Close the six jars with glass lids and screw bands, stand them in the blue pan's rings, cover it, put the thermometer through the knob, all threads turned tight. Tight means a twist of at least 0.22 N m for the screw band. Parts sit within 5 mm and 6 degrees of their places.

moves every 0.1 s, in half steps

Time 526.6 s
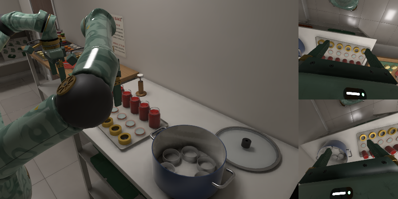C531 R465587398500600499439500579110e471547328 L405594453499600500438500579110e344546490

hold
R498492499 L498492499e496488495
R496478498e493476496 L496478498e489464487
R496460495501500498500e487458495 L496462495501500498500e485444481
R496450495e484450496 L497450496e486438479
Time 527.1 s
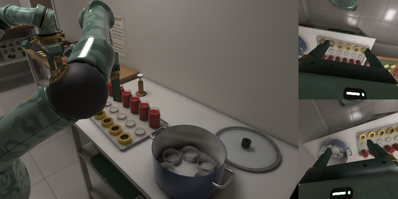C531 R465582398500600499439501579110e470542328 L405589453500600500438500579110e342539487

R498446499e483448498 L498446499e489440478
R502454501e487454500 L500454500e493448483
R502462501e491458500 L502462501e496452487
R502470501e493460501 L502470501e497454489
R502482501e496472500 L500482500e499466493
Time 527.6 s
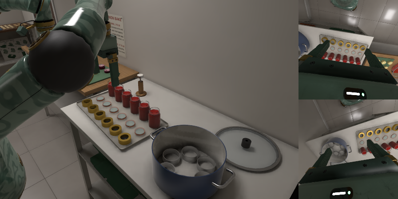C531 R465570398500600499439501579110e466529327 L405577453500600500438500579110e339524483

R500496500499500502500 L500494500499500502500
L502500501
R502500501
hold
hold
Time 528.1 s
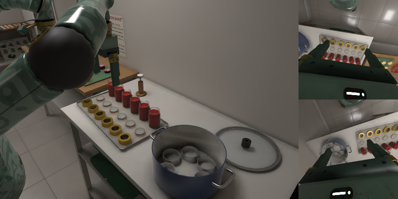C531 R466570398499600499439500579110e466528328 L405577453499600500438500579110e340523483

B501500499
B504498496
B508496491
R503500499 B512494487
B516493483
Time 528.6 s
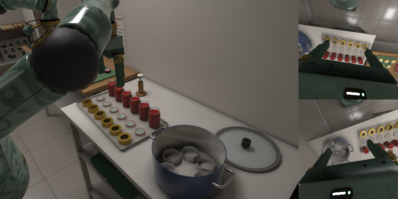C531 R471570395499600499441500581110e469528326 L412576452499600500441500580110e346523484

L500500500 B519491480
B521490477
B523489475
B524488473
B525488473
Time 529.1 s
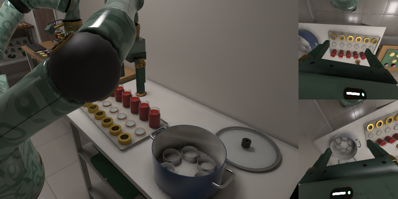C531 R487570386499600499449500586110e478528318 L433577449499600500448500586110e369523486

B524488473
B523489475
B521490477
B519491480
B516492483
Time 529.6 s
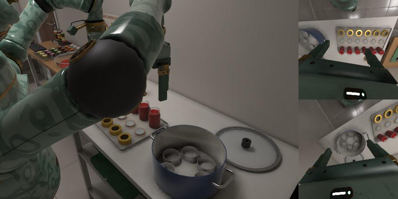C531 R501570377499600499457500590110e486528309 L453577444499600500456500590110e394523486

B512494487
B508496491
hold
hold
hold
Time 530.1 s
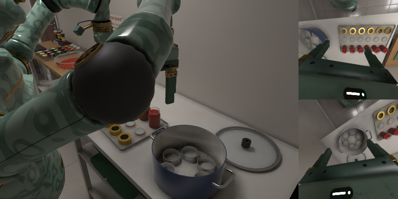C531 R504570374499600499459500591110e488528306 L458577442499600500458500591110e401523486

hold
hold
hold
R497500501
R495502506504498502500
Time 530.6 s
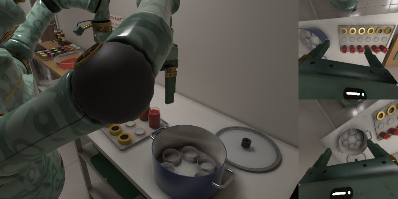C531 R504570374499600499459500591110e488528306 L458577442499600500458500591110e401523486

R491506513508494506500
R484508521512490511500e505510498
R478510529518486514500e505510498
R469512538523484516500e508514497
R462510548528484519500e513522498
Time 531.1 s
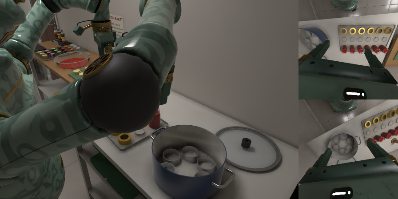C531 R498573383486598514449480584110e490531305 L458576442499600500458500591110e401523486

R454506553534484525500e513526496
R448500561541484530500e516534495
R445488566546488533500e517538493
R443474570550492538500e515538492
R445458571555498542500e514540490
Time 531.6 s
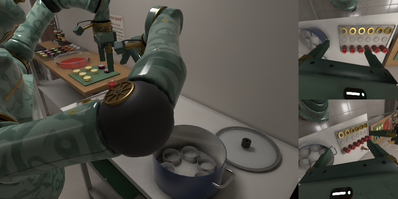C531 R485571398459580544452440564110e494539305 L458577442499600500458500591110e401523486

R455442569556506547500e514544490
R468426565557514550500e514548487
R490416558557522555500e513554484
R517412549553532559500e509554482
R544416541545540564500e508552484
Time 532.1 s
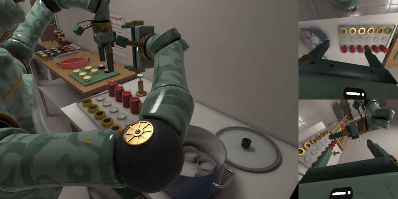C531 R481549417447516583504402522110e498552302 L458576442499600500458500591110e401523486

R572426531538546565500e506550485
R598448520530552568500e504556479
R615476508519554568500e502554483
R626510496509556570500e499552477
R625540486498554569500
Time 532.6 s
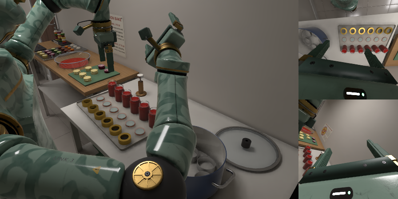C531 R510542420497480598563424486110e498565297 L458577442499600500458500591110e401523486

R615576479487552568500
R599596470479548566500e493548483
R578618464474542563500e491544482
R553630458469534559500e491538479
R530632455464526556500e490536484
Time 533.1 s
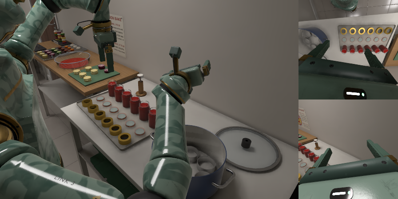C531 R532572411538514591588464469110e496576292 L458577442499600500458500591110e401523486

R509628453462520550500e490530484
R491618452465514545500e490526486
R479606453465510541500e491522486
R471590456468504535500e492516489
R467578460473502531500e493514492
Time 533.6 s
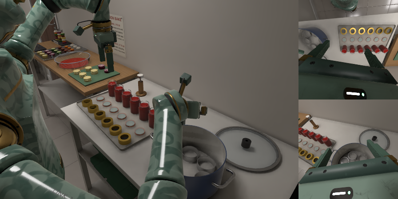C531 R528601398533555577594490467110e494584287 L458577442499600500458500591110e401523486

R468562465475500526500e494510490
R470548471481498519500e496510495
R476534476485498515500e496508495
R485520485490498511500e498504499
R490510493
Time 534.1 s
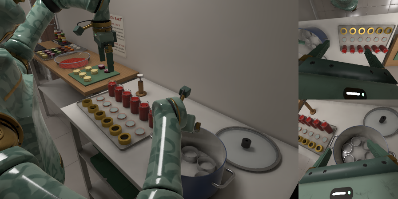C531 R522612392523569569595500469110e492586286 L458576442499600500458500591110e401523486

hold
hold
hold
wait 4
L514518507500504500460
L533538515500506500460
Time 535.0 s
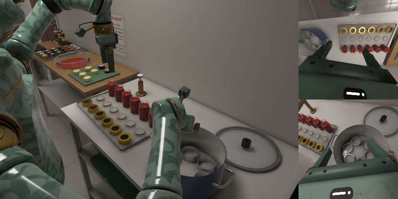C531 R521612392523569568595500469110e492586285 L460579443499600500460500592080e402524486

L552554522500508500471
R500498500 L560564527500512500500
L564570529499514497500
L564572529499512497500
L565572532501512498500
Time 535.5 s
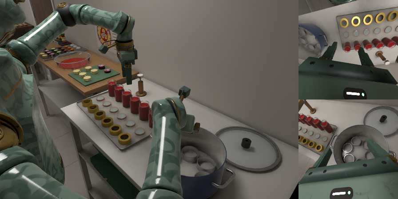C531 R521612392523569568595500469110e492586285 L477598451499600500470500595067e414537488

L566572530501512498500
L566572530501514498500
L566572530499514497500
L564572529499512497500
L563572531502512496500
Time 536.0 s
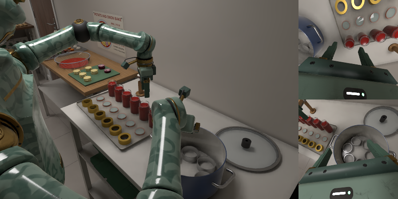C531 R521612392523569568595500469110e492586285 L495618459499600500482500598067e427553485

L558578528502512496500
L550580521499510497500
L531568514
L514550507501502498500
L505528503
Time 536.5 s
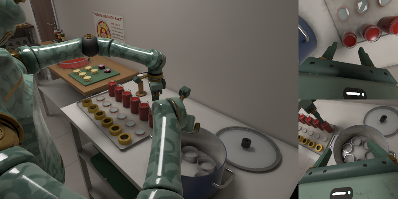C531 R521612392523569568595500469110e492586285 L504636463499600499488500599067e434567479

L501514498
L500506500
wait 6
L498498499
hold
hold
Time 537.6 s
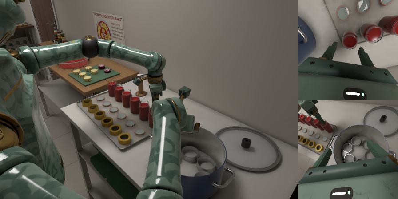C531 R521612392523569568595500469110e492586285 L504637463500600500488500599067e435568479

hold
R480510503505500498478 L494522503
R458520507512500495500 L490544506
R437530512519500494500 L493546505
R423536514524500492500 L496534503501500498500
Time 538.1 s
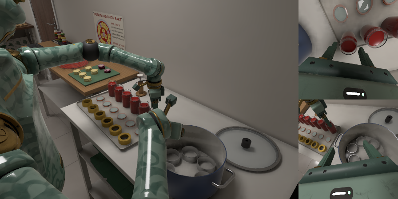C531 R511617394525561575595500469088e489591282 L502645465500600500488500599067e434572479

R417538513527500492500 L497520501
R416538515527500492500 L498506499500500500460
R416538515525500491500 L500500500500500500460
R417538513525500491500 L500498500500500500460
R421542513524500492500 L500498500500500500490
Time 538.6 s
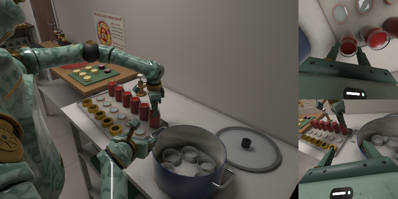C531 R490627397528541587595500469088e477609278 L502647464500600500488500599052e434574479

R428552512524502492500 L500498500500500500490
R444568507519502494500e410576496 L498498499500500500490
R464578504511500497500e420558497 L498496499
R483572502 L499482497
R494558499501500498500 L497464492
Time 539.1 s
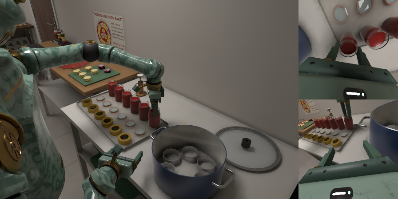C531 R477644400530527591595501469088e456627277 L502646464500600500488500599052e434573479

R497534496 L486452470500504500500
L475448444500506500500e495458506
L468466423500506500500e497464501
R500498500 L463490411500508500500e503478495
L461502405500510500500
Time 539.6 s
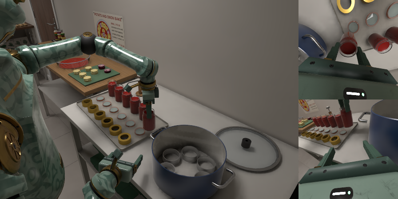C531 R477649399530527591595500469088e454628277 L495637446500600501494500600052e433565480

L461502405500510500500
L459502406499508502500
L459500406499508502500
L461500405498510499500
L463502411498510499500
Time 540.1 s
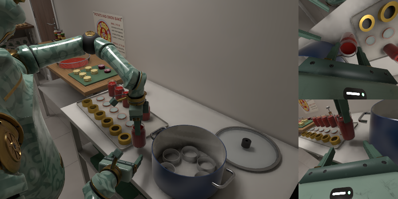C531 R477649399530527591595500469088e454628278 L485638420501600500503500600052e438563473

L470512432499506502500
L480520456499504502500
L489514478
L497504494
hold
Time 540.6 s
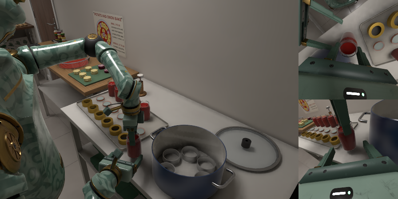C531 R477649399530527591595500469088e454628278 L481642412500600500505500600052e442564468

hold
L500512500
L502526501
L502528501
L500522500
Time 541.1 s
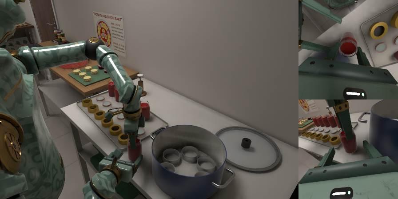C531 R477649399530527591595500469088e454628278 L482647412500600500505500600052e442567468

L498512499
hold
R500500500
hold
L500498500
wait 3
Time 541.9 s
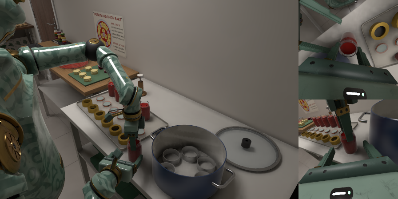C531 R477649399530527591595500469088e454628278 L482648412500600500505500600052e442568467

L498500499500500500515
hold
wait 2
L500498500
L499482502
L499462506501502498500
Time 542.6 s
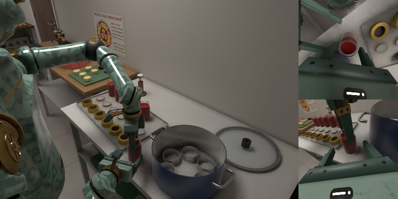C531 R477649399530527591595500469088e454628278 L481647412500600500505500600067e442568468

L500454530501504498500
L504456556500508500500
L505478577499510502500
L507504590500510500500
L507518591500512500500
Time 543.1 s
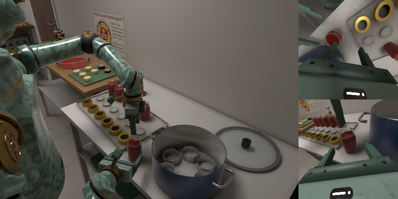C531 R477649399530527591595500469088e454628278 L483639428500600499513501599067e435564478

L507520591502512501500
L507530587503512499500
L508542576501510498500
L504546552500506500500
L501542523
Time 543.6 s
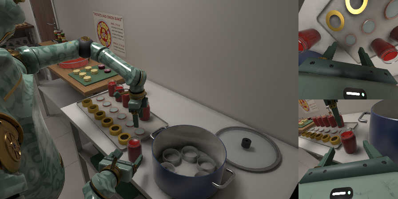C531 R477649399530527591595500469088e454628278 L484649449500600499522501597067e427572487

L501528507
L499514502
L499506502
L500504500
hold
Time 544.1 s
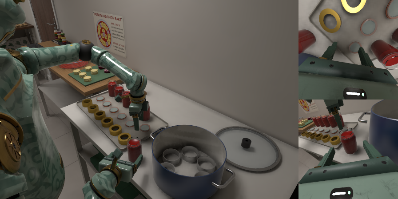C531 R477649399530527591595500469088e454628278 L484653450500600500522500597067e427575487

hold
hold
R503516515500500500488 L501502503500508500500
R509532534 L505506507501518498500
R516538551 L510510512501526498500
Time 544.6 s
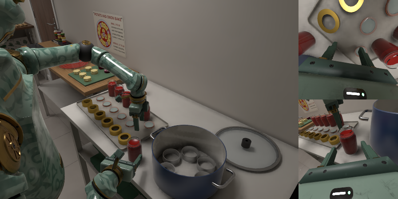C531 R478652403530527591595500469076e454631281 L485654451500600500529500596067e427576487

R519538559 L511512513500530500500
R514528550 L511512513500532500500
R511514535 L511512513500532500500
R505504516 L511514513501530498500
R500502504500500500460 L511514510501526498500
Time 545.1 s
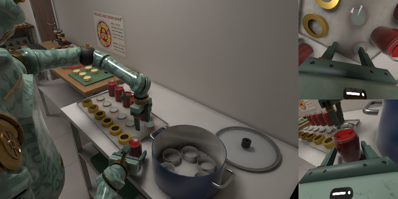C531 R482659414530527591595500469076e456636293 L488658455500600500555500583067e427580486

R500498500500500500460 L509516509502522501500
R500498500500500500460 L507520508502520501500
R498498499500500500490 L504522505501516498500
R498498499500500500490 L503522504501508498500
R498498499500500500490 L499516502500504500500
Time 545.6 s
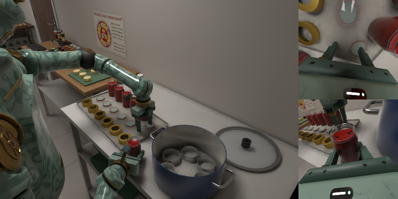C531 R481659414530527591595500469058e456636293 L490662456501600501568499573066e428584484

L499516502499502502460
L499516502496500503460
L498516499496500503460
L494516499496500503473
hold
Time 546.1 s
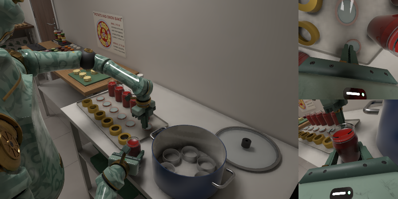C531 R481659414530527591595500468058e456636293 L491662456501600501569499572000e428584484

hold
L496516500499498502500
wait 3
L496514500
L496496500
L496474495
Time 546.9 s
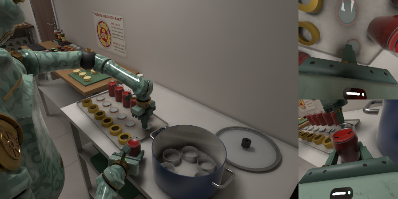C531 R482659414530527591595500469058e456636293 L490662456500600501569500573000e428584484

L499438479498490499500
L499418459500480500500
L498426438500472500500
L500444423500466500500e530452473
L501456417499464502500e535456464
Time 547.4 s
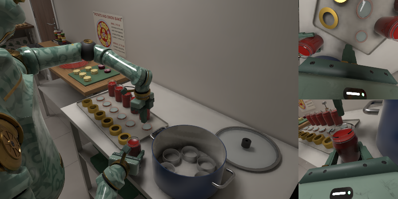C531 R482659414530527591595500468058e456636293 L490646446501600500556499583000e432572482

L500460414499464502500
L500460414499464502500
L501460417499462502500
L501462417498462499500
L499470420498466499500
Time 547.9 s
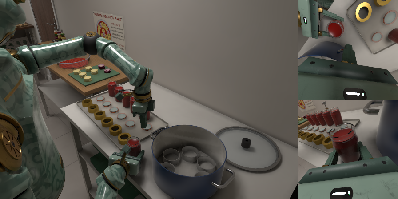C531 R482659414530527591595500468058e456636293 L491634421500600500520499598000e441561469

L498496443499476502500
L500520466500484500500
L499522484498492499500
L499512493
L499504497500498500500
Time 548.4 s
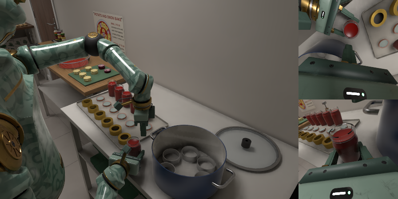C531 R482659414530527591595500468058e456636293 L491636412500600500506500600000e444561463

hold
hold
L498500499
hold
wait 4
L501504523500510500540
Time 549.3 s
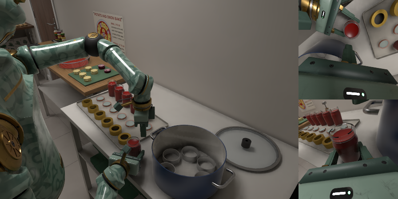C531 R482659414530527591595500468058e456636293 L491636411500600500505500600000e444562462

L502510548500520500540
L503514572500528500540
L503516585500534500525
L503518590500538500500
L502520591501538498500
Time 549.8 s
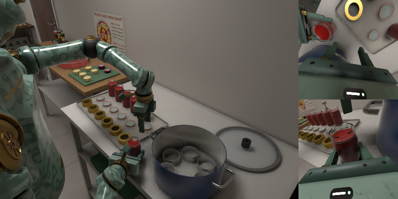C531 R482659414530527591595500469058e456636293 L492641433500600500536500593065e438568474

L503520590501536498500
L505518590501536498500
L505520590501536498500
L503524585502536501500
L503532560502526501500
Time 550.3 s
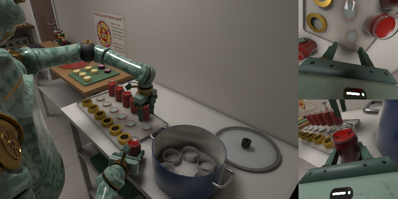C531 R482659414530527591595500468058e456636293 L493647457500600500565500576065e429575485

L500538534501514498500
L499528515501506498500
L499514506
L500504500500502500500
hold
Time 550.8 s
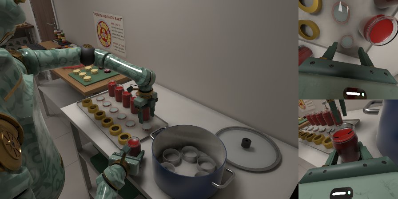C531 R482659414530527591595500468058e456636293 L493653460500600500569500573065e428580485

hold
L500500500
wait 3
L497512496
L497528494
L497538494
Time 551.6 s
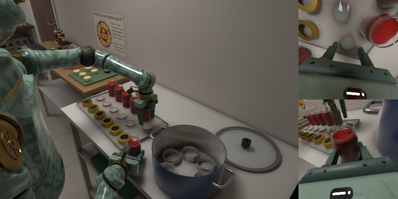C531 R482659414530527591595500468058e456636293 L493656460500600500569500573065e428582484

L499540497
L498534499e504514493
L500524500
L500512500
hold
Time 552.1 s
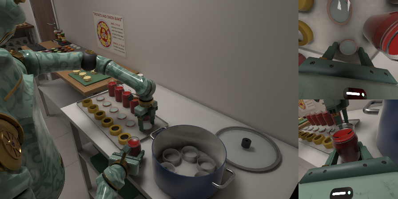C531 R482659414530527591595500468058e456636293 L493664459500600500569500573065e429585483

hold
L498498499500500500460
L498498499500500500460
L500498500501500498460
L500498500501500498490
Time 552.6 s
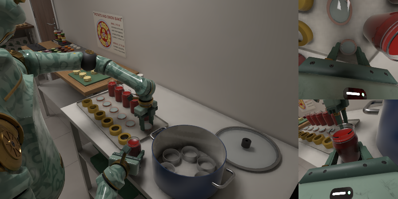C531 R482659414530527591595500468058e456636293 L493664459501600500569499573049e429585483

L498496499500500500490
L498478499500498500490
L498458495
L498434478500492500500
L497418458499482502500
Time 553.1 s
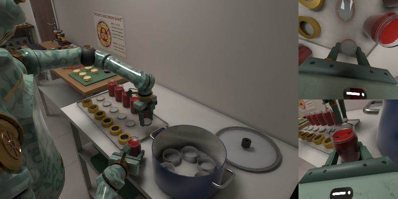C531 R482659414530527591595500468058e456636293 L493653456501600500565499576049e429580484

L496428435499472502500
L494444416499466502500
L495454410499464502500
L495458410499464502500
L494460411499464502500
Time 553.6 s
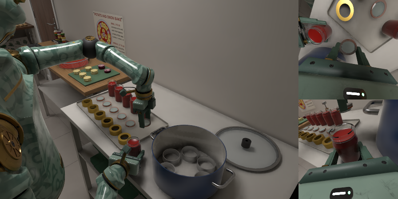C531 R482659414530527591595500468058e456636293 L492640436500600500540500592049e436569478

L494460411500464500500
L497462410500462500500
L497470415498464499500
L497494437498474499500
L496520464497486501500
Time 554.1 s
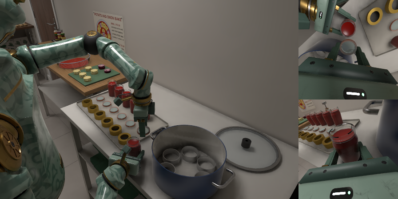C531 R482659414530527591595500468058e456636293 L491633414500600501509499600049e443560464

L499522484499492502500
L499512493500496500500
hold
L499500497
hold
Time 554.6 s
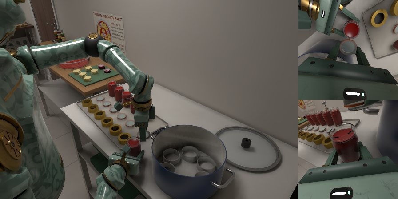C531 R482659414530527591595500468058e456636293 L491636411500600500506500600049e444562463

L498500499
hold
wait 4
L478506502e495494509
L460512504e490492520
L452514506e488496523
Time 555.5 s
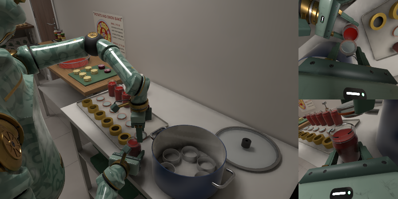C531 R482659414530527591595500469058e456636293 L487638412500600500506500600049e443561465

L454514505
L472514501
L491516500
R500498500 L498518499
L498516499
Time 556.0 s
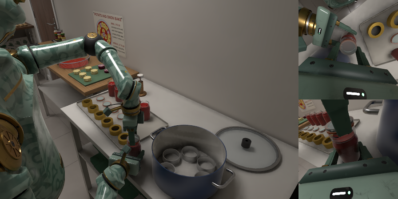C531 R482659414530527591595500469058e456636293 L481643412500600500506500600049e442563468

hold
L500502500
hold
hold
L500498500
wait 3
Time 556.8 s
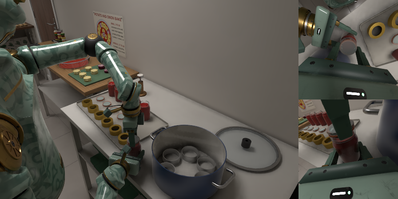C531 R482659414530527591595500468058e456636293 L481643412500600500506500600049e442564467

L498500499500500500516
hold
hold
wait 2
L495482504
L491458513500498500500
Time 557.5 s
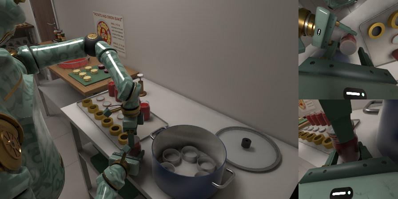C531 R482659414530527591595500469058e456636293 L481642413500600500506500600065e442563468

L476460537500494500500
L459480566500492500500
L447500585500490500500
L444514590500488500508
L444520590500488500500
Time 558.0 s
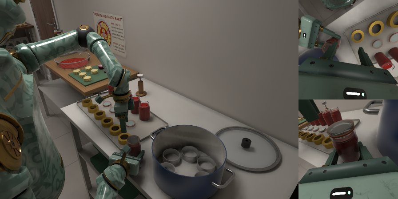C531 R482659414530527591595500469058e456636293 L471638428501600500499500600065e429558484

L442522589502490501500
L444528586502490501500
L449536580500490500500
L463544558500492500500
L480548530
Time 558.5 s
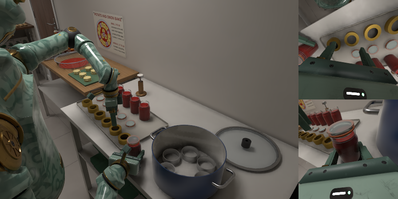C531 R482659414530527591595500469058e456636293 L456647451501600499489501599073e409564499

L492536511
L498518504
L499506502
L500504500
hold
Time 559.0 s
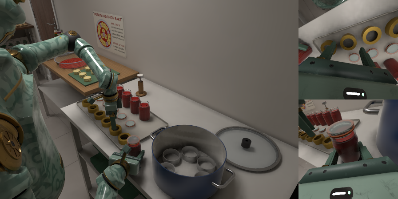C531 R482659414530527591595500468058e456636293 L455653453501600500488500599073e409567500

hold
L498498499
hold
hold
L500526500
L502550501499498502500
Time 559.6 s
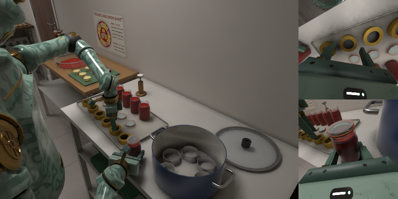C531 R482659414530527591595500468058e456636293 L455657453500600500488500599073e409569499

L502552501
L500540500
L498520499
L498506499
hold
hold
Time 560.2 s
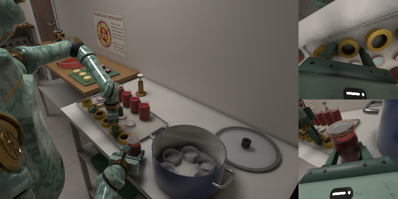C531 R482659414530527591595500468058e456636293 L455664453500600500488500599073e411575498

L500498500500500500460
L500498500500500500460
L498498499501500498460
L498498499501500498490
L500496500500500500490
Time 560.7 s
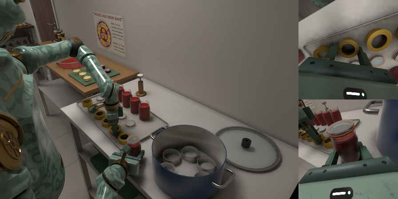C531 R482659414530527591595500468058e456636293 L455664453500600500488500599058e411574498

L500480500500500500490
L502460496
L508438484500502500500
L517424468501504503500
L530428446501508503500
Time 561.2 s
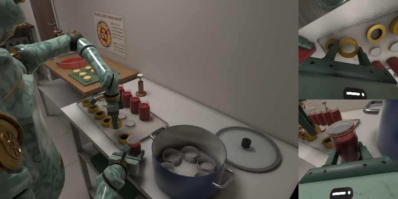C531 R482659414530527591595500468058e456636293 L458649448500600500490500599058e412567498

L541442429500510500500
L546452420500510500500
L547454418500510500500
L548456417498510499500
L550458418498510499500
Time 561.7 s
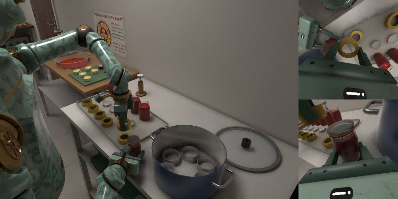C531 R482659414530527591595500468058e456636293 L472636427500600500499500600058e430558483

L550468418500510500500
L547480423500510500500
L532508447
L514530473499502497500
L504530493
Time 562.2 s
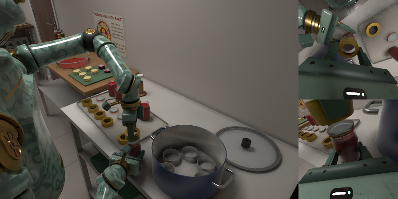C531 R482659414530527591595500468058e456636293 L481636412499600500505500600058e441559468

L501516498
L501506498
hold
hold
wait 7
L499502502
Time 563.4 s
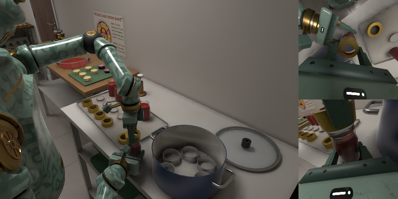C531 R482659414530527591595500468058e456636293 L481639412500600500505500600058e442560468

L499506502
L498508499
L498508499
L498510499
L498510499
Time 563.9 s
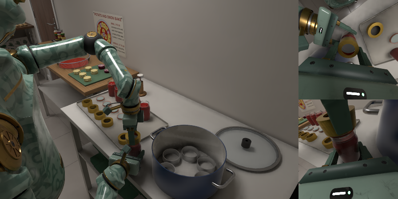C531 R482659414530527591595500468058e456636293 L481641412500600500505500600058e442562468

L500510500
L500510500
L498512499
L498510499
L500510500
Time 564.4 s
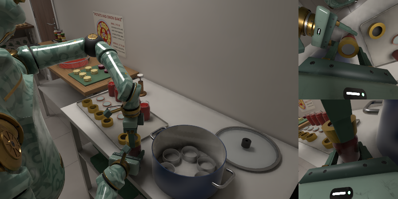C531 R482659414530527591595500468058e456636293 L481644412500600500505500600058e442564467

L500498500
hold
hold
hold
hold
hold
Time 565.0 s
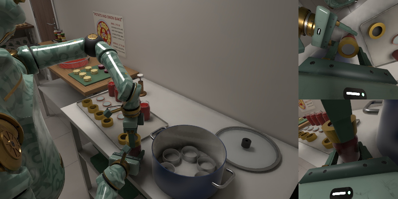C531 R482659414530527591595500468058e456636293 L481644412500600500505500600058e442564467

L500500500500516500507
L500500500500558500500
L499502502501590498500
L499502502501600498500
L499502502501604498500
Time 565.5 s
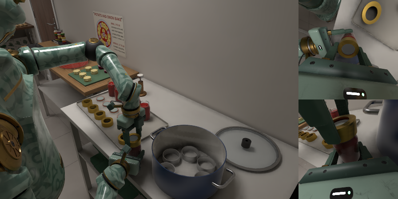C531 R482659414530528591595500468058e456636293 L481644412500600500559500581058e441569469

L500502500501604498500
L500500500501604498500
L499500502501604498500
L501502503502602496500
L502502501502602496500
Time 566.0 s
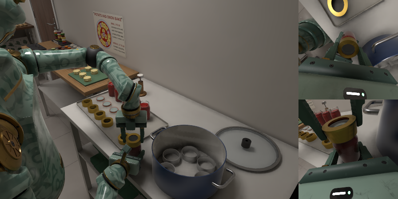C531 R482659414530528591595500468058e456636293 L481644412499600500599501486058e440576470

L502500501502604496500
L502500501501604498500
L500502500501604498500
L500502500499604497500
L500502500499604497500
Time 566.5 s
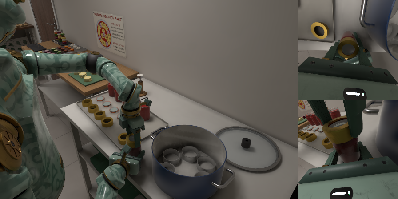C531 R482659414530528591595500468058e456636293 L481644412499600500551501414058e439583470

L502500501499602497500
L502500501499602497500
L502500501499604497500
L500500500500604496500
L500500500499604497500
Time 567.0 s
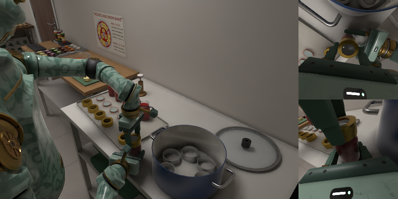C531 R482659414530528591595500468058e457636293 L481645412500600500457500410058e438590470

L500500500501604498500
L500502500501604498500
L502500501501586498500
L502500501501546498500
L502500501501514498500
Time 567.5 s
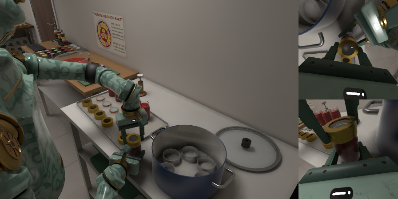C531 R482659414530528591595500468058e456636293 L481645412499600500405499468058e437595469

hold
hold
L500500500501498498515
hold
hold
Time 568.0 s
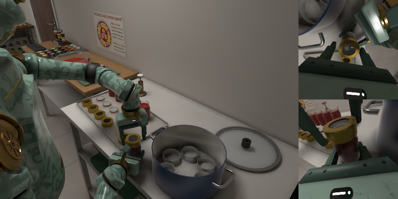C531 R482659414530527591595500469058e456636293 L481645412500600500405500468073e437595469

L498500499500500500500
L498500499500494500500
L498500499500480500500
L498498499500456500500
L499498497498426499500
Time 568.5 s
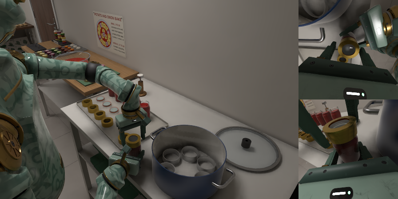C531 R482659414530527591595500469058e456636293 L481645412500600500416500446073e437594469

L499498497497402501500
L498500499499394502500
L500498500499392502500
L498498499499392502500
L498498499499392502500
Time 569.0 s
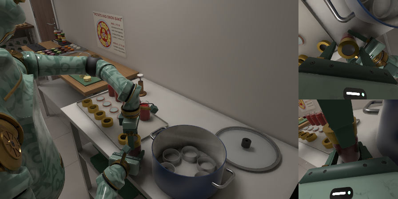C531 R482659414530527591595500468058e456636293 L481645412500600500501500400073e438587470

L498498499500392500500
L498500499500392500500
L498500499499392502500
L498498499499394502500
L500498500499394502500
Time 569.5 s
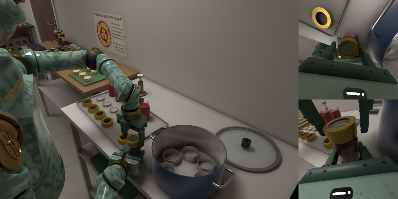C531 R482659414530527591595500468058e456636293 L481645412500600500580500440073e440579470

L500500500499392502500
L498500499499392502500
L498498499499392502500
L498498499499392502500
L498498499499392502500
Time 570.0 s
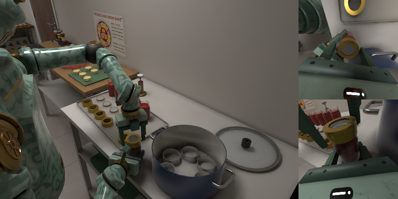C531 R482659414530527591595500468058e456636293 L481645412500600500593500538073e441572469

L500498500500392500500
L500500500500392500500
L498500499499392502500
L498498499499394502500
L498498499499394502500
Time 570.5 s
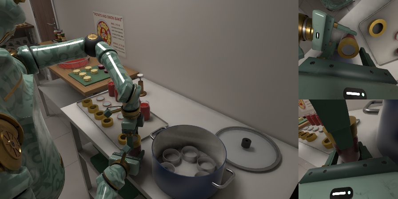C531 R482659414530527591595500468058e456636293 L481645412500600500505500600073e442564467

L498500499499410502482
L498500499500450500500
hold
hold
L500500500500502500495
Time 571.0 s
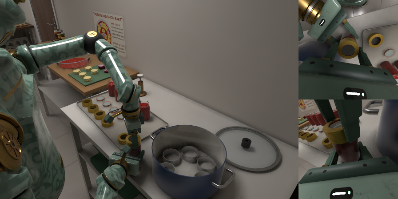C531 R482659414530527591595500468058e456636293 L481645412500600500473500596059e443560465

L500502500
hold
hold
L500502500500516500500
L500502500500558500500
L500502500499594497500
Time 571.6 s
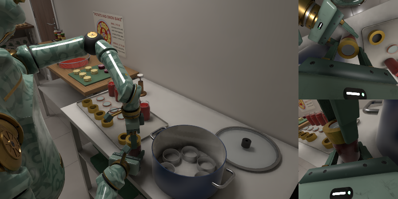C531 R482659414530527591595500468058e456636293 L481645412500600500492500600059e443562466

L500502500499606497500
L500500500501608498500
L500500500501608498500
L500500500501608498500
L500500500501606498500
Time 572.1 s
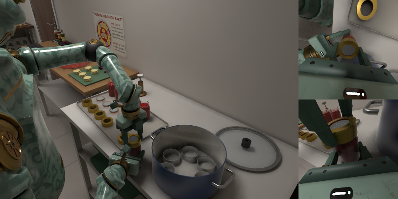C531 R482659414530527591595500468058e456636293 L481645412499600500581500559059e441570469

L500500500501606498500
L500502500499606497500
L500502500499606497500
L500502500499608497500
L501500498499606497500
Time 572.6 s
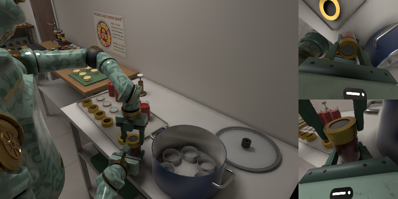C531 R482659414530528591595500468058e456636293 L481646412499600500593501463059e440578470

L501500498500606496500
L500500500500608496500
L500502500499606497500
L500500500499606497500
L500500500499606497500
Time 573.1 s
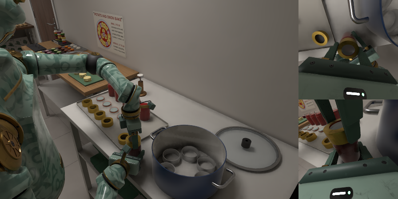C531 R482659414530528591595500468058e456636293 L481646412500600501518501402059e439585470

L500500500498606499500
L500502500498606499500
L498502499498606499500
R500498500500500500500 L498498499500500500500
L500498500
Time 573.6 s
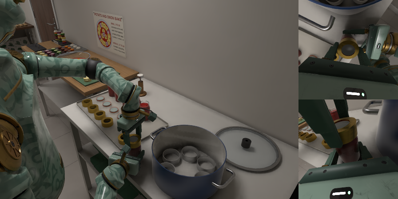C531 R482659414531528591595500467058e456636293 L481646412500600500443500418058e438589470

hold
R498500499
hold
hold
L500498500500518500500
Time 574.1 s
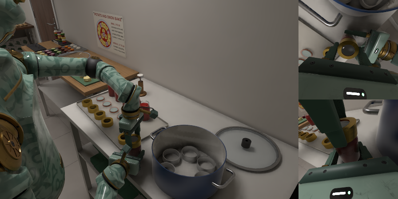C531 R482659414531528591595500468058e456636293 L481646412500600500460500409058e438589470

L500498500500548500500
L500498500500558500500
L500498500501550498500
L498498499501536498500
hold
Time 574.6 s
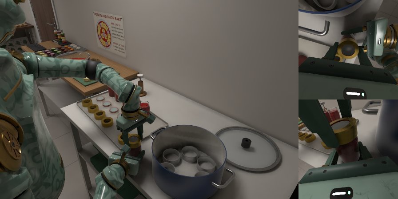C531 R482659414532528590594500466058e455637294 L481646412500600500427500431059e438591469

hold
R498498499500496500526 L500500500500502500514
hold
hold
L498498499
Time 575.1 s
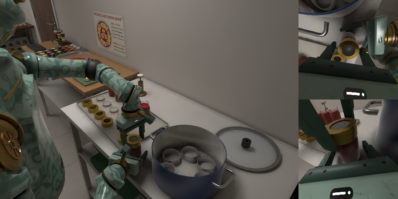C531 R482659414531528591595500468084e456636293 L481646412500600500426500433073e438591469

hold
hold
hold
R500496500495500502500 L499484502
R499490502486500506500 L500462504
R499486502476500508500 L502448522500492500500
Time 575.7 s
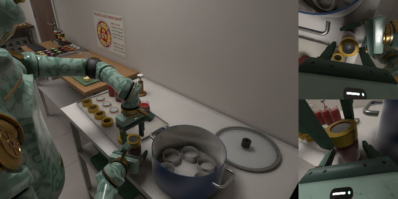C531 R482658414530533590595500468084e460634294 L481642412500600500426500433073e438588470

R500482500468500510500 L505444550500482500500
R498480499465500511500 L510458575500476500500
R496478500465500511500 L512482590499472502494
R496478498464500513500 L513498597499468502500
R496476498464498513500 L513500597500468500500
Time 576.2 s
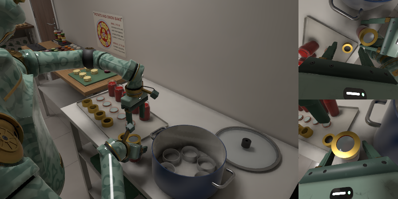C531 R482653414526561574594500467084e476625302 L484634433500600500444499417067e431582482

R496476498464498513500 L513502597500468500500
R497476496464500513500 L513502597500468500500
R499478497468500510500 L513502597503468499500
R499484497476500508500 L513502597503468499500
R499490497484500505500 L513502597500468500500
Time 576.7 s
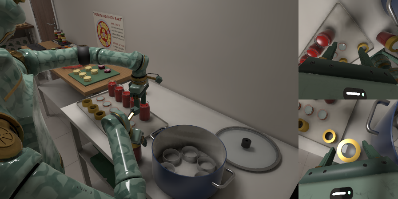C531 R482647413518583553595500468084e486616315 L487634459500600500471500404067e422581490

R498494499492500503500 L513502597500468500500
L511502582501472498500
R500498500 L509500561501480498500
R500498500499500502500 L506500537502488501500
L502500517502494501500
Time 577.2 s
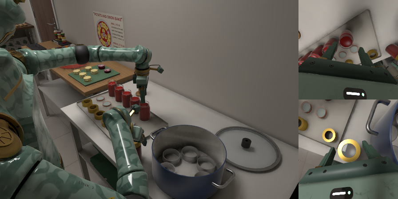C531 R481646414517585550595500468084e487615318 L490635479500600500493500400067e419581492

L501500507
R498498499
hold
hold
hold
R497498492 L497514501500498500500
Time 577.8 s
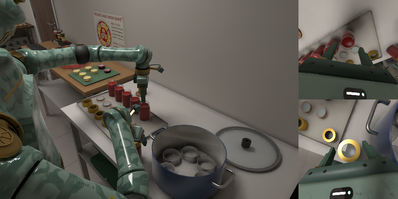C531 R481646413517585550595500468084e488615318 L490635480500600500494500400067e419581492

R496496487501500498460 L495528502
R498496490500500500460 L496538500
R499498497500500500460 L498540499
R500500500500500500460 L500536500
R498498499498500499490 L500524500
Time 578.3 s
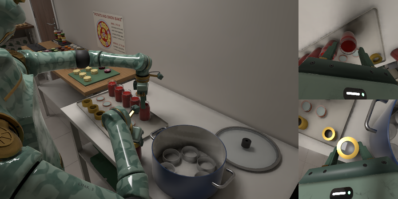C531 R481646412517585550595500468058e488614316 L489644480499600500495500400067e418586492

R498498499498500499490
R498496499500500500490e496506503 L498502499501500498460
R500480500 L498498499501500498460
R499458502 L500498500500500500460
R497428501501500498500 L500498500500500500490
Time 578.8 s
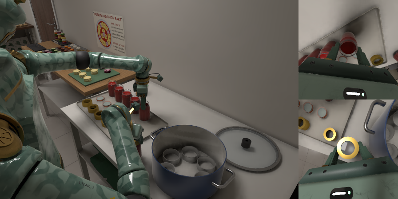C531 R481642412517586549595500468058e489613317 L489646480500600500495500400051e418587491

R498404499 L498498499500500500490
R498392499 L498498499500500500490
R503392499 L498496499
R525400495500506500500e527432509 L497482496500498500500
R549414487500512500500e519442494 L498466490500494500500
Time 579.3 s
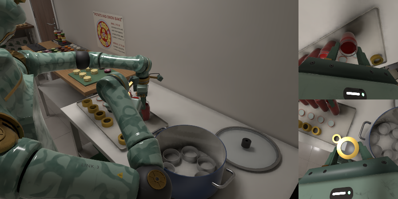C531 R482618412517585549594500467058e498595322 L489646480500600500495500400051e418586492

R577448482503516499500e510466476 L497460476500484500500
R598480477503520499500 L494462463500474500500
R605498476500522500500 L494474456500470500500
R605500476500522500500 L495486454498468499500
R605500476501522498500 L493492453497466501500
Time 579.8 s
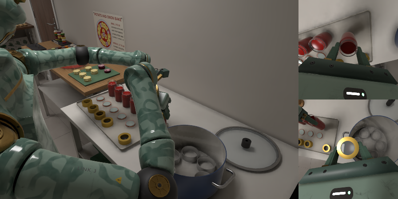C531 R509609406526586545586501450058e499590315 L488638471500600500519500402051e419582492

R604500473501522498500 L493492453499466502500
R604502473501522498500 L494494452500468500500
R606502474501522498500 L494494452500468500500
R602500477500524500500 L493494453500466500500
R600498478500522500500 L492492455500468500500
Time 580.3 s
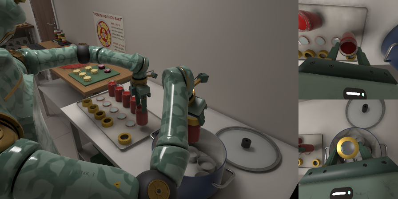C531 R536611399534585540576500435058e499590314 L487637459500600500546500411051e422579490

R583500480499518497500 L493494462499474502500
R558498483499514497500 L495494470497480501500
R531496492501508498500 L498496483498488499500
R513496498
R503496499
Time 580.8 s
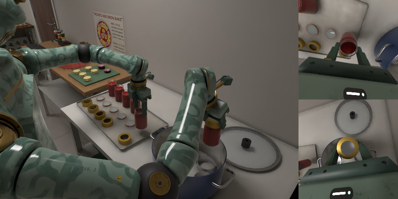C531 R553611396539585535567500425058e499588317 L486637452500600500562500422051e424578489

R500496500
hold
R498496499
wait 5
R496496498
hold
hold
hold
R496524498 L493496469500498500500
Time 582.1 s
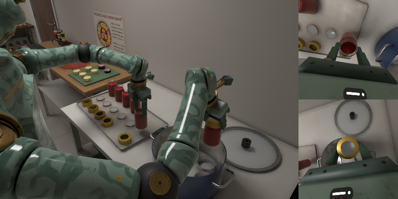C531 R553611395539585535567500425058e499588317 L486637452500600500562500422051e424578489

R496554500 L489494438500494500500
R495576497 L487494412502490501500
R494584499 L485494395500488500500
R494580499 L483496390500488500500
R493564501 L484502392500490500500
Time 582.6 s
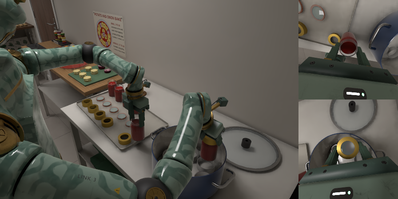C531 R552631396539585535567500426058e496599315 L483636428500600500569500428051e434575480

R494542499 L485526407500490500500
R496522498 L487548426497492501500
R498512499 L493552458497496501500
R497508501 L496542487
R497504501 L498524499
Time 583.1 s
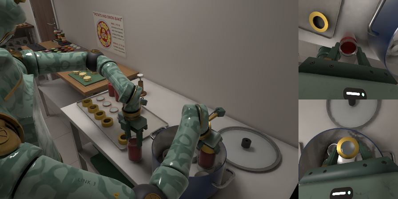C531 R552639396539585535567500426058e495602315 L481647412500600500573500432051e440582470

hold
hold
L499504502
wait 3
R500496500
hold
hold
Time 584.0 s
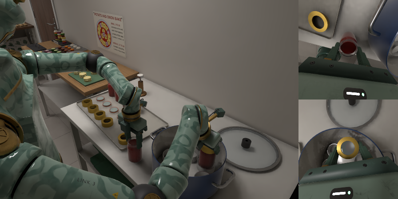C531 R552640396539585535567500426058e495602315 L481648412500600501573500432051e440582469

L500498500500500500500
hold
hold
hold
L498496499
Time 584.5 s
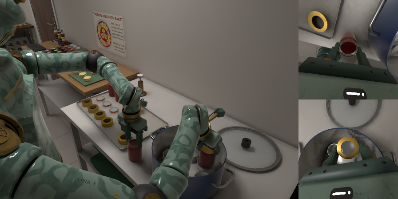C531 R552640396539585535567500426058e495602315 L481647411500600501573501432051e440582469

hold
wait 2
R498500499 L498498499500500500515
R498516499
R498534499500502500510
R498526499500502500506
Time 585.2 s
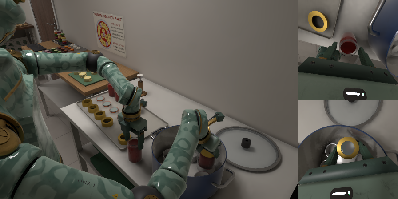C531 R552645396539585534566500425069e494604315 L481647411500600501573501432066e440582469

hold
hold
L499496502
L497478505498498499500
R499494502 L495456513498494499500
R499470502 L493454535500482500500
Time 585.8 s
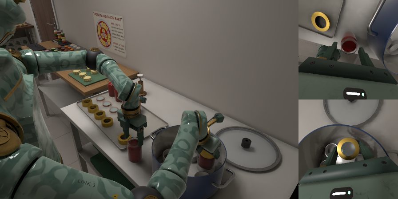C531 R552644396539585534566500425064e494604315 L481643413500600500574500433066e439578471

R496444500501498498500 L490466554502470501500
R485422499502496496500 L487488563500466500500
R468414501505494494500 L488506566500464500500
R439438504514488487500 L488514566499464502500
R412474504518482482500 L489516564499464502500
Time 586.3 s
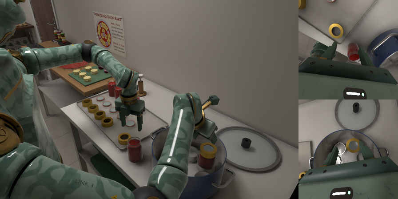C531 R544626396542581541570500429064e495600309 L478640430500600500592500460066e431575483

R399496504521480482500 L489516564500464500500
R398504505524478481500 L489516564500464500500
R397508507525478482500 L486518565502464501500
R395508506524478483524 L488518566502464501500
R396506505526478484500e449544451 L489516564500464500500
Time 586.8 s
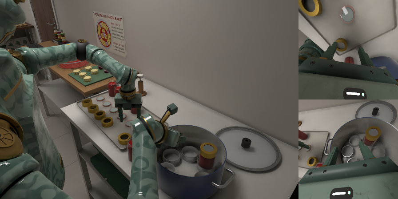C531 R520627398545563563582500442064e485610292 L475645446500600500599500490066e420576492

R396506505526478484500 L488516566500464500500
R395506506525480486500 L488516566500464500500
R395508506527480487500 L490516562500466500500
R396516505529478488500 L493520548500474500500
R402528503526480489500 L495524531500484500500
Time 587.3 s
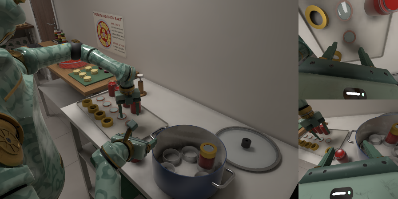C531 R488629399536537586592500461088e469621281 L472650464500600499597500525066e411578498

R429556501519486494500 L496518516502492501500
R458580503511492497500e428538487 L498508508503496499500
R479576501505496498500 L501502503501498498500
R492560498
R498536499 L498500499
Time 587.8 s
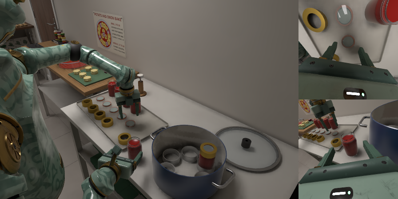C531 R477646399531527591595500468088e453629278 L472653467500600500596500529066e410579498

R502516501
R502506501
hold
hold
hold
hold
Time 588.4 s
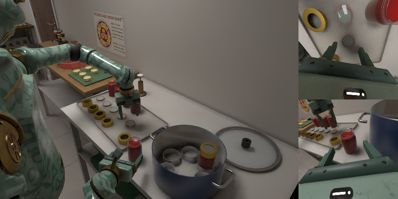C531 R477649400531527591595500468088e452630278 L472653466500600500596500529066e410579498

R504516513500500500488 L500514500
R511532531 L501530498
R515538549 L502540501
R518536557 L502540501
R515524549 L500532500500500500500
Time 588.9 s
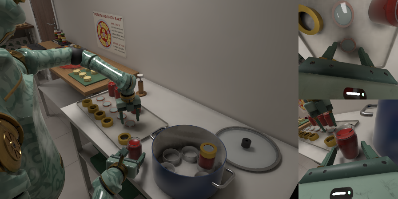C531 R481657411531527591595500468076e453635288 L472662466500600500596500529066e411583497

R509512534 L498524499
R505504516 L498512499
hold
hold
R498500499501500498460 L500498500500500500460
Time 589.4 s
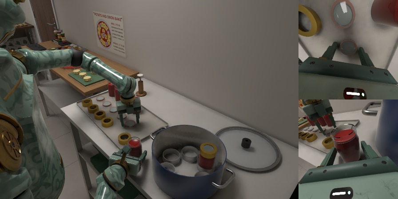C531 R482658414531527591595500468076e455636293 L472664466500600500596500529064e411585497

R500500500501500498460 L500498500500500500460
R500498500500500500460 L500498500500500500460
R498498499499500502490 L500498500500500500490
R498498499500500500490 L500500500500500500490
R498498499500500500490 L498500499500500500490
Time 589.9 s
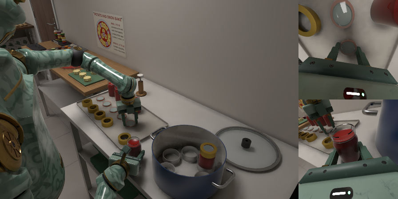C531 R482658414531527591595500468058e454637293 L472664467500600500596500529049e411585497

hold
R500498500
L501496498500498500500
L501480494500496500500
L504464484500492500500
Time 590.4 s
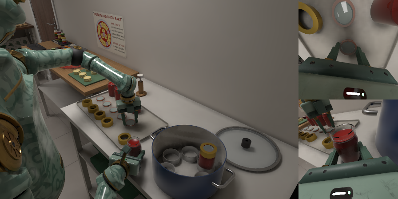C531 R482658414531527591595500468058e455636293 L472662466500600500595500530049e411584497

L509460469500480500500
L516460452500470500500
L518464444499466502500
L520466440499464502500
L520468440500462500500
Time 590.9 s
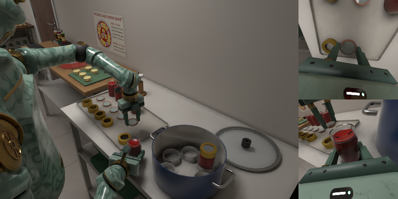C531 R482658414531527591595500468058e455636293 L477651452500600500582500558049e419578493

L520466440500462500500
L517466441497464501500
L519466442498464499500
L519468442500462500500
L517468441499462502500
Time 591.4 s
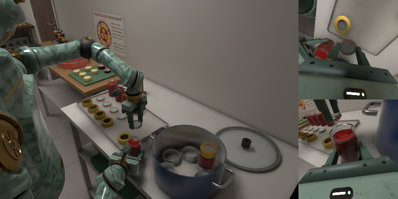C531 R482658414531527591595500468058e455636293 L483643436500600500556500583049e430571484

L519466442500464500500
L520466440500464500500
L518468439500464500500
L519468442498464499500
L519470442498462499500
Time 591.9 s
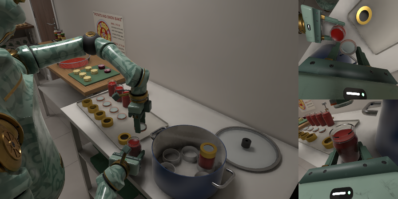C531 R482658414531527591595500468058e455636293 L488634420500600500524500597049e439563472

L518476444500464500500
L513500457500474500500
L508520472498484499500
L504520488498492499500
L502510496
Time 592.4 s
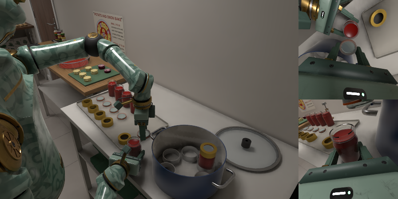C531 R482658414531527591595500468058e455636293 L491635412500600500506500600049e444562463

L499504497500498500500
hold
L498500499
hold
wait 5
L478506502
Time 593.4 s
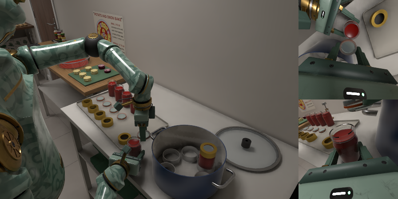C531 R482658414531527591595500468058e455636293 L491636411500600500505500600049e444562463

L458514503
L453516505
L455516504
L472516501
L489516499
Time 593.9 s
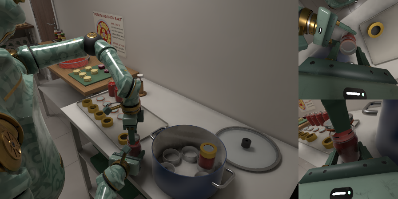C531 R482658414531527591595500468058e455636293 L481641412500600500505500600049e442563468

L498516499
L500514500
hold
hold
L500500500
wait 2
L498500499
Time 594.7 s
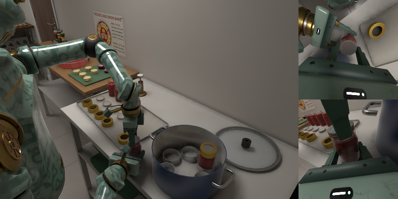C531 R482658414531527591595500468058e455636293 L481643412500600500505500600049e442565468

L498500499500500500516
hold
hold
hold
L496486503
L494464508
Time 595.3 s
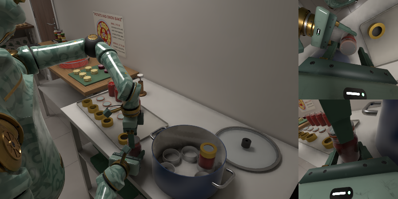C531 R482658414531527591595500468058e455636293 L481643412500600500505500600065e442564468

L482458527500498500500
L462470555500496500500
L450490575500494500500
L446508582500492500500
L446516582500492500508
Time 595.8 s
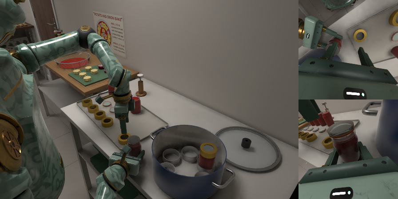C531 R482658414531527591595500468058e455636293 L471637427501600500501500600065e430559483

L443518583502492501500
L443518583501492503500
L444518581501494503500
L446518582502494501500
L446518582500492500500
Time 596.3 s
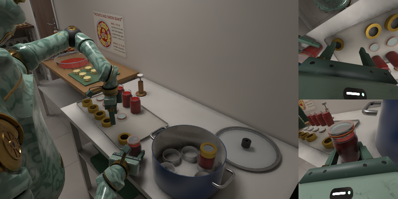C531 R482658414531527591595500468058e455636293 L456642450500600500494500600073e409562499

L444520581500492500500
L445522580502494501500
L457528565502494501500
L473534538
L489530517
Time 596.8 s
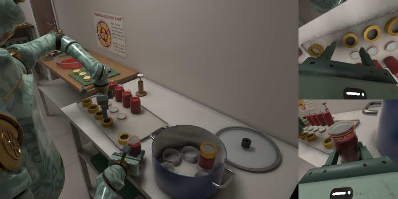C531 R482658414531527591595500468058e455636293 L443650468500600499488501599073e388568506

L496520507
L499508502
L497504501
hold
hold
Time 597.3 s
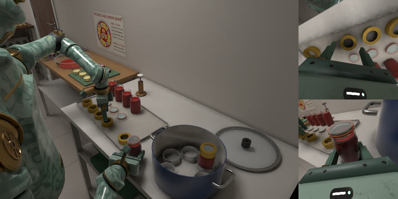C531 R482658414531527591595500468058e455636293 L442653469500600500488500599073e388569506

hold
hold
L500514500e507498499
L502530501
L503538499
L501540498
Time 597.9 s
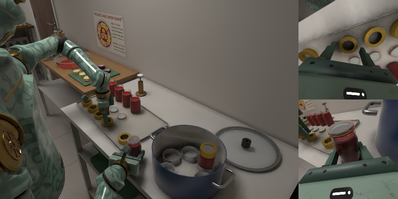C531 R482658414531527591595500468058e455637293 L443660469500600500488500599073e390571506

L498534499
L498524499
L500512500
hold
hold
L498498499500498500460
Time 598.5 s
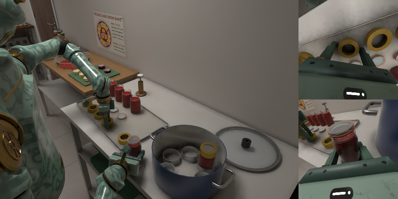C531 R482658414531527591595500468058e455636293 L443664469500600500488500599073e392574506

L498498499500498500460
L498498499500500500460
L500500500500500500490
L500496500500500500490
L502480496500500500490
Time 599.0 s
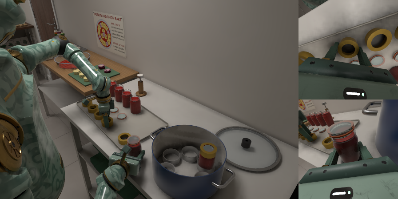C531 R482658414531527591595500468058e455637293 L443663469500600500488500599057e392574506

L506460488500502500500
L520448465500504500500
L538444441500506500500
L550448425500506500500
L555454416500506500500
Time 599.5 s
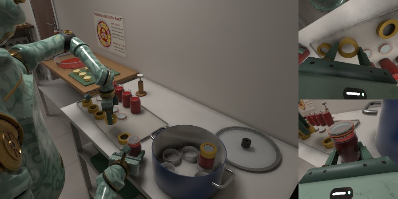C531 R482658414531527591595500468058e455637293 L452650455500600500492500600057e402567502

L554456413500508500500
L554458413500508500500
L556458414498508499500
L553458415498508499500
L553458415498508499500
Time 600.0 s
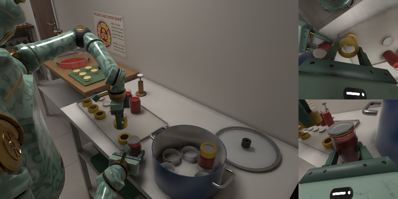C531 R482658414531527591595500468058e455637293 L468638432500600500499500600057e425560488

L556458414498508499500
L556466414500508500500
L553480419500506500500
L537508442499504497500
L517532471499502497500
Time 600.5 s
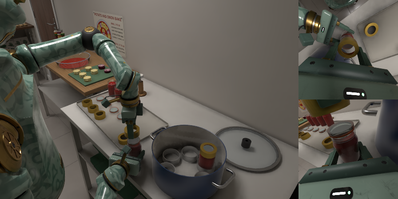C531 R482658414531527591595500468058e455637293 L481635412500600500505500600057e440557469

L506532492
L501516498
L498506499
L498502499
hold
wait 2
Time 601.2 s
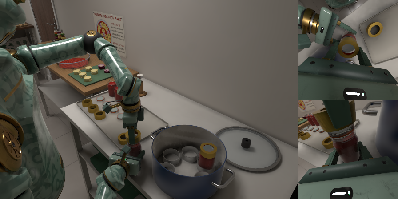C531 R482658414531527591595500468058e455637293 L481638412500600500505500600057e442561467

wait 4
L500500500
L499502502
L499504502
L499508502
L500510500
L498510499
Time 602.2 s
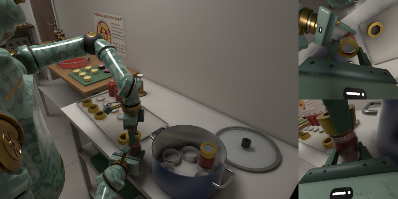C531 R482658414531527591595500468058e455637293 L481640412500600500505500600057e442562468

L498510499
L498510499
L498510499
L500510500
L500510500
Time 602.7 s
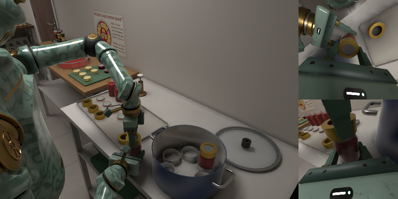C531 R482658414531527591595500468058e455637293 L481643412500600500505500600057e442564467

L498510499
L498498499
L500498500
hold
hold
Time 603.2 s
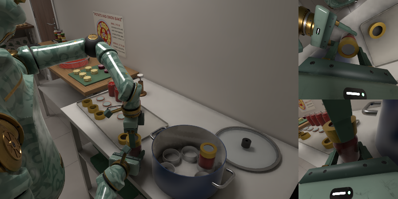C531 R482658414531527591595500468058e455637293 L481644412500600500505500600057e442564467

hold
hold
L498498499500500500506
L498500499500528500500
L500500500501570498500
L499502502501596498500
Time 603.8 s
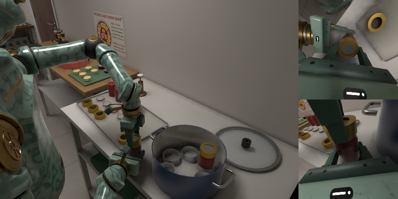C531 R482658414531527591595500468058e454637293 L481644412500600500530500595058e442566468

L499504502501602498500
L500504500501604498500
L500502500501604498500
L500502500501602498500
L499500502501602498500
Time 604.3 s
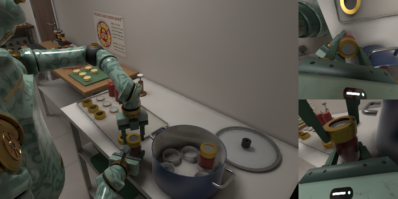C531 R482658414531527591595500468058e454637293 L481644412499600499596501528058e441574470

L501500503502604496500
L502502501502604496500
L502500501502602496500
L500500500502602496500
L500500500500604496500
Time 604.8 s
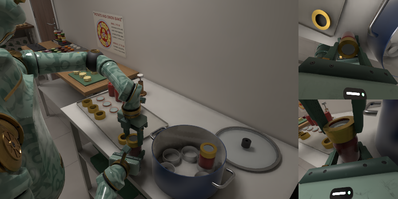C531 R482658414531527591595500468058e455637293 L481644412499600500570501429058e440581470

L500502500499604497500
L500502500499604497500
L500500500499604497500
L500500500499602497500
L500500500499602497500
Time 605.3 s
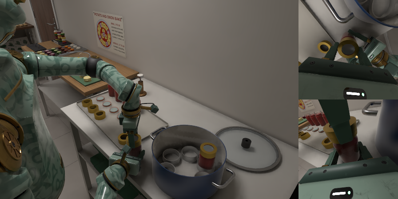C531 R482658414531527591595500468058e455636293 L481644412500600500480500402058e438588470

L500502500501604498500
L500502500501604498500
L500500500501604498500
L502500501501602498500
L502500501501576498500
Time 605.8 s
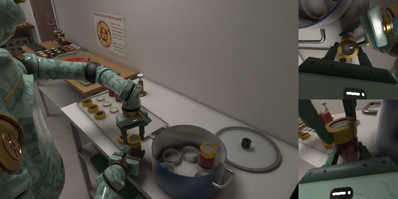C531 R482658414531527591595500468058e455637293 L481645412499600500408499460058e437594469

L500500500501534498500
L500500500501508498500
hold
L500500500501500498515
hold
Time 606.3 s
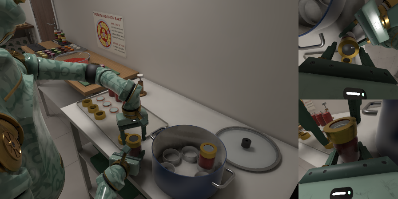C531 R482658414531527591595500468058e454637293 L481645412500600500405500468073e437595468

hold
L498500499500490500500
L498500499500474500500
L498498499500446500500
L498498499500416500500
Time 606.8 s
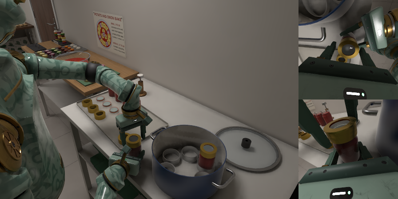C531 R482658414531527591595500468058e455637293 L481645412500600500419500441073e437594469

L500498500499398502500
L500498500499392502500
L498498499500390500500
L498500499500392500500
L498500499499392502500
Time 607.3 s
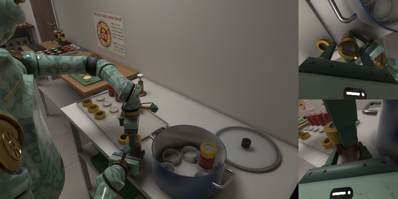C531 R482658414531527591595500468058e455637293 L481645412500600500498500400073e439586470

L498498499497392501500
L498498499500392500500
L500498500499392502500
L500500500499392502500
L498500499499392502500
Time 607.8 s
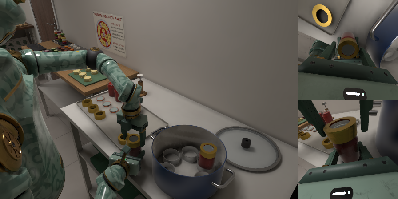C531 R482658414531527591595500468058e455637293 L481645412500600500590500456073e440579470

L498498499499392502500
L498498499499392502500
L498498499499392502500
L500498500500392500500
L500500500502392501500
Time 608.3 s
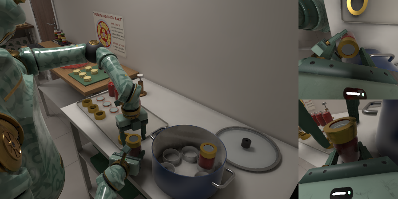C531 R482658414531527591595500468058e455637293 L481645412501600500584500554073e441571469

L498500499499392502500
L498498499499392502500
L497498501499392502500
L500500500499392502500
L498500499499392502482
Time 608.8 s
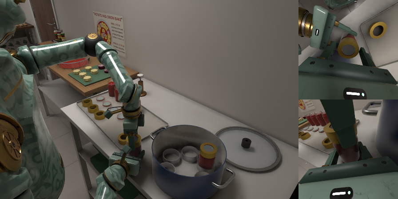C531 R482658414531527591595500468058e455637293 L481645412500600500497500600073e442563466

L498498499500420500500
L500498500500464500500
hold
L500500500
L498500499500502500495
L498502499
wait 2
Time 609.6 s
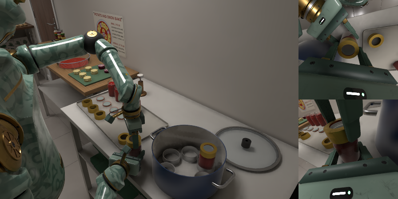C531 R482658414531527591595500468058e454637293 L481645412500600500471500596059e443560465

L500502500500528500500
L500502500500572500500
L500502500499600497500
L500502500499608497500
L500500500501610498500
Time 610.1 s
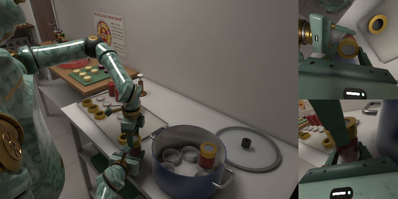C531 R482658414531527591595500468058e454637293 L481645412500600500535500593059e442566468

L500500500501608498500
L500500500501606498500
L500500500501606498500
L500500500500608496500
L500502500500608496500
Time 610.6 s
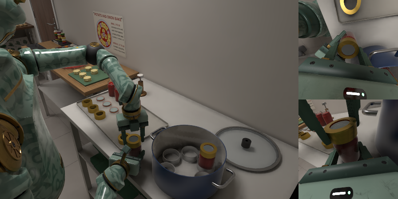C531 R482658414531527591595499468058e454637293 L481645412499600500598501518059e441574469

L500502500500608496500
L500502500500606496500
L500502500499606497500
L500500500499608497500
L500500500500608496500
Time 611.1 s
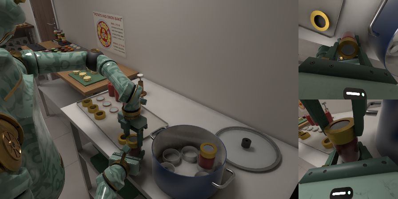C531 R482658414531527591595499468058e455637293 L481646412499600500567501426059e440581470

L500500500500608496500
L500500500499606497500
L500502500499606497500
L500502500499606497500
L500502500499606497500
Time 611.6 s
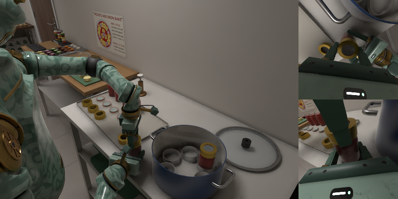C531 R482658414531527591595500468058e455636293 L481646412500600500472500404059e438588470

L500502500501608498500
R500500500500500500500 L500498500500490500500
hold
hold
hold
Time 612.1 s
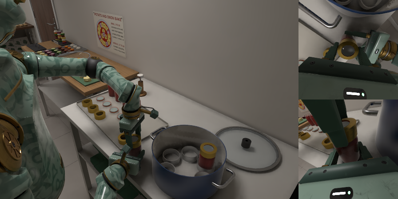C531 R482658414531527591595500468058e454637293 L482646412501600500458500409058e438589470

hold
L497498501500530500500
L497498501500558500500
L497498501502558501500
L498498499501546498500
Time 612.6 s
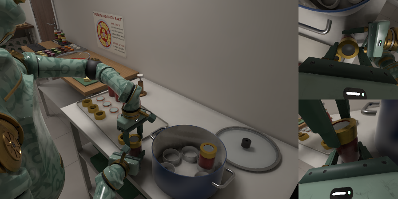C531 R482658414533527590594500466058e453637293 L481646412500600500431500428059e438591470

L501498498501528498500
hold
L500500500500504500500
hold
hold
R498498499500498500526 L497500501500502500515
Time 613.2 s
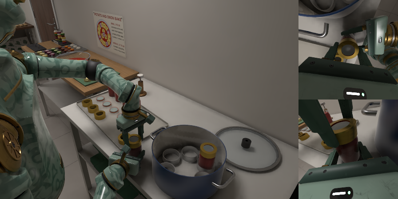C531 R482658414533527591594500466058e453637293 L481646412500600500425500434058e438591469

hold
hold
hold
hold
hold
L500494500
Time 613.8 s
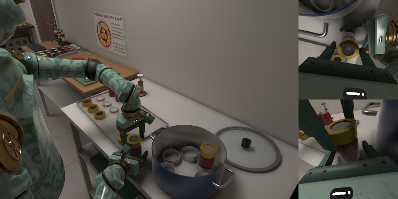C531 R482658414532527591594500467084e454637293 L481646412500600500425500434073e437591470

R500496500492502503500 L499472502
R500490500484506505500 L499450511500498500500
R501486498477508509500 L498444538500490500500
R499484497474510511500 L496450568500480500500
R498482499471510512500 L494468589500476500500
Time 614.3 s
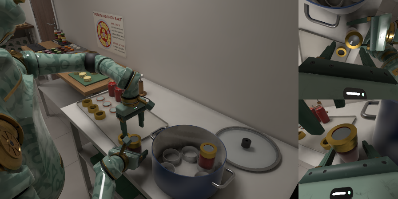C531 R483656413535543583592500461084e460635296 L481635420501600500430500428073e435583476

R498480499470510514500 L496490599501474503494
R499480497470510514500 L496500602501472503500
R500480496470510514500 L496500602500472500500
R498480495470512514500 L494502603500472500500
R498480495470512514500 L494502603502472501500
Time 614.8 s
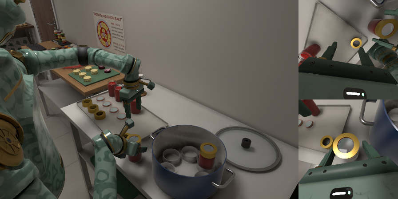C531 R482651413535568565588500452084e467634308 L480634448500600499451500413067e421581491

R498480495471510517500 L496500602502472501500
R500480496474510516500 L496500602500472500500
R500484496478510511500 L496502604500472500500
R499488497485506508500 L496502604502472501500
R499492497490504506500e498500526 L495500601502472501500
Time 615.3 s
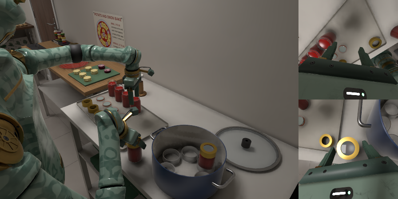C531 R482646412530584546584500445084e469633323 L478634476500600499476499403067e410581498

L495500597503474499500
R498498499497502501500 L497500580501480498500
L497500557500484500500
L499500533502490501500
L500500513
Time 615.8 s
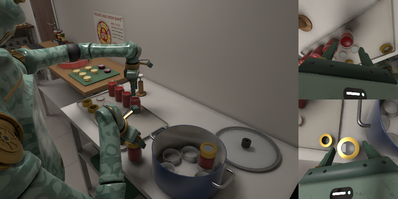C531 R482646412530585543583500444084e469633325 L477635495499600500494500400067e406580500

L500498504
hold
hold
hold
hold
R500500500500500500460 L497514501
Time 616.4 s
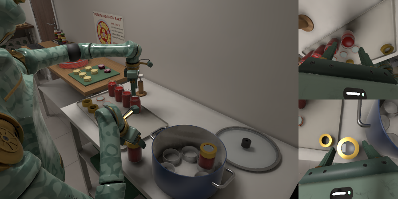C531 R482646412530585543583500444083e469633325 L478635496500600500494500400067e406580500

R500500500500500500460 L495532504500498500500
R500498500500500500460 L496542503
R498498499500500500490 L497542501
R498498499500500500490 L499534497
R498496499500500500490 L499524497
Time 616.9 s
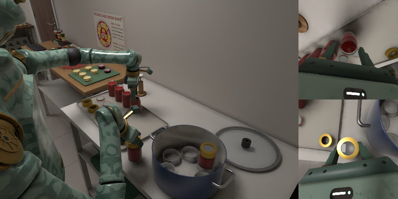C531 R482646412529585543583500444058e469633325 L477645496499600500495500400067e405585499

R500480500 L498512499
R500458500 L500502500499500497460
R498432499 L500498500499500497460
R498408499 L498500499500500500460
R499396502e561438539 L498498499500500500490
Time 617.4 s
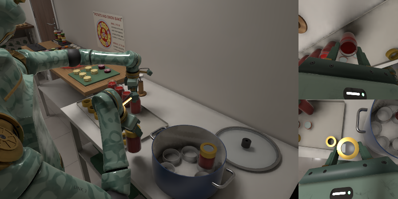C531 R482630412529586543583500444058e474628331 L477646497500600500495500400051e405586499

R503392499e594396519 L498498499500500500490
R519398490501506498500e606364492 L498498499500500500490
R539412477501516498500e584368476 L499496497
R559442465500526500500 L500482491500498500500
R576472458500532500500 L499466479500492500500
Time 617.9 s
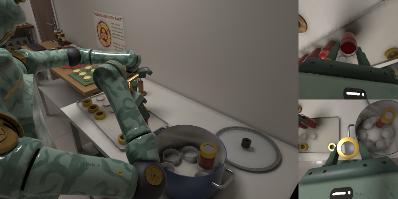C531 R492609406535586538574500433058e495600329 L477644495500600500496500400051e405586499

R582490455500534500500 L502464454500482500500
R583496453501536498500 L503470429500472500500
R580500454501536498500e502500465 L502478413499466502500
R580500454501536498500 L502480411499464502500
R580500454500536500500 L503480411498464499500
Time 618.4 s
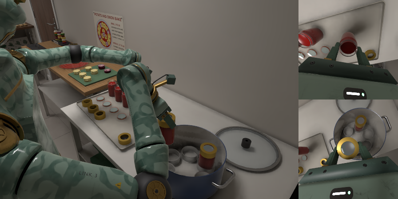C531 R515609394546585525548500412058e497597319 L478638475500600501525501403051e409582498

R579498453500534500500 L504480410498464499500
R578498455501534498500 L502482411500466500500
R578498455501536498500e499498488 L502482409499466502500
R579498453500534500500 L502482411497464501500
R575500456500532500500 L502480413498464499500
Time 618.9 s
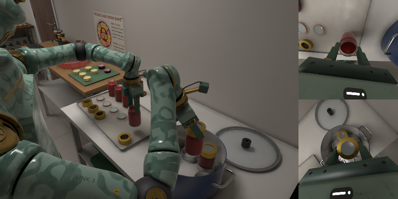C531 R537610382551586509517500401058e497595314 L479634451500600500556500417051e419577493

R559498465499528497500 L502484427500470500500
R541496474499520497500 L502488445500478500500
R523496487500510500500 L500490470500488500500
R509496496500506500500
R501496498 L498496499
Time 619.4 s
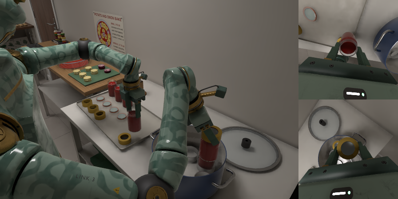C531 R546610377552586501503500400058e498594314 L480632441500600501566501425051e426573488

R498496499
hold
hold
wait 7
R496526498 L499502479500498500500
R496558498 L500508457500496500500
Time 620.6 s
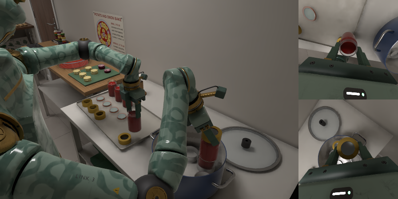C531 R546612377552586501503500400058e497595314 L480632439500600500567500426051e427573487

R497582496 L500514435500494500500
R497592496 L501516420498492499500
R496584498 L501520415498492499500
R496570498 L500526419500492500500
R496544498 L500538435500494500500
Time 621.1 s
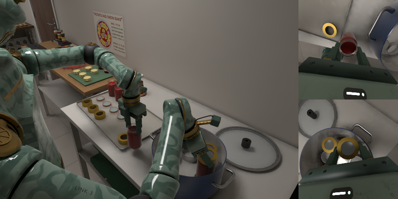C531 R546635376552585501503500400058e492607311 L481638419500600500572500430051e437576475

R498524499 L500548453
R498514499 L500544475498498499500
R497510501 L498532490
L496514498
R498498499 L497506501
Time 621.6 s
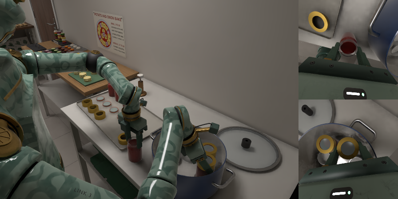C531 R545640376552585501503500400058e491608311 L481647412500600500573500432052e440582470

hold
hold
hold
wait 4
L500498500500500500500
hold
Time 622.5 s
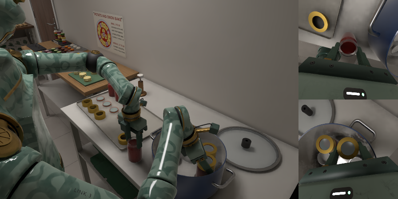C531 R546640376552585501503500400058e491608310 L481647412500600501573501432051e440582469

hold
hold
R499496502 L498496499
hold
hold
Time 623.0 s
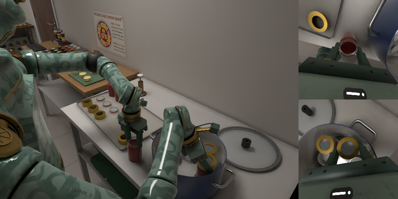C531 R546640377552585501503500400058e491608311 L481647412500600501573500432051e440582469

hold
hold
R498516499 L497500501500500500515
R498536499500500500510
R498528499500500500507
L500498500
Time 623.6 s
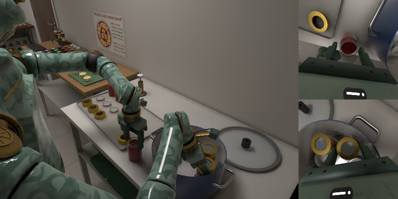C531 R546645376552585501503500400065e490610310 L481647412500600500573500432066e440582470

hold
L500496500
L496478503500498500500
R498494499 L493458514500494500500
R498470499 L486456540500484500500
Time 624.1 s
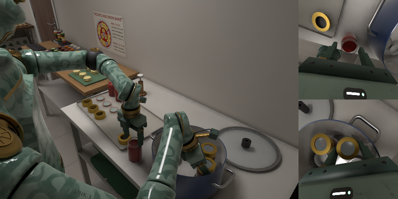C531 R546645376552585501503500400065e490610310 L481643413500600501574500433066e439579471

R497442501501500498500 L477466565499474502500
R486420506500494496500 L475488579499468502500
R472414510500484491500 L473510583500464500500
R457440514501476485500 L472520585500464500500
R447472515503472481500 L472520585500464500500
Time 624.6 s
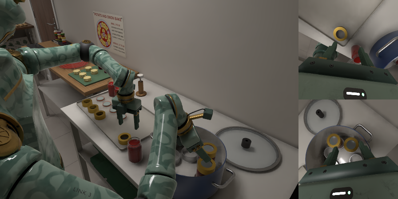C531 R540627378558581508514500401065e492605308 L474641434500600500591500458066e426575487

R443494518505470482500 L474520584500464500500
R441502521505468482500 L474520584500464500500
R441504521505468482500 L474518584500464500500
R441504521507468481524 L474518584501464503500
R441504521509468482500 L474520584501464503500
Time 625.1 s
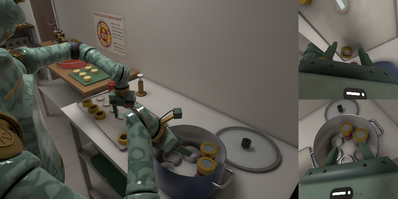C531 R524627384565569530542500409066e487610299 L467646457500600500600500492066e410577498

R440504520508468484500 L474520584500466500500
R440504520510468485500 L474518584501464498500
R439504522513468484500 L473518583500464500500
R437502521515468485500 L477516569500470500500
R437502521514468487500 L484512553502478501500
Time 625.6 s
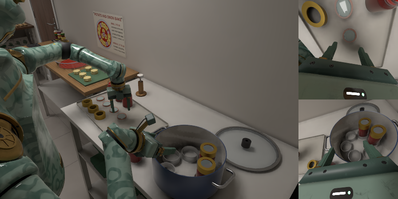C531 R509628389563556554565500424089e482612289 L460651477500600499598500522066e395578504

R437504521514468487500 L490506528502488501500
R437504521515468488500
R436502519517468489500
R436502519516468490500
R435510520516468490500
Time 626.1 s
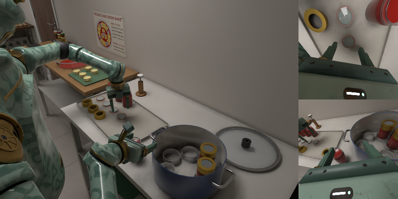C531 R490628396546539580587500450089e476613281 L459652482500600500596500529066e393578505

R438524520518470491500
R449552516516476495500
R460578511511480497500
R478576504
R493560501503496499500
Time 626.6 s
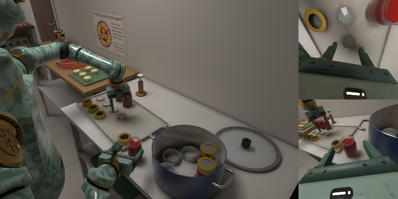C531 R478643399531527591595500468089e467620278 L459652482500600500596500529066e393578505

R500536500
R500516500
R500506500
hold
hold
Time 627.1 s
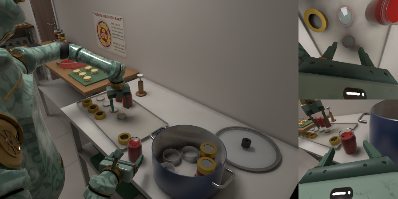C531 R477649399530527592595500469089e464622278 L459652482500600500596500529066e393578505

hold
hold
R503516515500500500488 L503514499
R507534533 L503532499
R513542552 L502540501
R516540560 L500542500
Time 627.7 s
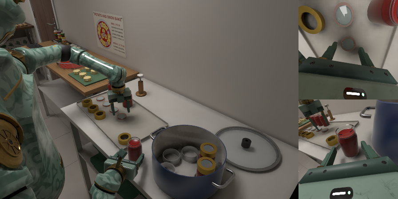C531 R480656408530526592595500469077e464627285 L459659482500600500596500529066e394581504

R513528552 L500534500
R510516537 L501524498
R506506519
L498502499
hold
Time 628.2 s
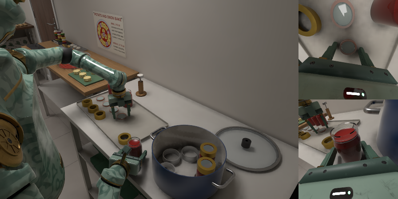C531 R482659415530527592595500469077e465631294 L459664482500600500596500529066e395584503

hold
R500498500500500500460 L500500500500500500460
R500498500500500500460 L500500500500500500460
R498500499500500500460 L500498500500500500460
R498500499500500500490 L498498499500500500490
R498500499500500500490 L500498500500500500490
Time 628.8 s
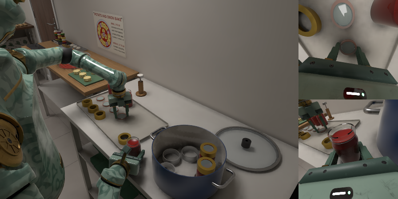C531 R482659415530527592595500469058e465631294 L459664482500600500596500529049e395584503

R498500499500500500490 L500500500500500500490
hold
hold
L499496497
L502480492500498500500
L507464483500492500500
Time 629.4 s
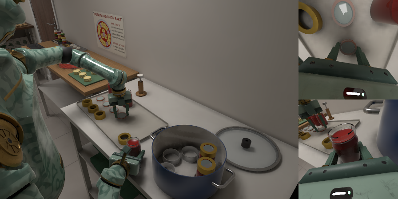C531 R482659415530527592595500469058e465631294 L460661481500600500595500531049e395583503

L516462461500480500500
L525464439500470500500
L531468428500466500500
L533470425497464501500e559480479
L534470425497462501500
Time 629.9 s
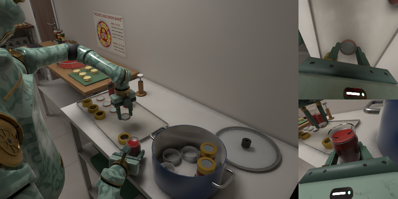C531 R482659415530527592595500469058e465631294 L468652464500600500582500557049e406579500

L533470425500462500500
L533470425500464500500
L533470425498464499500
L533470425497462501500
L533470425499462502500
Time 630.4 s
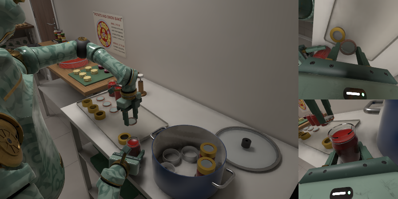C531 R482659415530527592595500469058e465631294 L477644443500600500557500582049e423573490

L533470425500464500500
L533470425498464499500
L532470426498462499500
L531470424500462500500
L533470425500464500500
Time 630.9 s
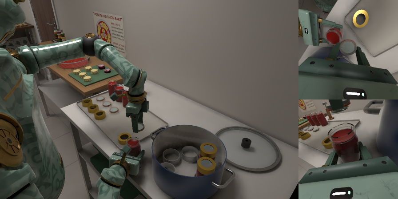C531 R482659415530527592595500469058e465631294 L485637425500600500528500596049e437565475

L531474428498466499500
L523490447498474499500
L514506464500482500500
R500500500 L507510481500490500500
L505506491
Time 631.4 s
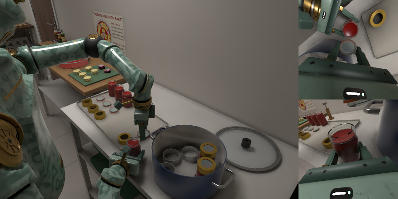C531 R482659415530527592595500469058e465631294 L491636412500600500506500600049e444563463

hold
hold
L498500499
L498500499500498500500
hold
hold
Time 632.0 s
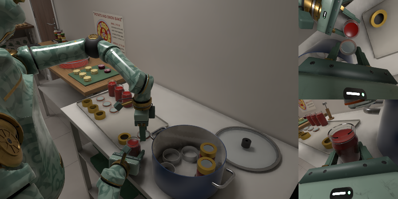C531 R482659415530527592595500469058e465631294 L491636411500600500505500600049e444563463

hold
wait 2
L479506501
L456514502
L449516503
L453516503
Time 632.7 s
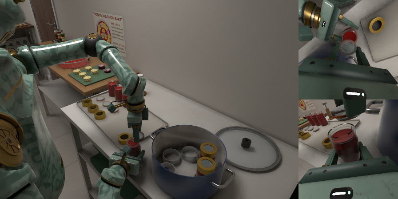C531 R482659415530527592595500469058e465631294 L484638412500600500505500600049e442563467

L470516500
L489516499
L498518499
L500516500
hold
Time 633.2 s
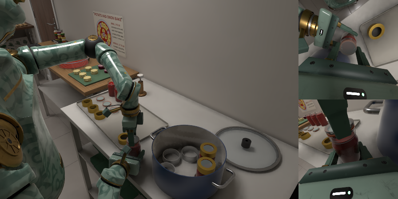C531 R482659415530527592595500469058e465631294 L480643412500600500505500600049e442566468

L500502500
hold
hold
L500500500500500500516
hold
hold
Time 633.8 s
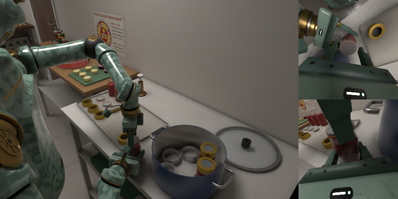C531 R482659415530527592595500469058e465631294 L480643412500600500505500600065e442566468

hold
L496488503
L495466506500502500500
L487460525500506500500
L472472553500512500500
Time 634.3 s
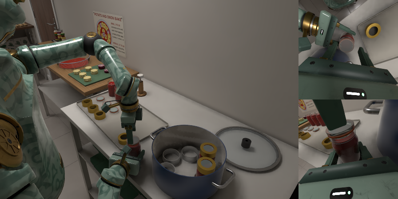C531 R482659415530526592595500469058e465631294 L479638414500600500507500600065e440562471

L464490574500514500500
L460508581500516500500
L461532574500516500508
L468554562500512500500
L479560541500508500500
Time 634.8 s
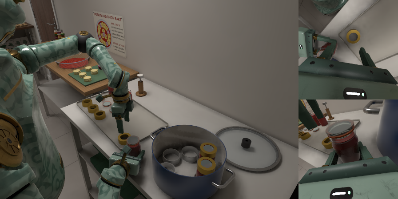C531 R482659415530527592595500469058e465631294 L469643434500600499521500598073e426567488

L490552520
L496536507
L499518502
L500508500
hold
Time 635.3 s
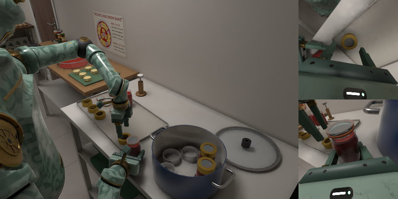C531 R482659415530526592595500469058e465631294 L468652437500600500522500597073e424572489

L500502500
hold
hold
hold
L498514504500500500495
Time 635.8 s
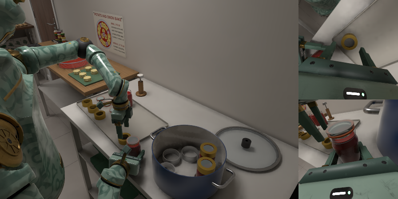C531 R482659415530527592595500469058e465631294 L468653437500600500522500597073e425573489

L499530506
L500540504
L500542500
L500534500
L500524500
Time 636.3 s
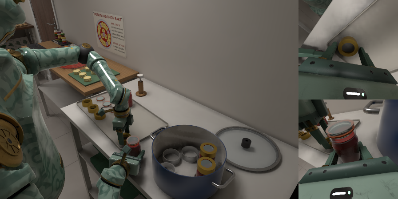C531 R482659415530527592595500469058e465631294 L468662437500600500522500597068e425579488

L498512499
hold
hold
L500500500500500500460
L500500500500500500460
L500498500500500500460
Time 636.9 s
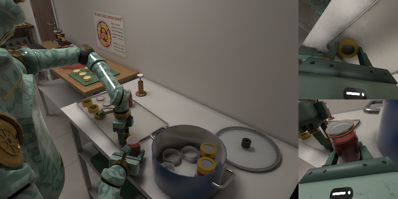C531 R482659415530526592595500469058e465631294 L468664437500600500522500597058e425580488

L500498500500500500490
L500496500500500500490
L500482500500502500490
L500462500
L498436499
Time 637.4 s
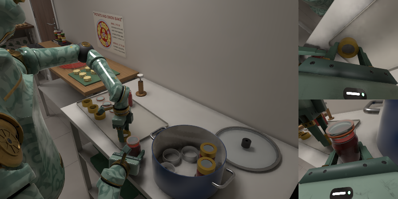C531 R482659415530527592595500469058e465631294 L468658437500600500523500597058e425578488

L499416497502498501500
L507410483502496501500
L516414465499494502500
L526432441499490502500
L536454422500486500500
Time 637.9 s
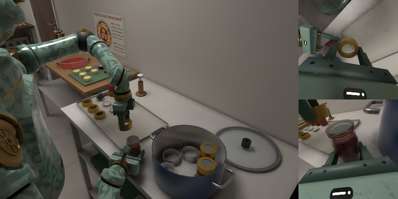C531 R482659415530526592595500469058e465631294 L472637428500600500517500599058e429563485

L541470413500484500500
L539482417500484500500
L528506442498488499500
L516524470498494499500
L506524488
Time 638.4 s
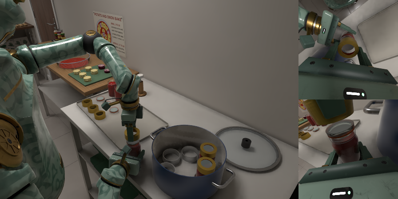C531 R482659415530527592595500469058e465631294 L480637412499600500506500600058e441561469

L503514495
L499506497500498500500
L498502499
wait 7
L500500500
L499502502
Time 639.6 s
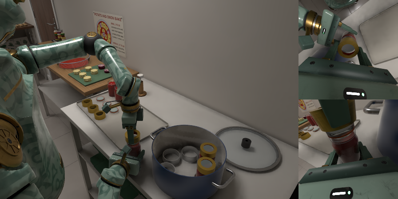C531 R482659415530526592595500469058e465631294 L481639412500600500505500600058e441562468

L499504502
L499508502
L500510500
L500510500
L498510499
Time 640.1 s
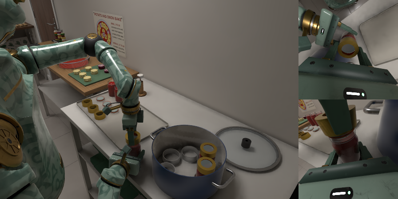C531 R482659415530526592595500469058e465631294 L481641412499600500505500600058e442564468

L498510499
L500510500
L500510500
L498512499
L500510500
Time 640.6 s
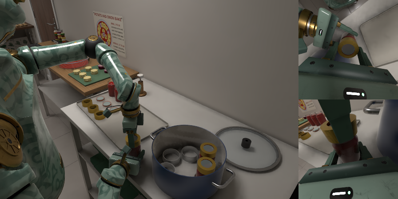C531 R482659415530526592595500469058e465631294 L480644412500600500506500600058e442566468

L500498500
hold
hold
hold
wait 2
L500500500501508498506
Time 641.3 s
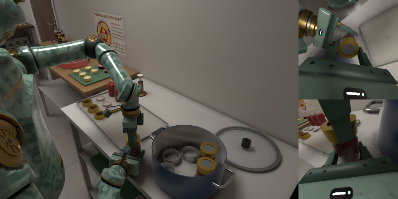C531 R482659415530526592595500469058e465631294 L481644412500600500506500600058e442566468

L500500500501544498500
L500502500501582498500
L500502500501600498500
L499502502501604498500
L499502502501604498500
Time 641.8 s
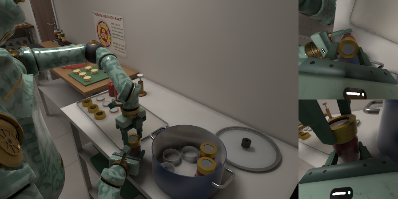C531 R482659415530526592595500469058e465631294 L480644412500600500570500572058e441571470

L500502500501604498500
L500502500501604498500
L500502500501604498500
L499502502501604498500
L499500502502604496500
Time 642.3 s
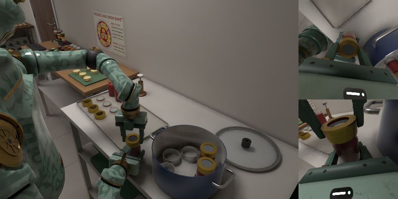C531 R482659415530526592595500469058e465631294 L480644412499600500596501471058e440579470

L500500500502604496500
L502502501501604498500
L502500501499604497500
L500500500499604497500
L500502500499604497500
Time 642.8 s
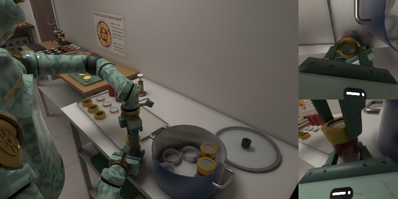C531 R482659415530527592595500469058e465631294 L480644412499600500529501404058e439585470

L500502500499604497500
L500500500499602497500
L500500500499602497500
L500502500500604500500
L499502502500604500500
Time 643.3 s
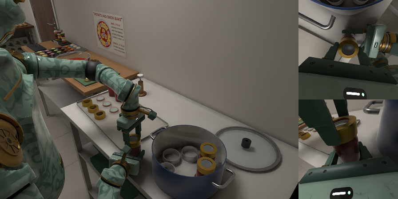C531 R482659415530526592595500469058e465631294 L480644412500600500436500423058e437592469

L499502502501604498500
L499500502501598498500
L501500503500560500500
L502500501500520500500
hold
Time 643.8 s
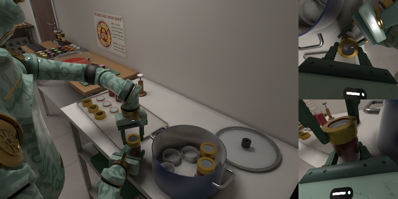C531 R482659415530527592595500469058e465631294 L480645412500600500405500469058e436596468

hold
L499500502501500498515
hold
hold
L501500503500498500500
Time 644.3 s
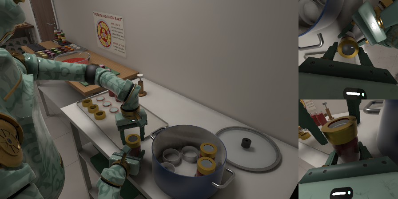C531 R482659415530526592595500469058e465631294 L480645412500600500405500470073e436596468

hold
hold
L499500497500492500500
L499500497500476500500
L498498499500450500500
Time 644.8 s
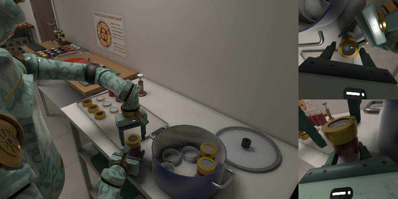C531 R482659415530526592595500469058e465631294 L481645412500600500410500457073e437595468

L498498499500418500500
L498500499499398502500
L500500500499392502500
L500498500500392500500
L498498499500392500500
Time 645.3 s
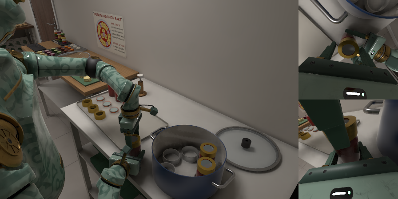C531 R482659415530526592595500469058e465631294 L481645412500600500484500401073e438588470

L498500499499392502500
L500500500499392502500
L500498500500390500500
L498498499500390500500
L498498499499392502500
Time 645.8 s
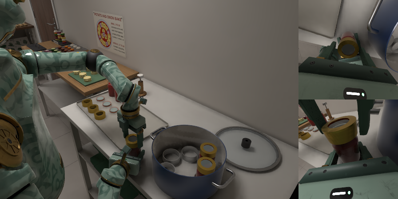C531 R482659415530526592595500469058e465631294 L480645412500600500577500436073e440581470

L500500500497392501500
L500500500500392500500
L498498499499392502500
L498498499499392502500
L497500501499390502500
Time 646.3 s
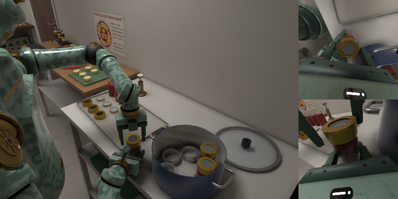C531 R482659415530526592595500469058e465631294 L480645412500600500594500533073e441573470

L500500500499390502500
L500498500500392500500
L500498500500392500500
L498500499499392502500
L498500499499392502500
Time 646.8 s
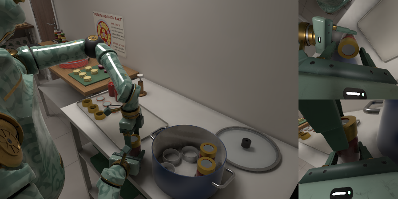C531 R482659415530526592595500469058e465631294 L480645412500600500519500598073e442565468

L500498500499392502500
L500498500500416500481
L498500499500458500500
hold
hold
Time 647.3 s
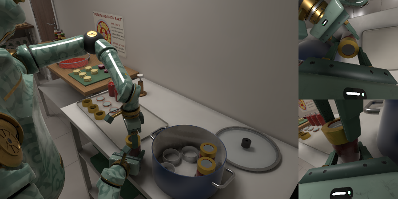C531 R482659415530526592595500469058e465631294 L481645412500600501470500595058e443560465

hold
L498502499
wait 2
L498502499498524499500
L498502499498568499500
L500502500500600500500
L500502500500608500500
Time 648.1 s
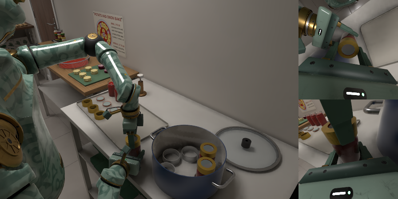C531 R482659415530526592595500469058e465631294 L480645412500600500513500599058e442564467

L500500500501608498500
L500500500501610498500
L500500500501610498500
L500500500501608498500
L500502500501608498500
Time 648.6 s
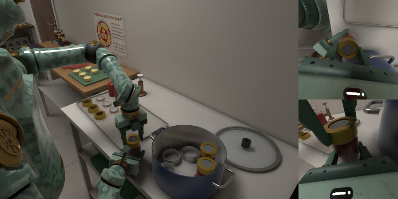C531 R482659415530526592595500469058e465631294 L480645412500600500587500548058e441572469

L500502500501606498500
L500500500501606498500
L500500500499608497500
L500500500499608497500
L500502500499608497500
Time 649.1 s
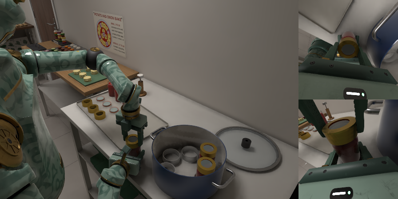C531 R482659415530526592595500469058e465631294 L480645412499600500587501451058e440580470

L500502500499608497500
L500500500499608497500
L500500500499606497500
L500500500499606497500
L500502500499608497500
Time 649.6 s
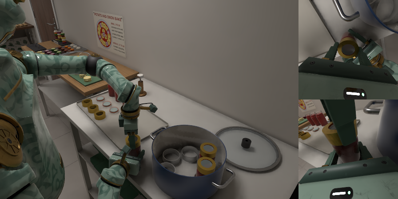C531 R482659415530527592595500469058e465631294 L480645412499600501493501400058e439587470

L500502500499608497500
L499502502499610497500
R500500500500498500500 L500498500500462500500
hold
hold
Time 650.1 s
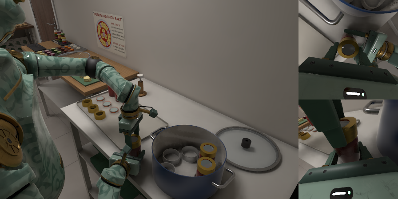C531 R482659415530527592595500468058e465631294 L480646412500600500465500406058e438588470

hold
hold
L500498500500530500500
L500498500500558500500
L500498500500558500500
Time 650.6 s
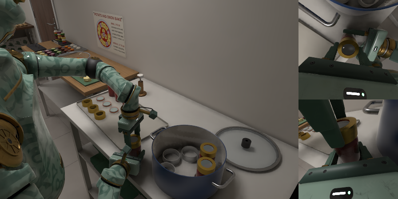C531 R482659415530526592595500468058e465631294 L481646412500600500451500413058e438589470

L500498500500544500500
L498498499500526500500
hold
hold
R497500501500498500526 L498498499500502500514
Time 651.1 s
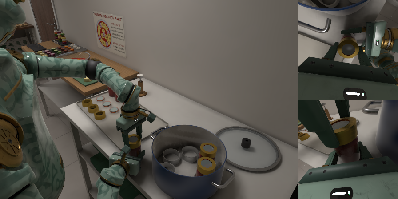C531 R482659415532526591594500467058e464632294 L481646412500600500435500424059e438591469

hold
hold
L500500500
R498498499
hold
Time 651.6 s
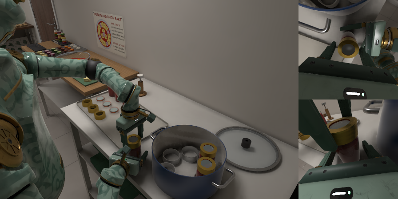C531 R482659415531526591595500468084e464632294 L481645412500600500434500425073e438591469

R500498500497498501500 L497494501
R500494500490498502500 L498472504
R500488500481500506500 L498448512500496500500
R498482499473500508500 L494442542500484500500
R498480499467500512500 L489452573500472500500
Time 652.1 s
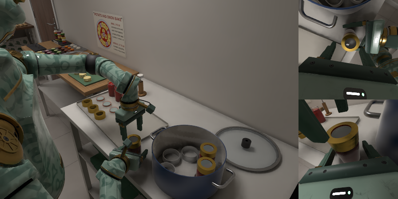C531 R482657415530539587595500468084e474625296 L480637416500600500438500421073e437584474

R498480499462500512500 L487472590499466502500
R496480498462500512500 L485492594499464502494
R496478495464500513500 L484500595502462501500
R496476495464500513500 L486500596502462501500
R496476495462500512500 L486502596500464500500
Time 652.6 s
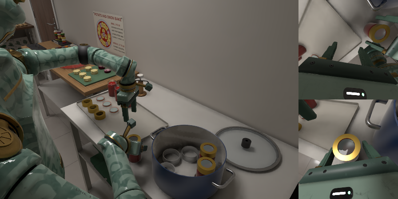C531 R482652414525566571595500467084e488611307 L476633439500600500465500406067e423579490

R496476495464500513500 L486502596500464500500
R497478496469500511500 L484502595502464501500
R497482496476500508500 L485500594502464501500
R498490499487500504500 L487500595500462500500
L487500595500462500500
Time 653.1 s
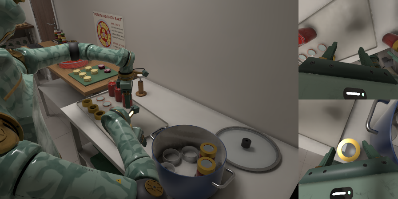C531 R481647413518585550595499468084e495601318 L472634468500600500503500400067e408578499

L484500595500464500500
L484500595500464500500
L487502595502464501500
L487502595502462501500
L487500595500462500500
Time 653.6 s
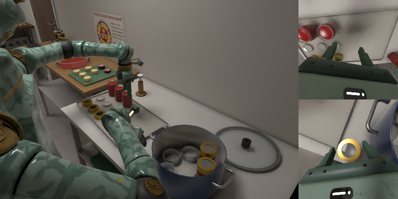C531 R481647413517585550595499468084e495601318 L468634494499600500538500408067e397578504

L486500592501464498500
L488500575503472499500
L491500556502480501500
L495500531500488500500
L498498512
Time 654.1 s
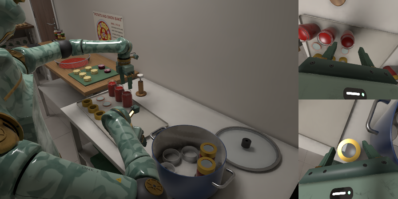C531 R481647413517585550595499468084e495601318 L465635512499600499559500419067e394577505

L498498504502498501500
hold
L500500500
hold
hold
hold
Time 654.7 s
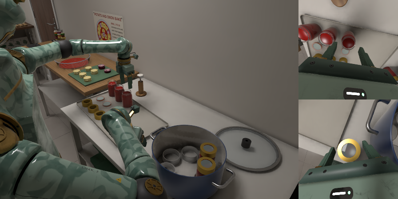C531 R481647413517585550595499468084e495601318 L465635513499600500560501420067e394577505

R499496493 L496512495
R499492488499500502460 L493528492499500497500
R497494492499500502460 L494540495
R497498496500500500460 L498542499
R498498499500500500490 L500536500
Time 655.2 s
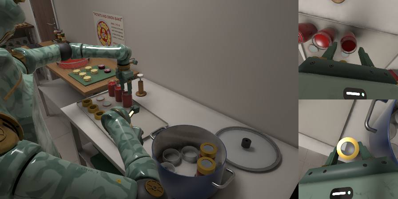C531 R481646411517585549595500468058e495600316 L464642512500600500560500420067e393581504

R500498500500500500490 L500524500
R500498500500500500490 L500510500
R498496499 L498502499500500500460
R498480499 L498500499500500500460
R498458499 L498500499500500500460
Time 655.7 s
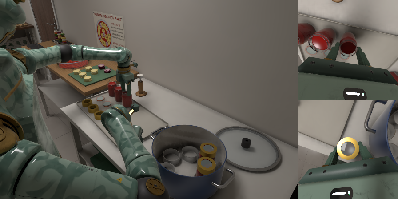C531 R481643411517586549595500468058e496599317 L464646512500600500560500420051e393582504

R500430500 L498500499500500500490
R500406500 L498500499500500500490
R498394499 L498500499500500500490
R502394501 L498496499
R522400500501508498500 L499484493500496500500
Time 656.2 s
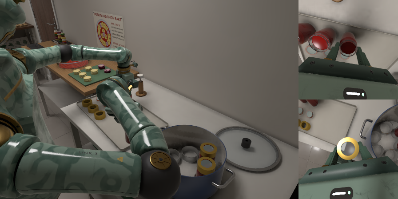C531 R481621411517586549595500468058e501583319 L464646512500600500560500420052e393582504

R547414500501516498500 L502470483500492500500
R574444500501526498500 L505470464500482500500
R594476497502532501500 L510478446500474500500
R603494497502536501500 L511488436500468500500
R603498497501536498500 L510490433500466500500
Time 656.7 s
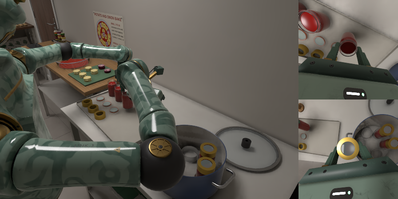C531 R505609411529586542582500442058e502574318 L467641499500600501576500436052e394580504

R602498499501536498500 L508492432497466501500
R600500498501536498500 L508492432497466501500
R601502496501536498500 L511492431500466500500e526486493
R598500497501534498500 L511494431500466500500
R582498498501530498500 L509492430500466500500
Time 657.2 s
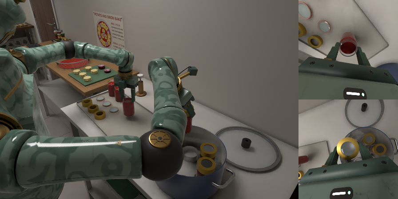C531 R531610411541586532561500421058e502573323 L469640483500600500592500460052e400577503

R562498498499522497500 L508492432500466500500
R533498497499512497500 L508492432498466499500
L509492430497466501500
L509490430499466502500
L508492432500466500500
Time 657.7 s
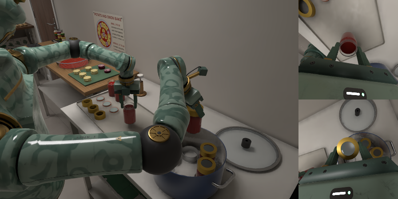C531 R539610411545585527552499415058e501573326 L473638462499600500600501495052e410575499

L510494433500464500500
L510492433500464500500
R498496499 L509492430498466499500
L507492434498468499500
L506494445500472500500
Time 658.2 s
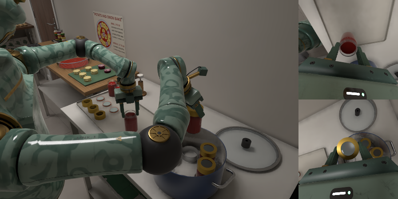C531 R539610411545585527552499415058e501573326 L476637446500600500597500524052e421572492

L506494458500478500500
L503494477
hold
L498496499500500500500
hold
L498498499
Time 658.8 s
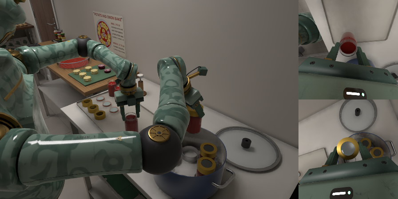C531 R539610411545585527552499415058e501573326 L477636440500600500594500534052e425571489

R498502499 L498498495
R497526501 L501500471500496500500
R499556502 L506500445500492500500
R500580500 L513502419500490500500
R498590499 L515506402498488499500
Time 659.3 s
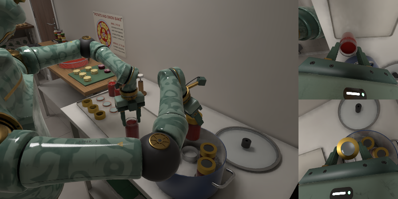C531 R540622411545585527553499415058e501579326 L479637429500600500592500539052e432570482

R498584499 L512522403498488499500
R498568499 L509538419500492500500
R497544501 L505542451500494500500
R498524499 L501538480
R498512499 L498522495
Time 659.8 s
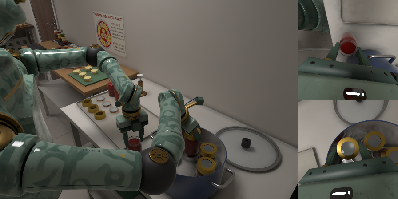C531 R540638411545585527553499415058e499588326 L481647412500600500589500545052e441576469

R496510500 L497506501
hold
R500500500
hold
hold
L500498500500500500500
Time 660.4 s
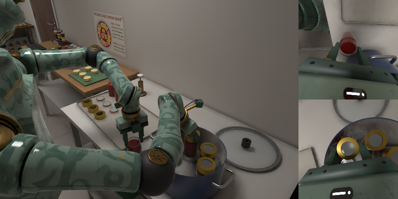C531 R539640411545585527553499415058e499589327 L481647412500600500589499545052e441576469

hold
hold
hold
R498516499 L497498501500500500515
R498534499500500500510
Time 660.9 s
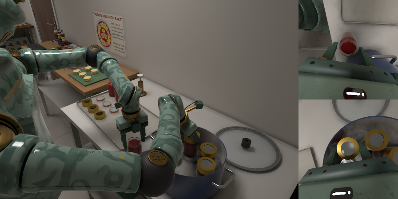C531 R540643411545585527553499415058e499590327 L481647412500600500589500546067e441576469

R500526500500500500507
L498500499
R498500499
L500496500
R498500499 L498478504499500502500
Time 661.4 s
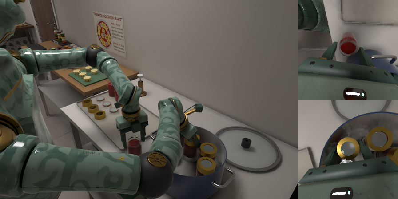C531 R540645411545585527553499415065e498592327 L481646412500600500589500546067e441576469

R498494499 L494460512499498502500
R498472499 L482454538500492500500
R496448500501500498500 L473460565500486500500
R479430498505494494500 L467482584500482500500
R459428492508486489500 L464508592500478500500
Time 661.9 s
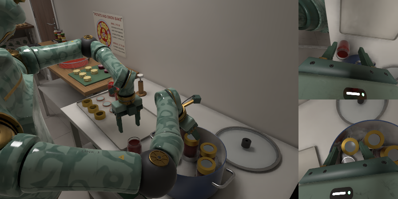C531 R536633411547583531555500417065e500587324 L475638427500600500583500556067e433569481

R444450487511482483500 L462518591500478500500
R435474486515478481500 L462518591502478501500
R429490485516476481500 L463518593501478503500
R426496486516476481500 L464518594499478502500
R428498487518476482500 L464516594500480500500
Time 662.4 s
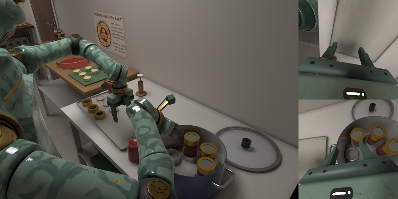C531 R518628407552568552572499430065e498590309 L465643453500600499570501572067e413571497

R428496487520476483523 L464516592502480501500
R426496486519476485500 L462518591502478501500
R426496486519476485500 L464518592502478501500
R425496488521476486500 L464518594500478500500
R424494485523476487500 L464518592500480500500
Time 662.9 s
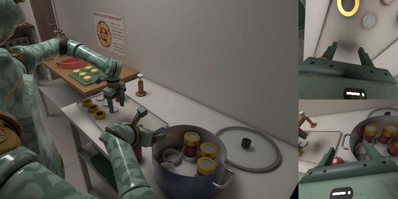C531 R500627404547551572584500446088e492598295 L456648476500600499555501583067e393573505

R424494485524476488500 L464516592502480501500
R424500485523476490500 L465516588503480499500
R428518487523476490500 L472514571501482498500
R434540488521480491500 L479508552500488500500
R457570491513486496500 L489504530502494501500
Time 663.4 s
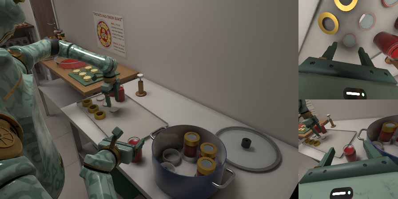C531 R478632400532529590594500466088e482607282 L447652497500600499540501591067e380575507

R482588495 L495502513502496501500
R495578497503498499500
R498556499 L499500502
R500532500
R500516500 L498500499
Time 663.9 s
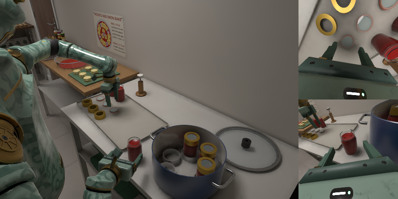C531 R477648400530527591595500468088e474616281 L447652499500600500539500592067e379575507

hold
R501502498
hold
R500500500
hold
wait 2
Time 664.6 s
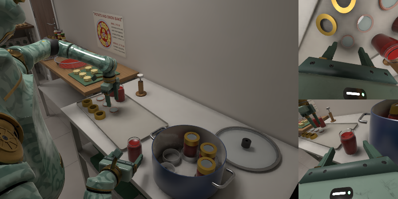C531 R477649400531527591595500468088e474616281 L447652498500600500539500592067e379575507

R503514515500500500488 L499514497
R510532532 L500530496
R515540549 L501540498
R518538557 L500542500
R515526549 L500534500
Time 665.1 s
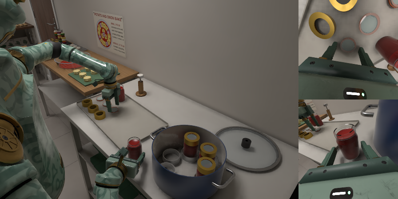C531 R480657409530527591595500468076e474622291 L447661498499600500539500592067e381578507

R510514532 L498524499
R505504516 L498512499
hold
hold
R499500497
R499500497500500500460 L500498500500500500460
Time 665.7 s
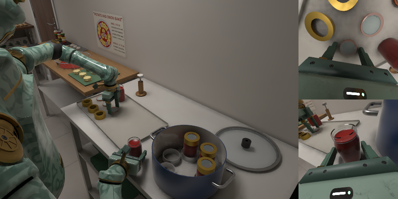C531 R482659414530527591595500468076e474624295 L447664498500600500539500592067e382579507

R500500500500500500460 L500498500500500500460
R500500500500500500460 L500498500500500500460
R500500500500500500490 L500500500500500500490
R500500500500500500490 L500500500500500500490
R500500500500500500490 L500498500500500500490
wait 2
L499496497
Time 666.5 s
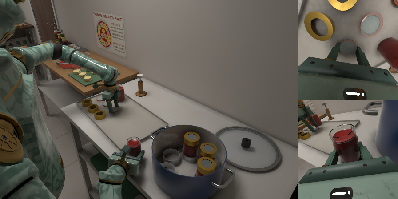C531 R482659414530527591595500468058e474624295 L447664498500600500539500592049e382579507

L502482492
L509468482500496500500
L523462456500492500500e521482499
L535464428500488500500e543484495
L544468412499484502500e561484491
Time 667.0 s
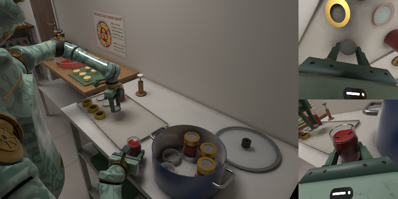C531 R482659414530527591595500468058e474624295 L453655486500600500533500595049e386576506

L545470409499484502500
L548470408498484499500
L545470409498484499500
L545470409500484500500
L546470407500484500500
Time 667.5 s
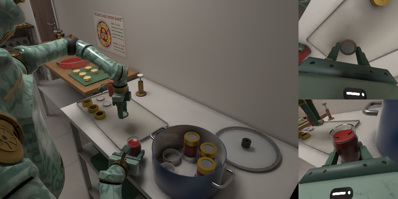C531 R482659414530527591595500468058e475624295 L466647461500600501517499598049e406572501

L546470407498484499500
L545470409498486499500
L546470411498486499500
L545470409499484502500
L546470407500484500500
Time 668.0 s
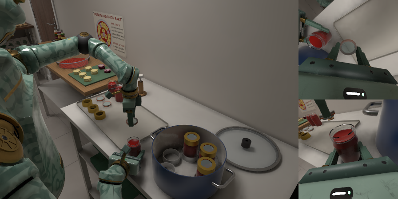C531 R482659414530527591595500468058e475624295 L479639436499600500502500600049e427567486

L545470409498484499500
L547468410498484499500
L543472414498486499500
L532490433500490500500
L520508461500492500500
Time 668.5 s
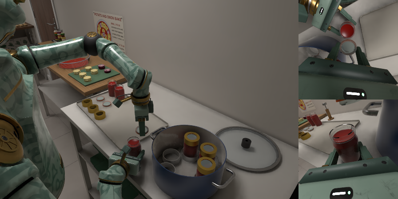C531 R482659414530527591595500468058e475624295 L490634415499600500490500599049e442562467

L510512480
L505506491499498497500
L502502496
hold
L498500499
hold
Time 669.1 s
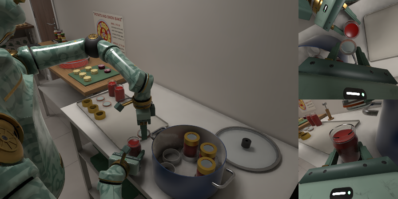C531 R482659414530527591595500468058e475624295 L491636413500600500488500599049e444564464

hold
hold
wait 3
L480506499
L462514496
L453516496
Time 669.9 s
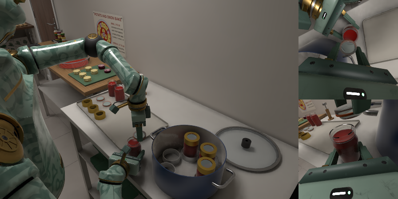C531 R482659414530527591595500468058e475624295 L486638412500600500488500599049e443564466

L454516497
L471518499
L489518499
L498516499
L501514498
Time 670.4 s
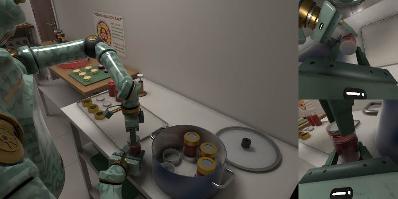C531 R482659414530527591595500468058e475624295 L481643412500600500488500599049e442566468

L500508500
hold
hold
L500500500500500500516
hold
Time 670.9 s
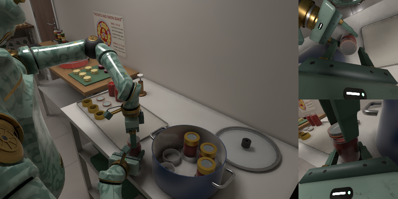C531 R482659414531527591595500468058e475624295 L481643412500600500488500599065e442566468

hold
hold
L496486503
L493462510
L480458530
L460476560
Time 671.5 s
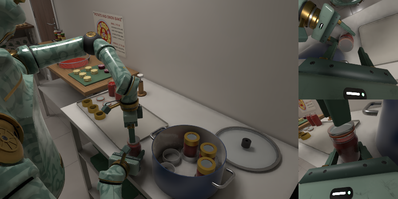C531 R482659414530527591595500468058e475624295 L480638414500600500488500599065e439562472

L445496580
L440510584
L440520586502500501508
L440524586
L440524586
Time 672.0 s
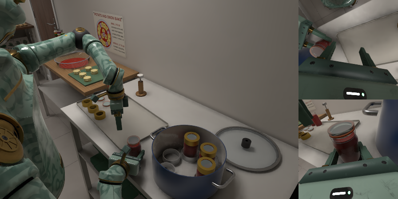C531 R482659414530527591595500468058e475624295 L463640438500600500488500599073e421563492

L441522587
L440522588
L439522588
L440522586
L442522585
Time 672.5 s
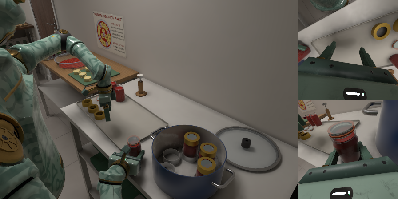C531 R482659414531527591595500468058e474624295 L446646461500600500488500599073e394568505

L442520585
L440520586
L447518576
L461514558
L476510537
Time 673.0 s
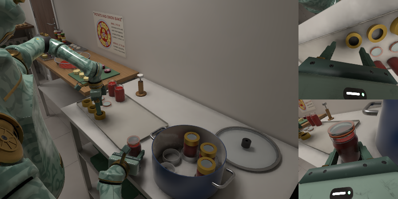C531 R482659414531527591595500468058e474624295 L433651481500600499488501599073e370571508

L488504519
L494502508
L497500505
L499500502
hold
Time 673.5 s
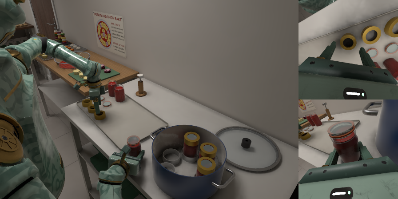C531 R482659414531527591595500468058e474624295 L430652485500600500488500599073e367572507

hold
hold
L500514500
L500530500
L501540498
L501542498
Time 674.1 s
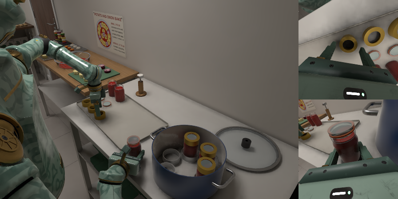C531 R482659414530527591595500468058e474624295 L430658485499600500488500599073e369573507

L500536500
L500524500
L500512500
hold
hold
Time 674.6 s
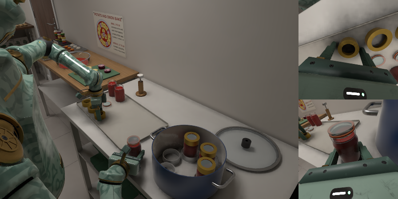C531 R482659414530527591595500468058e474624295 L430664485499600500488500599073e371575507

L500498500501500498460
L500498500500500500460
L500498500500500500460
L500500500500500500490
L498496499500500500490
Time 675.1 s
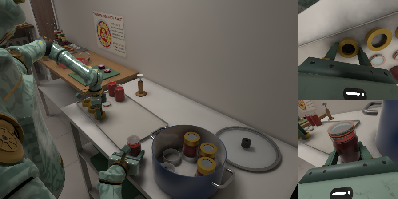C531 R482659414530527591595500468058e474624295 L430664485500600500488500599057e371575507

L501480498500500500490
L505462494
L516448474
L529440452e538474502
L544450433
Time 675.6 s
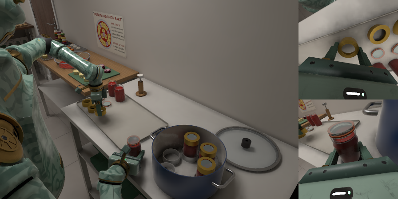C531 R482659414531527591595500468058e474624295 L433655481500600500488500599057e373572508

L554464422
L557474417
L557476417
L555474416
L556474414
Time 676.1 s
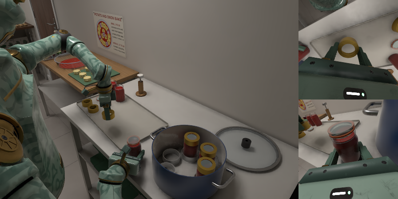C531 R482659414530527591595500468058e474624295 L450645457500600501488499599057e400567503

L558474415
L558474415
L555474416
L557474417498500499500
L557474417
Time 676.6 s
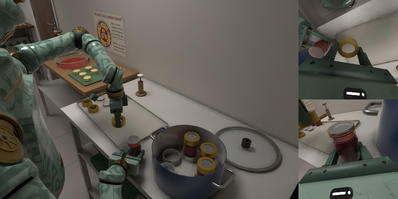C531 R482659414530527591595500468058e474624295 L466638434500600501488499599057e424562489

L557476417
L557478417
L553484419
L538504445498500499500
L519526472
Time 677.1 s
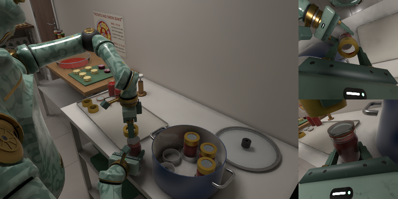C531 R482659414530527591595500468058e474624296 L479634414500600501488499599057e440560470

L507526490
L505514496
hold
L500502500
hold
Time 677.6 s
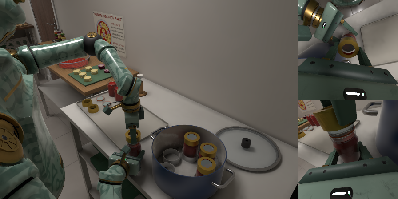C531 R482659414531527591595500468058e474624295 L481639412500600500488500599057e441563468

hold
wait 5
L498502499
L500506500
L500510500
L500510500
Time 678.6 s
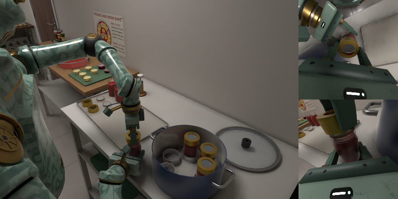C531 R482659414531527591595500468058e474624295 L481640412500600500488500599057e442564468

L498510499
L498510499
L500512500
L499512502
L499510502
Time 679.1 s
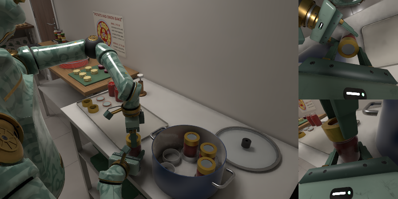C531 R482659414531527591595500468058e474624295 L481643412500600500488500599057e442566468

L500510500
L500508500
L500498500
hold
hold
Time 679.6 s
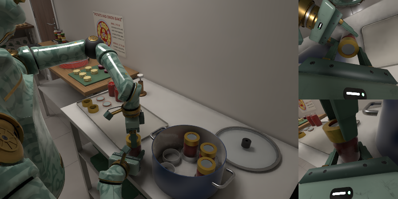C531 R482659414530527591595500468058e474624295 L481644412500600500488500599057e442566468

hold
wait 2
L500500500500520500506
L500500500500564500500
L500502500500596500500
L500502500499606497500
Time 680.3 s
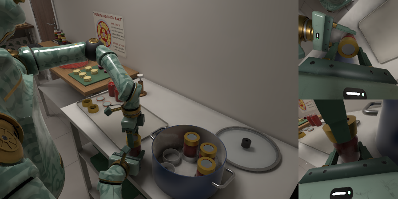C531 R482659414530527591595500468058e474624295 L481644412500600500530500596058e441570469

L500502500499608497500
L500502500501608498500
L500502500501608498500
L502502501501608498500
L502500501501608498500
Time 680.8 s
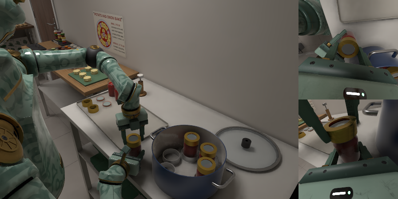C531 R482659414531527591595500468058e474624295 L481644412499600500597501524058e440577470

L502500501501606498500
L502502501500608496500
L502502501500608496500
L502500501500608496500
L502500501500608496500
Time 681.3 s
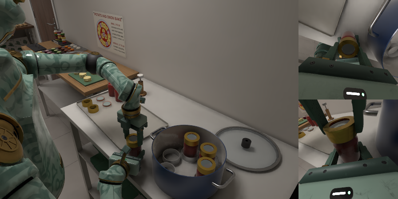C531 R482659414531527591595500468058e474624295 L481644412499600500571501430058e439584470

L502500501500610496500
L502500501499608497500
L503500499499608497500
L503502499499608497500
L503500499499608497500
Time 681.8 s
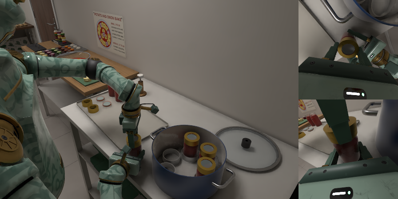C531 R482659414531527591595500468058e475624295 L481644412499600500477500403058e438591469

L502500501499608497500
L500500500499608497500
L500502500499608497500
L501500498499588497500
L501500498498544499500
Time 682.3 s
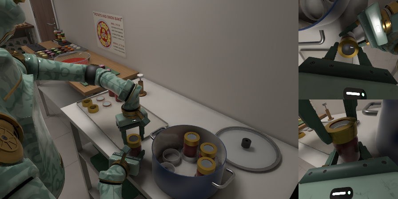C531 R482659414531527591595500468058e474624295 L481645412500600500407500464058e436597468

L500500500498512499500
L500500500
hold
L501500498500500500515
hold
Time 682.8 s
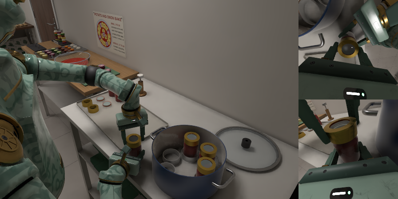C531 R482659414531527591595500468058e474624295 L481645412500600500405500469073e436597468

L500500500
hold
L498500499500492500500
L498500499500478500500
L498498499500454500500
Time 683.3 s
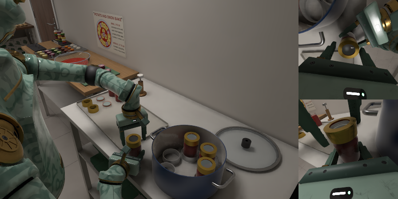C531 R482659414531526591595500468058e474624295 L481645412500600500409500458073e436597468

L498498499500424500500
L500500500500404500500
L500500500499398502500
L500498500499396502500
L498498499499396502500
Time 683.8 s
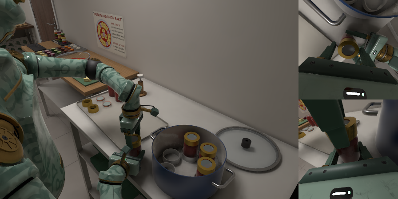C531 R482659414531526591595500468058e474624295 L481645412500600500469500405073e438590469

L498498499499396502500
L500498500500396500500
L500500500500396500500
L498500499499396502500
L498498499499398502500
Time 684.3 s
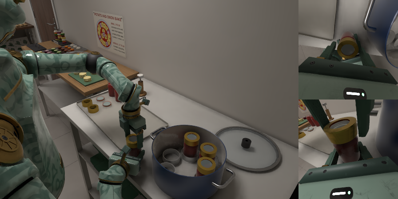C531 R482659414531526591595500468058e474624295 L481645412500600500563500422073e439583470

L499498502499398502500
L497500501499396502500
L500500500499396502500
L500498500499398502500
L498498499499396502500
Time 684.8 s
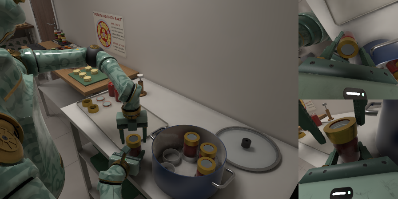C531 R482659414531526591595500468058e474624295 L481645412500600500598500519073e440576470

L498500499500396500500
L498500499500396500500
L498498499499396502500
L500498500499396502500
L500500500499396502500
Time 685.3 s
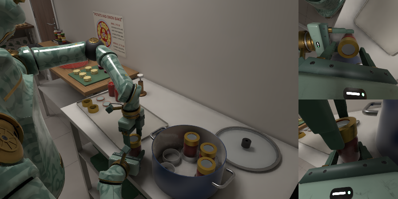C531 R482659414531526591595500468058e474624295 L481645412500600500538500592073e442568468

L498500499499398502500
L500498500499416502481
L500498500500458500500
hold
L498500499500500500500
hold
L498502499
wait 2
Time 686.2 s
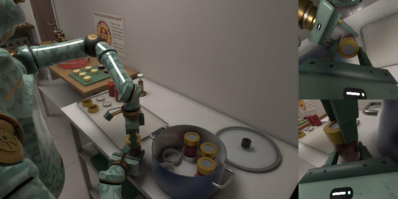C531 R482659414531527591595500468058e474624295 L481645412500600500491500600059e442564467

L498502499500520500500
L498502499500560500500
L498502499500592500500
L500502500501602498500
L500502500501604498500
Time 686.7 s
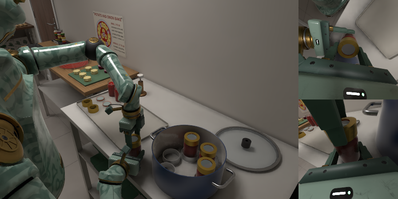C531 R482659414531527591595500468058e474624295 L481645412500600500548500588059e442569468

L500500500501606498500
L499500502501604498500
L501500503501604498500
L501500503501604498500
L502500501499602497500
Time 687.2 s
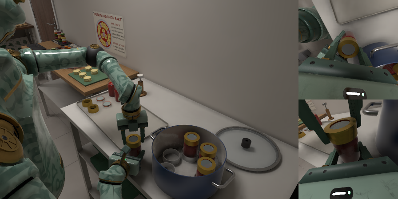C531 R482659414530527591595500468058e475624295 L481645412499600500600501508059e441576469

L502502501499602497500
L502500501500604496500
L502500501500604496500
L502500501500602496500
L502502501500602496500
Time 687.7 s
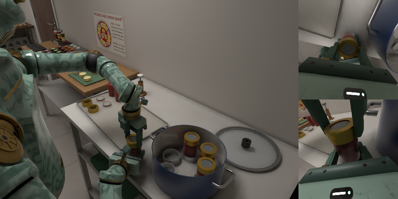C531 R482659414531527591595500468058e475624295 L481645412499600500563501422059e440583470

L502502501499604497500
L502500501499604497500
L503500499497602496500
L503500499497602496500
L503500499499602497500
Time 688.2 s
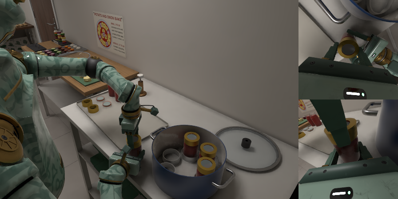C531 R482659414531527591595500468058e475624295 L481646412500600500471500404059e438589469

L500500500500604500500
R500500500500500500500 L497500501500470500500
hold
hold
hold
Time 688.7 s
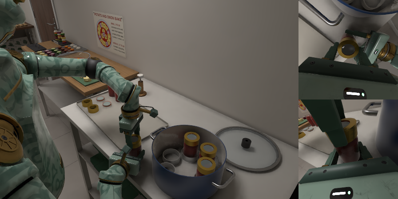C531 R482659414531527591595500468058e474624295 L481646412500600500464500407058e438589470

hold
L500498500500528500500
L500498500500556500500
L500498500500558500500
L501500498500546500500
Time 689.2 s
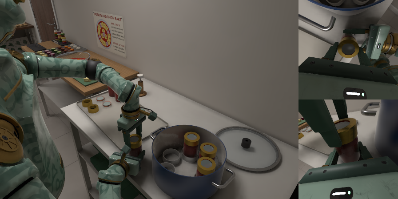C531 R482659414533527591594500466058e474625296 L481645412500600500439500420059e438591469

L498500499500528500500
hold
hold
hold
L498500499500530500504
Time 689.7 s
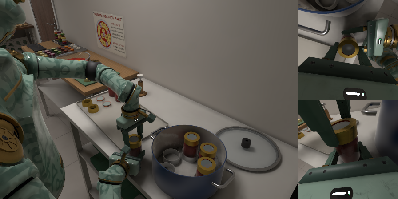C531 R482659414532527591594500467058e474624295 L481645412500600500430500428058e437592469

L498500499500558500500
L498500499500560500500
L498500499500548500500
L498500499500528500500
hold
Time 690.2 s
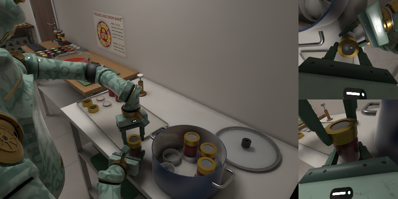C531 R482659414533527591594500466058e474625295 L481646412500600500408500462059e437594469

L499498497500504500500
hold
L499498497500502500515
hold
hold
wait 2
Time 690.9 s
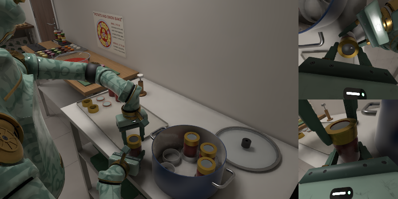C531 R482659414532526591594500467058e474625295 L481646412500600500407500463058e437594468

hold
L500500500
hold
L499500502500496500500
L499498502500484500500
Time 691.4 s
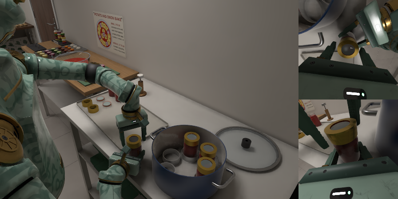C531 R482659414532527591594500467058e474624295 L481646412500600500407500462073e437594468

L500498500500466500500
L500500500500440500500
L500500500500416500500
L500498500500406500500
L500498500499404502500
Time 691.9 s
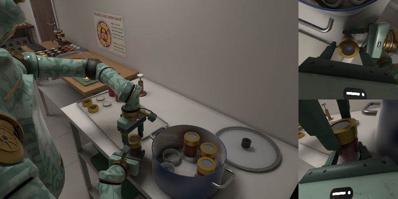C531 R482659414532527591594500467058e474624295 L481645412500600501446500416073e438590469

L500500500499404502500
L500500500500404500500
L498498499500404500500
L498500499500404500500
L497500501499404502500
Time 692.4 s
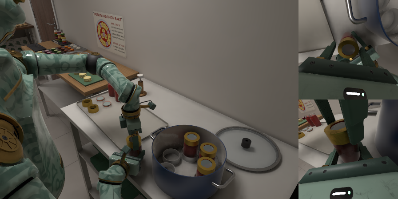C531 R482659414532527591594500467058e474624295 L481645412500600501525500403073e439583470

L500498500499404502500
L500498500500404500500
L500498500500410500475
L498500499500444500500
hold
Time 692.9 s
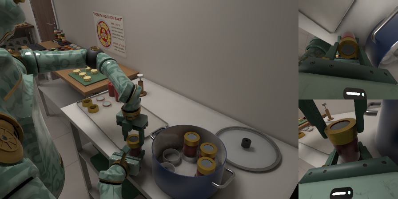C531 R482659414531527591595500468058e474624295 L481645412500600500590500457058e440578470

hold
L499502502500498500500
hold
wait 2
L499502502500506500500
L500502500500540500500
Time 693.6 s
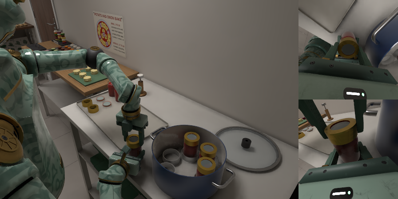C531 R482659414533527591594500466058e474624296 L481645412500600500589500454058e440578470

L499502502500578500500
R500500500500498500500 L500500500500492500500
hold
hold
R500500500 L498498499
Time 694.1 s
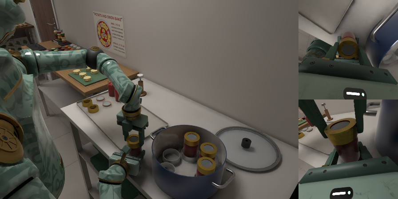C531 R482659414532527591594500467058e474624296 L481646412500600501588501453058e440578470

hold
L498498499500504500500
L498498499500526500500
L498498499500554500500
L498498499500564500500
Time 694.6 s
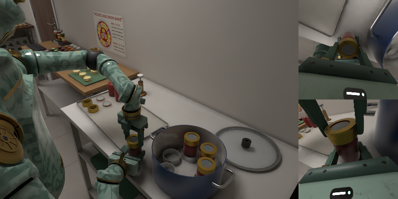C531 R483659414536527590593500463058e473625296 L481646412500600500579500439059e440579470

L497498501500554500500
L499498502500532500500
L499500502501514498500
hold
hold
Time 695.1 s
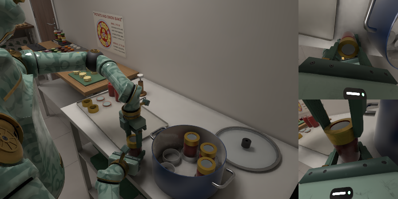C531 R483659414535527590593500464058e473625296 L481645412500600500563500422058e440581470

R497500501500494500526 L500500500500506500515
hold
hold
hold
R498498499
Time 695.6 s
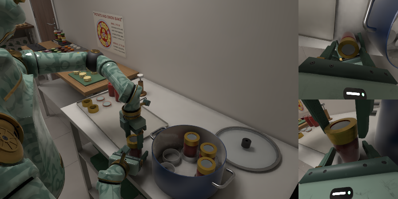C531 R482659414533527590594500466084e474625296 L481646412500600500561500421073e440581470

hold
R498498499499500502500 L497496501
R500496500494500503500 L496476503
R500492500487500504500 L497452510500496500500
R500488500478500507500 L491442534500488500500
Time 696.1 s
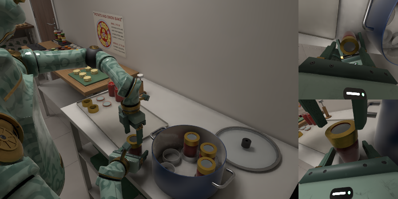C531 R482658414532534588594500466084e477622297 L481639414500600500563500422073e440577471

R496486498472500510500 L483446563500482500500
R496486498467500512500 L477468587500476500500
R496486498467500512500 L476490598500470500494
R497484496467500512500 L474500602499470502500
R497484494467500512500 L475500600499470502500
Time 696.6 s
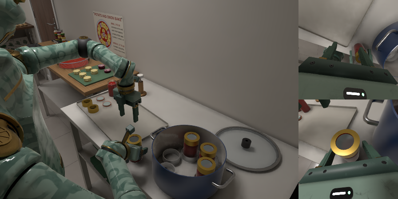C531 R482654413528558576594500465084e489609304 L475633436500600500578500438067e426571488

R497484494468500513500 L475500600502470501500
R496484495468500513500 L476502602502470501500
R496482495467500512500 L476502602500470500500
R496480495467500512500 L474502602500470500500
R497480494469500511500 L475500600500470500500
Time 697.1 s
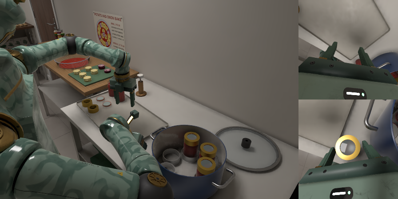C531 R482649412520583553594500466084e497595316 L468634466500600499594500466067e407571500

R497482492469500511500 L475500600502470501500
R497484494472500510500 L475500600502470501500
R496488495479500509500 L475502600500470500500
R496492498488500505500 L477502601500470500500
L475500600500470500500
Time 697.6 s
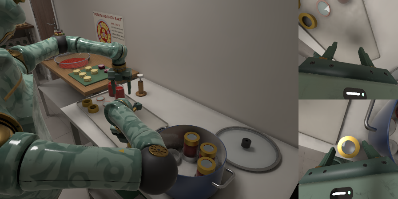C531 R481646411513592537594500466084e500585324 L461634494500600499600500494067e391572506

L475500600502470501500
L474502602502470501500
L476502602501470498500
L476500598501470498500
L479500579502476501500
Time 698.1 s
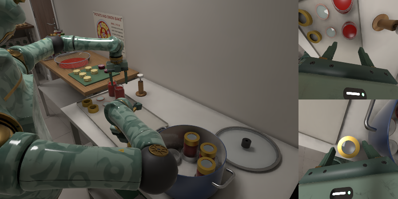C531 R481646411513592537594500466084e500585324 L454635521500600499598500522067e384572507

L486500558502482501500
L492500532502490501500
L497498514500496500500
L500498504501498498500
L499498502
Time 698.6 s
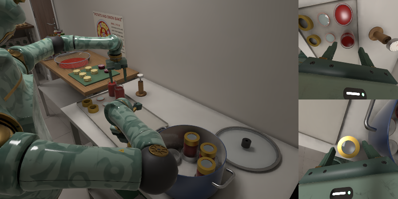C531 R481646411513592537594500466084e500585324 L452635528501600500596500529067e384573507

hold
hold
hold
R502500501 L498514499
R505500503500500500460 L495530497e502504501
R504500502500500500460 L496540498
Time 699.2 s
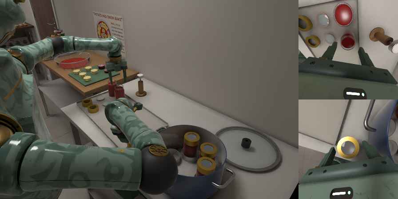C531 R482646411513592537594500466072e500585325 L452638528500600500596500529067e383573507

R502500501500500500460 L498540499
R500500500500500500490 L498534499
R500500500500500500490 L500524500
R500500500500500500490 L501512498
R500496500 L501502498500500500460
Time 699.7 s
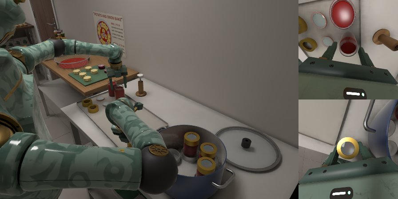C531 R482646411513592536594500466059e500585325 L452646528501600500596500529067e384576507

R500482500 L498498499500500500460
R498460499 L498498499500500500460
R498430499 L498498499500500500490
R498406499 L498498499500500500490
R498396499 L498498499500500500490
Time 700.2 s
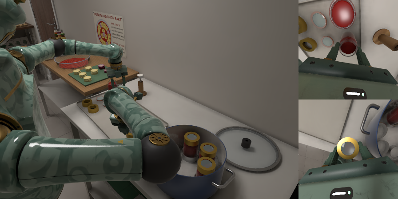C531 R482633411513592536594500466059e501576325 L452646528500600500596500529052e384576507

R501396498 L499496497
R514400487 L500482491500496500500
R530412473500502500500 L505468478500492500500
R554442453500506500500 L513472444500482500500
R571474438501508498500 L520484414500472500500
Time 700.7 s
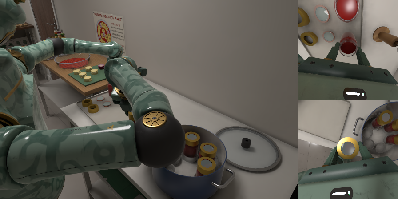C531 R488610406514592536593500464059e501561317 L453642522500600500593500536052e384574507

R578492432503508499500 L526494398499466502500
R579500431500508500500 L526496394497464501500
R579500431500508500500 L524498393498462499500e530488495
R578500432500508500500 L523498395500462500500
R576500432500508500500 L523496395499464502500
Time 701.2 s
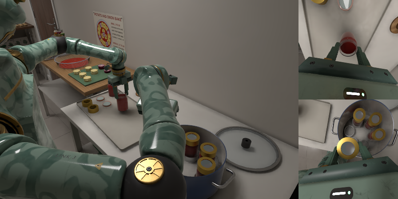C531 R510610387516592535590500457059e498565296 L460642494500600501576499565052e391572506

R574500435500508500500 L524498393497464501500
R559500447501508498500 L526498394498464499500
R540500462 L525498396498464499500
R523498478 L523496395498462499500
R510496489500502500500 L521496398500464500500
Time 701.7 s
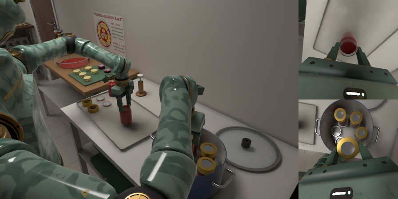C531 R525611375518592534588500453059e495568287 L468642465500600500549500587052e407570500

R505496496 L520498414499470502500
L515498433497476501500
L508498463498486499500
L501496489
hold
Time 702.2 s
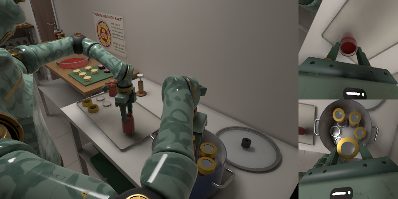C531 R526611374519592534588500452059e495568287 L472642450500600500533500595052e417569494

hold
hold
R496526498 L501484485
R496556498e499520497 L506474467500498500500
R496578498 L513476441500494500500e541476469
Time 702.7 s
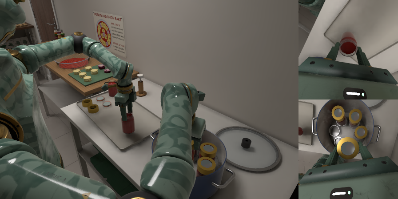C531 R525617374519592534588500452059e495570286 L472639447500600500532500595052e419567493

R497586496 L519484420500494500500
R496580495 L522488410500494500500
R495566497 L519490406500492500500
R496542498 L519492406498492499500
R496522498 L519502411498494499500
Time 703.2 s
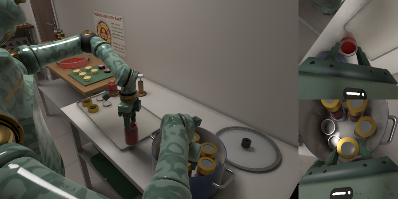C531 R525637374519592534588500452059e494579286 L478637423500600500525500597052e435563478

R498512499 L516526430500496500500
R498510499 L510548451500496500500
R497504501 L504548475
L501536494
R497496501 L498518499
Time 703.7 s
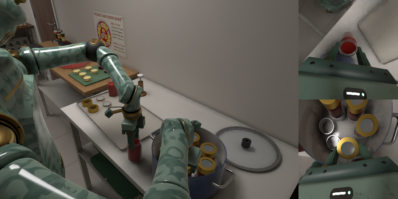C531 R525639374519592534588500452059e494580287 L481647412500600500523500597052e442570468

L497504501
hold
hold
hold
L498498499500500500500
hold
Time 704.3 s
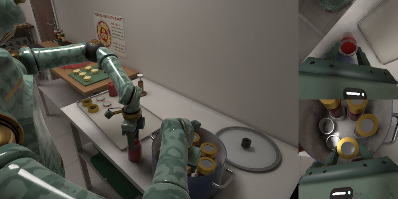C531 R525639374519592534588500452059e494580287 L481647412500600501523499597052e442570468

hold
L499498502
L498496499
hold
hold
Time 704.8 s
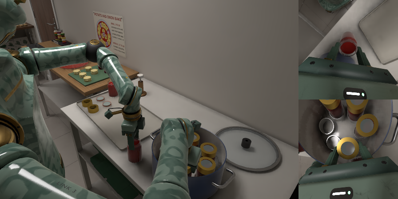C531 R525639374519592534588500452059e494580287 L481647412500600501523499597052e442570468

hold
R498500499 L497498501500500500515
R498516499
R497534501500500500510
R497526501500500500506 L500500500
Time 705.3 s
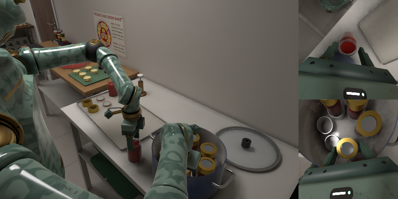C531 R525644374519592534588500452068e494582287 L481647412500600501523499597067e442570468

L500496500
L497476505
R499494497 L493454514498500499500
R498472499 L480452543498498499500
R497446501 L465464572500496500500
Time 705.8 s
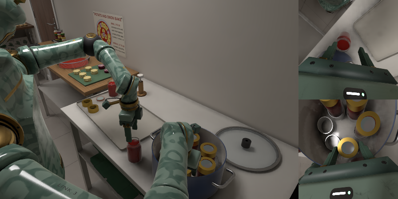C531 R525642374519592534588500452065e494582287 L480639416501600500522500598067e439565473

R487424507504498497500 L457486591
R474416516513498493500 L456506597502496501500
R458440523522496489500 L454516598502494501500
R446474530527494487500 L454518598
R439496534530494486500 L454518598499496502500
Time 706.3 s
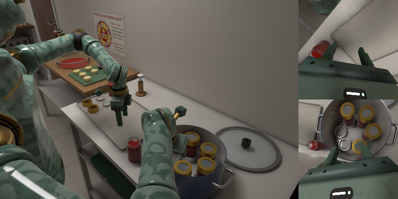C531 R515626380525583550589500455065e492578281 L466641444501600500518500598067e420565492

R436504536531492484500 L455516599499494502500
R436506536532492485500 L456516597502494501500
R437506535532492485524 L456516597502496501500
R436506532532494485500 L455516596502496501500
R435504534534494486500 L454516598502494501500
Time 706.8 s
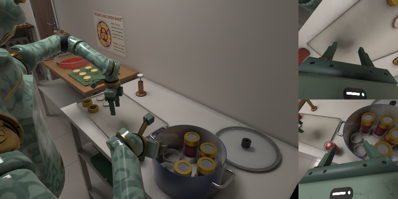C531 R497628389531560574592500461089e487589277 L454645471500600500513500599067e396568504

R435504534534492486500 L454516598502494501500
R438506533532492485500 L456516597500496500500
R438514533533494488500 L456516597500496500500
R439526531533494488500 L456516597503494499500
R454554523525496491500 L456516597503494499500
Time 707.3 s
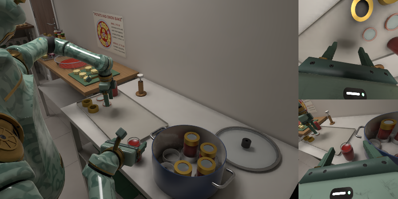C531 R480633398531532590595500467089e477609278 L441650498500600500508500600067e375572508

R470578514515498492500 L458514593502496501500
R484574505509498496500 L465512576500496500500
R496556500503498499500 L474510554
R501534498 L486504531502498501500
R500516500 L494502515
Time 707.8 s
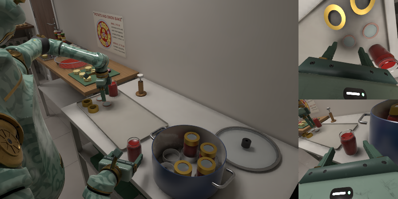C531 R477648399530527591595500469089e467621278 L434653513500600500506500600067e367573507

R500506500 L497500505
hold
hold
hold
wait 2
R504516513500500500488 L500514500
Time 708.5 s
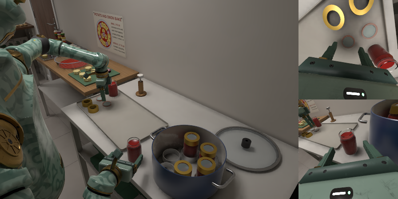C531 R477649399530527591595500469089e467621279 L434653514500600500505500600067e367573507

R509532530 L503530499
R514538548 L503540499
R516536556 L500542500
R514526548 L500534500e513504500
R510514532 L501524498
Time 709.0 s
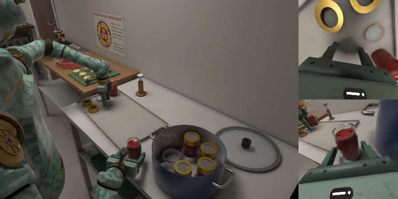C531 R480657410530527592595500469077e467628290 L434662514499600500505500600067e370575507

R505504516 L500510500
hold
hold
hold
R500500500500500500460 L500498500500500500460
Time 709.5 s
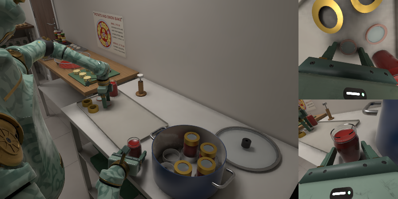C531 R481659413530527591595500469076e467629293 L434664514500600500505500600067e371576507

R500500500500500500460 L500498500500500500460
R500498500500500500460 L498498499500500500460
R498498499500500500490 L499500497500500500490
R498498499500500500490 L500500500501500498490
R500498500500500500490 L500500500500500500490
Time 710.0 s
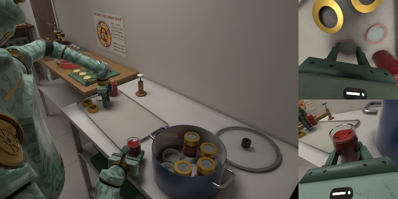C531 R481659413530527591595500469058e467629293 L434664514500600500505500600049e371576507

R500498500
hold
L499496497
L500480496
L506462488501498498500
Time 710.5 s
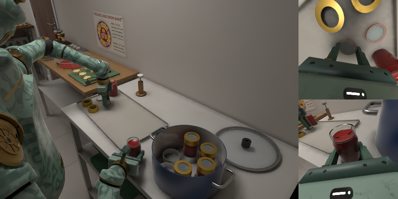C531 R481659413530527591595500468058e467629293 L435661513500600500505500600049e370575507

L521454459500496500500
L536456431499494502500
L546466411499492502500
L550476404498490499500
L550480404498490499500e567484497
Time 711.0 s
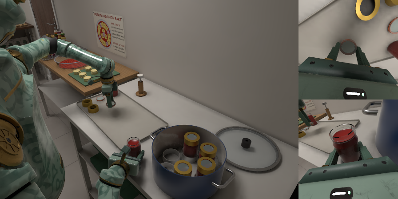C531 R482659413530527591595500468058e468629293 L444652495500600500499500600049e378573508

L550478404500490500500e576482492
L550478404500490500500
L551478402498490499500
L551478402498490499500
L550478404498492499500
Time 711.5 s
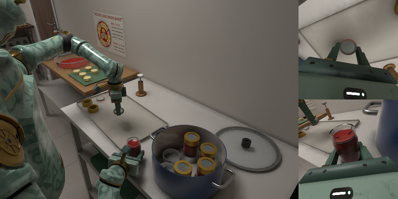C531 R481659413530527591595500468058e468629293 L460646466500600500488500599049e400569503

L550478404497492501500
L550478404498490499500
L550480404500490500500
L548480403500490500500
L550478404498490499500
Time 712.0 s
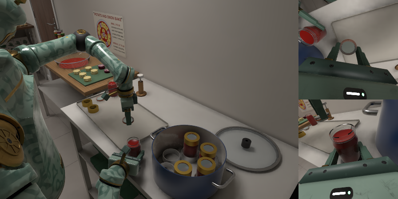C531 R482659413530527591595500468058e468629293 L475641440500600500479499598049e424564490

L550478404498492499500
L550478404498492499500
L548478408498492499500
L539486426500492500500
L527494449
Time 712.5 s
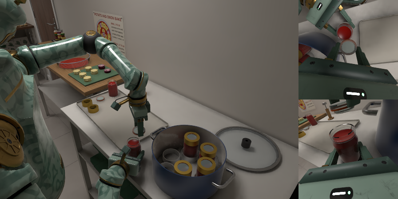C531 R482659413530527591595500468058e468629293 L487636417499600500472499596049e440561470

L515498472499498497500
L506498489
L502498496
hold
L499498497
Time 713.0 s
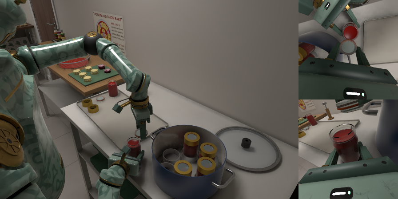C531 R482659413530527591595500469058e468629293 L489636414500600500471500596049e443561466

hold
hold
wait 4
L484506496
L469514491
L461516489
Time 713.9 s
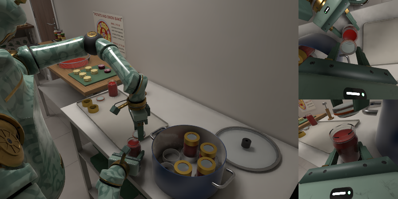C531 R482659413530527591595500469058e468629293 L486638413501600500471500596049e442562467

L464516490
L479516493
L492516498
L498516499
L498516499
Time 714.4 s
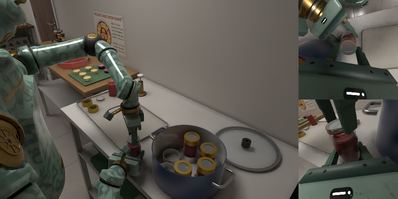C531 R482659413530527591595500469058e468629293 L481642412500600500471500596049e442564468

hold
hold
L500500500
hold
L500502500500498500516
hold
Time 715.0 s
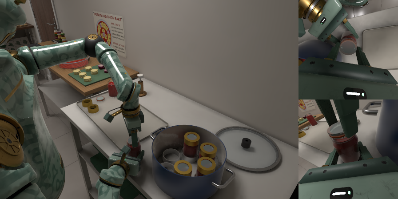C531 R482659413530527591595500468058e468629293 L481644412500600500471500596064e442564467

L498500499
hold
L499494502
L495474506500502500500
L487456516
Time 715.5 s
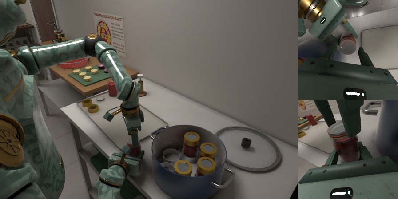C531 R482659413530527591595500469058e468629293 L480641412500600500471500596065e442563468

L470462541500502500500
L451480567500504500500
L444498581500504500500
L440512584500504500508
L440518584502506501500
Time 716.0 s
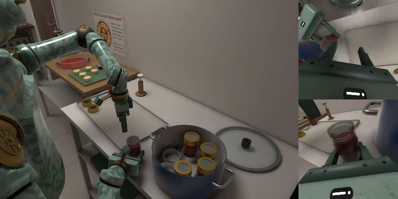C531 R482659413530527591595500469058e468629293 L468637429501600499474501597074e428559485

L440518584
L439518583501504503500
L439518583502504501500
L440518586502504501500
L440516584502506501500
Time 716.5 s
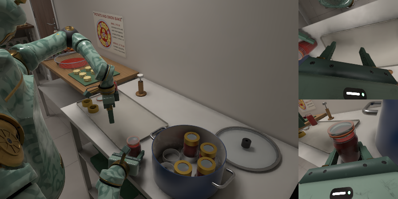C531 R482659413530527591595500469058e468629293 L452642452500600500478500598073e404563501

L440516584502506501500
L440518584500504500500
L441518582500504500500
L440516584502504501500
L440516584502504501500
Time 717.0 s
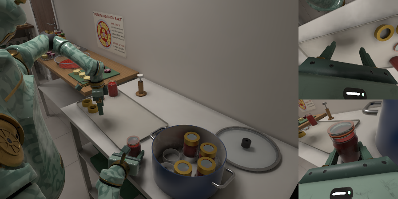C531 R481659413530527591595500469058e468629293 L435647475500600499483501599073e375569508

L440516584502504501500
L442516585502504501500
L444516581502504501500
L453514564502504501500
L467508546
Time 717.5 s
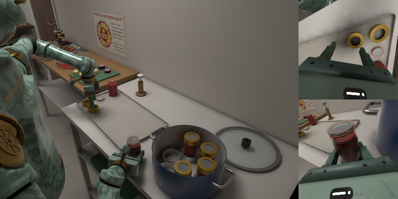C531 R481659413530527591595500469058e468629293 L420652496500600499487501599073e353572505

L482504527
L492502511
L497500505
hold
hold
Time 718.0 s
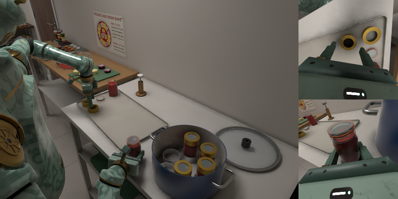C531 R481659413530527591595500469058e468629293 L417652500500600500487500599073e350573504

hold
hold
L500514500500502500500
L501532503
L501542503
L498542499
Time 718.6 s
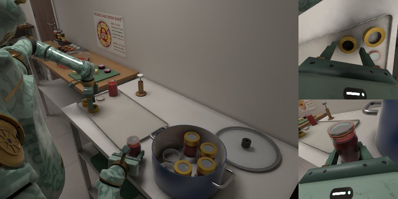C531 R482659413530527591595500468058e468629293 L418660501499600500488500599073e352573505

L499534497
L500522500501500498500
L500512500
hold
hold
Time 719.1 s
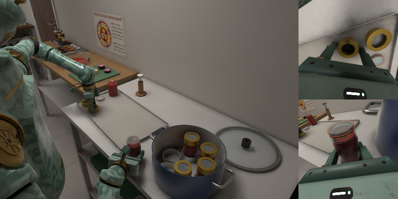C531 R481659413530527591595500469058e468629293 L418664501500600500488500599073e355574505

L498498499500500500460
L498498499500500500460
L498498499500500500460
L500498500500500500490
L501496498500500500490
L503480495500500500490
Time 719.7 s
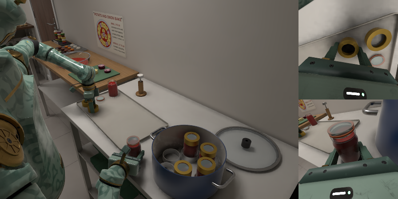C531 R482659413530527591595500469058e468629293 L418663500500600500488500599057e355574505

L506462488
L524454463500498500500
L542456436500496500500e546486511
L557462421500496500500
L560470414500494500500
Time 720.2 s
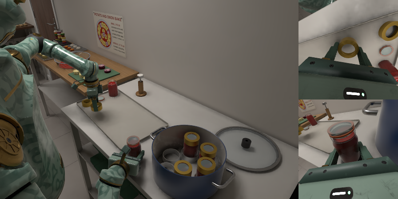C531 R482659413530527591595500468058e468629293 L428652486500600501485499599057e362571507

L560476412497494501500
L561476410497496501500
L561474410498496499500
L559474409498496499500e609478482
L559474409498496499500e608470475
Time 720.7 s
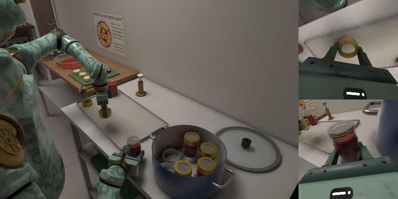C531 R481659413530527591595500468058e468629293 L445646462499600500481500598057e390567506

L560474412498494499500e607478463
L560476412500494500500e605480455
L561474412498496499500
L561474412498496499500
L560474412498494499500
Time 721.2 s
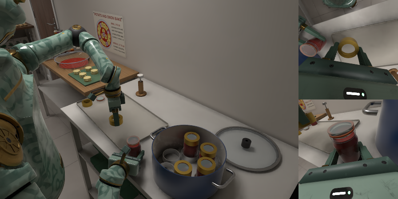C531 R482659413530527591595500468058e467629293 L462639438499600500476500597057e419560493

L560474412
L561474412498496499500
L561476412501494498500
L558482415499496497500
L541506438498498499500
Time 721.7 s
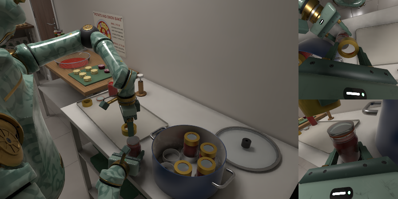C531 R482659413530527591595500468058e467629293 L478634414500600500472499596057e438556472

L524528467498498499500
L511526488
L504514497
L500504500
L500502500
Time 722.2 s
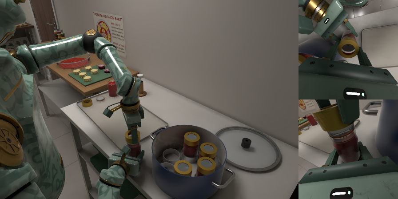C531 R482659413530527591595500468058e467629293 L481638411500600500471500596057e442560467

hold
hold
L498498499
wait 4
L499500502
L499502502
L497504501
L497508501
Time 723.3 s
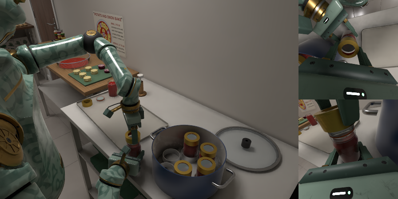C531 R482659413530527591595500468058e468629293 L481639411500600500471500596057e442560467

L500510500
L500510500
L498510499
L498510499
L500510500
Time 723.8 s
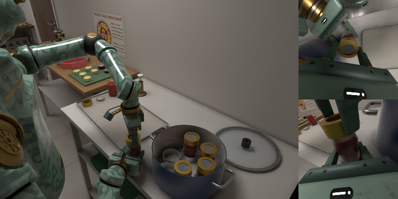C531 R482659413530527591595500469058e468629293 L481642412500600500471500596057e442562467

L500510500
L498510499
L498510499
L498498499
hold
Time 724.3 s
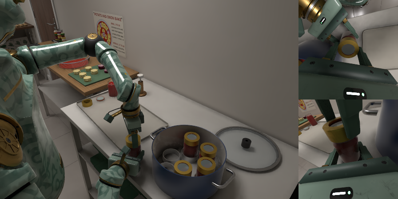C531 R481659413530527591595500468058e467629293 L481644412500600500471500596057e442563467

hold
hold
hold
hold
L498498499500510500500
L498500499500546500500
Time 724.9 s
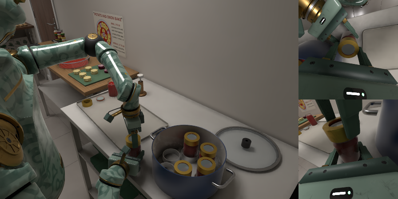C531 R481659413530527591595500469058e468629293 L481644412500600500472500596057e442564467

L498502499500584500500
L500502500500600500500
L500504500500602500500
L499502502501602498500
L499502502501602498500
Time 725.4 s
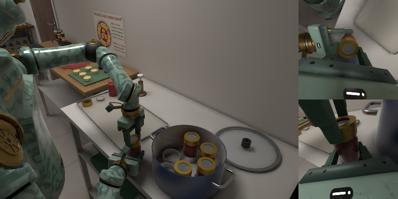C531 R481659413530527591595500468058e467629293 L481644411500600500559500581057e441571469

L499502502501602498500
L500500500501602498500
L500500500501602498500
L500500500501604498500
L499500502501602498500
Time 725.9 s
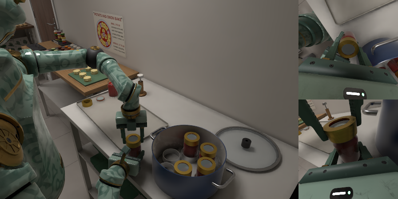C531 R482659413531527591595500468058e467629293 L481644411499600500600501496057e440578470

L499502502501602498500
L500502500502602496500
L500502500502602496500
L500500500501602498500
L502500501499602497500
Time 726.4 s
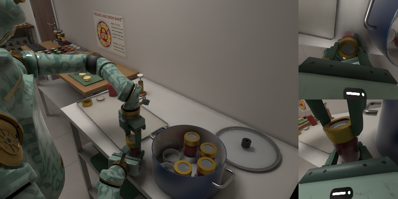C531 R482659413531527591595500468058e467629293 L481644411499600500554501416057e439585470

L502500501499604497500
L500500500500604496500
L500500500500602496500
L500502500499602497500
L500500500499602497500
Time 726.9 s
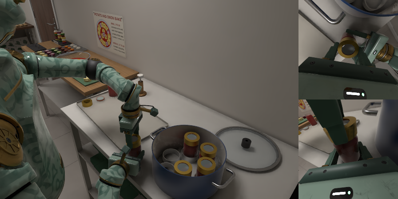C531 R482659413531527591595500468058e468629293 L481645412499600500460500408057e438591469

L500500500499602497500
L500502500499602497500
L500502500499592497500
L500500500499556497500
hold
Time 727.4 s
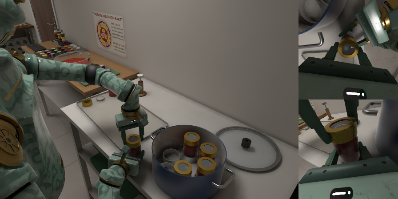C531 R482659413531527591595500468058e468629293 L481645412499600500406500467057e437596468

hold
L500500500498500499515
hold
hold
hold
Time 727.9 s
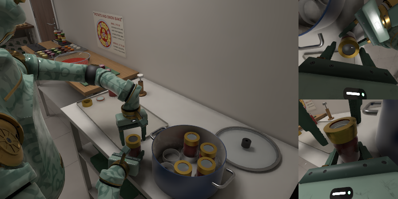C531 R481659413530527591595500469058e467629293 L481645412500600500405500468072e436596468

hold
L498500499500490500500
L498500499500474500500
L500498500500448500500
L501498498500420500500
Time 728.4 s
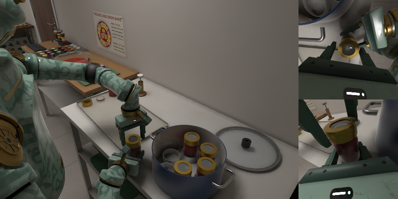C531 R481659413530527591595500469058e467629293 L481645412500600500419500442072e437595469

L498500499500404500500
L498498499499400502500
L498498499499400502500
L500500500499400502500
L500500500499400502500
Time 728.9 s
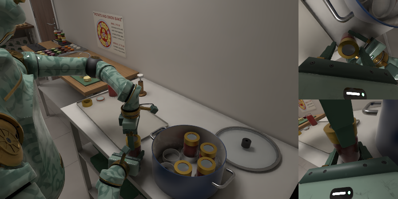C531 R482659413530527591595500469058e467629293 L481645412500600500500500400072e438588470

L498498499499400502500
L498498499500398500500
L498500499500398500500
L498500499499400502500
L498498499499400502500
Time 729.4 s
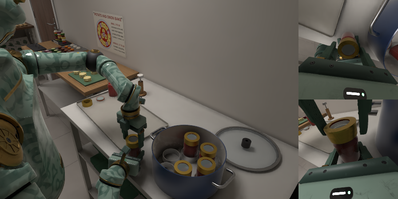C531 R482659413530527591595500469058e467629293 L481645412500600500576500436072e440581470

L500498500499400502500
L500498500499400502500
L498498499499398502500
L498500499500398500500
L498500499500400500500
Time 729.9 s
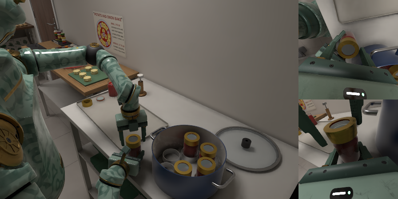C531 R482659413530527591595500469058e467629293 L481645412500600500596500526072e441574470

L500498500499400502500
L500498500499400502500
L498500499499400502500
L498500499499400502500
L498498499499398502500
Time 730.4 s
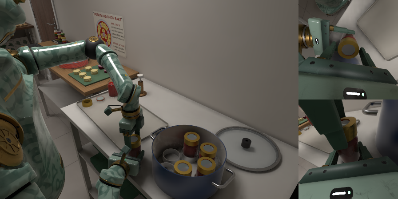C531 R482659413530527591595500468058e467629293 L481645411500600500525500597072e442567468

L500498500499398502500
L500498500500400500476
L498498499500426500500
L497500501500468500500
hold
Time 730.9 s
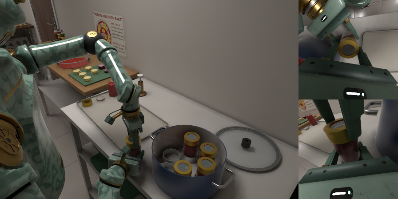C531 R481659413530527591595500469058e468629293 L481645412500600500463500593058e443560465

hold
L498502499
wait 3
L500502500500528500500
L500502500500574500500
L500502500500602500500
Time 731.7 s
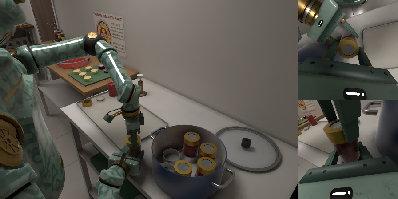C531 R481659413530527591595500468058e467629293 L481645411500600500488500599058e443563466

L499502502500610500500
L499500502501610498500
L500500500501610498500
L500502500501610498500
L498500499501610498500
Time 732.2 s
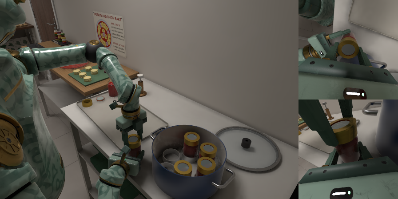C531 R482659413530527591595500468058e467629293 L481645411500600500580501560058e441571469

L500500500501608498500
L500500500501610498500
L500500500501610498500
L500502500500608496500
L499500502500608496500
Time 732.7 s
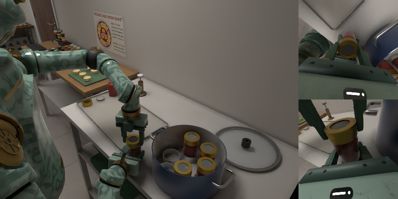C531 R482659413531527591595499468058e468629293 L481645411499600500592501462058e440579470

L499500502499610497500
L502502501499610497500
L502502501499610497500
L500500500500610496500
L500500500499608497500
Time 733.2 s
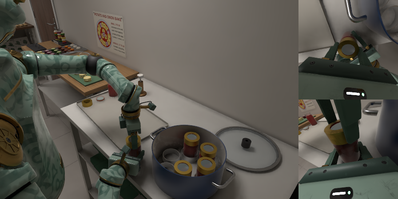C531 R482659413530527591595500468058e468629293 L481646412499600500523501403058e439586470

L500500500499610497500
R498498499500496500500 L497500501500470500500
L498500499
hold
hold
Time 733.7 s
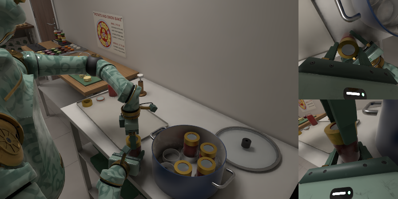C531 R482659413530527591595500469058e468629293 L481646412500600500508500400058e439586470

hold
L500498500500528500500
L500498500500556500500
R496500500500496500500 L497500501503562499500
R497500501 L497500501503550499500
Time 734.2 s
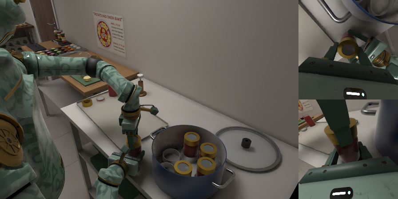C531 R482659413533527590594500465058e466630293 L481646412500600500480500402059e438588470

L498500499500528500500
L498498499500510500500
hold
hold
R498500499500496500526 L498498499502504501515
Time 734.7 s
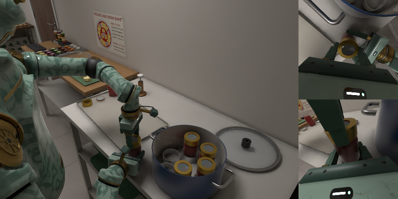C531 R482659413533527590594500466058e467630293 L481646412500600500469500405058e438589470

hold
L500500500500504500500
L500500500
hold
hold
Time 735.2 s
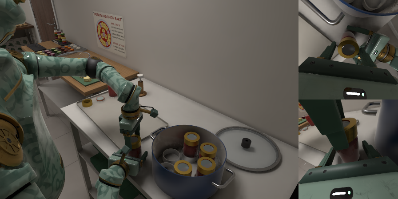C531 R482659413532527591594500467084e467629293 L481646411500600500467500405073e438589469

R499494502495498502500 L499484502
R500490500487500504500 L497458505
R498484499476500508500 L491442527500496500500
R497480496469500511500 L479444557500492500500
R497480496465500511500 L472460585500488500500
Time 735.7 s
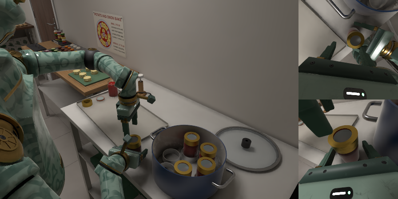C531 R482655413530546584594500467084e478621296 L478634420500600500471500404073e436581476

R497480496462498512500 L469484599499486502500
R497478496462498512500 L468496605501486503494
R497476496464500513500 L466500604502486501500
R496474495464500513500 L466500604500486500500
R497474494464500513500 L465502606500484500500
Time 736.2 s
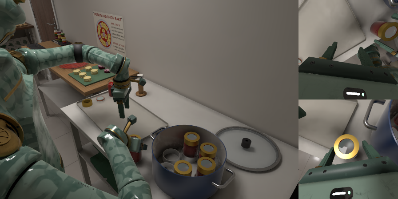C531 R482649412522574564595499468084e491607307 L469633449500600500485500401067e417579494

R497476494467500512500 L465502606502484501500
R497480496472500510500 L469502603502486501500
R497486496480500508500 L469500603500486500500
R499492497 L466500604500486500500
L466500604502486501500
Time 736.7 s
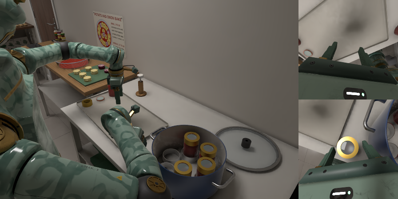C531 R481645411517585549595500468084e497597316 L461633474500600499497499400067e395579504

L467500602502486501500
L467500602502486501500
L466500604502484501500
L468500605501484498500
L469500603501486498500
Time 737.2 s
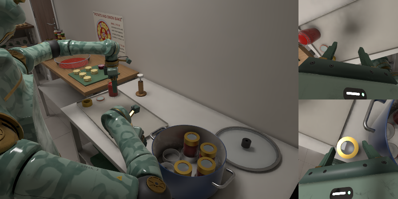C531 R481645411517585549595500468084e497597316 L450634506500600500513500401067e379578507

L467500602502486501500
L466500604502486501500
L466500604500486500500
L466500604501486498500
L470500593503488499500
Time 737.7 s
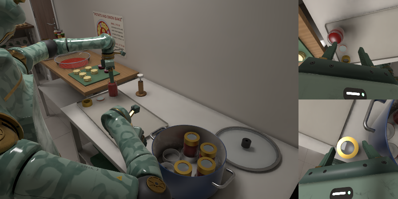C531 R481645411517585549595500468084e497597316 L441634534500600499525499403067e374578507

L478500572502490501500
L486500544502492501500
L495498522
L498498508
hold
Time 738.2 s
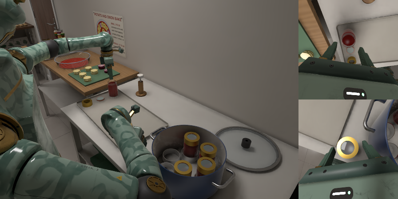C531 R481645411517585549595500468084e497597316 L438634543500600500530500405067e376578507

L500500500
hold
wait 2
R498500499500500500460 L504514502
R498500499500500500460 L507530504
R500500500500500500460 L505542503
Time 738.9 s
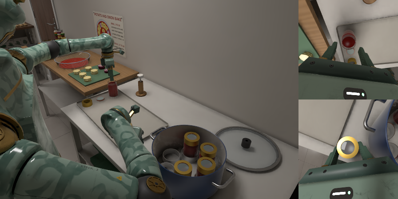C531 R481645411517585549595500468058e497598316 L439637544500600500530500405067e377579507

R500498500500500500490 L502544501
R500498500500500500490 L500536500
R500496500500500500490 L501524498
R500480500 L498512499
R500456500 L498502499500502500460
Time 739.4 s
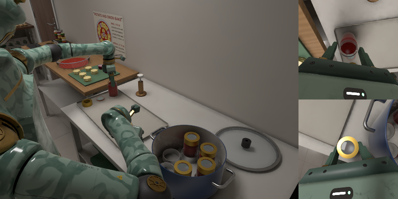C531 R481644411517586549595500468058e497597316 L440646544499600500530500404067e378582507

R498426499 L498498499499502497460
R498402499 L498498499499500497460
R498390499 L498498499
R503390499
R526402498501496498500
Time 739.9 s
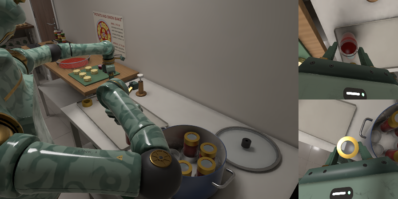C531 R482619411517586549595500468058e501579318 L440646544501600500529500404051e378582507

R554418496501494498500 L499496497502500501460
R582450493502490501500 L502484492501498503490
R599482491502486501500 L506470480500498500490
R605500489501486498500 L515470449498494499490e487482502
R600502489501488498500 L523478422500490500500
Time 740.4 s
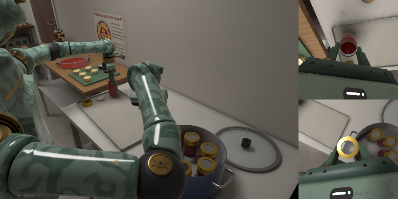C531 R504609409511586550598500478058e501576311 L441642539500600500532500405052e376580507

R586500491501490498500 L527486408500488500500
R567500492500490500500 L529492400498486499500
R536498496 L530494399498486499500
L530492399497486501500
L530490399497488501500
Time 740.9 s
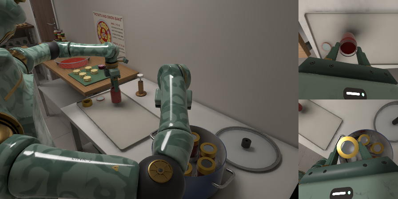C531 R519610408508586551599500485058e501578311 L450640513500600500543500410052e378580507

L530492399500488500500
L529494400500486500500
R499498497503500499500 L529492400498486499500e546496495
L529492400498488499500
R499496497500500500500 L530492399498488499500
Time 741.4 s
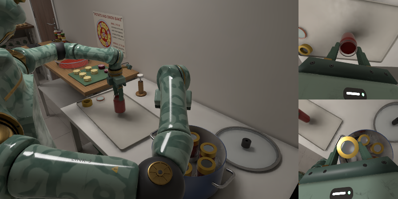C531 R519610408509585552599500484058e501578310 L458639485500600500554500416052e389580506

R498496499 L529492400499486502500
L529492400500486500500
L529494400498486499500
L528492402498486499500
L528492402500488500500
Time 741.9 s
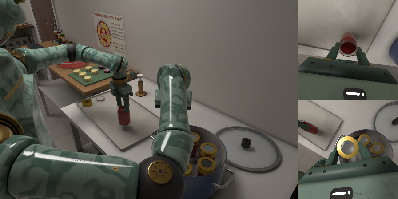C531 R519610408508585551599500485058e501578310 L467638458500600500565500424052e408580499

L528492402500488500500
L525492418498490499500
L518494439498492499500
L508496468
L501496489500498500500
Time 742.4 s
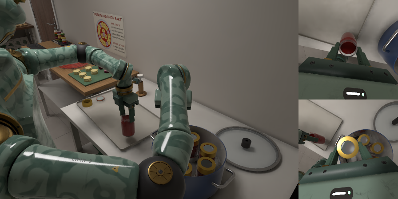C531 R519610408508585551599500485058e501578310 L473637439500600500571500429052e422579490

L498496499
hold
R498500499 L498498495
R498526499 L506498471
R498556499 L514500447500498500500
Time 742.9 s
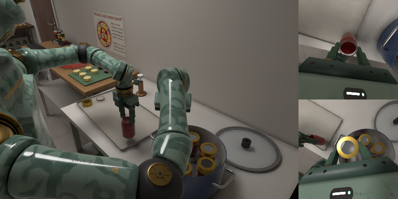C531 R519614408508585551599499485058e501580310 L474637435500600500571500430052e424578489

R499578497 L524502420
R499588497 L528506404500498500500
R497584496 L524520406500496500500
R496568498 L520536423498496499500
R496542498 L511542454
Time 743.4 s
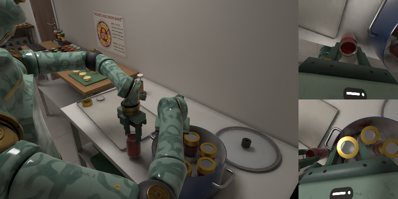C531 R519636407508585551599500485058e498592309 L481643413500600500573500432052e438581472

R498522499 L503538481
R498514499 L500520496
R498510499 L498504499
R498504499
R498500499
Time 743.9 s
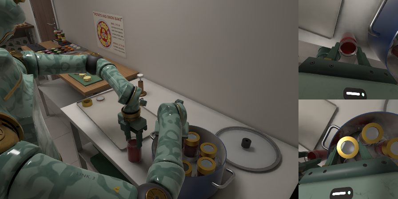C531 R519639407508585551599500485058e497595309 L481647412500600500573500432052e439585470

hold
hold
L498498499500500500500
R500496500
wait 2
R498516499 L500496500500500500515
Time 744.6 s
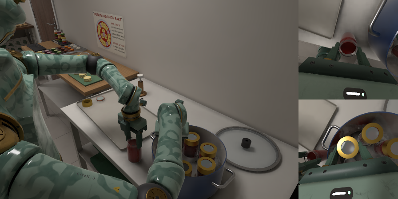C531 R519639407508585551599500485058e497595309 L481647412500600500573500432052e439585470

R498534499500500500510 L500498500
R498526499500500500507 L498500499
L497496501
R498502499 L496476503
R498496499 L494454511500496500500
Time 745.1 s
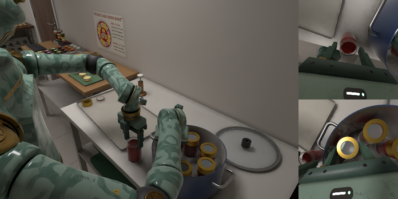C531 R519644407508585551599500485065e496597310 L481645412500600500573500432067e439583470

R498474499 L481448537500486500500
R498446499 L466458566499478502500
R487424500505502498500 L456482585499472502500
R474416498513504498500 L454504593500470500500
R456440493522504496500 L453512595500468500500
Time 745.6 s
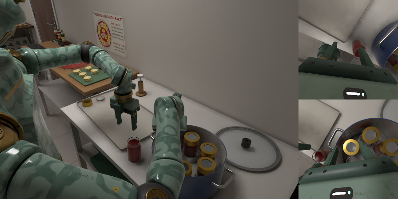C531 R516629407510583555599499483065e498591306 L472637430501600500586499448067e427576486

R442472490530506495500 L453514595499468502500
R434494488534508495500 L452514592501468503500
R434506488535508493500 L454514593502468501500
R434508488535508493500 L454514593500468500500
R432508487533506493524 L454514593500468500500
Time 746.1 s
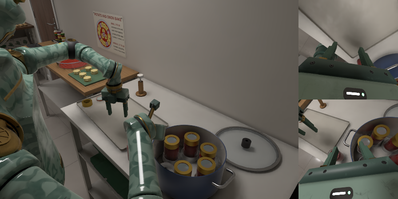C531 R499627404519562576597500476065e489601291 L459641455501600499597499477067e404577501

R432508487534506491500 L454512593502470501500
R435508486534508491500 L454512593501470503500
R435518486534508491500 L453512595502468501500
R438532486531508492500 L454514593500468500500
R454558489524506492500 L455514591500468500500
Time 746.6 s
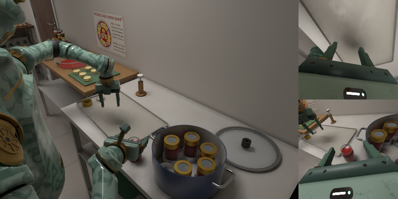C531 R481631400528534590595500470089e469619279 L446645481500600499600500507067e380577507

R472582492516504495500e406558485 L455514594502468501500
R486578497 L454514593502468501500
R495560497 L454512593500470500500
R498534499 L455512596500470500500
R500516500 L454514593500468500500
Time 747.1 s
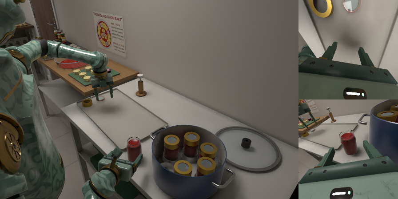C531 R477647399530527591595500468089e454628277 L435648504500600499594500533067e364575507

R502506501 L454514593502468501500
L456512590502470501500
R500502500 L464508574500474500500
L473506551500482500500
L484504530502490501500
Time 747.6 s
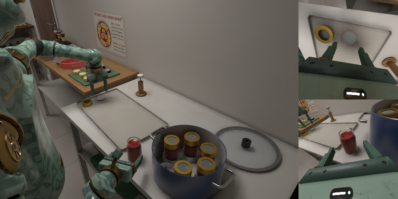C531 R477649399531527591595500468089e454629278 L423652528500600499581501558067e358575506

L493502514503496499500
hold
L500498500500500500500
L500498500
hold
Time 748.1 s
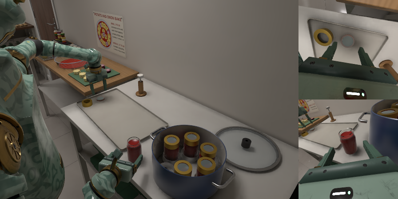C531 R477649399531527591595500468089e454629278 L422652530500600500580500560067e358575506

hold
R504512513500500500488 L498516499
R509528530 L497532496
R514536546 L499542497
R517534554 L500542500
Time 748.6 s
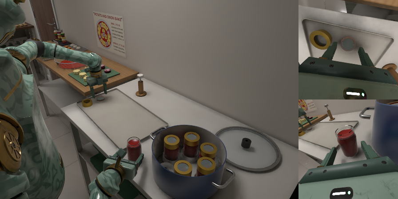C531 R480655407531527591595500468077e454632284 L422660530500600500580500560067e359576506

R514524548 L498534499
R510512532 L498524499
R505502516 L499512497
L501502498
hold
R499500497
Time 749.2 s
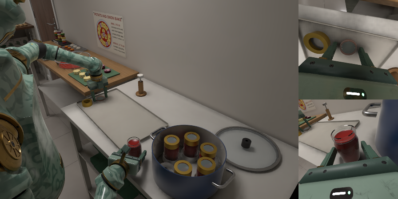C531 R482658413531527591595500468077e456635292 L422664530500600500580500560067e361578506

R499500497500500500460 L500498500500500500460
R500500500500500500460 L500498500500500500460
R500500500500500500460 L500500500500500500460
R500500500500500500490 L500500500500500500490
R498500499500500500490 L498500499500500500490
R498500499500500500490 L498500499500498500490
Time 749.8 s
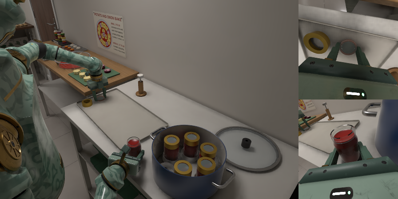C531 R482658413531527591595500468058e456635292 L422664530500600500580500560049e361578506

hold
hold
L501488498
L504470493
L516458474500494500500
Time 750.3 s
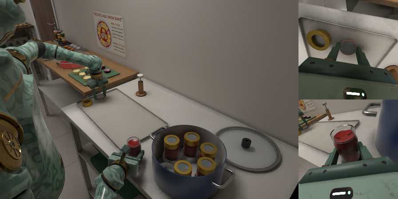C531 R482658413531527591595500468058e456635292 L422660528500600500579500561049e360577506

L530458446500486500500
R500500500 L544464424500480500500e516490504
L550474413499478502500
L554480409499478502500
L555482407498476499500
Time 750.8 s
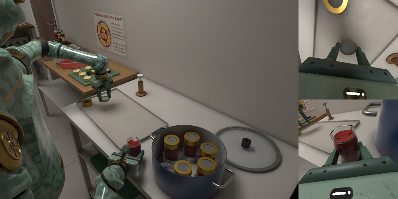C531 R481658413531527591595500468058e456635292 L435652507500600501566500575049e365576507

L555482407498476499500
L553482406498476499500
L553482406497476501500
L553482406497476501500
L553484406500476500500e582492491
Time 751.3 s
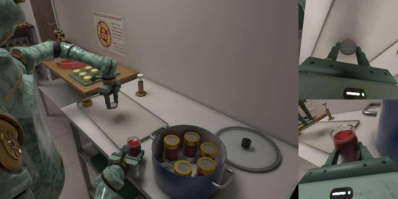C531 R481658413531527591595500468058e456635292 L449648484500600500549500587049e383577507

L555482407500476500500
L554482409498476499500
L553482408498476499500
L553482408498476499500
L555482407498476499500
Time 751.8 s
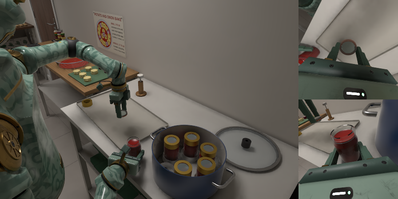C531 R481658413531527591595500468058e456635292 L466643456500600500526500597049e407575500

L553482406499476502500
L553482408500476500500
L553482406498476499500
L553482406498476499500
L554482409498476499500
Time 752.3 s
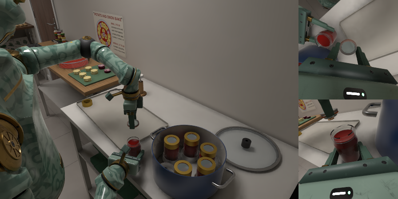C531 R482658413531527591595500468058e456635292 L481638430499600500503500600049e430570483

L554482409498476499500
L547486418498480499500
L534494439501486498500
L521498464501490498500
L511498483
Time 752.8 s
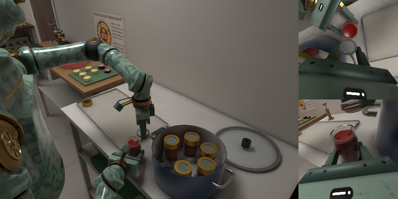C531 R482658413531527591595500468058e456635292 L491636414500600501489499599049e443568466

L505498494498498499500
L502500496
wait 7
L500498500
hold
hold
hold
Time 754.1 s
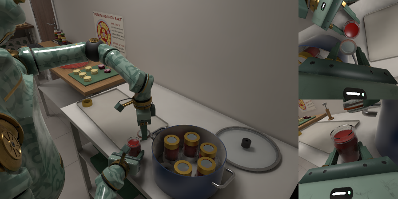C531 R482658413531527591595500468058e456635292 L491636413500600500488500599049e443568465

L479506498
L457514496
L450516496
L455514495
L472516497
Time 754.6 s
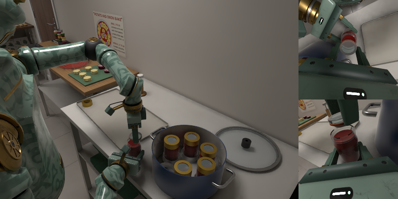C531 R482658413531527591595500468058e456635292 L482639412501600500488500599049e441568469

L489516499
L498516499
L500516500
hold
hold
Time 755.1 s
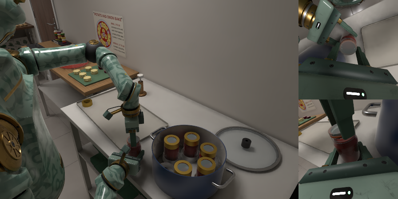C531 R482658413531527591595500468058e456635292 L481644412500600500488500599049e441571469

hold
L500500500500500500516
hold
hold
hold
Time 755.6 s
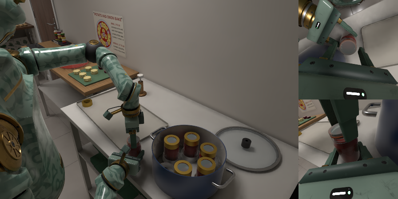C531 R482658413531527591595500468058e456635292 L481644412500600500488500599065e441571469

L496484503
L491460509
L477454531500502500500
L455472560500504500500
L441494582500504500500
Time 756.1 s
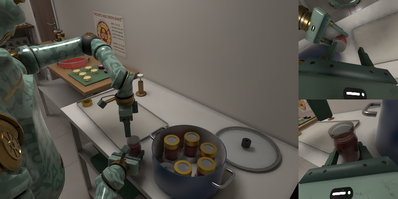C531 R482658413531527591595500468058e456635292 L474636421501600500490500599065e436565477

L438506589500504500500e427510579
L436514588501504503507
L436516588501504503500
L435516590502504501500
L435518590502504501500
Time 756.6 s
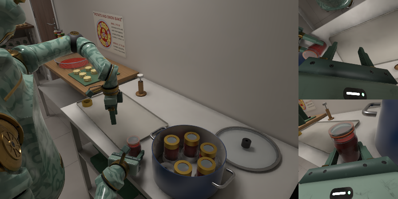C531 R482658413531527591595500468058e456635292 L458639443500600500493500600065e413568497

L435518590502504501500
L435516590502504501500
L435516590500504500500
L436516588500504500500
L436516588502504501500
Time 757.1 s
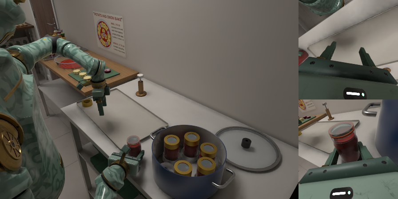C531 R482658413531527591595500468058e456635292 L439644470501600499497501600072e382572507

L436516588502504501500
L436516588502504501500
L435516590502504501500
L438516589502504501500
L439514588502504501500
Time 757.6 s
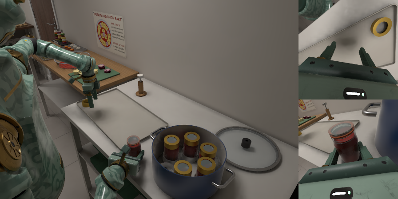C531 R482658413531527591595500468058e456635292 L423648492500600500501500600072e355573505

L436514588502504501500
L436514588502504501500
L443514579502504501500
L458510559500504500500
L472506540
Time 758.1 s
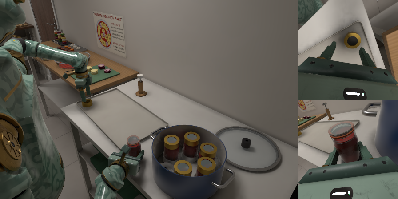C531 R482658413531527591595500468058e456635292 L407652513500600499505501600072e341571501

L484502521
L494500508
L498500504
hold
hold
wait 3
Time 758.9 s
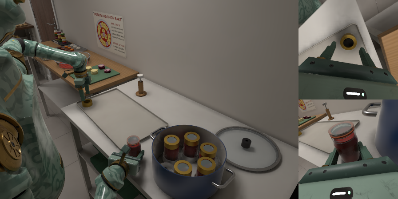C531 R481658413531527591595500468058e456635292 L405652516500600500505500600072e340571500

hold
L501500498
hold
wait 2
L500514500
L499532502
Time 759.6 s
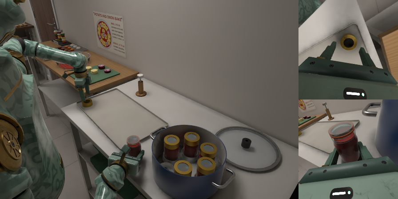C531 R482658413531527591595500468058e456635292 L405654516500600499505501600072e341571500

L501540503
L500542500
L500534500
L499524497
L498512499
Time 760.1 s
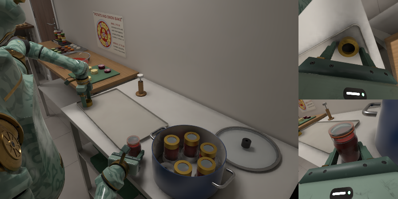C531 R481658413531527591595500468058e456635292 L405663516500600500505501600072e344573502

hold
hold
L500498500503502499460
L500498500502502501460
L500500500500500500460
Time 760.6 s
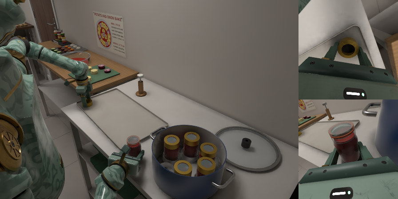C531 R482658413531527591595500468058e456635292 L405664516500600500506500600058e345573502

L501500498500500500490
L501496498500500500490
L504482493500500500490
L510468485500498500500
L528466458
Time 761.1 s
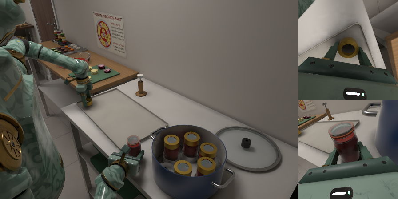C531 R482658413531527591595500468058e456635292 L406661515500600500506500600058e344572502

L548472435498496499500
L558476420
L560476416500496500500
L560476414500496500500e562502519
L560478416497496501500e572498517
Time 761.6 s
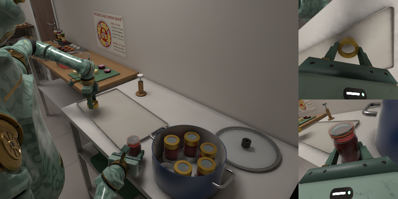C531 R482658413531527591595500468058e456635292 L420654496500600501502499600058e355573505

L560478416497496501500
L558478415498496499500
L560476414500496500500
L560478416500496500500
L560478416498496499500
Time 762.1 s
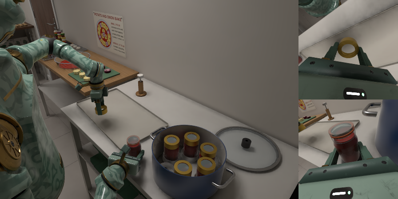C531 R482658413531527591595500468058e456635292 L436648473500600501498499600058e379573507

L560476416498496499500e603486484
L558476415498496499500e605478476
L559478413498496499500e606482465
L560478416500496500500e600486460
L560476416500496500500
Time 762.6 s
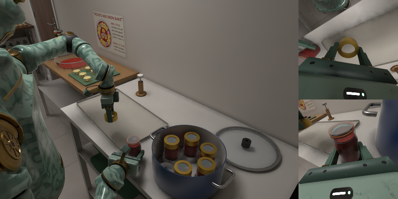C531 R482658413531527591595500468058e456635292 L455642448500600501494499600058e408569500

L560476416498496499500
L560478416498496499500
L560478416498496499500
L560476416
L560478416498496499500
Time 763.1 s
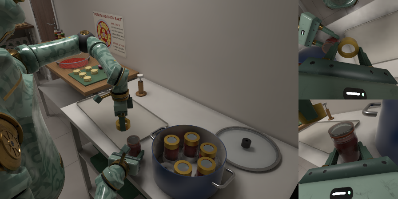C531 R482658413531527591595500468058e456635292 L472635425499600501490499600058e431564482

L555486420
L539508443
L522528471
L510526489498498499500
L505514496
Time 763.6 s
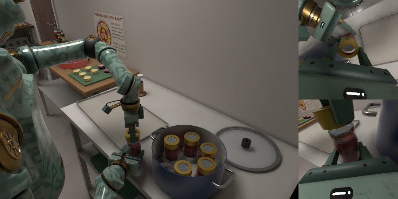C531 R482658413531527591595500468058e456635292 L481638412500600500488500599058e441566469

hold
L500502500
hold
hold
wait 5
L497500501
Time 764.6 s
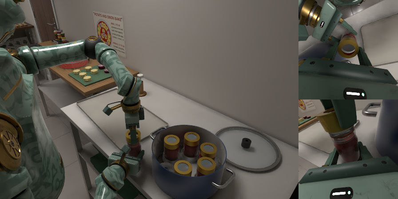C531 R482658413531527591595500468058e456635292 L481639412500600500488500599058e441567469

L496502503
L496504503
L497508501
L498510499
L501510498
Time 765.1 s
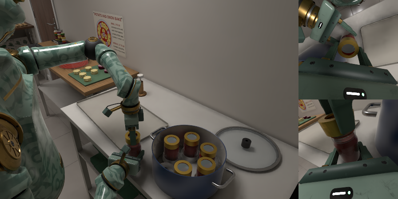C531 R482658413531527591595500468058e456635292 L481641412500600500488500599058e441568470

L500510500
L500510500
L498510499
L498512499
L500512500
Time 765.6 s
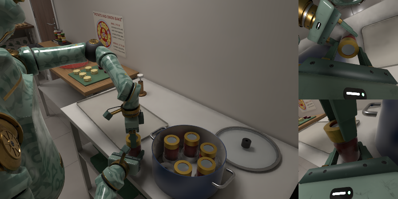C531 R482658413530527591595500468058e456635292 L481644412500600500488500599058e441570469

L499508502
L500498500500500500500
hold
hold
hold
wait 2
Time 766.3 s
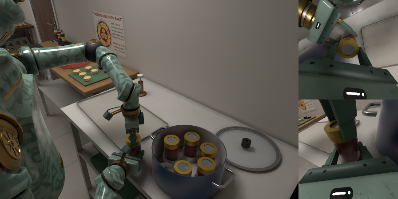C531 R482658413531527591595500468058e456635292 L481644412500600500488500599058e441570469

L499500502500518500504
L499500502500560500500
L500502500501594498500
L500502500501606498500
L500502500501608498500
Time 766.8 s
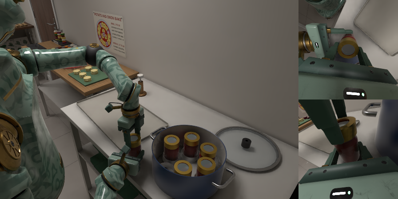C531 R482658413531527591595500468058e456635292 L481644412500600500556500583058e441575470

L500502500501608498500
L500502500501608498500
L500502500501610498500
L500500500501610498500
L500502500501608498500
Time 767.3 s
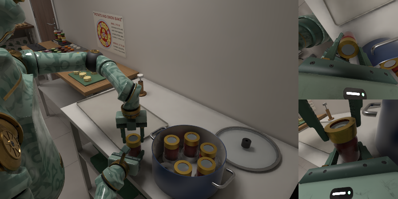C531 R482658413531527591595500468058e456635292 L481644412499600500600501494058e439581470

L500502500501608498500
L499502502501608498500
L499502502499610497500
L499502502499610497500
L500502500501608498500
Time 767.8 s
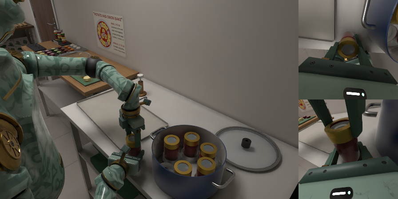C531 R482658413531527591595499468058e456635292 L481644412499600500546500411058e438588470

L500500500501608498500
L500500500499608497500
L499502502499608497500
L499502502501610498500
L499502502501610498500
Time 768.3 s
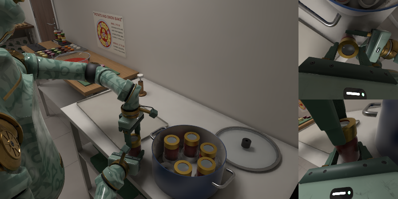C531 R482658413531527591595500468058e456635292 L481645412500600500447500415058e437594468

L499500502500608500500
L499500502500608500500
L499502502501592498500
L499502502501550498500
L499500502500514500500
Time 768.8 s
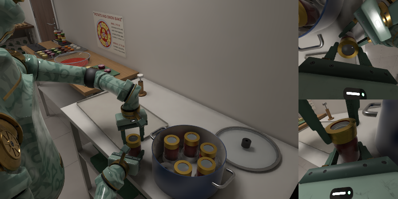C531 R482658413531527591595500468058e456635292 L481645412500600500404500472058e435599467

hold
hold
L499502502500498500515
hold
hold
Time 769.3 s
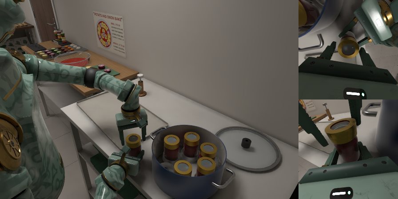C531 R482658413531527591595500468058e456635292 L481645412500600500404500472073e435600467

hold
L500498500500494500500
L501498498500480500500
L499498497500456500500
L499500497500424500500
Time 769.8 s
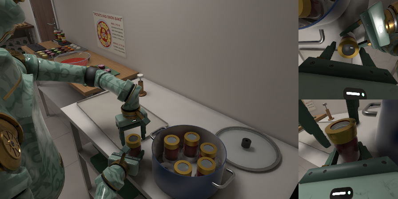C531 R482658413531527591595500468058e456635292 L481645412500600500414500449073e436598467

L498500499499402502500
L500498500499394502500
L500498500500392500500
L498500499500390500500
L498500499499390502500
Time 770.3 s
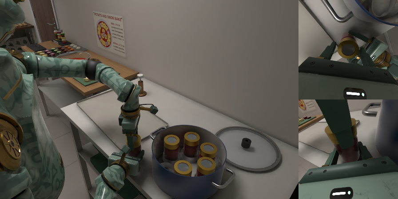C531 R482658413531527591595500468058e456635292 L481645412500600500498500400073e437591469

L500498500499392502500
L500498500500392500500
L498500499500392500500
L498500499499392502500
L500498500499392502500
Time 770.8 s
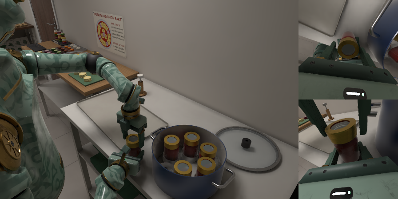C531 R482658413531527591595500468058e456635292 L481645412500600500579500438073e439583470

L500498500499392502500
L498500499500392500500
L498500499500392500500
L500498500499392502500
L500498500499392502500
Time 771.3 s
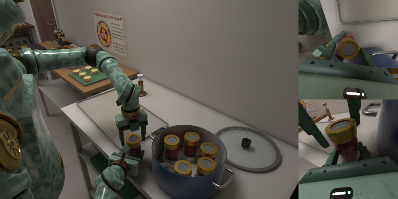C531 R482658413531527591595500468058e456635292 L481645412500600500593500536073e441576470

L500498500500392500500
L498500499500390500500
L498500499499390502500
L498500499499392502500
L500498500500392500500
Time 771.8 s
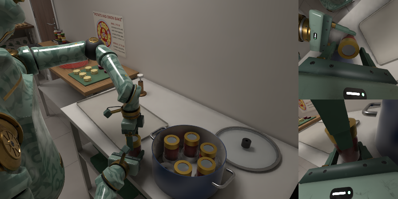C531 R482658413531527591595500468058e456635292 L481645412500600501507499600073e442568468

L500498500500408500479
L500498500498452499500
L500500500498486499500
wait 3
L498502499
hold
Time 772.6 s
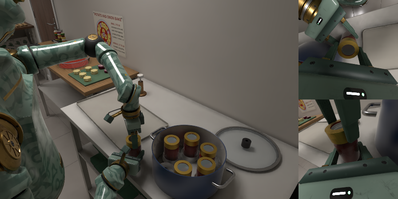C531 R482658413531527591595500468058e456635292 L481645412500600500474500597058e442564467

hold
hold
L498502499500518500500
L498502499500560500500
L500502500500594500500
L500502500500606500500
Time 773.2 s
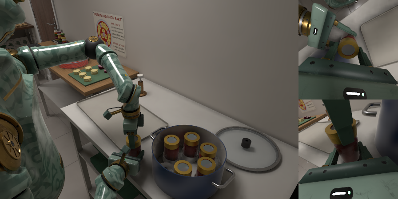C531 R482658413531527591595500468058e456635292 L481645412500600500514500599058e442567468

L500500500500608500500
L500500500500608500500
L500500500499608497500
L500502500499608497500
L500500500501606498500
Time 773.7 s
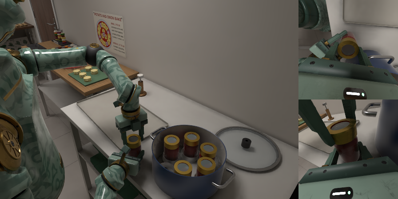C531 R482658413531527591595500468058e456635292 L481645412500600500592500540058e441575470

L500500500501606498500
L500500500501606498500
L500500500501606498500
L500500500499608497500
L500500500499608497500
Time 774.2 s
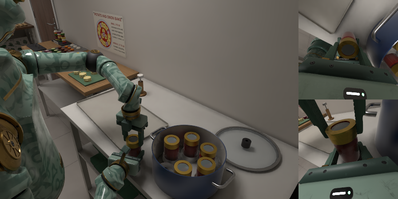C531 R482658413531527591595500468058e456635292 L481646412499600500582501443058e439582470

L500502500499608497500
L500500500499606497500
L500500500499606497500
L500502500499606497500
L500502500499608497500
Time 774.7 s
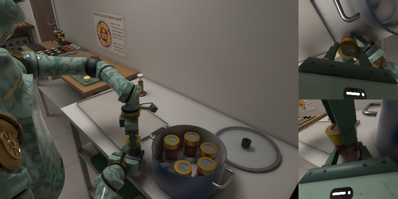C531 R482658413531527591595500468058e456635292 L481646412500600500496500400059e438589469

L498500499499610497500
R500500500500498500500 L500498500500464500500
hold
hold
hold
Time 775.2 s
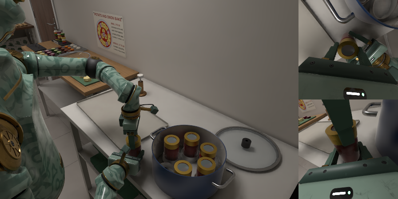C531 R481658413531527591595500468058e456635292 L481646412500600501491501400058e438589469

hold
L498498499499528502500
L498498499499556502500
L497498501500558500500
L497498501500546500500
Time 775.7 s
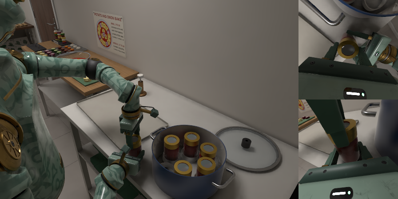C531 R482658413532527591594500466058e455636292 L481646412500600501463500407058e438590469

L500498500500528500500
L500498500500512500504
hold
hold
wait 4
L497498501
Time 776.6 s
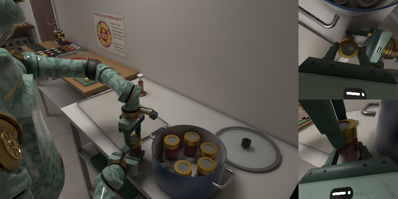C531 R482658413532527591594500466058e455636292 L481646412500600500453500412058e438591469

hold
hold
hold
R498500499500498500526 L498498499500504500514
hold
hold
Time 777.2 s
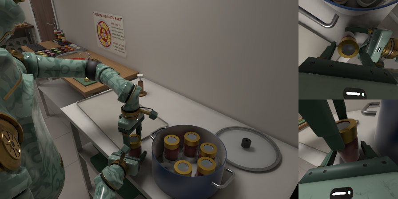C531 R482658413532527591594500467084e455636292 L481646412500600500452500412072e437591469

hold
hold
hold
R500496500497500501500 L499486502
R500492500489504503500 L500462504
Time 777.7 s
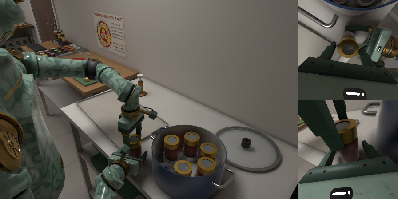C531 R482658413532528591594500467084e456635292 L481644412500600500452500412072e438590469

R500486500480508508500 L501444519
R500482500475510509500 L504438545
R499482497471510512500 L506450571
R497482496470510514500 L508474588
R499482497470510514500 L510492598
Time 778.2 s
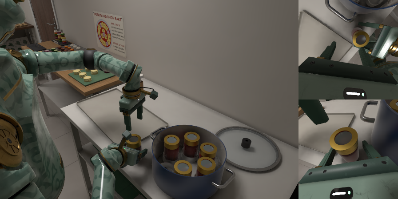C531 R482653412535551579591500459084e465632298 L482632426500600500452500412072e433582479

R499480497470510514500 L511498600
R497480496470512514500 L511498600
R498480495470512514500 L509498599
R498480495472512515500 L509498599
R498478495472510515500 L511496600
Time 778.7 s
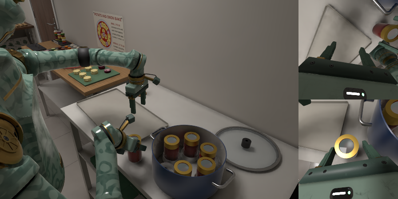C531 R482648411534574558586500449084e470632312 L485631454499600500452499412072e423583489

R500482496475510514500 L510498598
R499486497481508510500 L510498598
R499490497487504507500 L510498589
R501494498494502503500 L508498572
R499498497496502503500 L505498547
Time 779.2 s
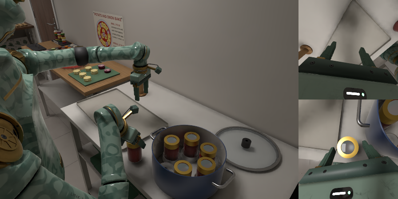C531 R482645411530585544583500445084e472630323 L487631477499600499452499412072e418583493

L501498521
R500498500
R500498500
hold
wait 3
L499500497
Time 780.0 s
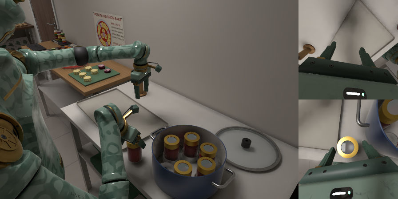C531 R482645411529585543583500444084e473630323 L488631481499600500452500412072e417583493

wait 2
L500498500
hold
R500500500 L501498498501492498500
R501502503 L499498497500456500500
R500504504500500500460e492506503 L498498499500418500500
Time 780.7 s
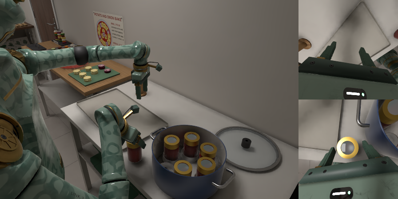C531 R482645411530585543583500444084e473630323 L488631481500600500473500404072e417582493

R498504504500500500460 L499500502500400500500
R497502501500500500460 L498500499500396500500
R498500499500500500460 L498498499499396502500
R498500499500500500490 L500498500497396501500
R500500500500500500490 L500500500500396500500
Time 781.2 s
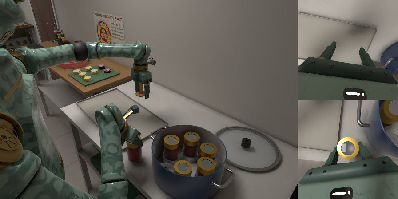C531 R482645411530585543583500444058e472631324 L488631481500600500565500424072e417578494

R500498500500500500490 L498500499500396500500
R498480499 L499498497500396500500
R498456499 L500498500500396500500
R500426500 L498498499500398500500
R500402500 L498498499498398499500
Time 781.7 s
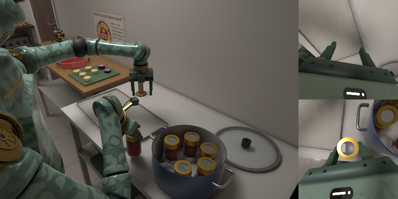C531 R482634411529586543583500444058e475628327 L488631481500600501599500512072e417573494

R500388500 L498498499498396499500
R503390499501502498500e576404526 L500498500500396500500
R521402486501510498500e586380500 L500500500499396502500
R541418469501522498500e574380475 L498500499499404502500
R555450459503530499500e545418461 L498498499500442500500
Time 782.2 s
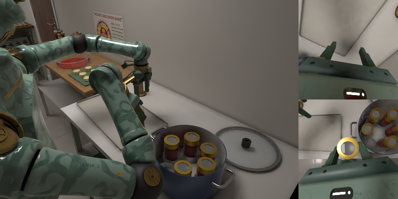C531 R488610407534585540576500435058e494602331 L488631481499600501550500586072e418568494

R563478454502536501500e523458456 L499498497500480500500
R565494453500536500500 L498498499
R567498454499536497500
R565500453501538498500
R561500453500536500500
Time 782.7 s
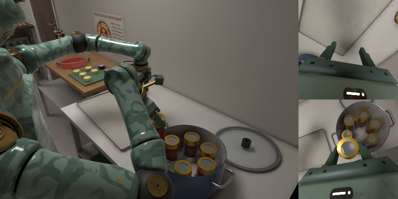C531 R504609396545585527552500415058e498594319 L488631481499600500547500588072e418567494

R550500461500528500500
R535498471500520500500e499498484
R519498485500512500500e499502493
R508498493501506498500
hold
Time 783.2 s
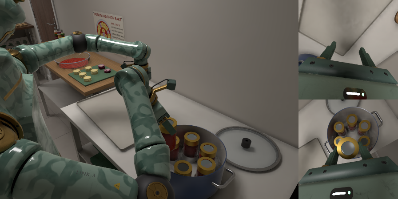C531 R513610389549585519537500407058e498593314 L488631481499600500547500588072e418567494

hold
hold
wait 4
R499526497
R499558497
R497582496
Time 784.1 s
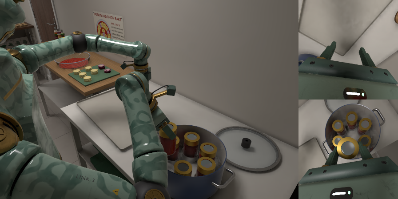C531 R513617389549585520537500407058e495599313 L488631481499600500547500588072e418567494

R496590498
R496584498
R496568498
R497544496
R497524496
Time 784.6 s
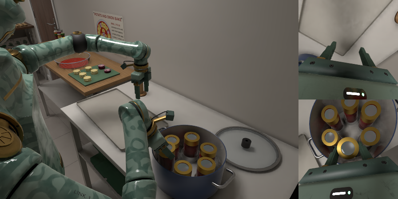C531 R513637388549585520537500407058e488612309 L488631481499600500547500588072e418567494

R498514499500502500500
R497512501
hold
hold
hold
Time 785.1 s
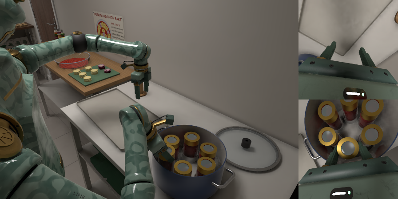C531 R513640389549585519536500407058e487614309 L488631481499600500547500588072e418567494

R498516499e489514499
R498536499500500500510
R498528499500500500507
hold
hold
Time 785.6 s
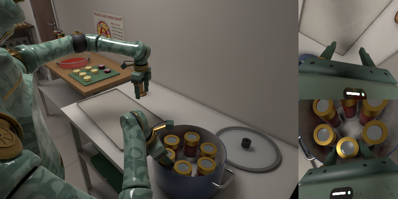C531 R513645389549585519536500407065e485616309 L488631481499600500547500588072e418567494

R498494499
R501472498
R508448497
R533436497
R559436495
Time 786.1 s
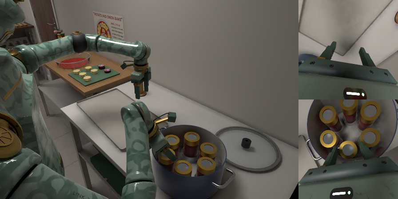C531 R516635388549585519536500407065e488612310 L488631481499600500547500588072e418567494

R582452491
R595472491
R600480489
R600482489500500500500
R602484490e511482522
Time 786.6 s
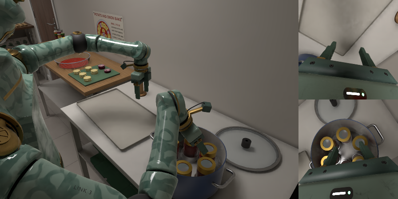C531 R542627386548585519536500407065e493604311 L488631481499600501547500588072e418567494

R602484490
R599484491
R598484490
R585486492
R565488493
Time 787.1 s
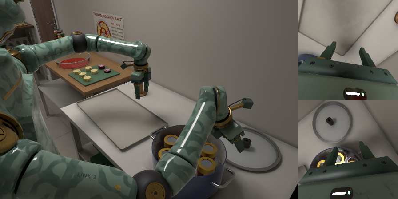C531 R569623383548586519536500407065e497596320 L488631481499600501547500588072e418567494

R534494495
hold
R500500500
hold
hold
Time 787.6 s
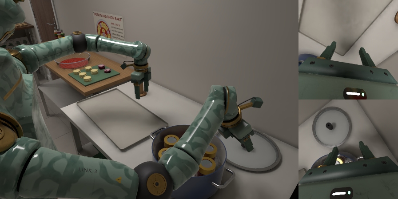C531 R573622382549585519536500407065e498594322 L488631481499600500547500588072e418567494

B502498503
B505494508
B509490513
B512486518
B515483523
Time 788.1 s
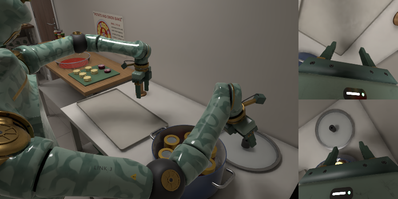C531 R577622387549585521540500408065e504594324 L488631483499600500544500590072e418567493

B517480526
B519478529
B521476532
B522475533
B523475533
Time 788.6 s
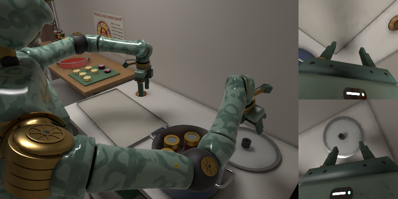C531 R590622404545585527551500414065e524594332 L490631488499600500532500595072e419567489

B522476532
B521477531
B519479529
B517481526
B514484521
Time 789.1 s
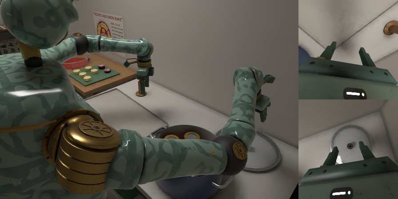C531 R600622421542585531560500420065e542594342 L491631493499600500521500598072e420567486

B511487516
B507491511
B504496507
L498498499501500498500
hold
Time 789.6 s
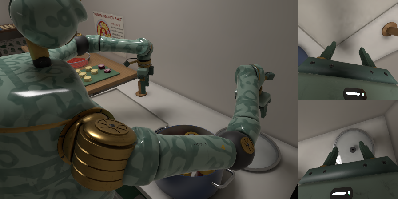C531 R602622426541585533562500422065e548594346 L491631494499600500518500598072e420567485

R498498499 L498500499
hold
hold
hold
L498498499
R498496499
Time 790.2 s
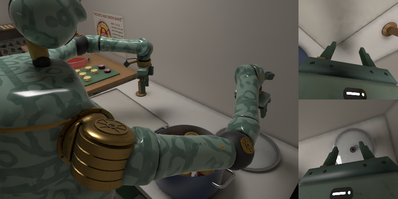C531 R602622426541585533562500422065e548594345 L491631494500600500518500598072e420567485

Re504508500 L500496500e498504504
Re509516500 Le497510505
R500498500e511522501 L498498499e496514507
Re512522504 Le498514508
Re513524505 Le498518508
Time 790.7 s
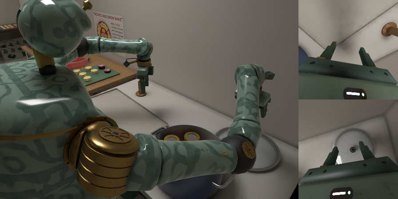C531 R602622426541585533562500422065e550598346 L491631494500600501518499598072e419570487

Re513526505 Le498518508
R501498498e513524505 Le500516509
Re512520504 L500500500e501514507
R499500497e509516505 Le500512504
R498500499e505512503 L498500499
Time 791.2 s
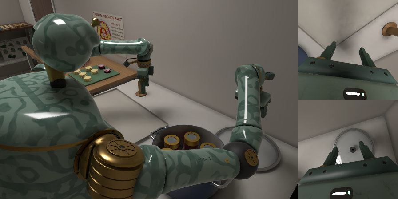C531 R602622425541585533562500422065e553604347 L491631494500600501518499598072e419575489

hold
hold
hold
hold
hold
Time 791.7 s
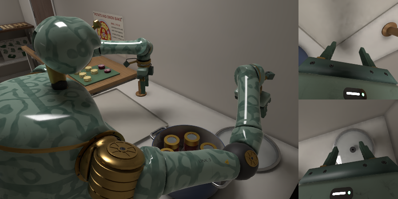C531 R602622426541585533562500422065e554605347 L491631494500600500518500598072e419575489

R500518496496504503495 L499498515500494496488
R499538493494510508500 L496496534497486492500
R500560491492516511500 L492496550498478487500
R501576489491518513500 L492496559499474484500
R498584490494516512500 L493494566499472484500
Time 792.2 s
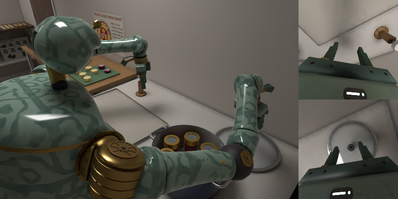C531 R602635424537590523554500416060e552608349 L490630504509600500503500600060e414577490

R497584492495512509500 L493492566499472484500
R500570496497506505500 L493492566502470483500
R499550497 L493492566504470484500
R498526499 L492494568504472484500
L493494569505472482500
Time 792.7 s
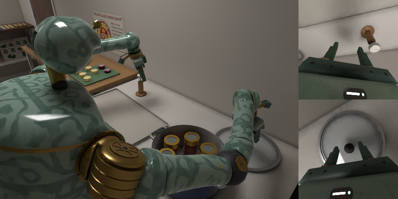C531 R602651423534592519549500413060e550614350 L488628525524597507473500596060e409579491

L493492571507472483500
L491492570507472483500
L492492568507472483500
L491492565507472486500
L493492553507478490500
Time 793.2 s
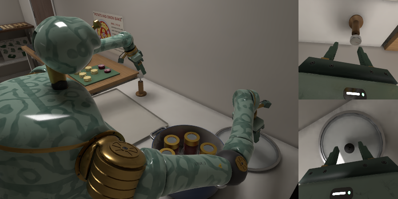C531 R602651423534592519549500413060e550614350 L486627543534592520449500586060e407581492

L495494536506484492500
L496496521503490495500
L497498510502496496500
hold
L500498500
L500498500500498500500
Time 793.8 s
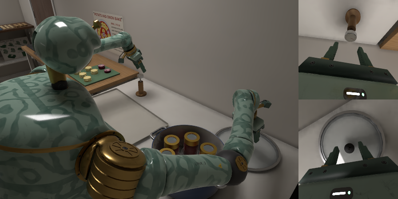C531 R602651423534592519549500413060e550614350 L485626547536590524444500583060e407582492

hold
hold
hold
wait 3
R491516495 L492524498
R485534494 L487548495
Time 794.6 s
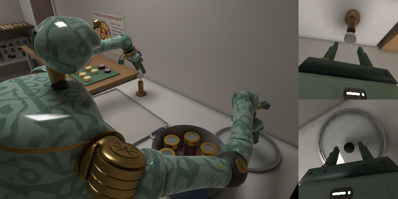C531 R601654422534592519549500413060e550615349 L484630547536590524444500583060e406583492

R488546496500502500500 L488550496e486514502
R495548497 L496538498
R498542499 L501520498
R500530500
R498518499 L498498499
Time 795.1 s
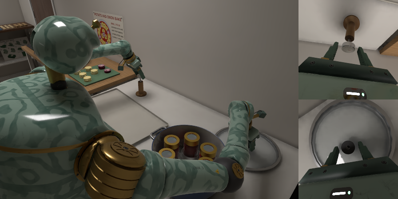C531 R600662422535592519548500412060e548619348 L483636547536590524444500583060e405585492

L500500500500500500460
L502502501500500500460
L502500501500500500460
L502500501500500500490
R498518499498500504460 L502500501502500501490
R498518499498500504460 L502500501502500501490
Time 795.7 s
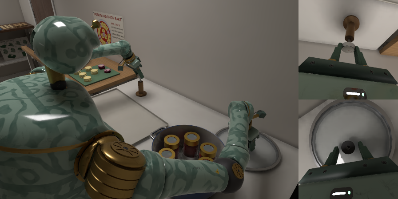C531 R600662422535592519548500412051e548619348 L483637547536590525444500583038e404585492

R498518499499500502460
R499518502499498502490
R500518500499498502490
R500518500499498502490
L502498501
L502486501
R499516502 L502470501
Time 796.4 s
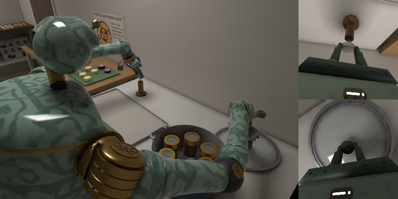C531 R600662422535592519548500412035e548619348 L483635547536590525444500583038e404585492

R499500502 L503450499
R499480502 L503432499
R499442502 L500418500
R498404499 L498414495
R496386498 L505424473500504500500
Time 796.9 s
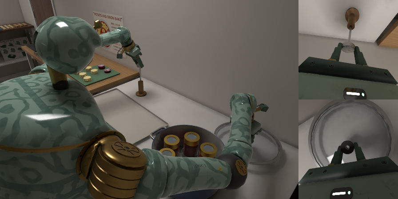C531 R600655422533592518549500413035e550615349 L484620547536590525443500582038e405578492

R498388499 L515442449500508500500
R495390497501502498500 L523468426499510502500
R482396491501506498500 L527488410499512502500e488484498
R457418480501516498500 L528496402498512499500e489486499
R430442466501524498500 L529496400498514499500
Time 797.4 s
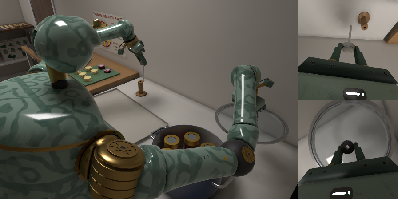C531 R595627420535592517543500410035e553605349 L490609527538590522451499587038e403572491

R415470460501528498500 L529498400500514500500
R410482460501530498500 L529496400500514500500
R407490458501532498500e522448457 L529496400498512499500
R405490457500532500500e520430461 L529496400498512499500
R404492455500532500500 L529496400498514499500
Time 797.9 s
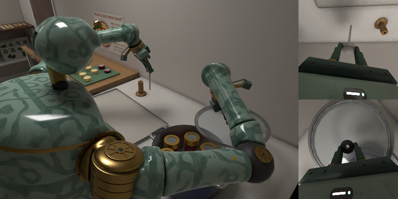C531 R573623411539592507518500402034e558596339 L498608503540590517461500592038e406570490

R404492455500532500500 L528496402499514502500
R404494455500532500500 L528496402499514502500
R406494455500532500500 L528496407500512500500
R403492456500532500500 L524496420498510499500
R407492458500530500500e489440521 L518498439498510499500
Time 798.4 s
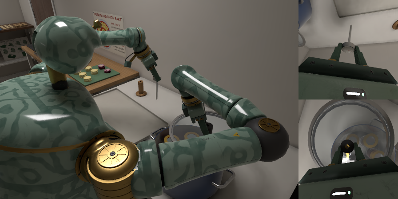C531 R547623399539592496487500401033e558576338 L507607477541590513472499596038e415566488

R425496466498524499500e488456523 L509498466
R449500476498516499500e491470518
R471500487500508500500e495484509
R483498493500504500500e497490505
Re498494504
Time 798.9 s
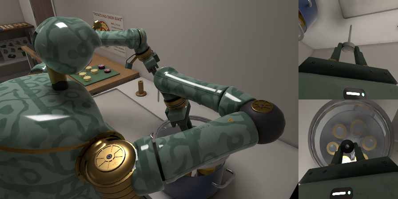C531 R532623392537592488471500404033e556570342 L509607471542590510476500597038e417566488

R496494498
hold
R498496499
hold
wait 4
R494506499500494500500
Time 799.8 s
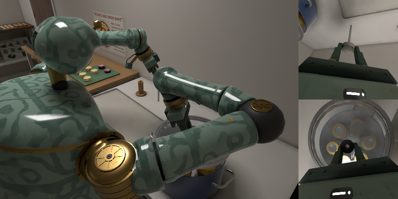C531 R532623392537592488471500404033e556570342 L509607471542590510476500597038e417566488

R491518500500488500500
R489522499500488500500
R490520497501488498500
R494518499
R496516498498498499500
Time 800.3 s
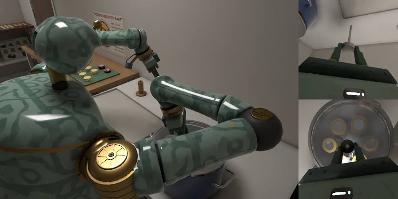C531 R530630392538592493480500402033e557576342 L508607471542590510476500597038e417566488

R498518499
R498518499
R498510499
hold
hold
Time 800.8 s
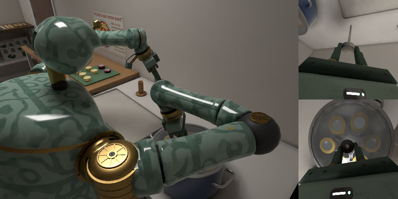C531 R530633392538592492480500402033e557579343 L508607471542590510476500597038e417566488

R498496499
hold
hold
hold
R498494499
hold
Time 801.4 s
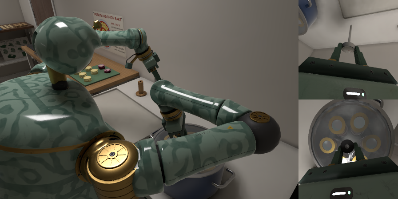C531 R530633392538592492480500402033e557578343 L509607471542590510476500597038e417566488

hold
R498496499
R498496499500500500527
R498500499
hold
hold
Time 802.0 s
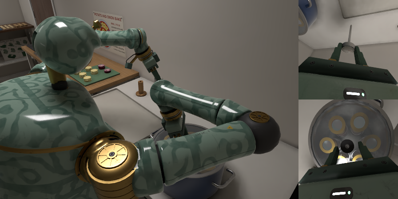C531 R530633392538592492480500402060e557578343 L508607471542590510476500597038e417566488

hold
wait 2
R501484498 L505496482500502500500
R504462500 L511492456500504500500
R515440506 L518486431500508500500
R531422514 L525482409500512500500
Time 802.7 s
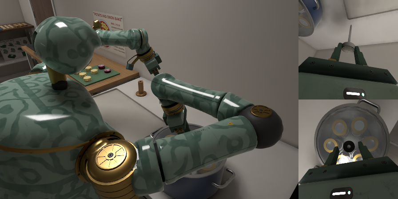C531 R531628392538592492480499402060e557572342 L510606465542590510478500597038e422563486

R550422526e493448483 L526482398500514500500
R566434534e495466488 L527482397500514500500
R574444539e493474496 L528482399501512498500
R578446541e493478501 L529482398500512500500
R578446541e494490511 L528480395498514499500
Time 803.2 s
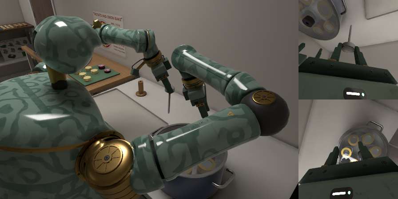C531 R549608402538592492480499402060e555563340 L519601435543590505490499600038e438555476

R580448542e492490520 L527482397498514499500
R571454537e490486520 L528482399500514500500
R555462529 L527482397500514500500
R535474518 L527480397498512499500
L527480397498512499500
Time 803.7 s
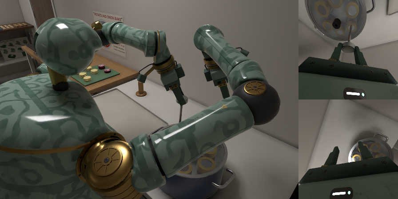C531 R566597411538592492480499402060e552560345 L527596407543590499503500600038e454550459

L522488414499512497500
L515498440499508497500
R499500502 L509504466500504500500
L504502484500502500500
L502500492
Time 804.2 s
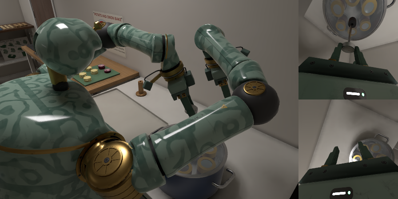C531 R567597411538592492480500402060e552560345 L531596392543590496509500600038e461549449

hold
hold
hold
hold
hold
R498498499
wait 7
L497506505
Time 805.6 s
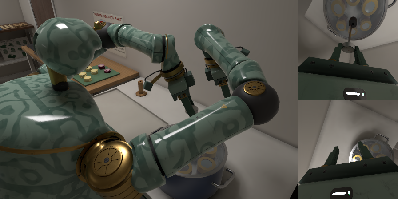C531 R567597411538592492480500402060e552560345 L532596392543590496509500600038e461549449

L499512511
L500514509
L498514504
L498516499
L499514497
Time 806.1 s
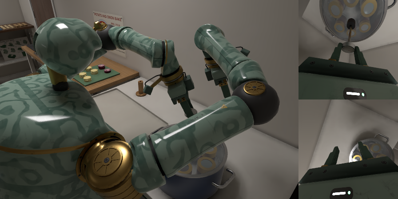C531 R567597411538592492480500402060e552560345 L532600393543590496509500600038e461552451

L498508499
hold
hold
L498498499
L498502499
L498518499
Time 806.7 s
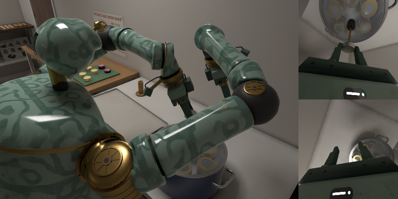C531 R567597411538592492480500402060e552560345 L531602393543590496509500600038e461552451

L498538499
L498550499
L500550500
L498552499
L498552499
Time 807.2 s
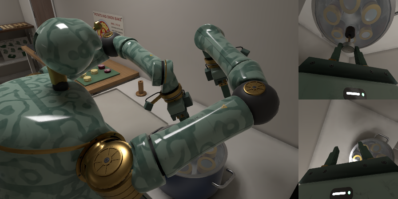C531 R567597411538592492480500402060e552560345 L531616393543590496509500600038e464559452

L498552499
L498548499
L500540500
L498528499
L498514499
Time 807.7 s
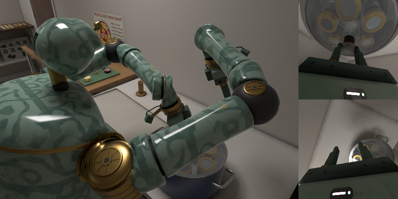C531 R567597411538592492480500402060e552560345 L531627393543590496509500600038e466565453

hold
hold
hold
L498500499500502500522
hold
L500500500500500500500
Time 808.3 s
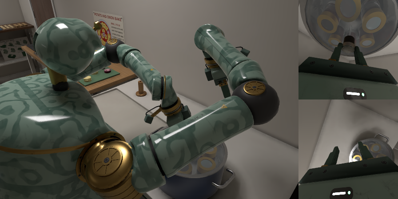C531 R567597411538592492480500402060e552560345 L531627393543590496510500599038e466566453

hold
hold
hold
L497488501
L495470502
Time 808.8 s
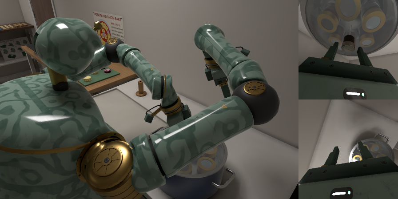C531 R567597411538592492480500402060e552560345 L531626394543590496510500600060e466565453

L489452508
L480438521
L468436535
L460446547
L460458547
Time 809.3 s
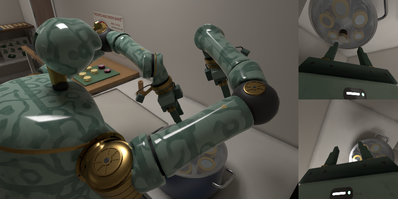C531 R567597411538592492480500402060e552560345 L524610402544590496510500600060e457556460

L466470539
L478480525
L490492511
L496498503
hold
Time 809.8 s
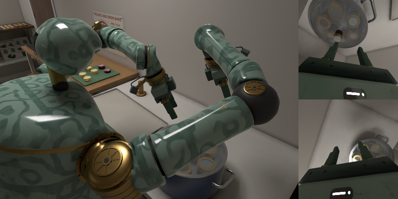C531 R567597411538592492480500402060e552560345 L520607407543590496510500600060e451554465

hold
hold
hold
hold
hold
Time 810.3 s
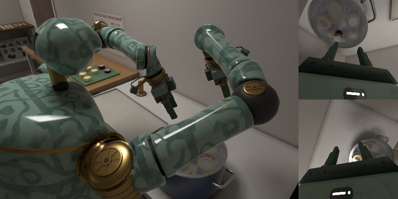C531 R567597411538592492480500402060e552560345 L520607407543590496510500600060e451554465

done
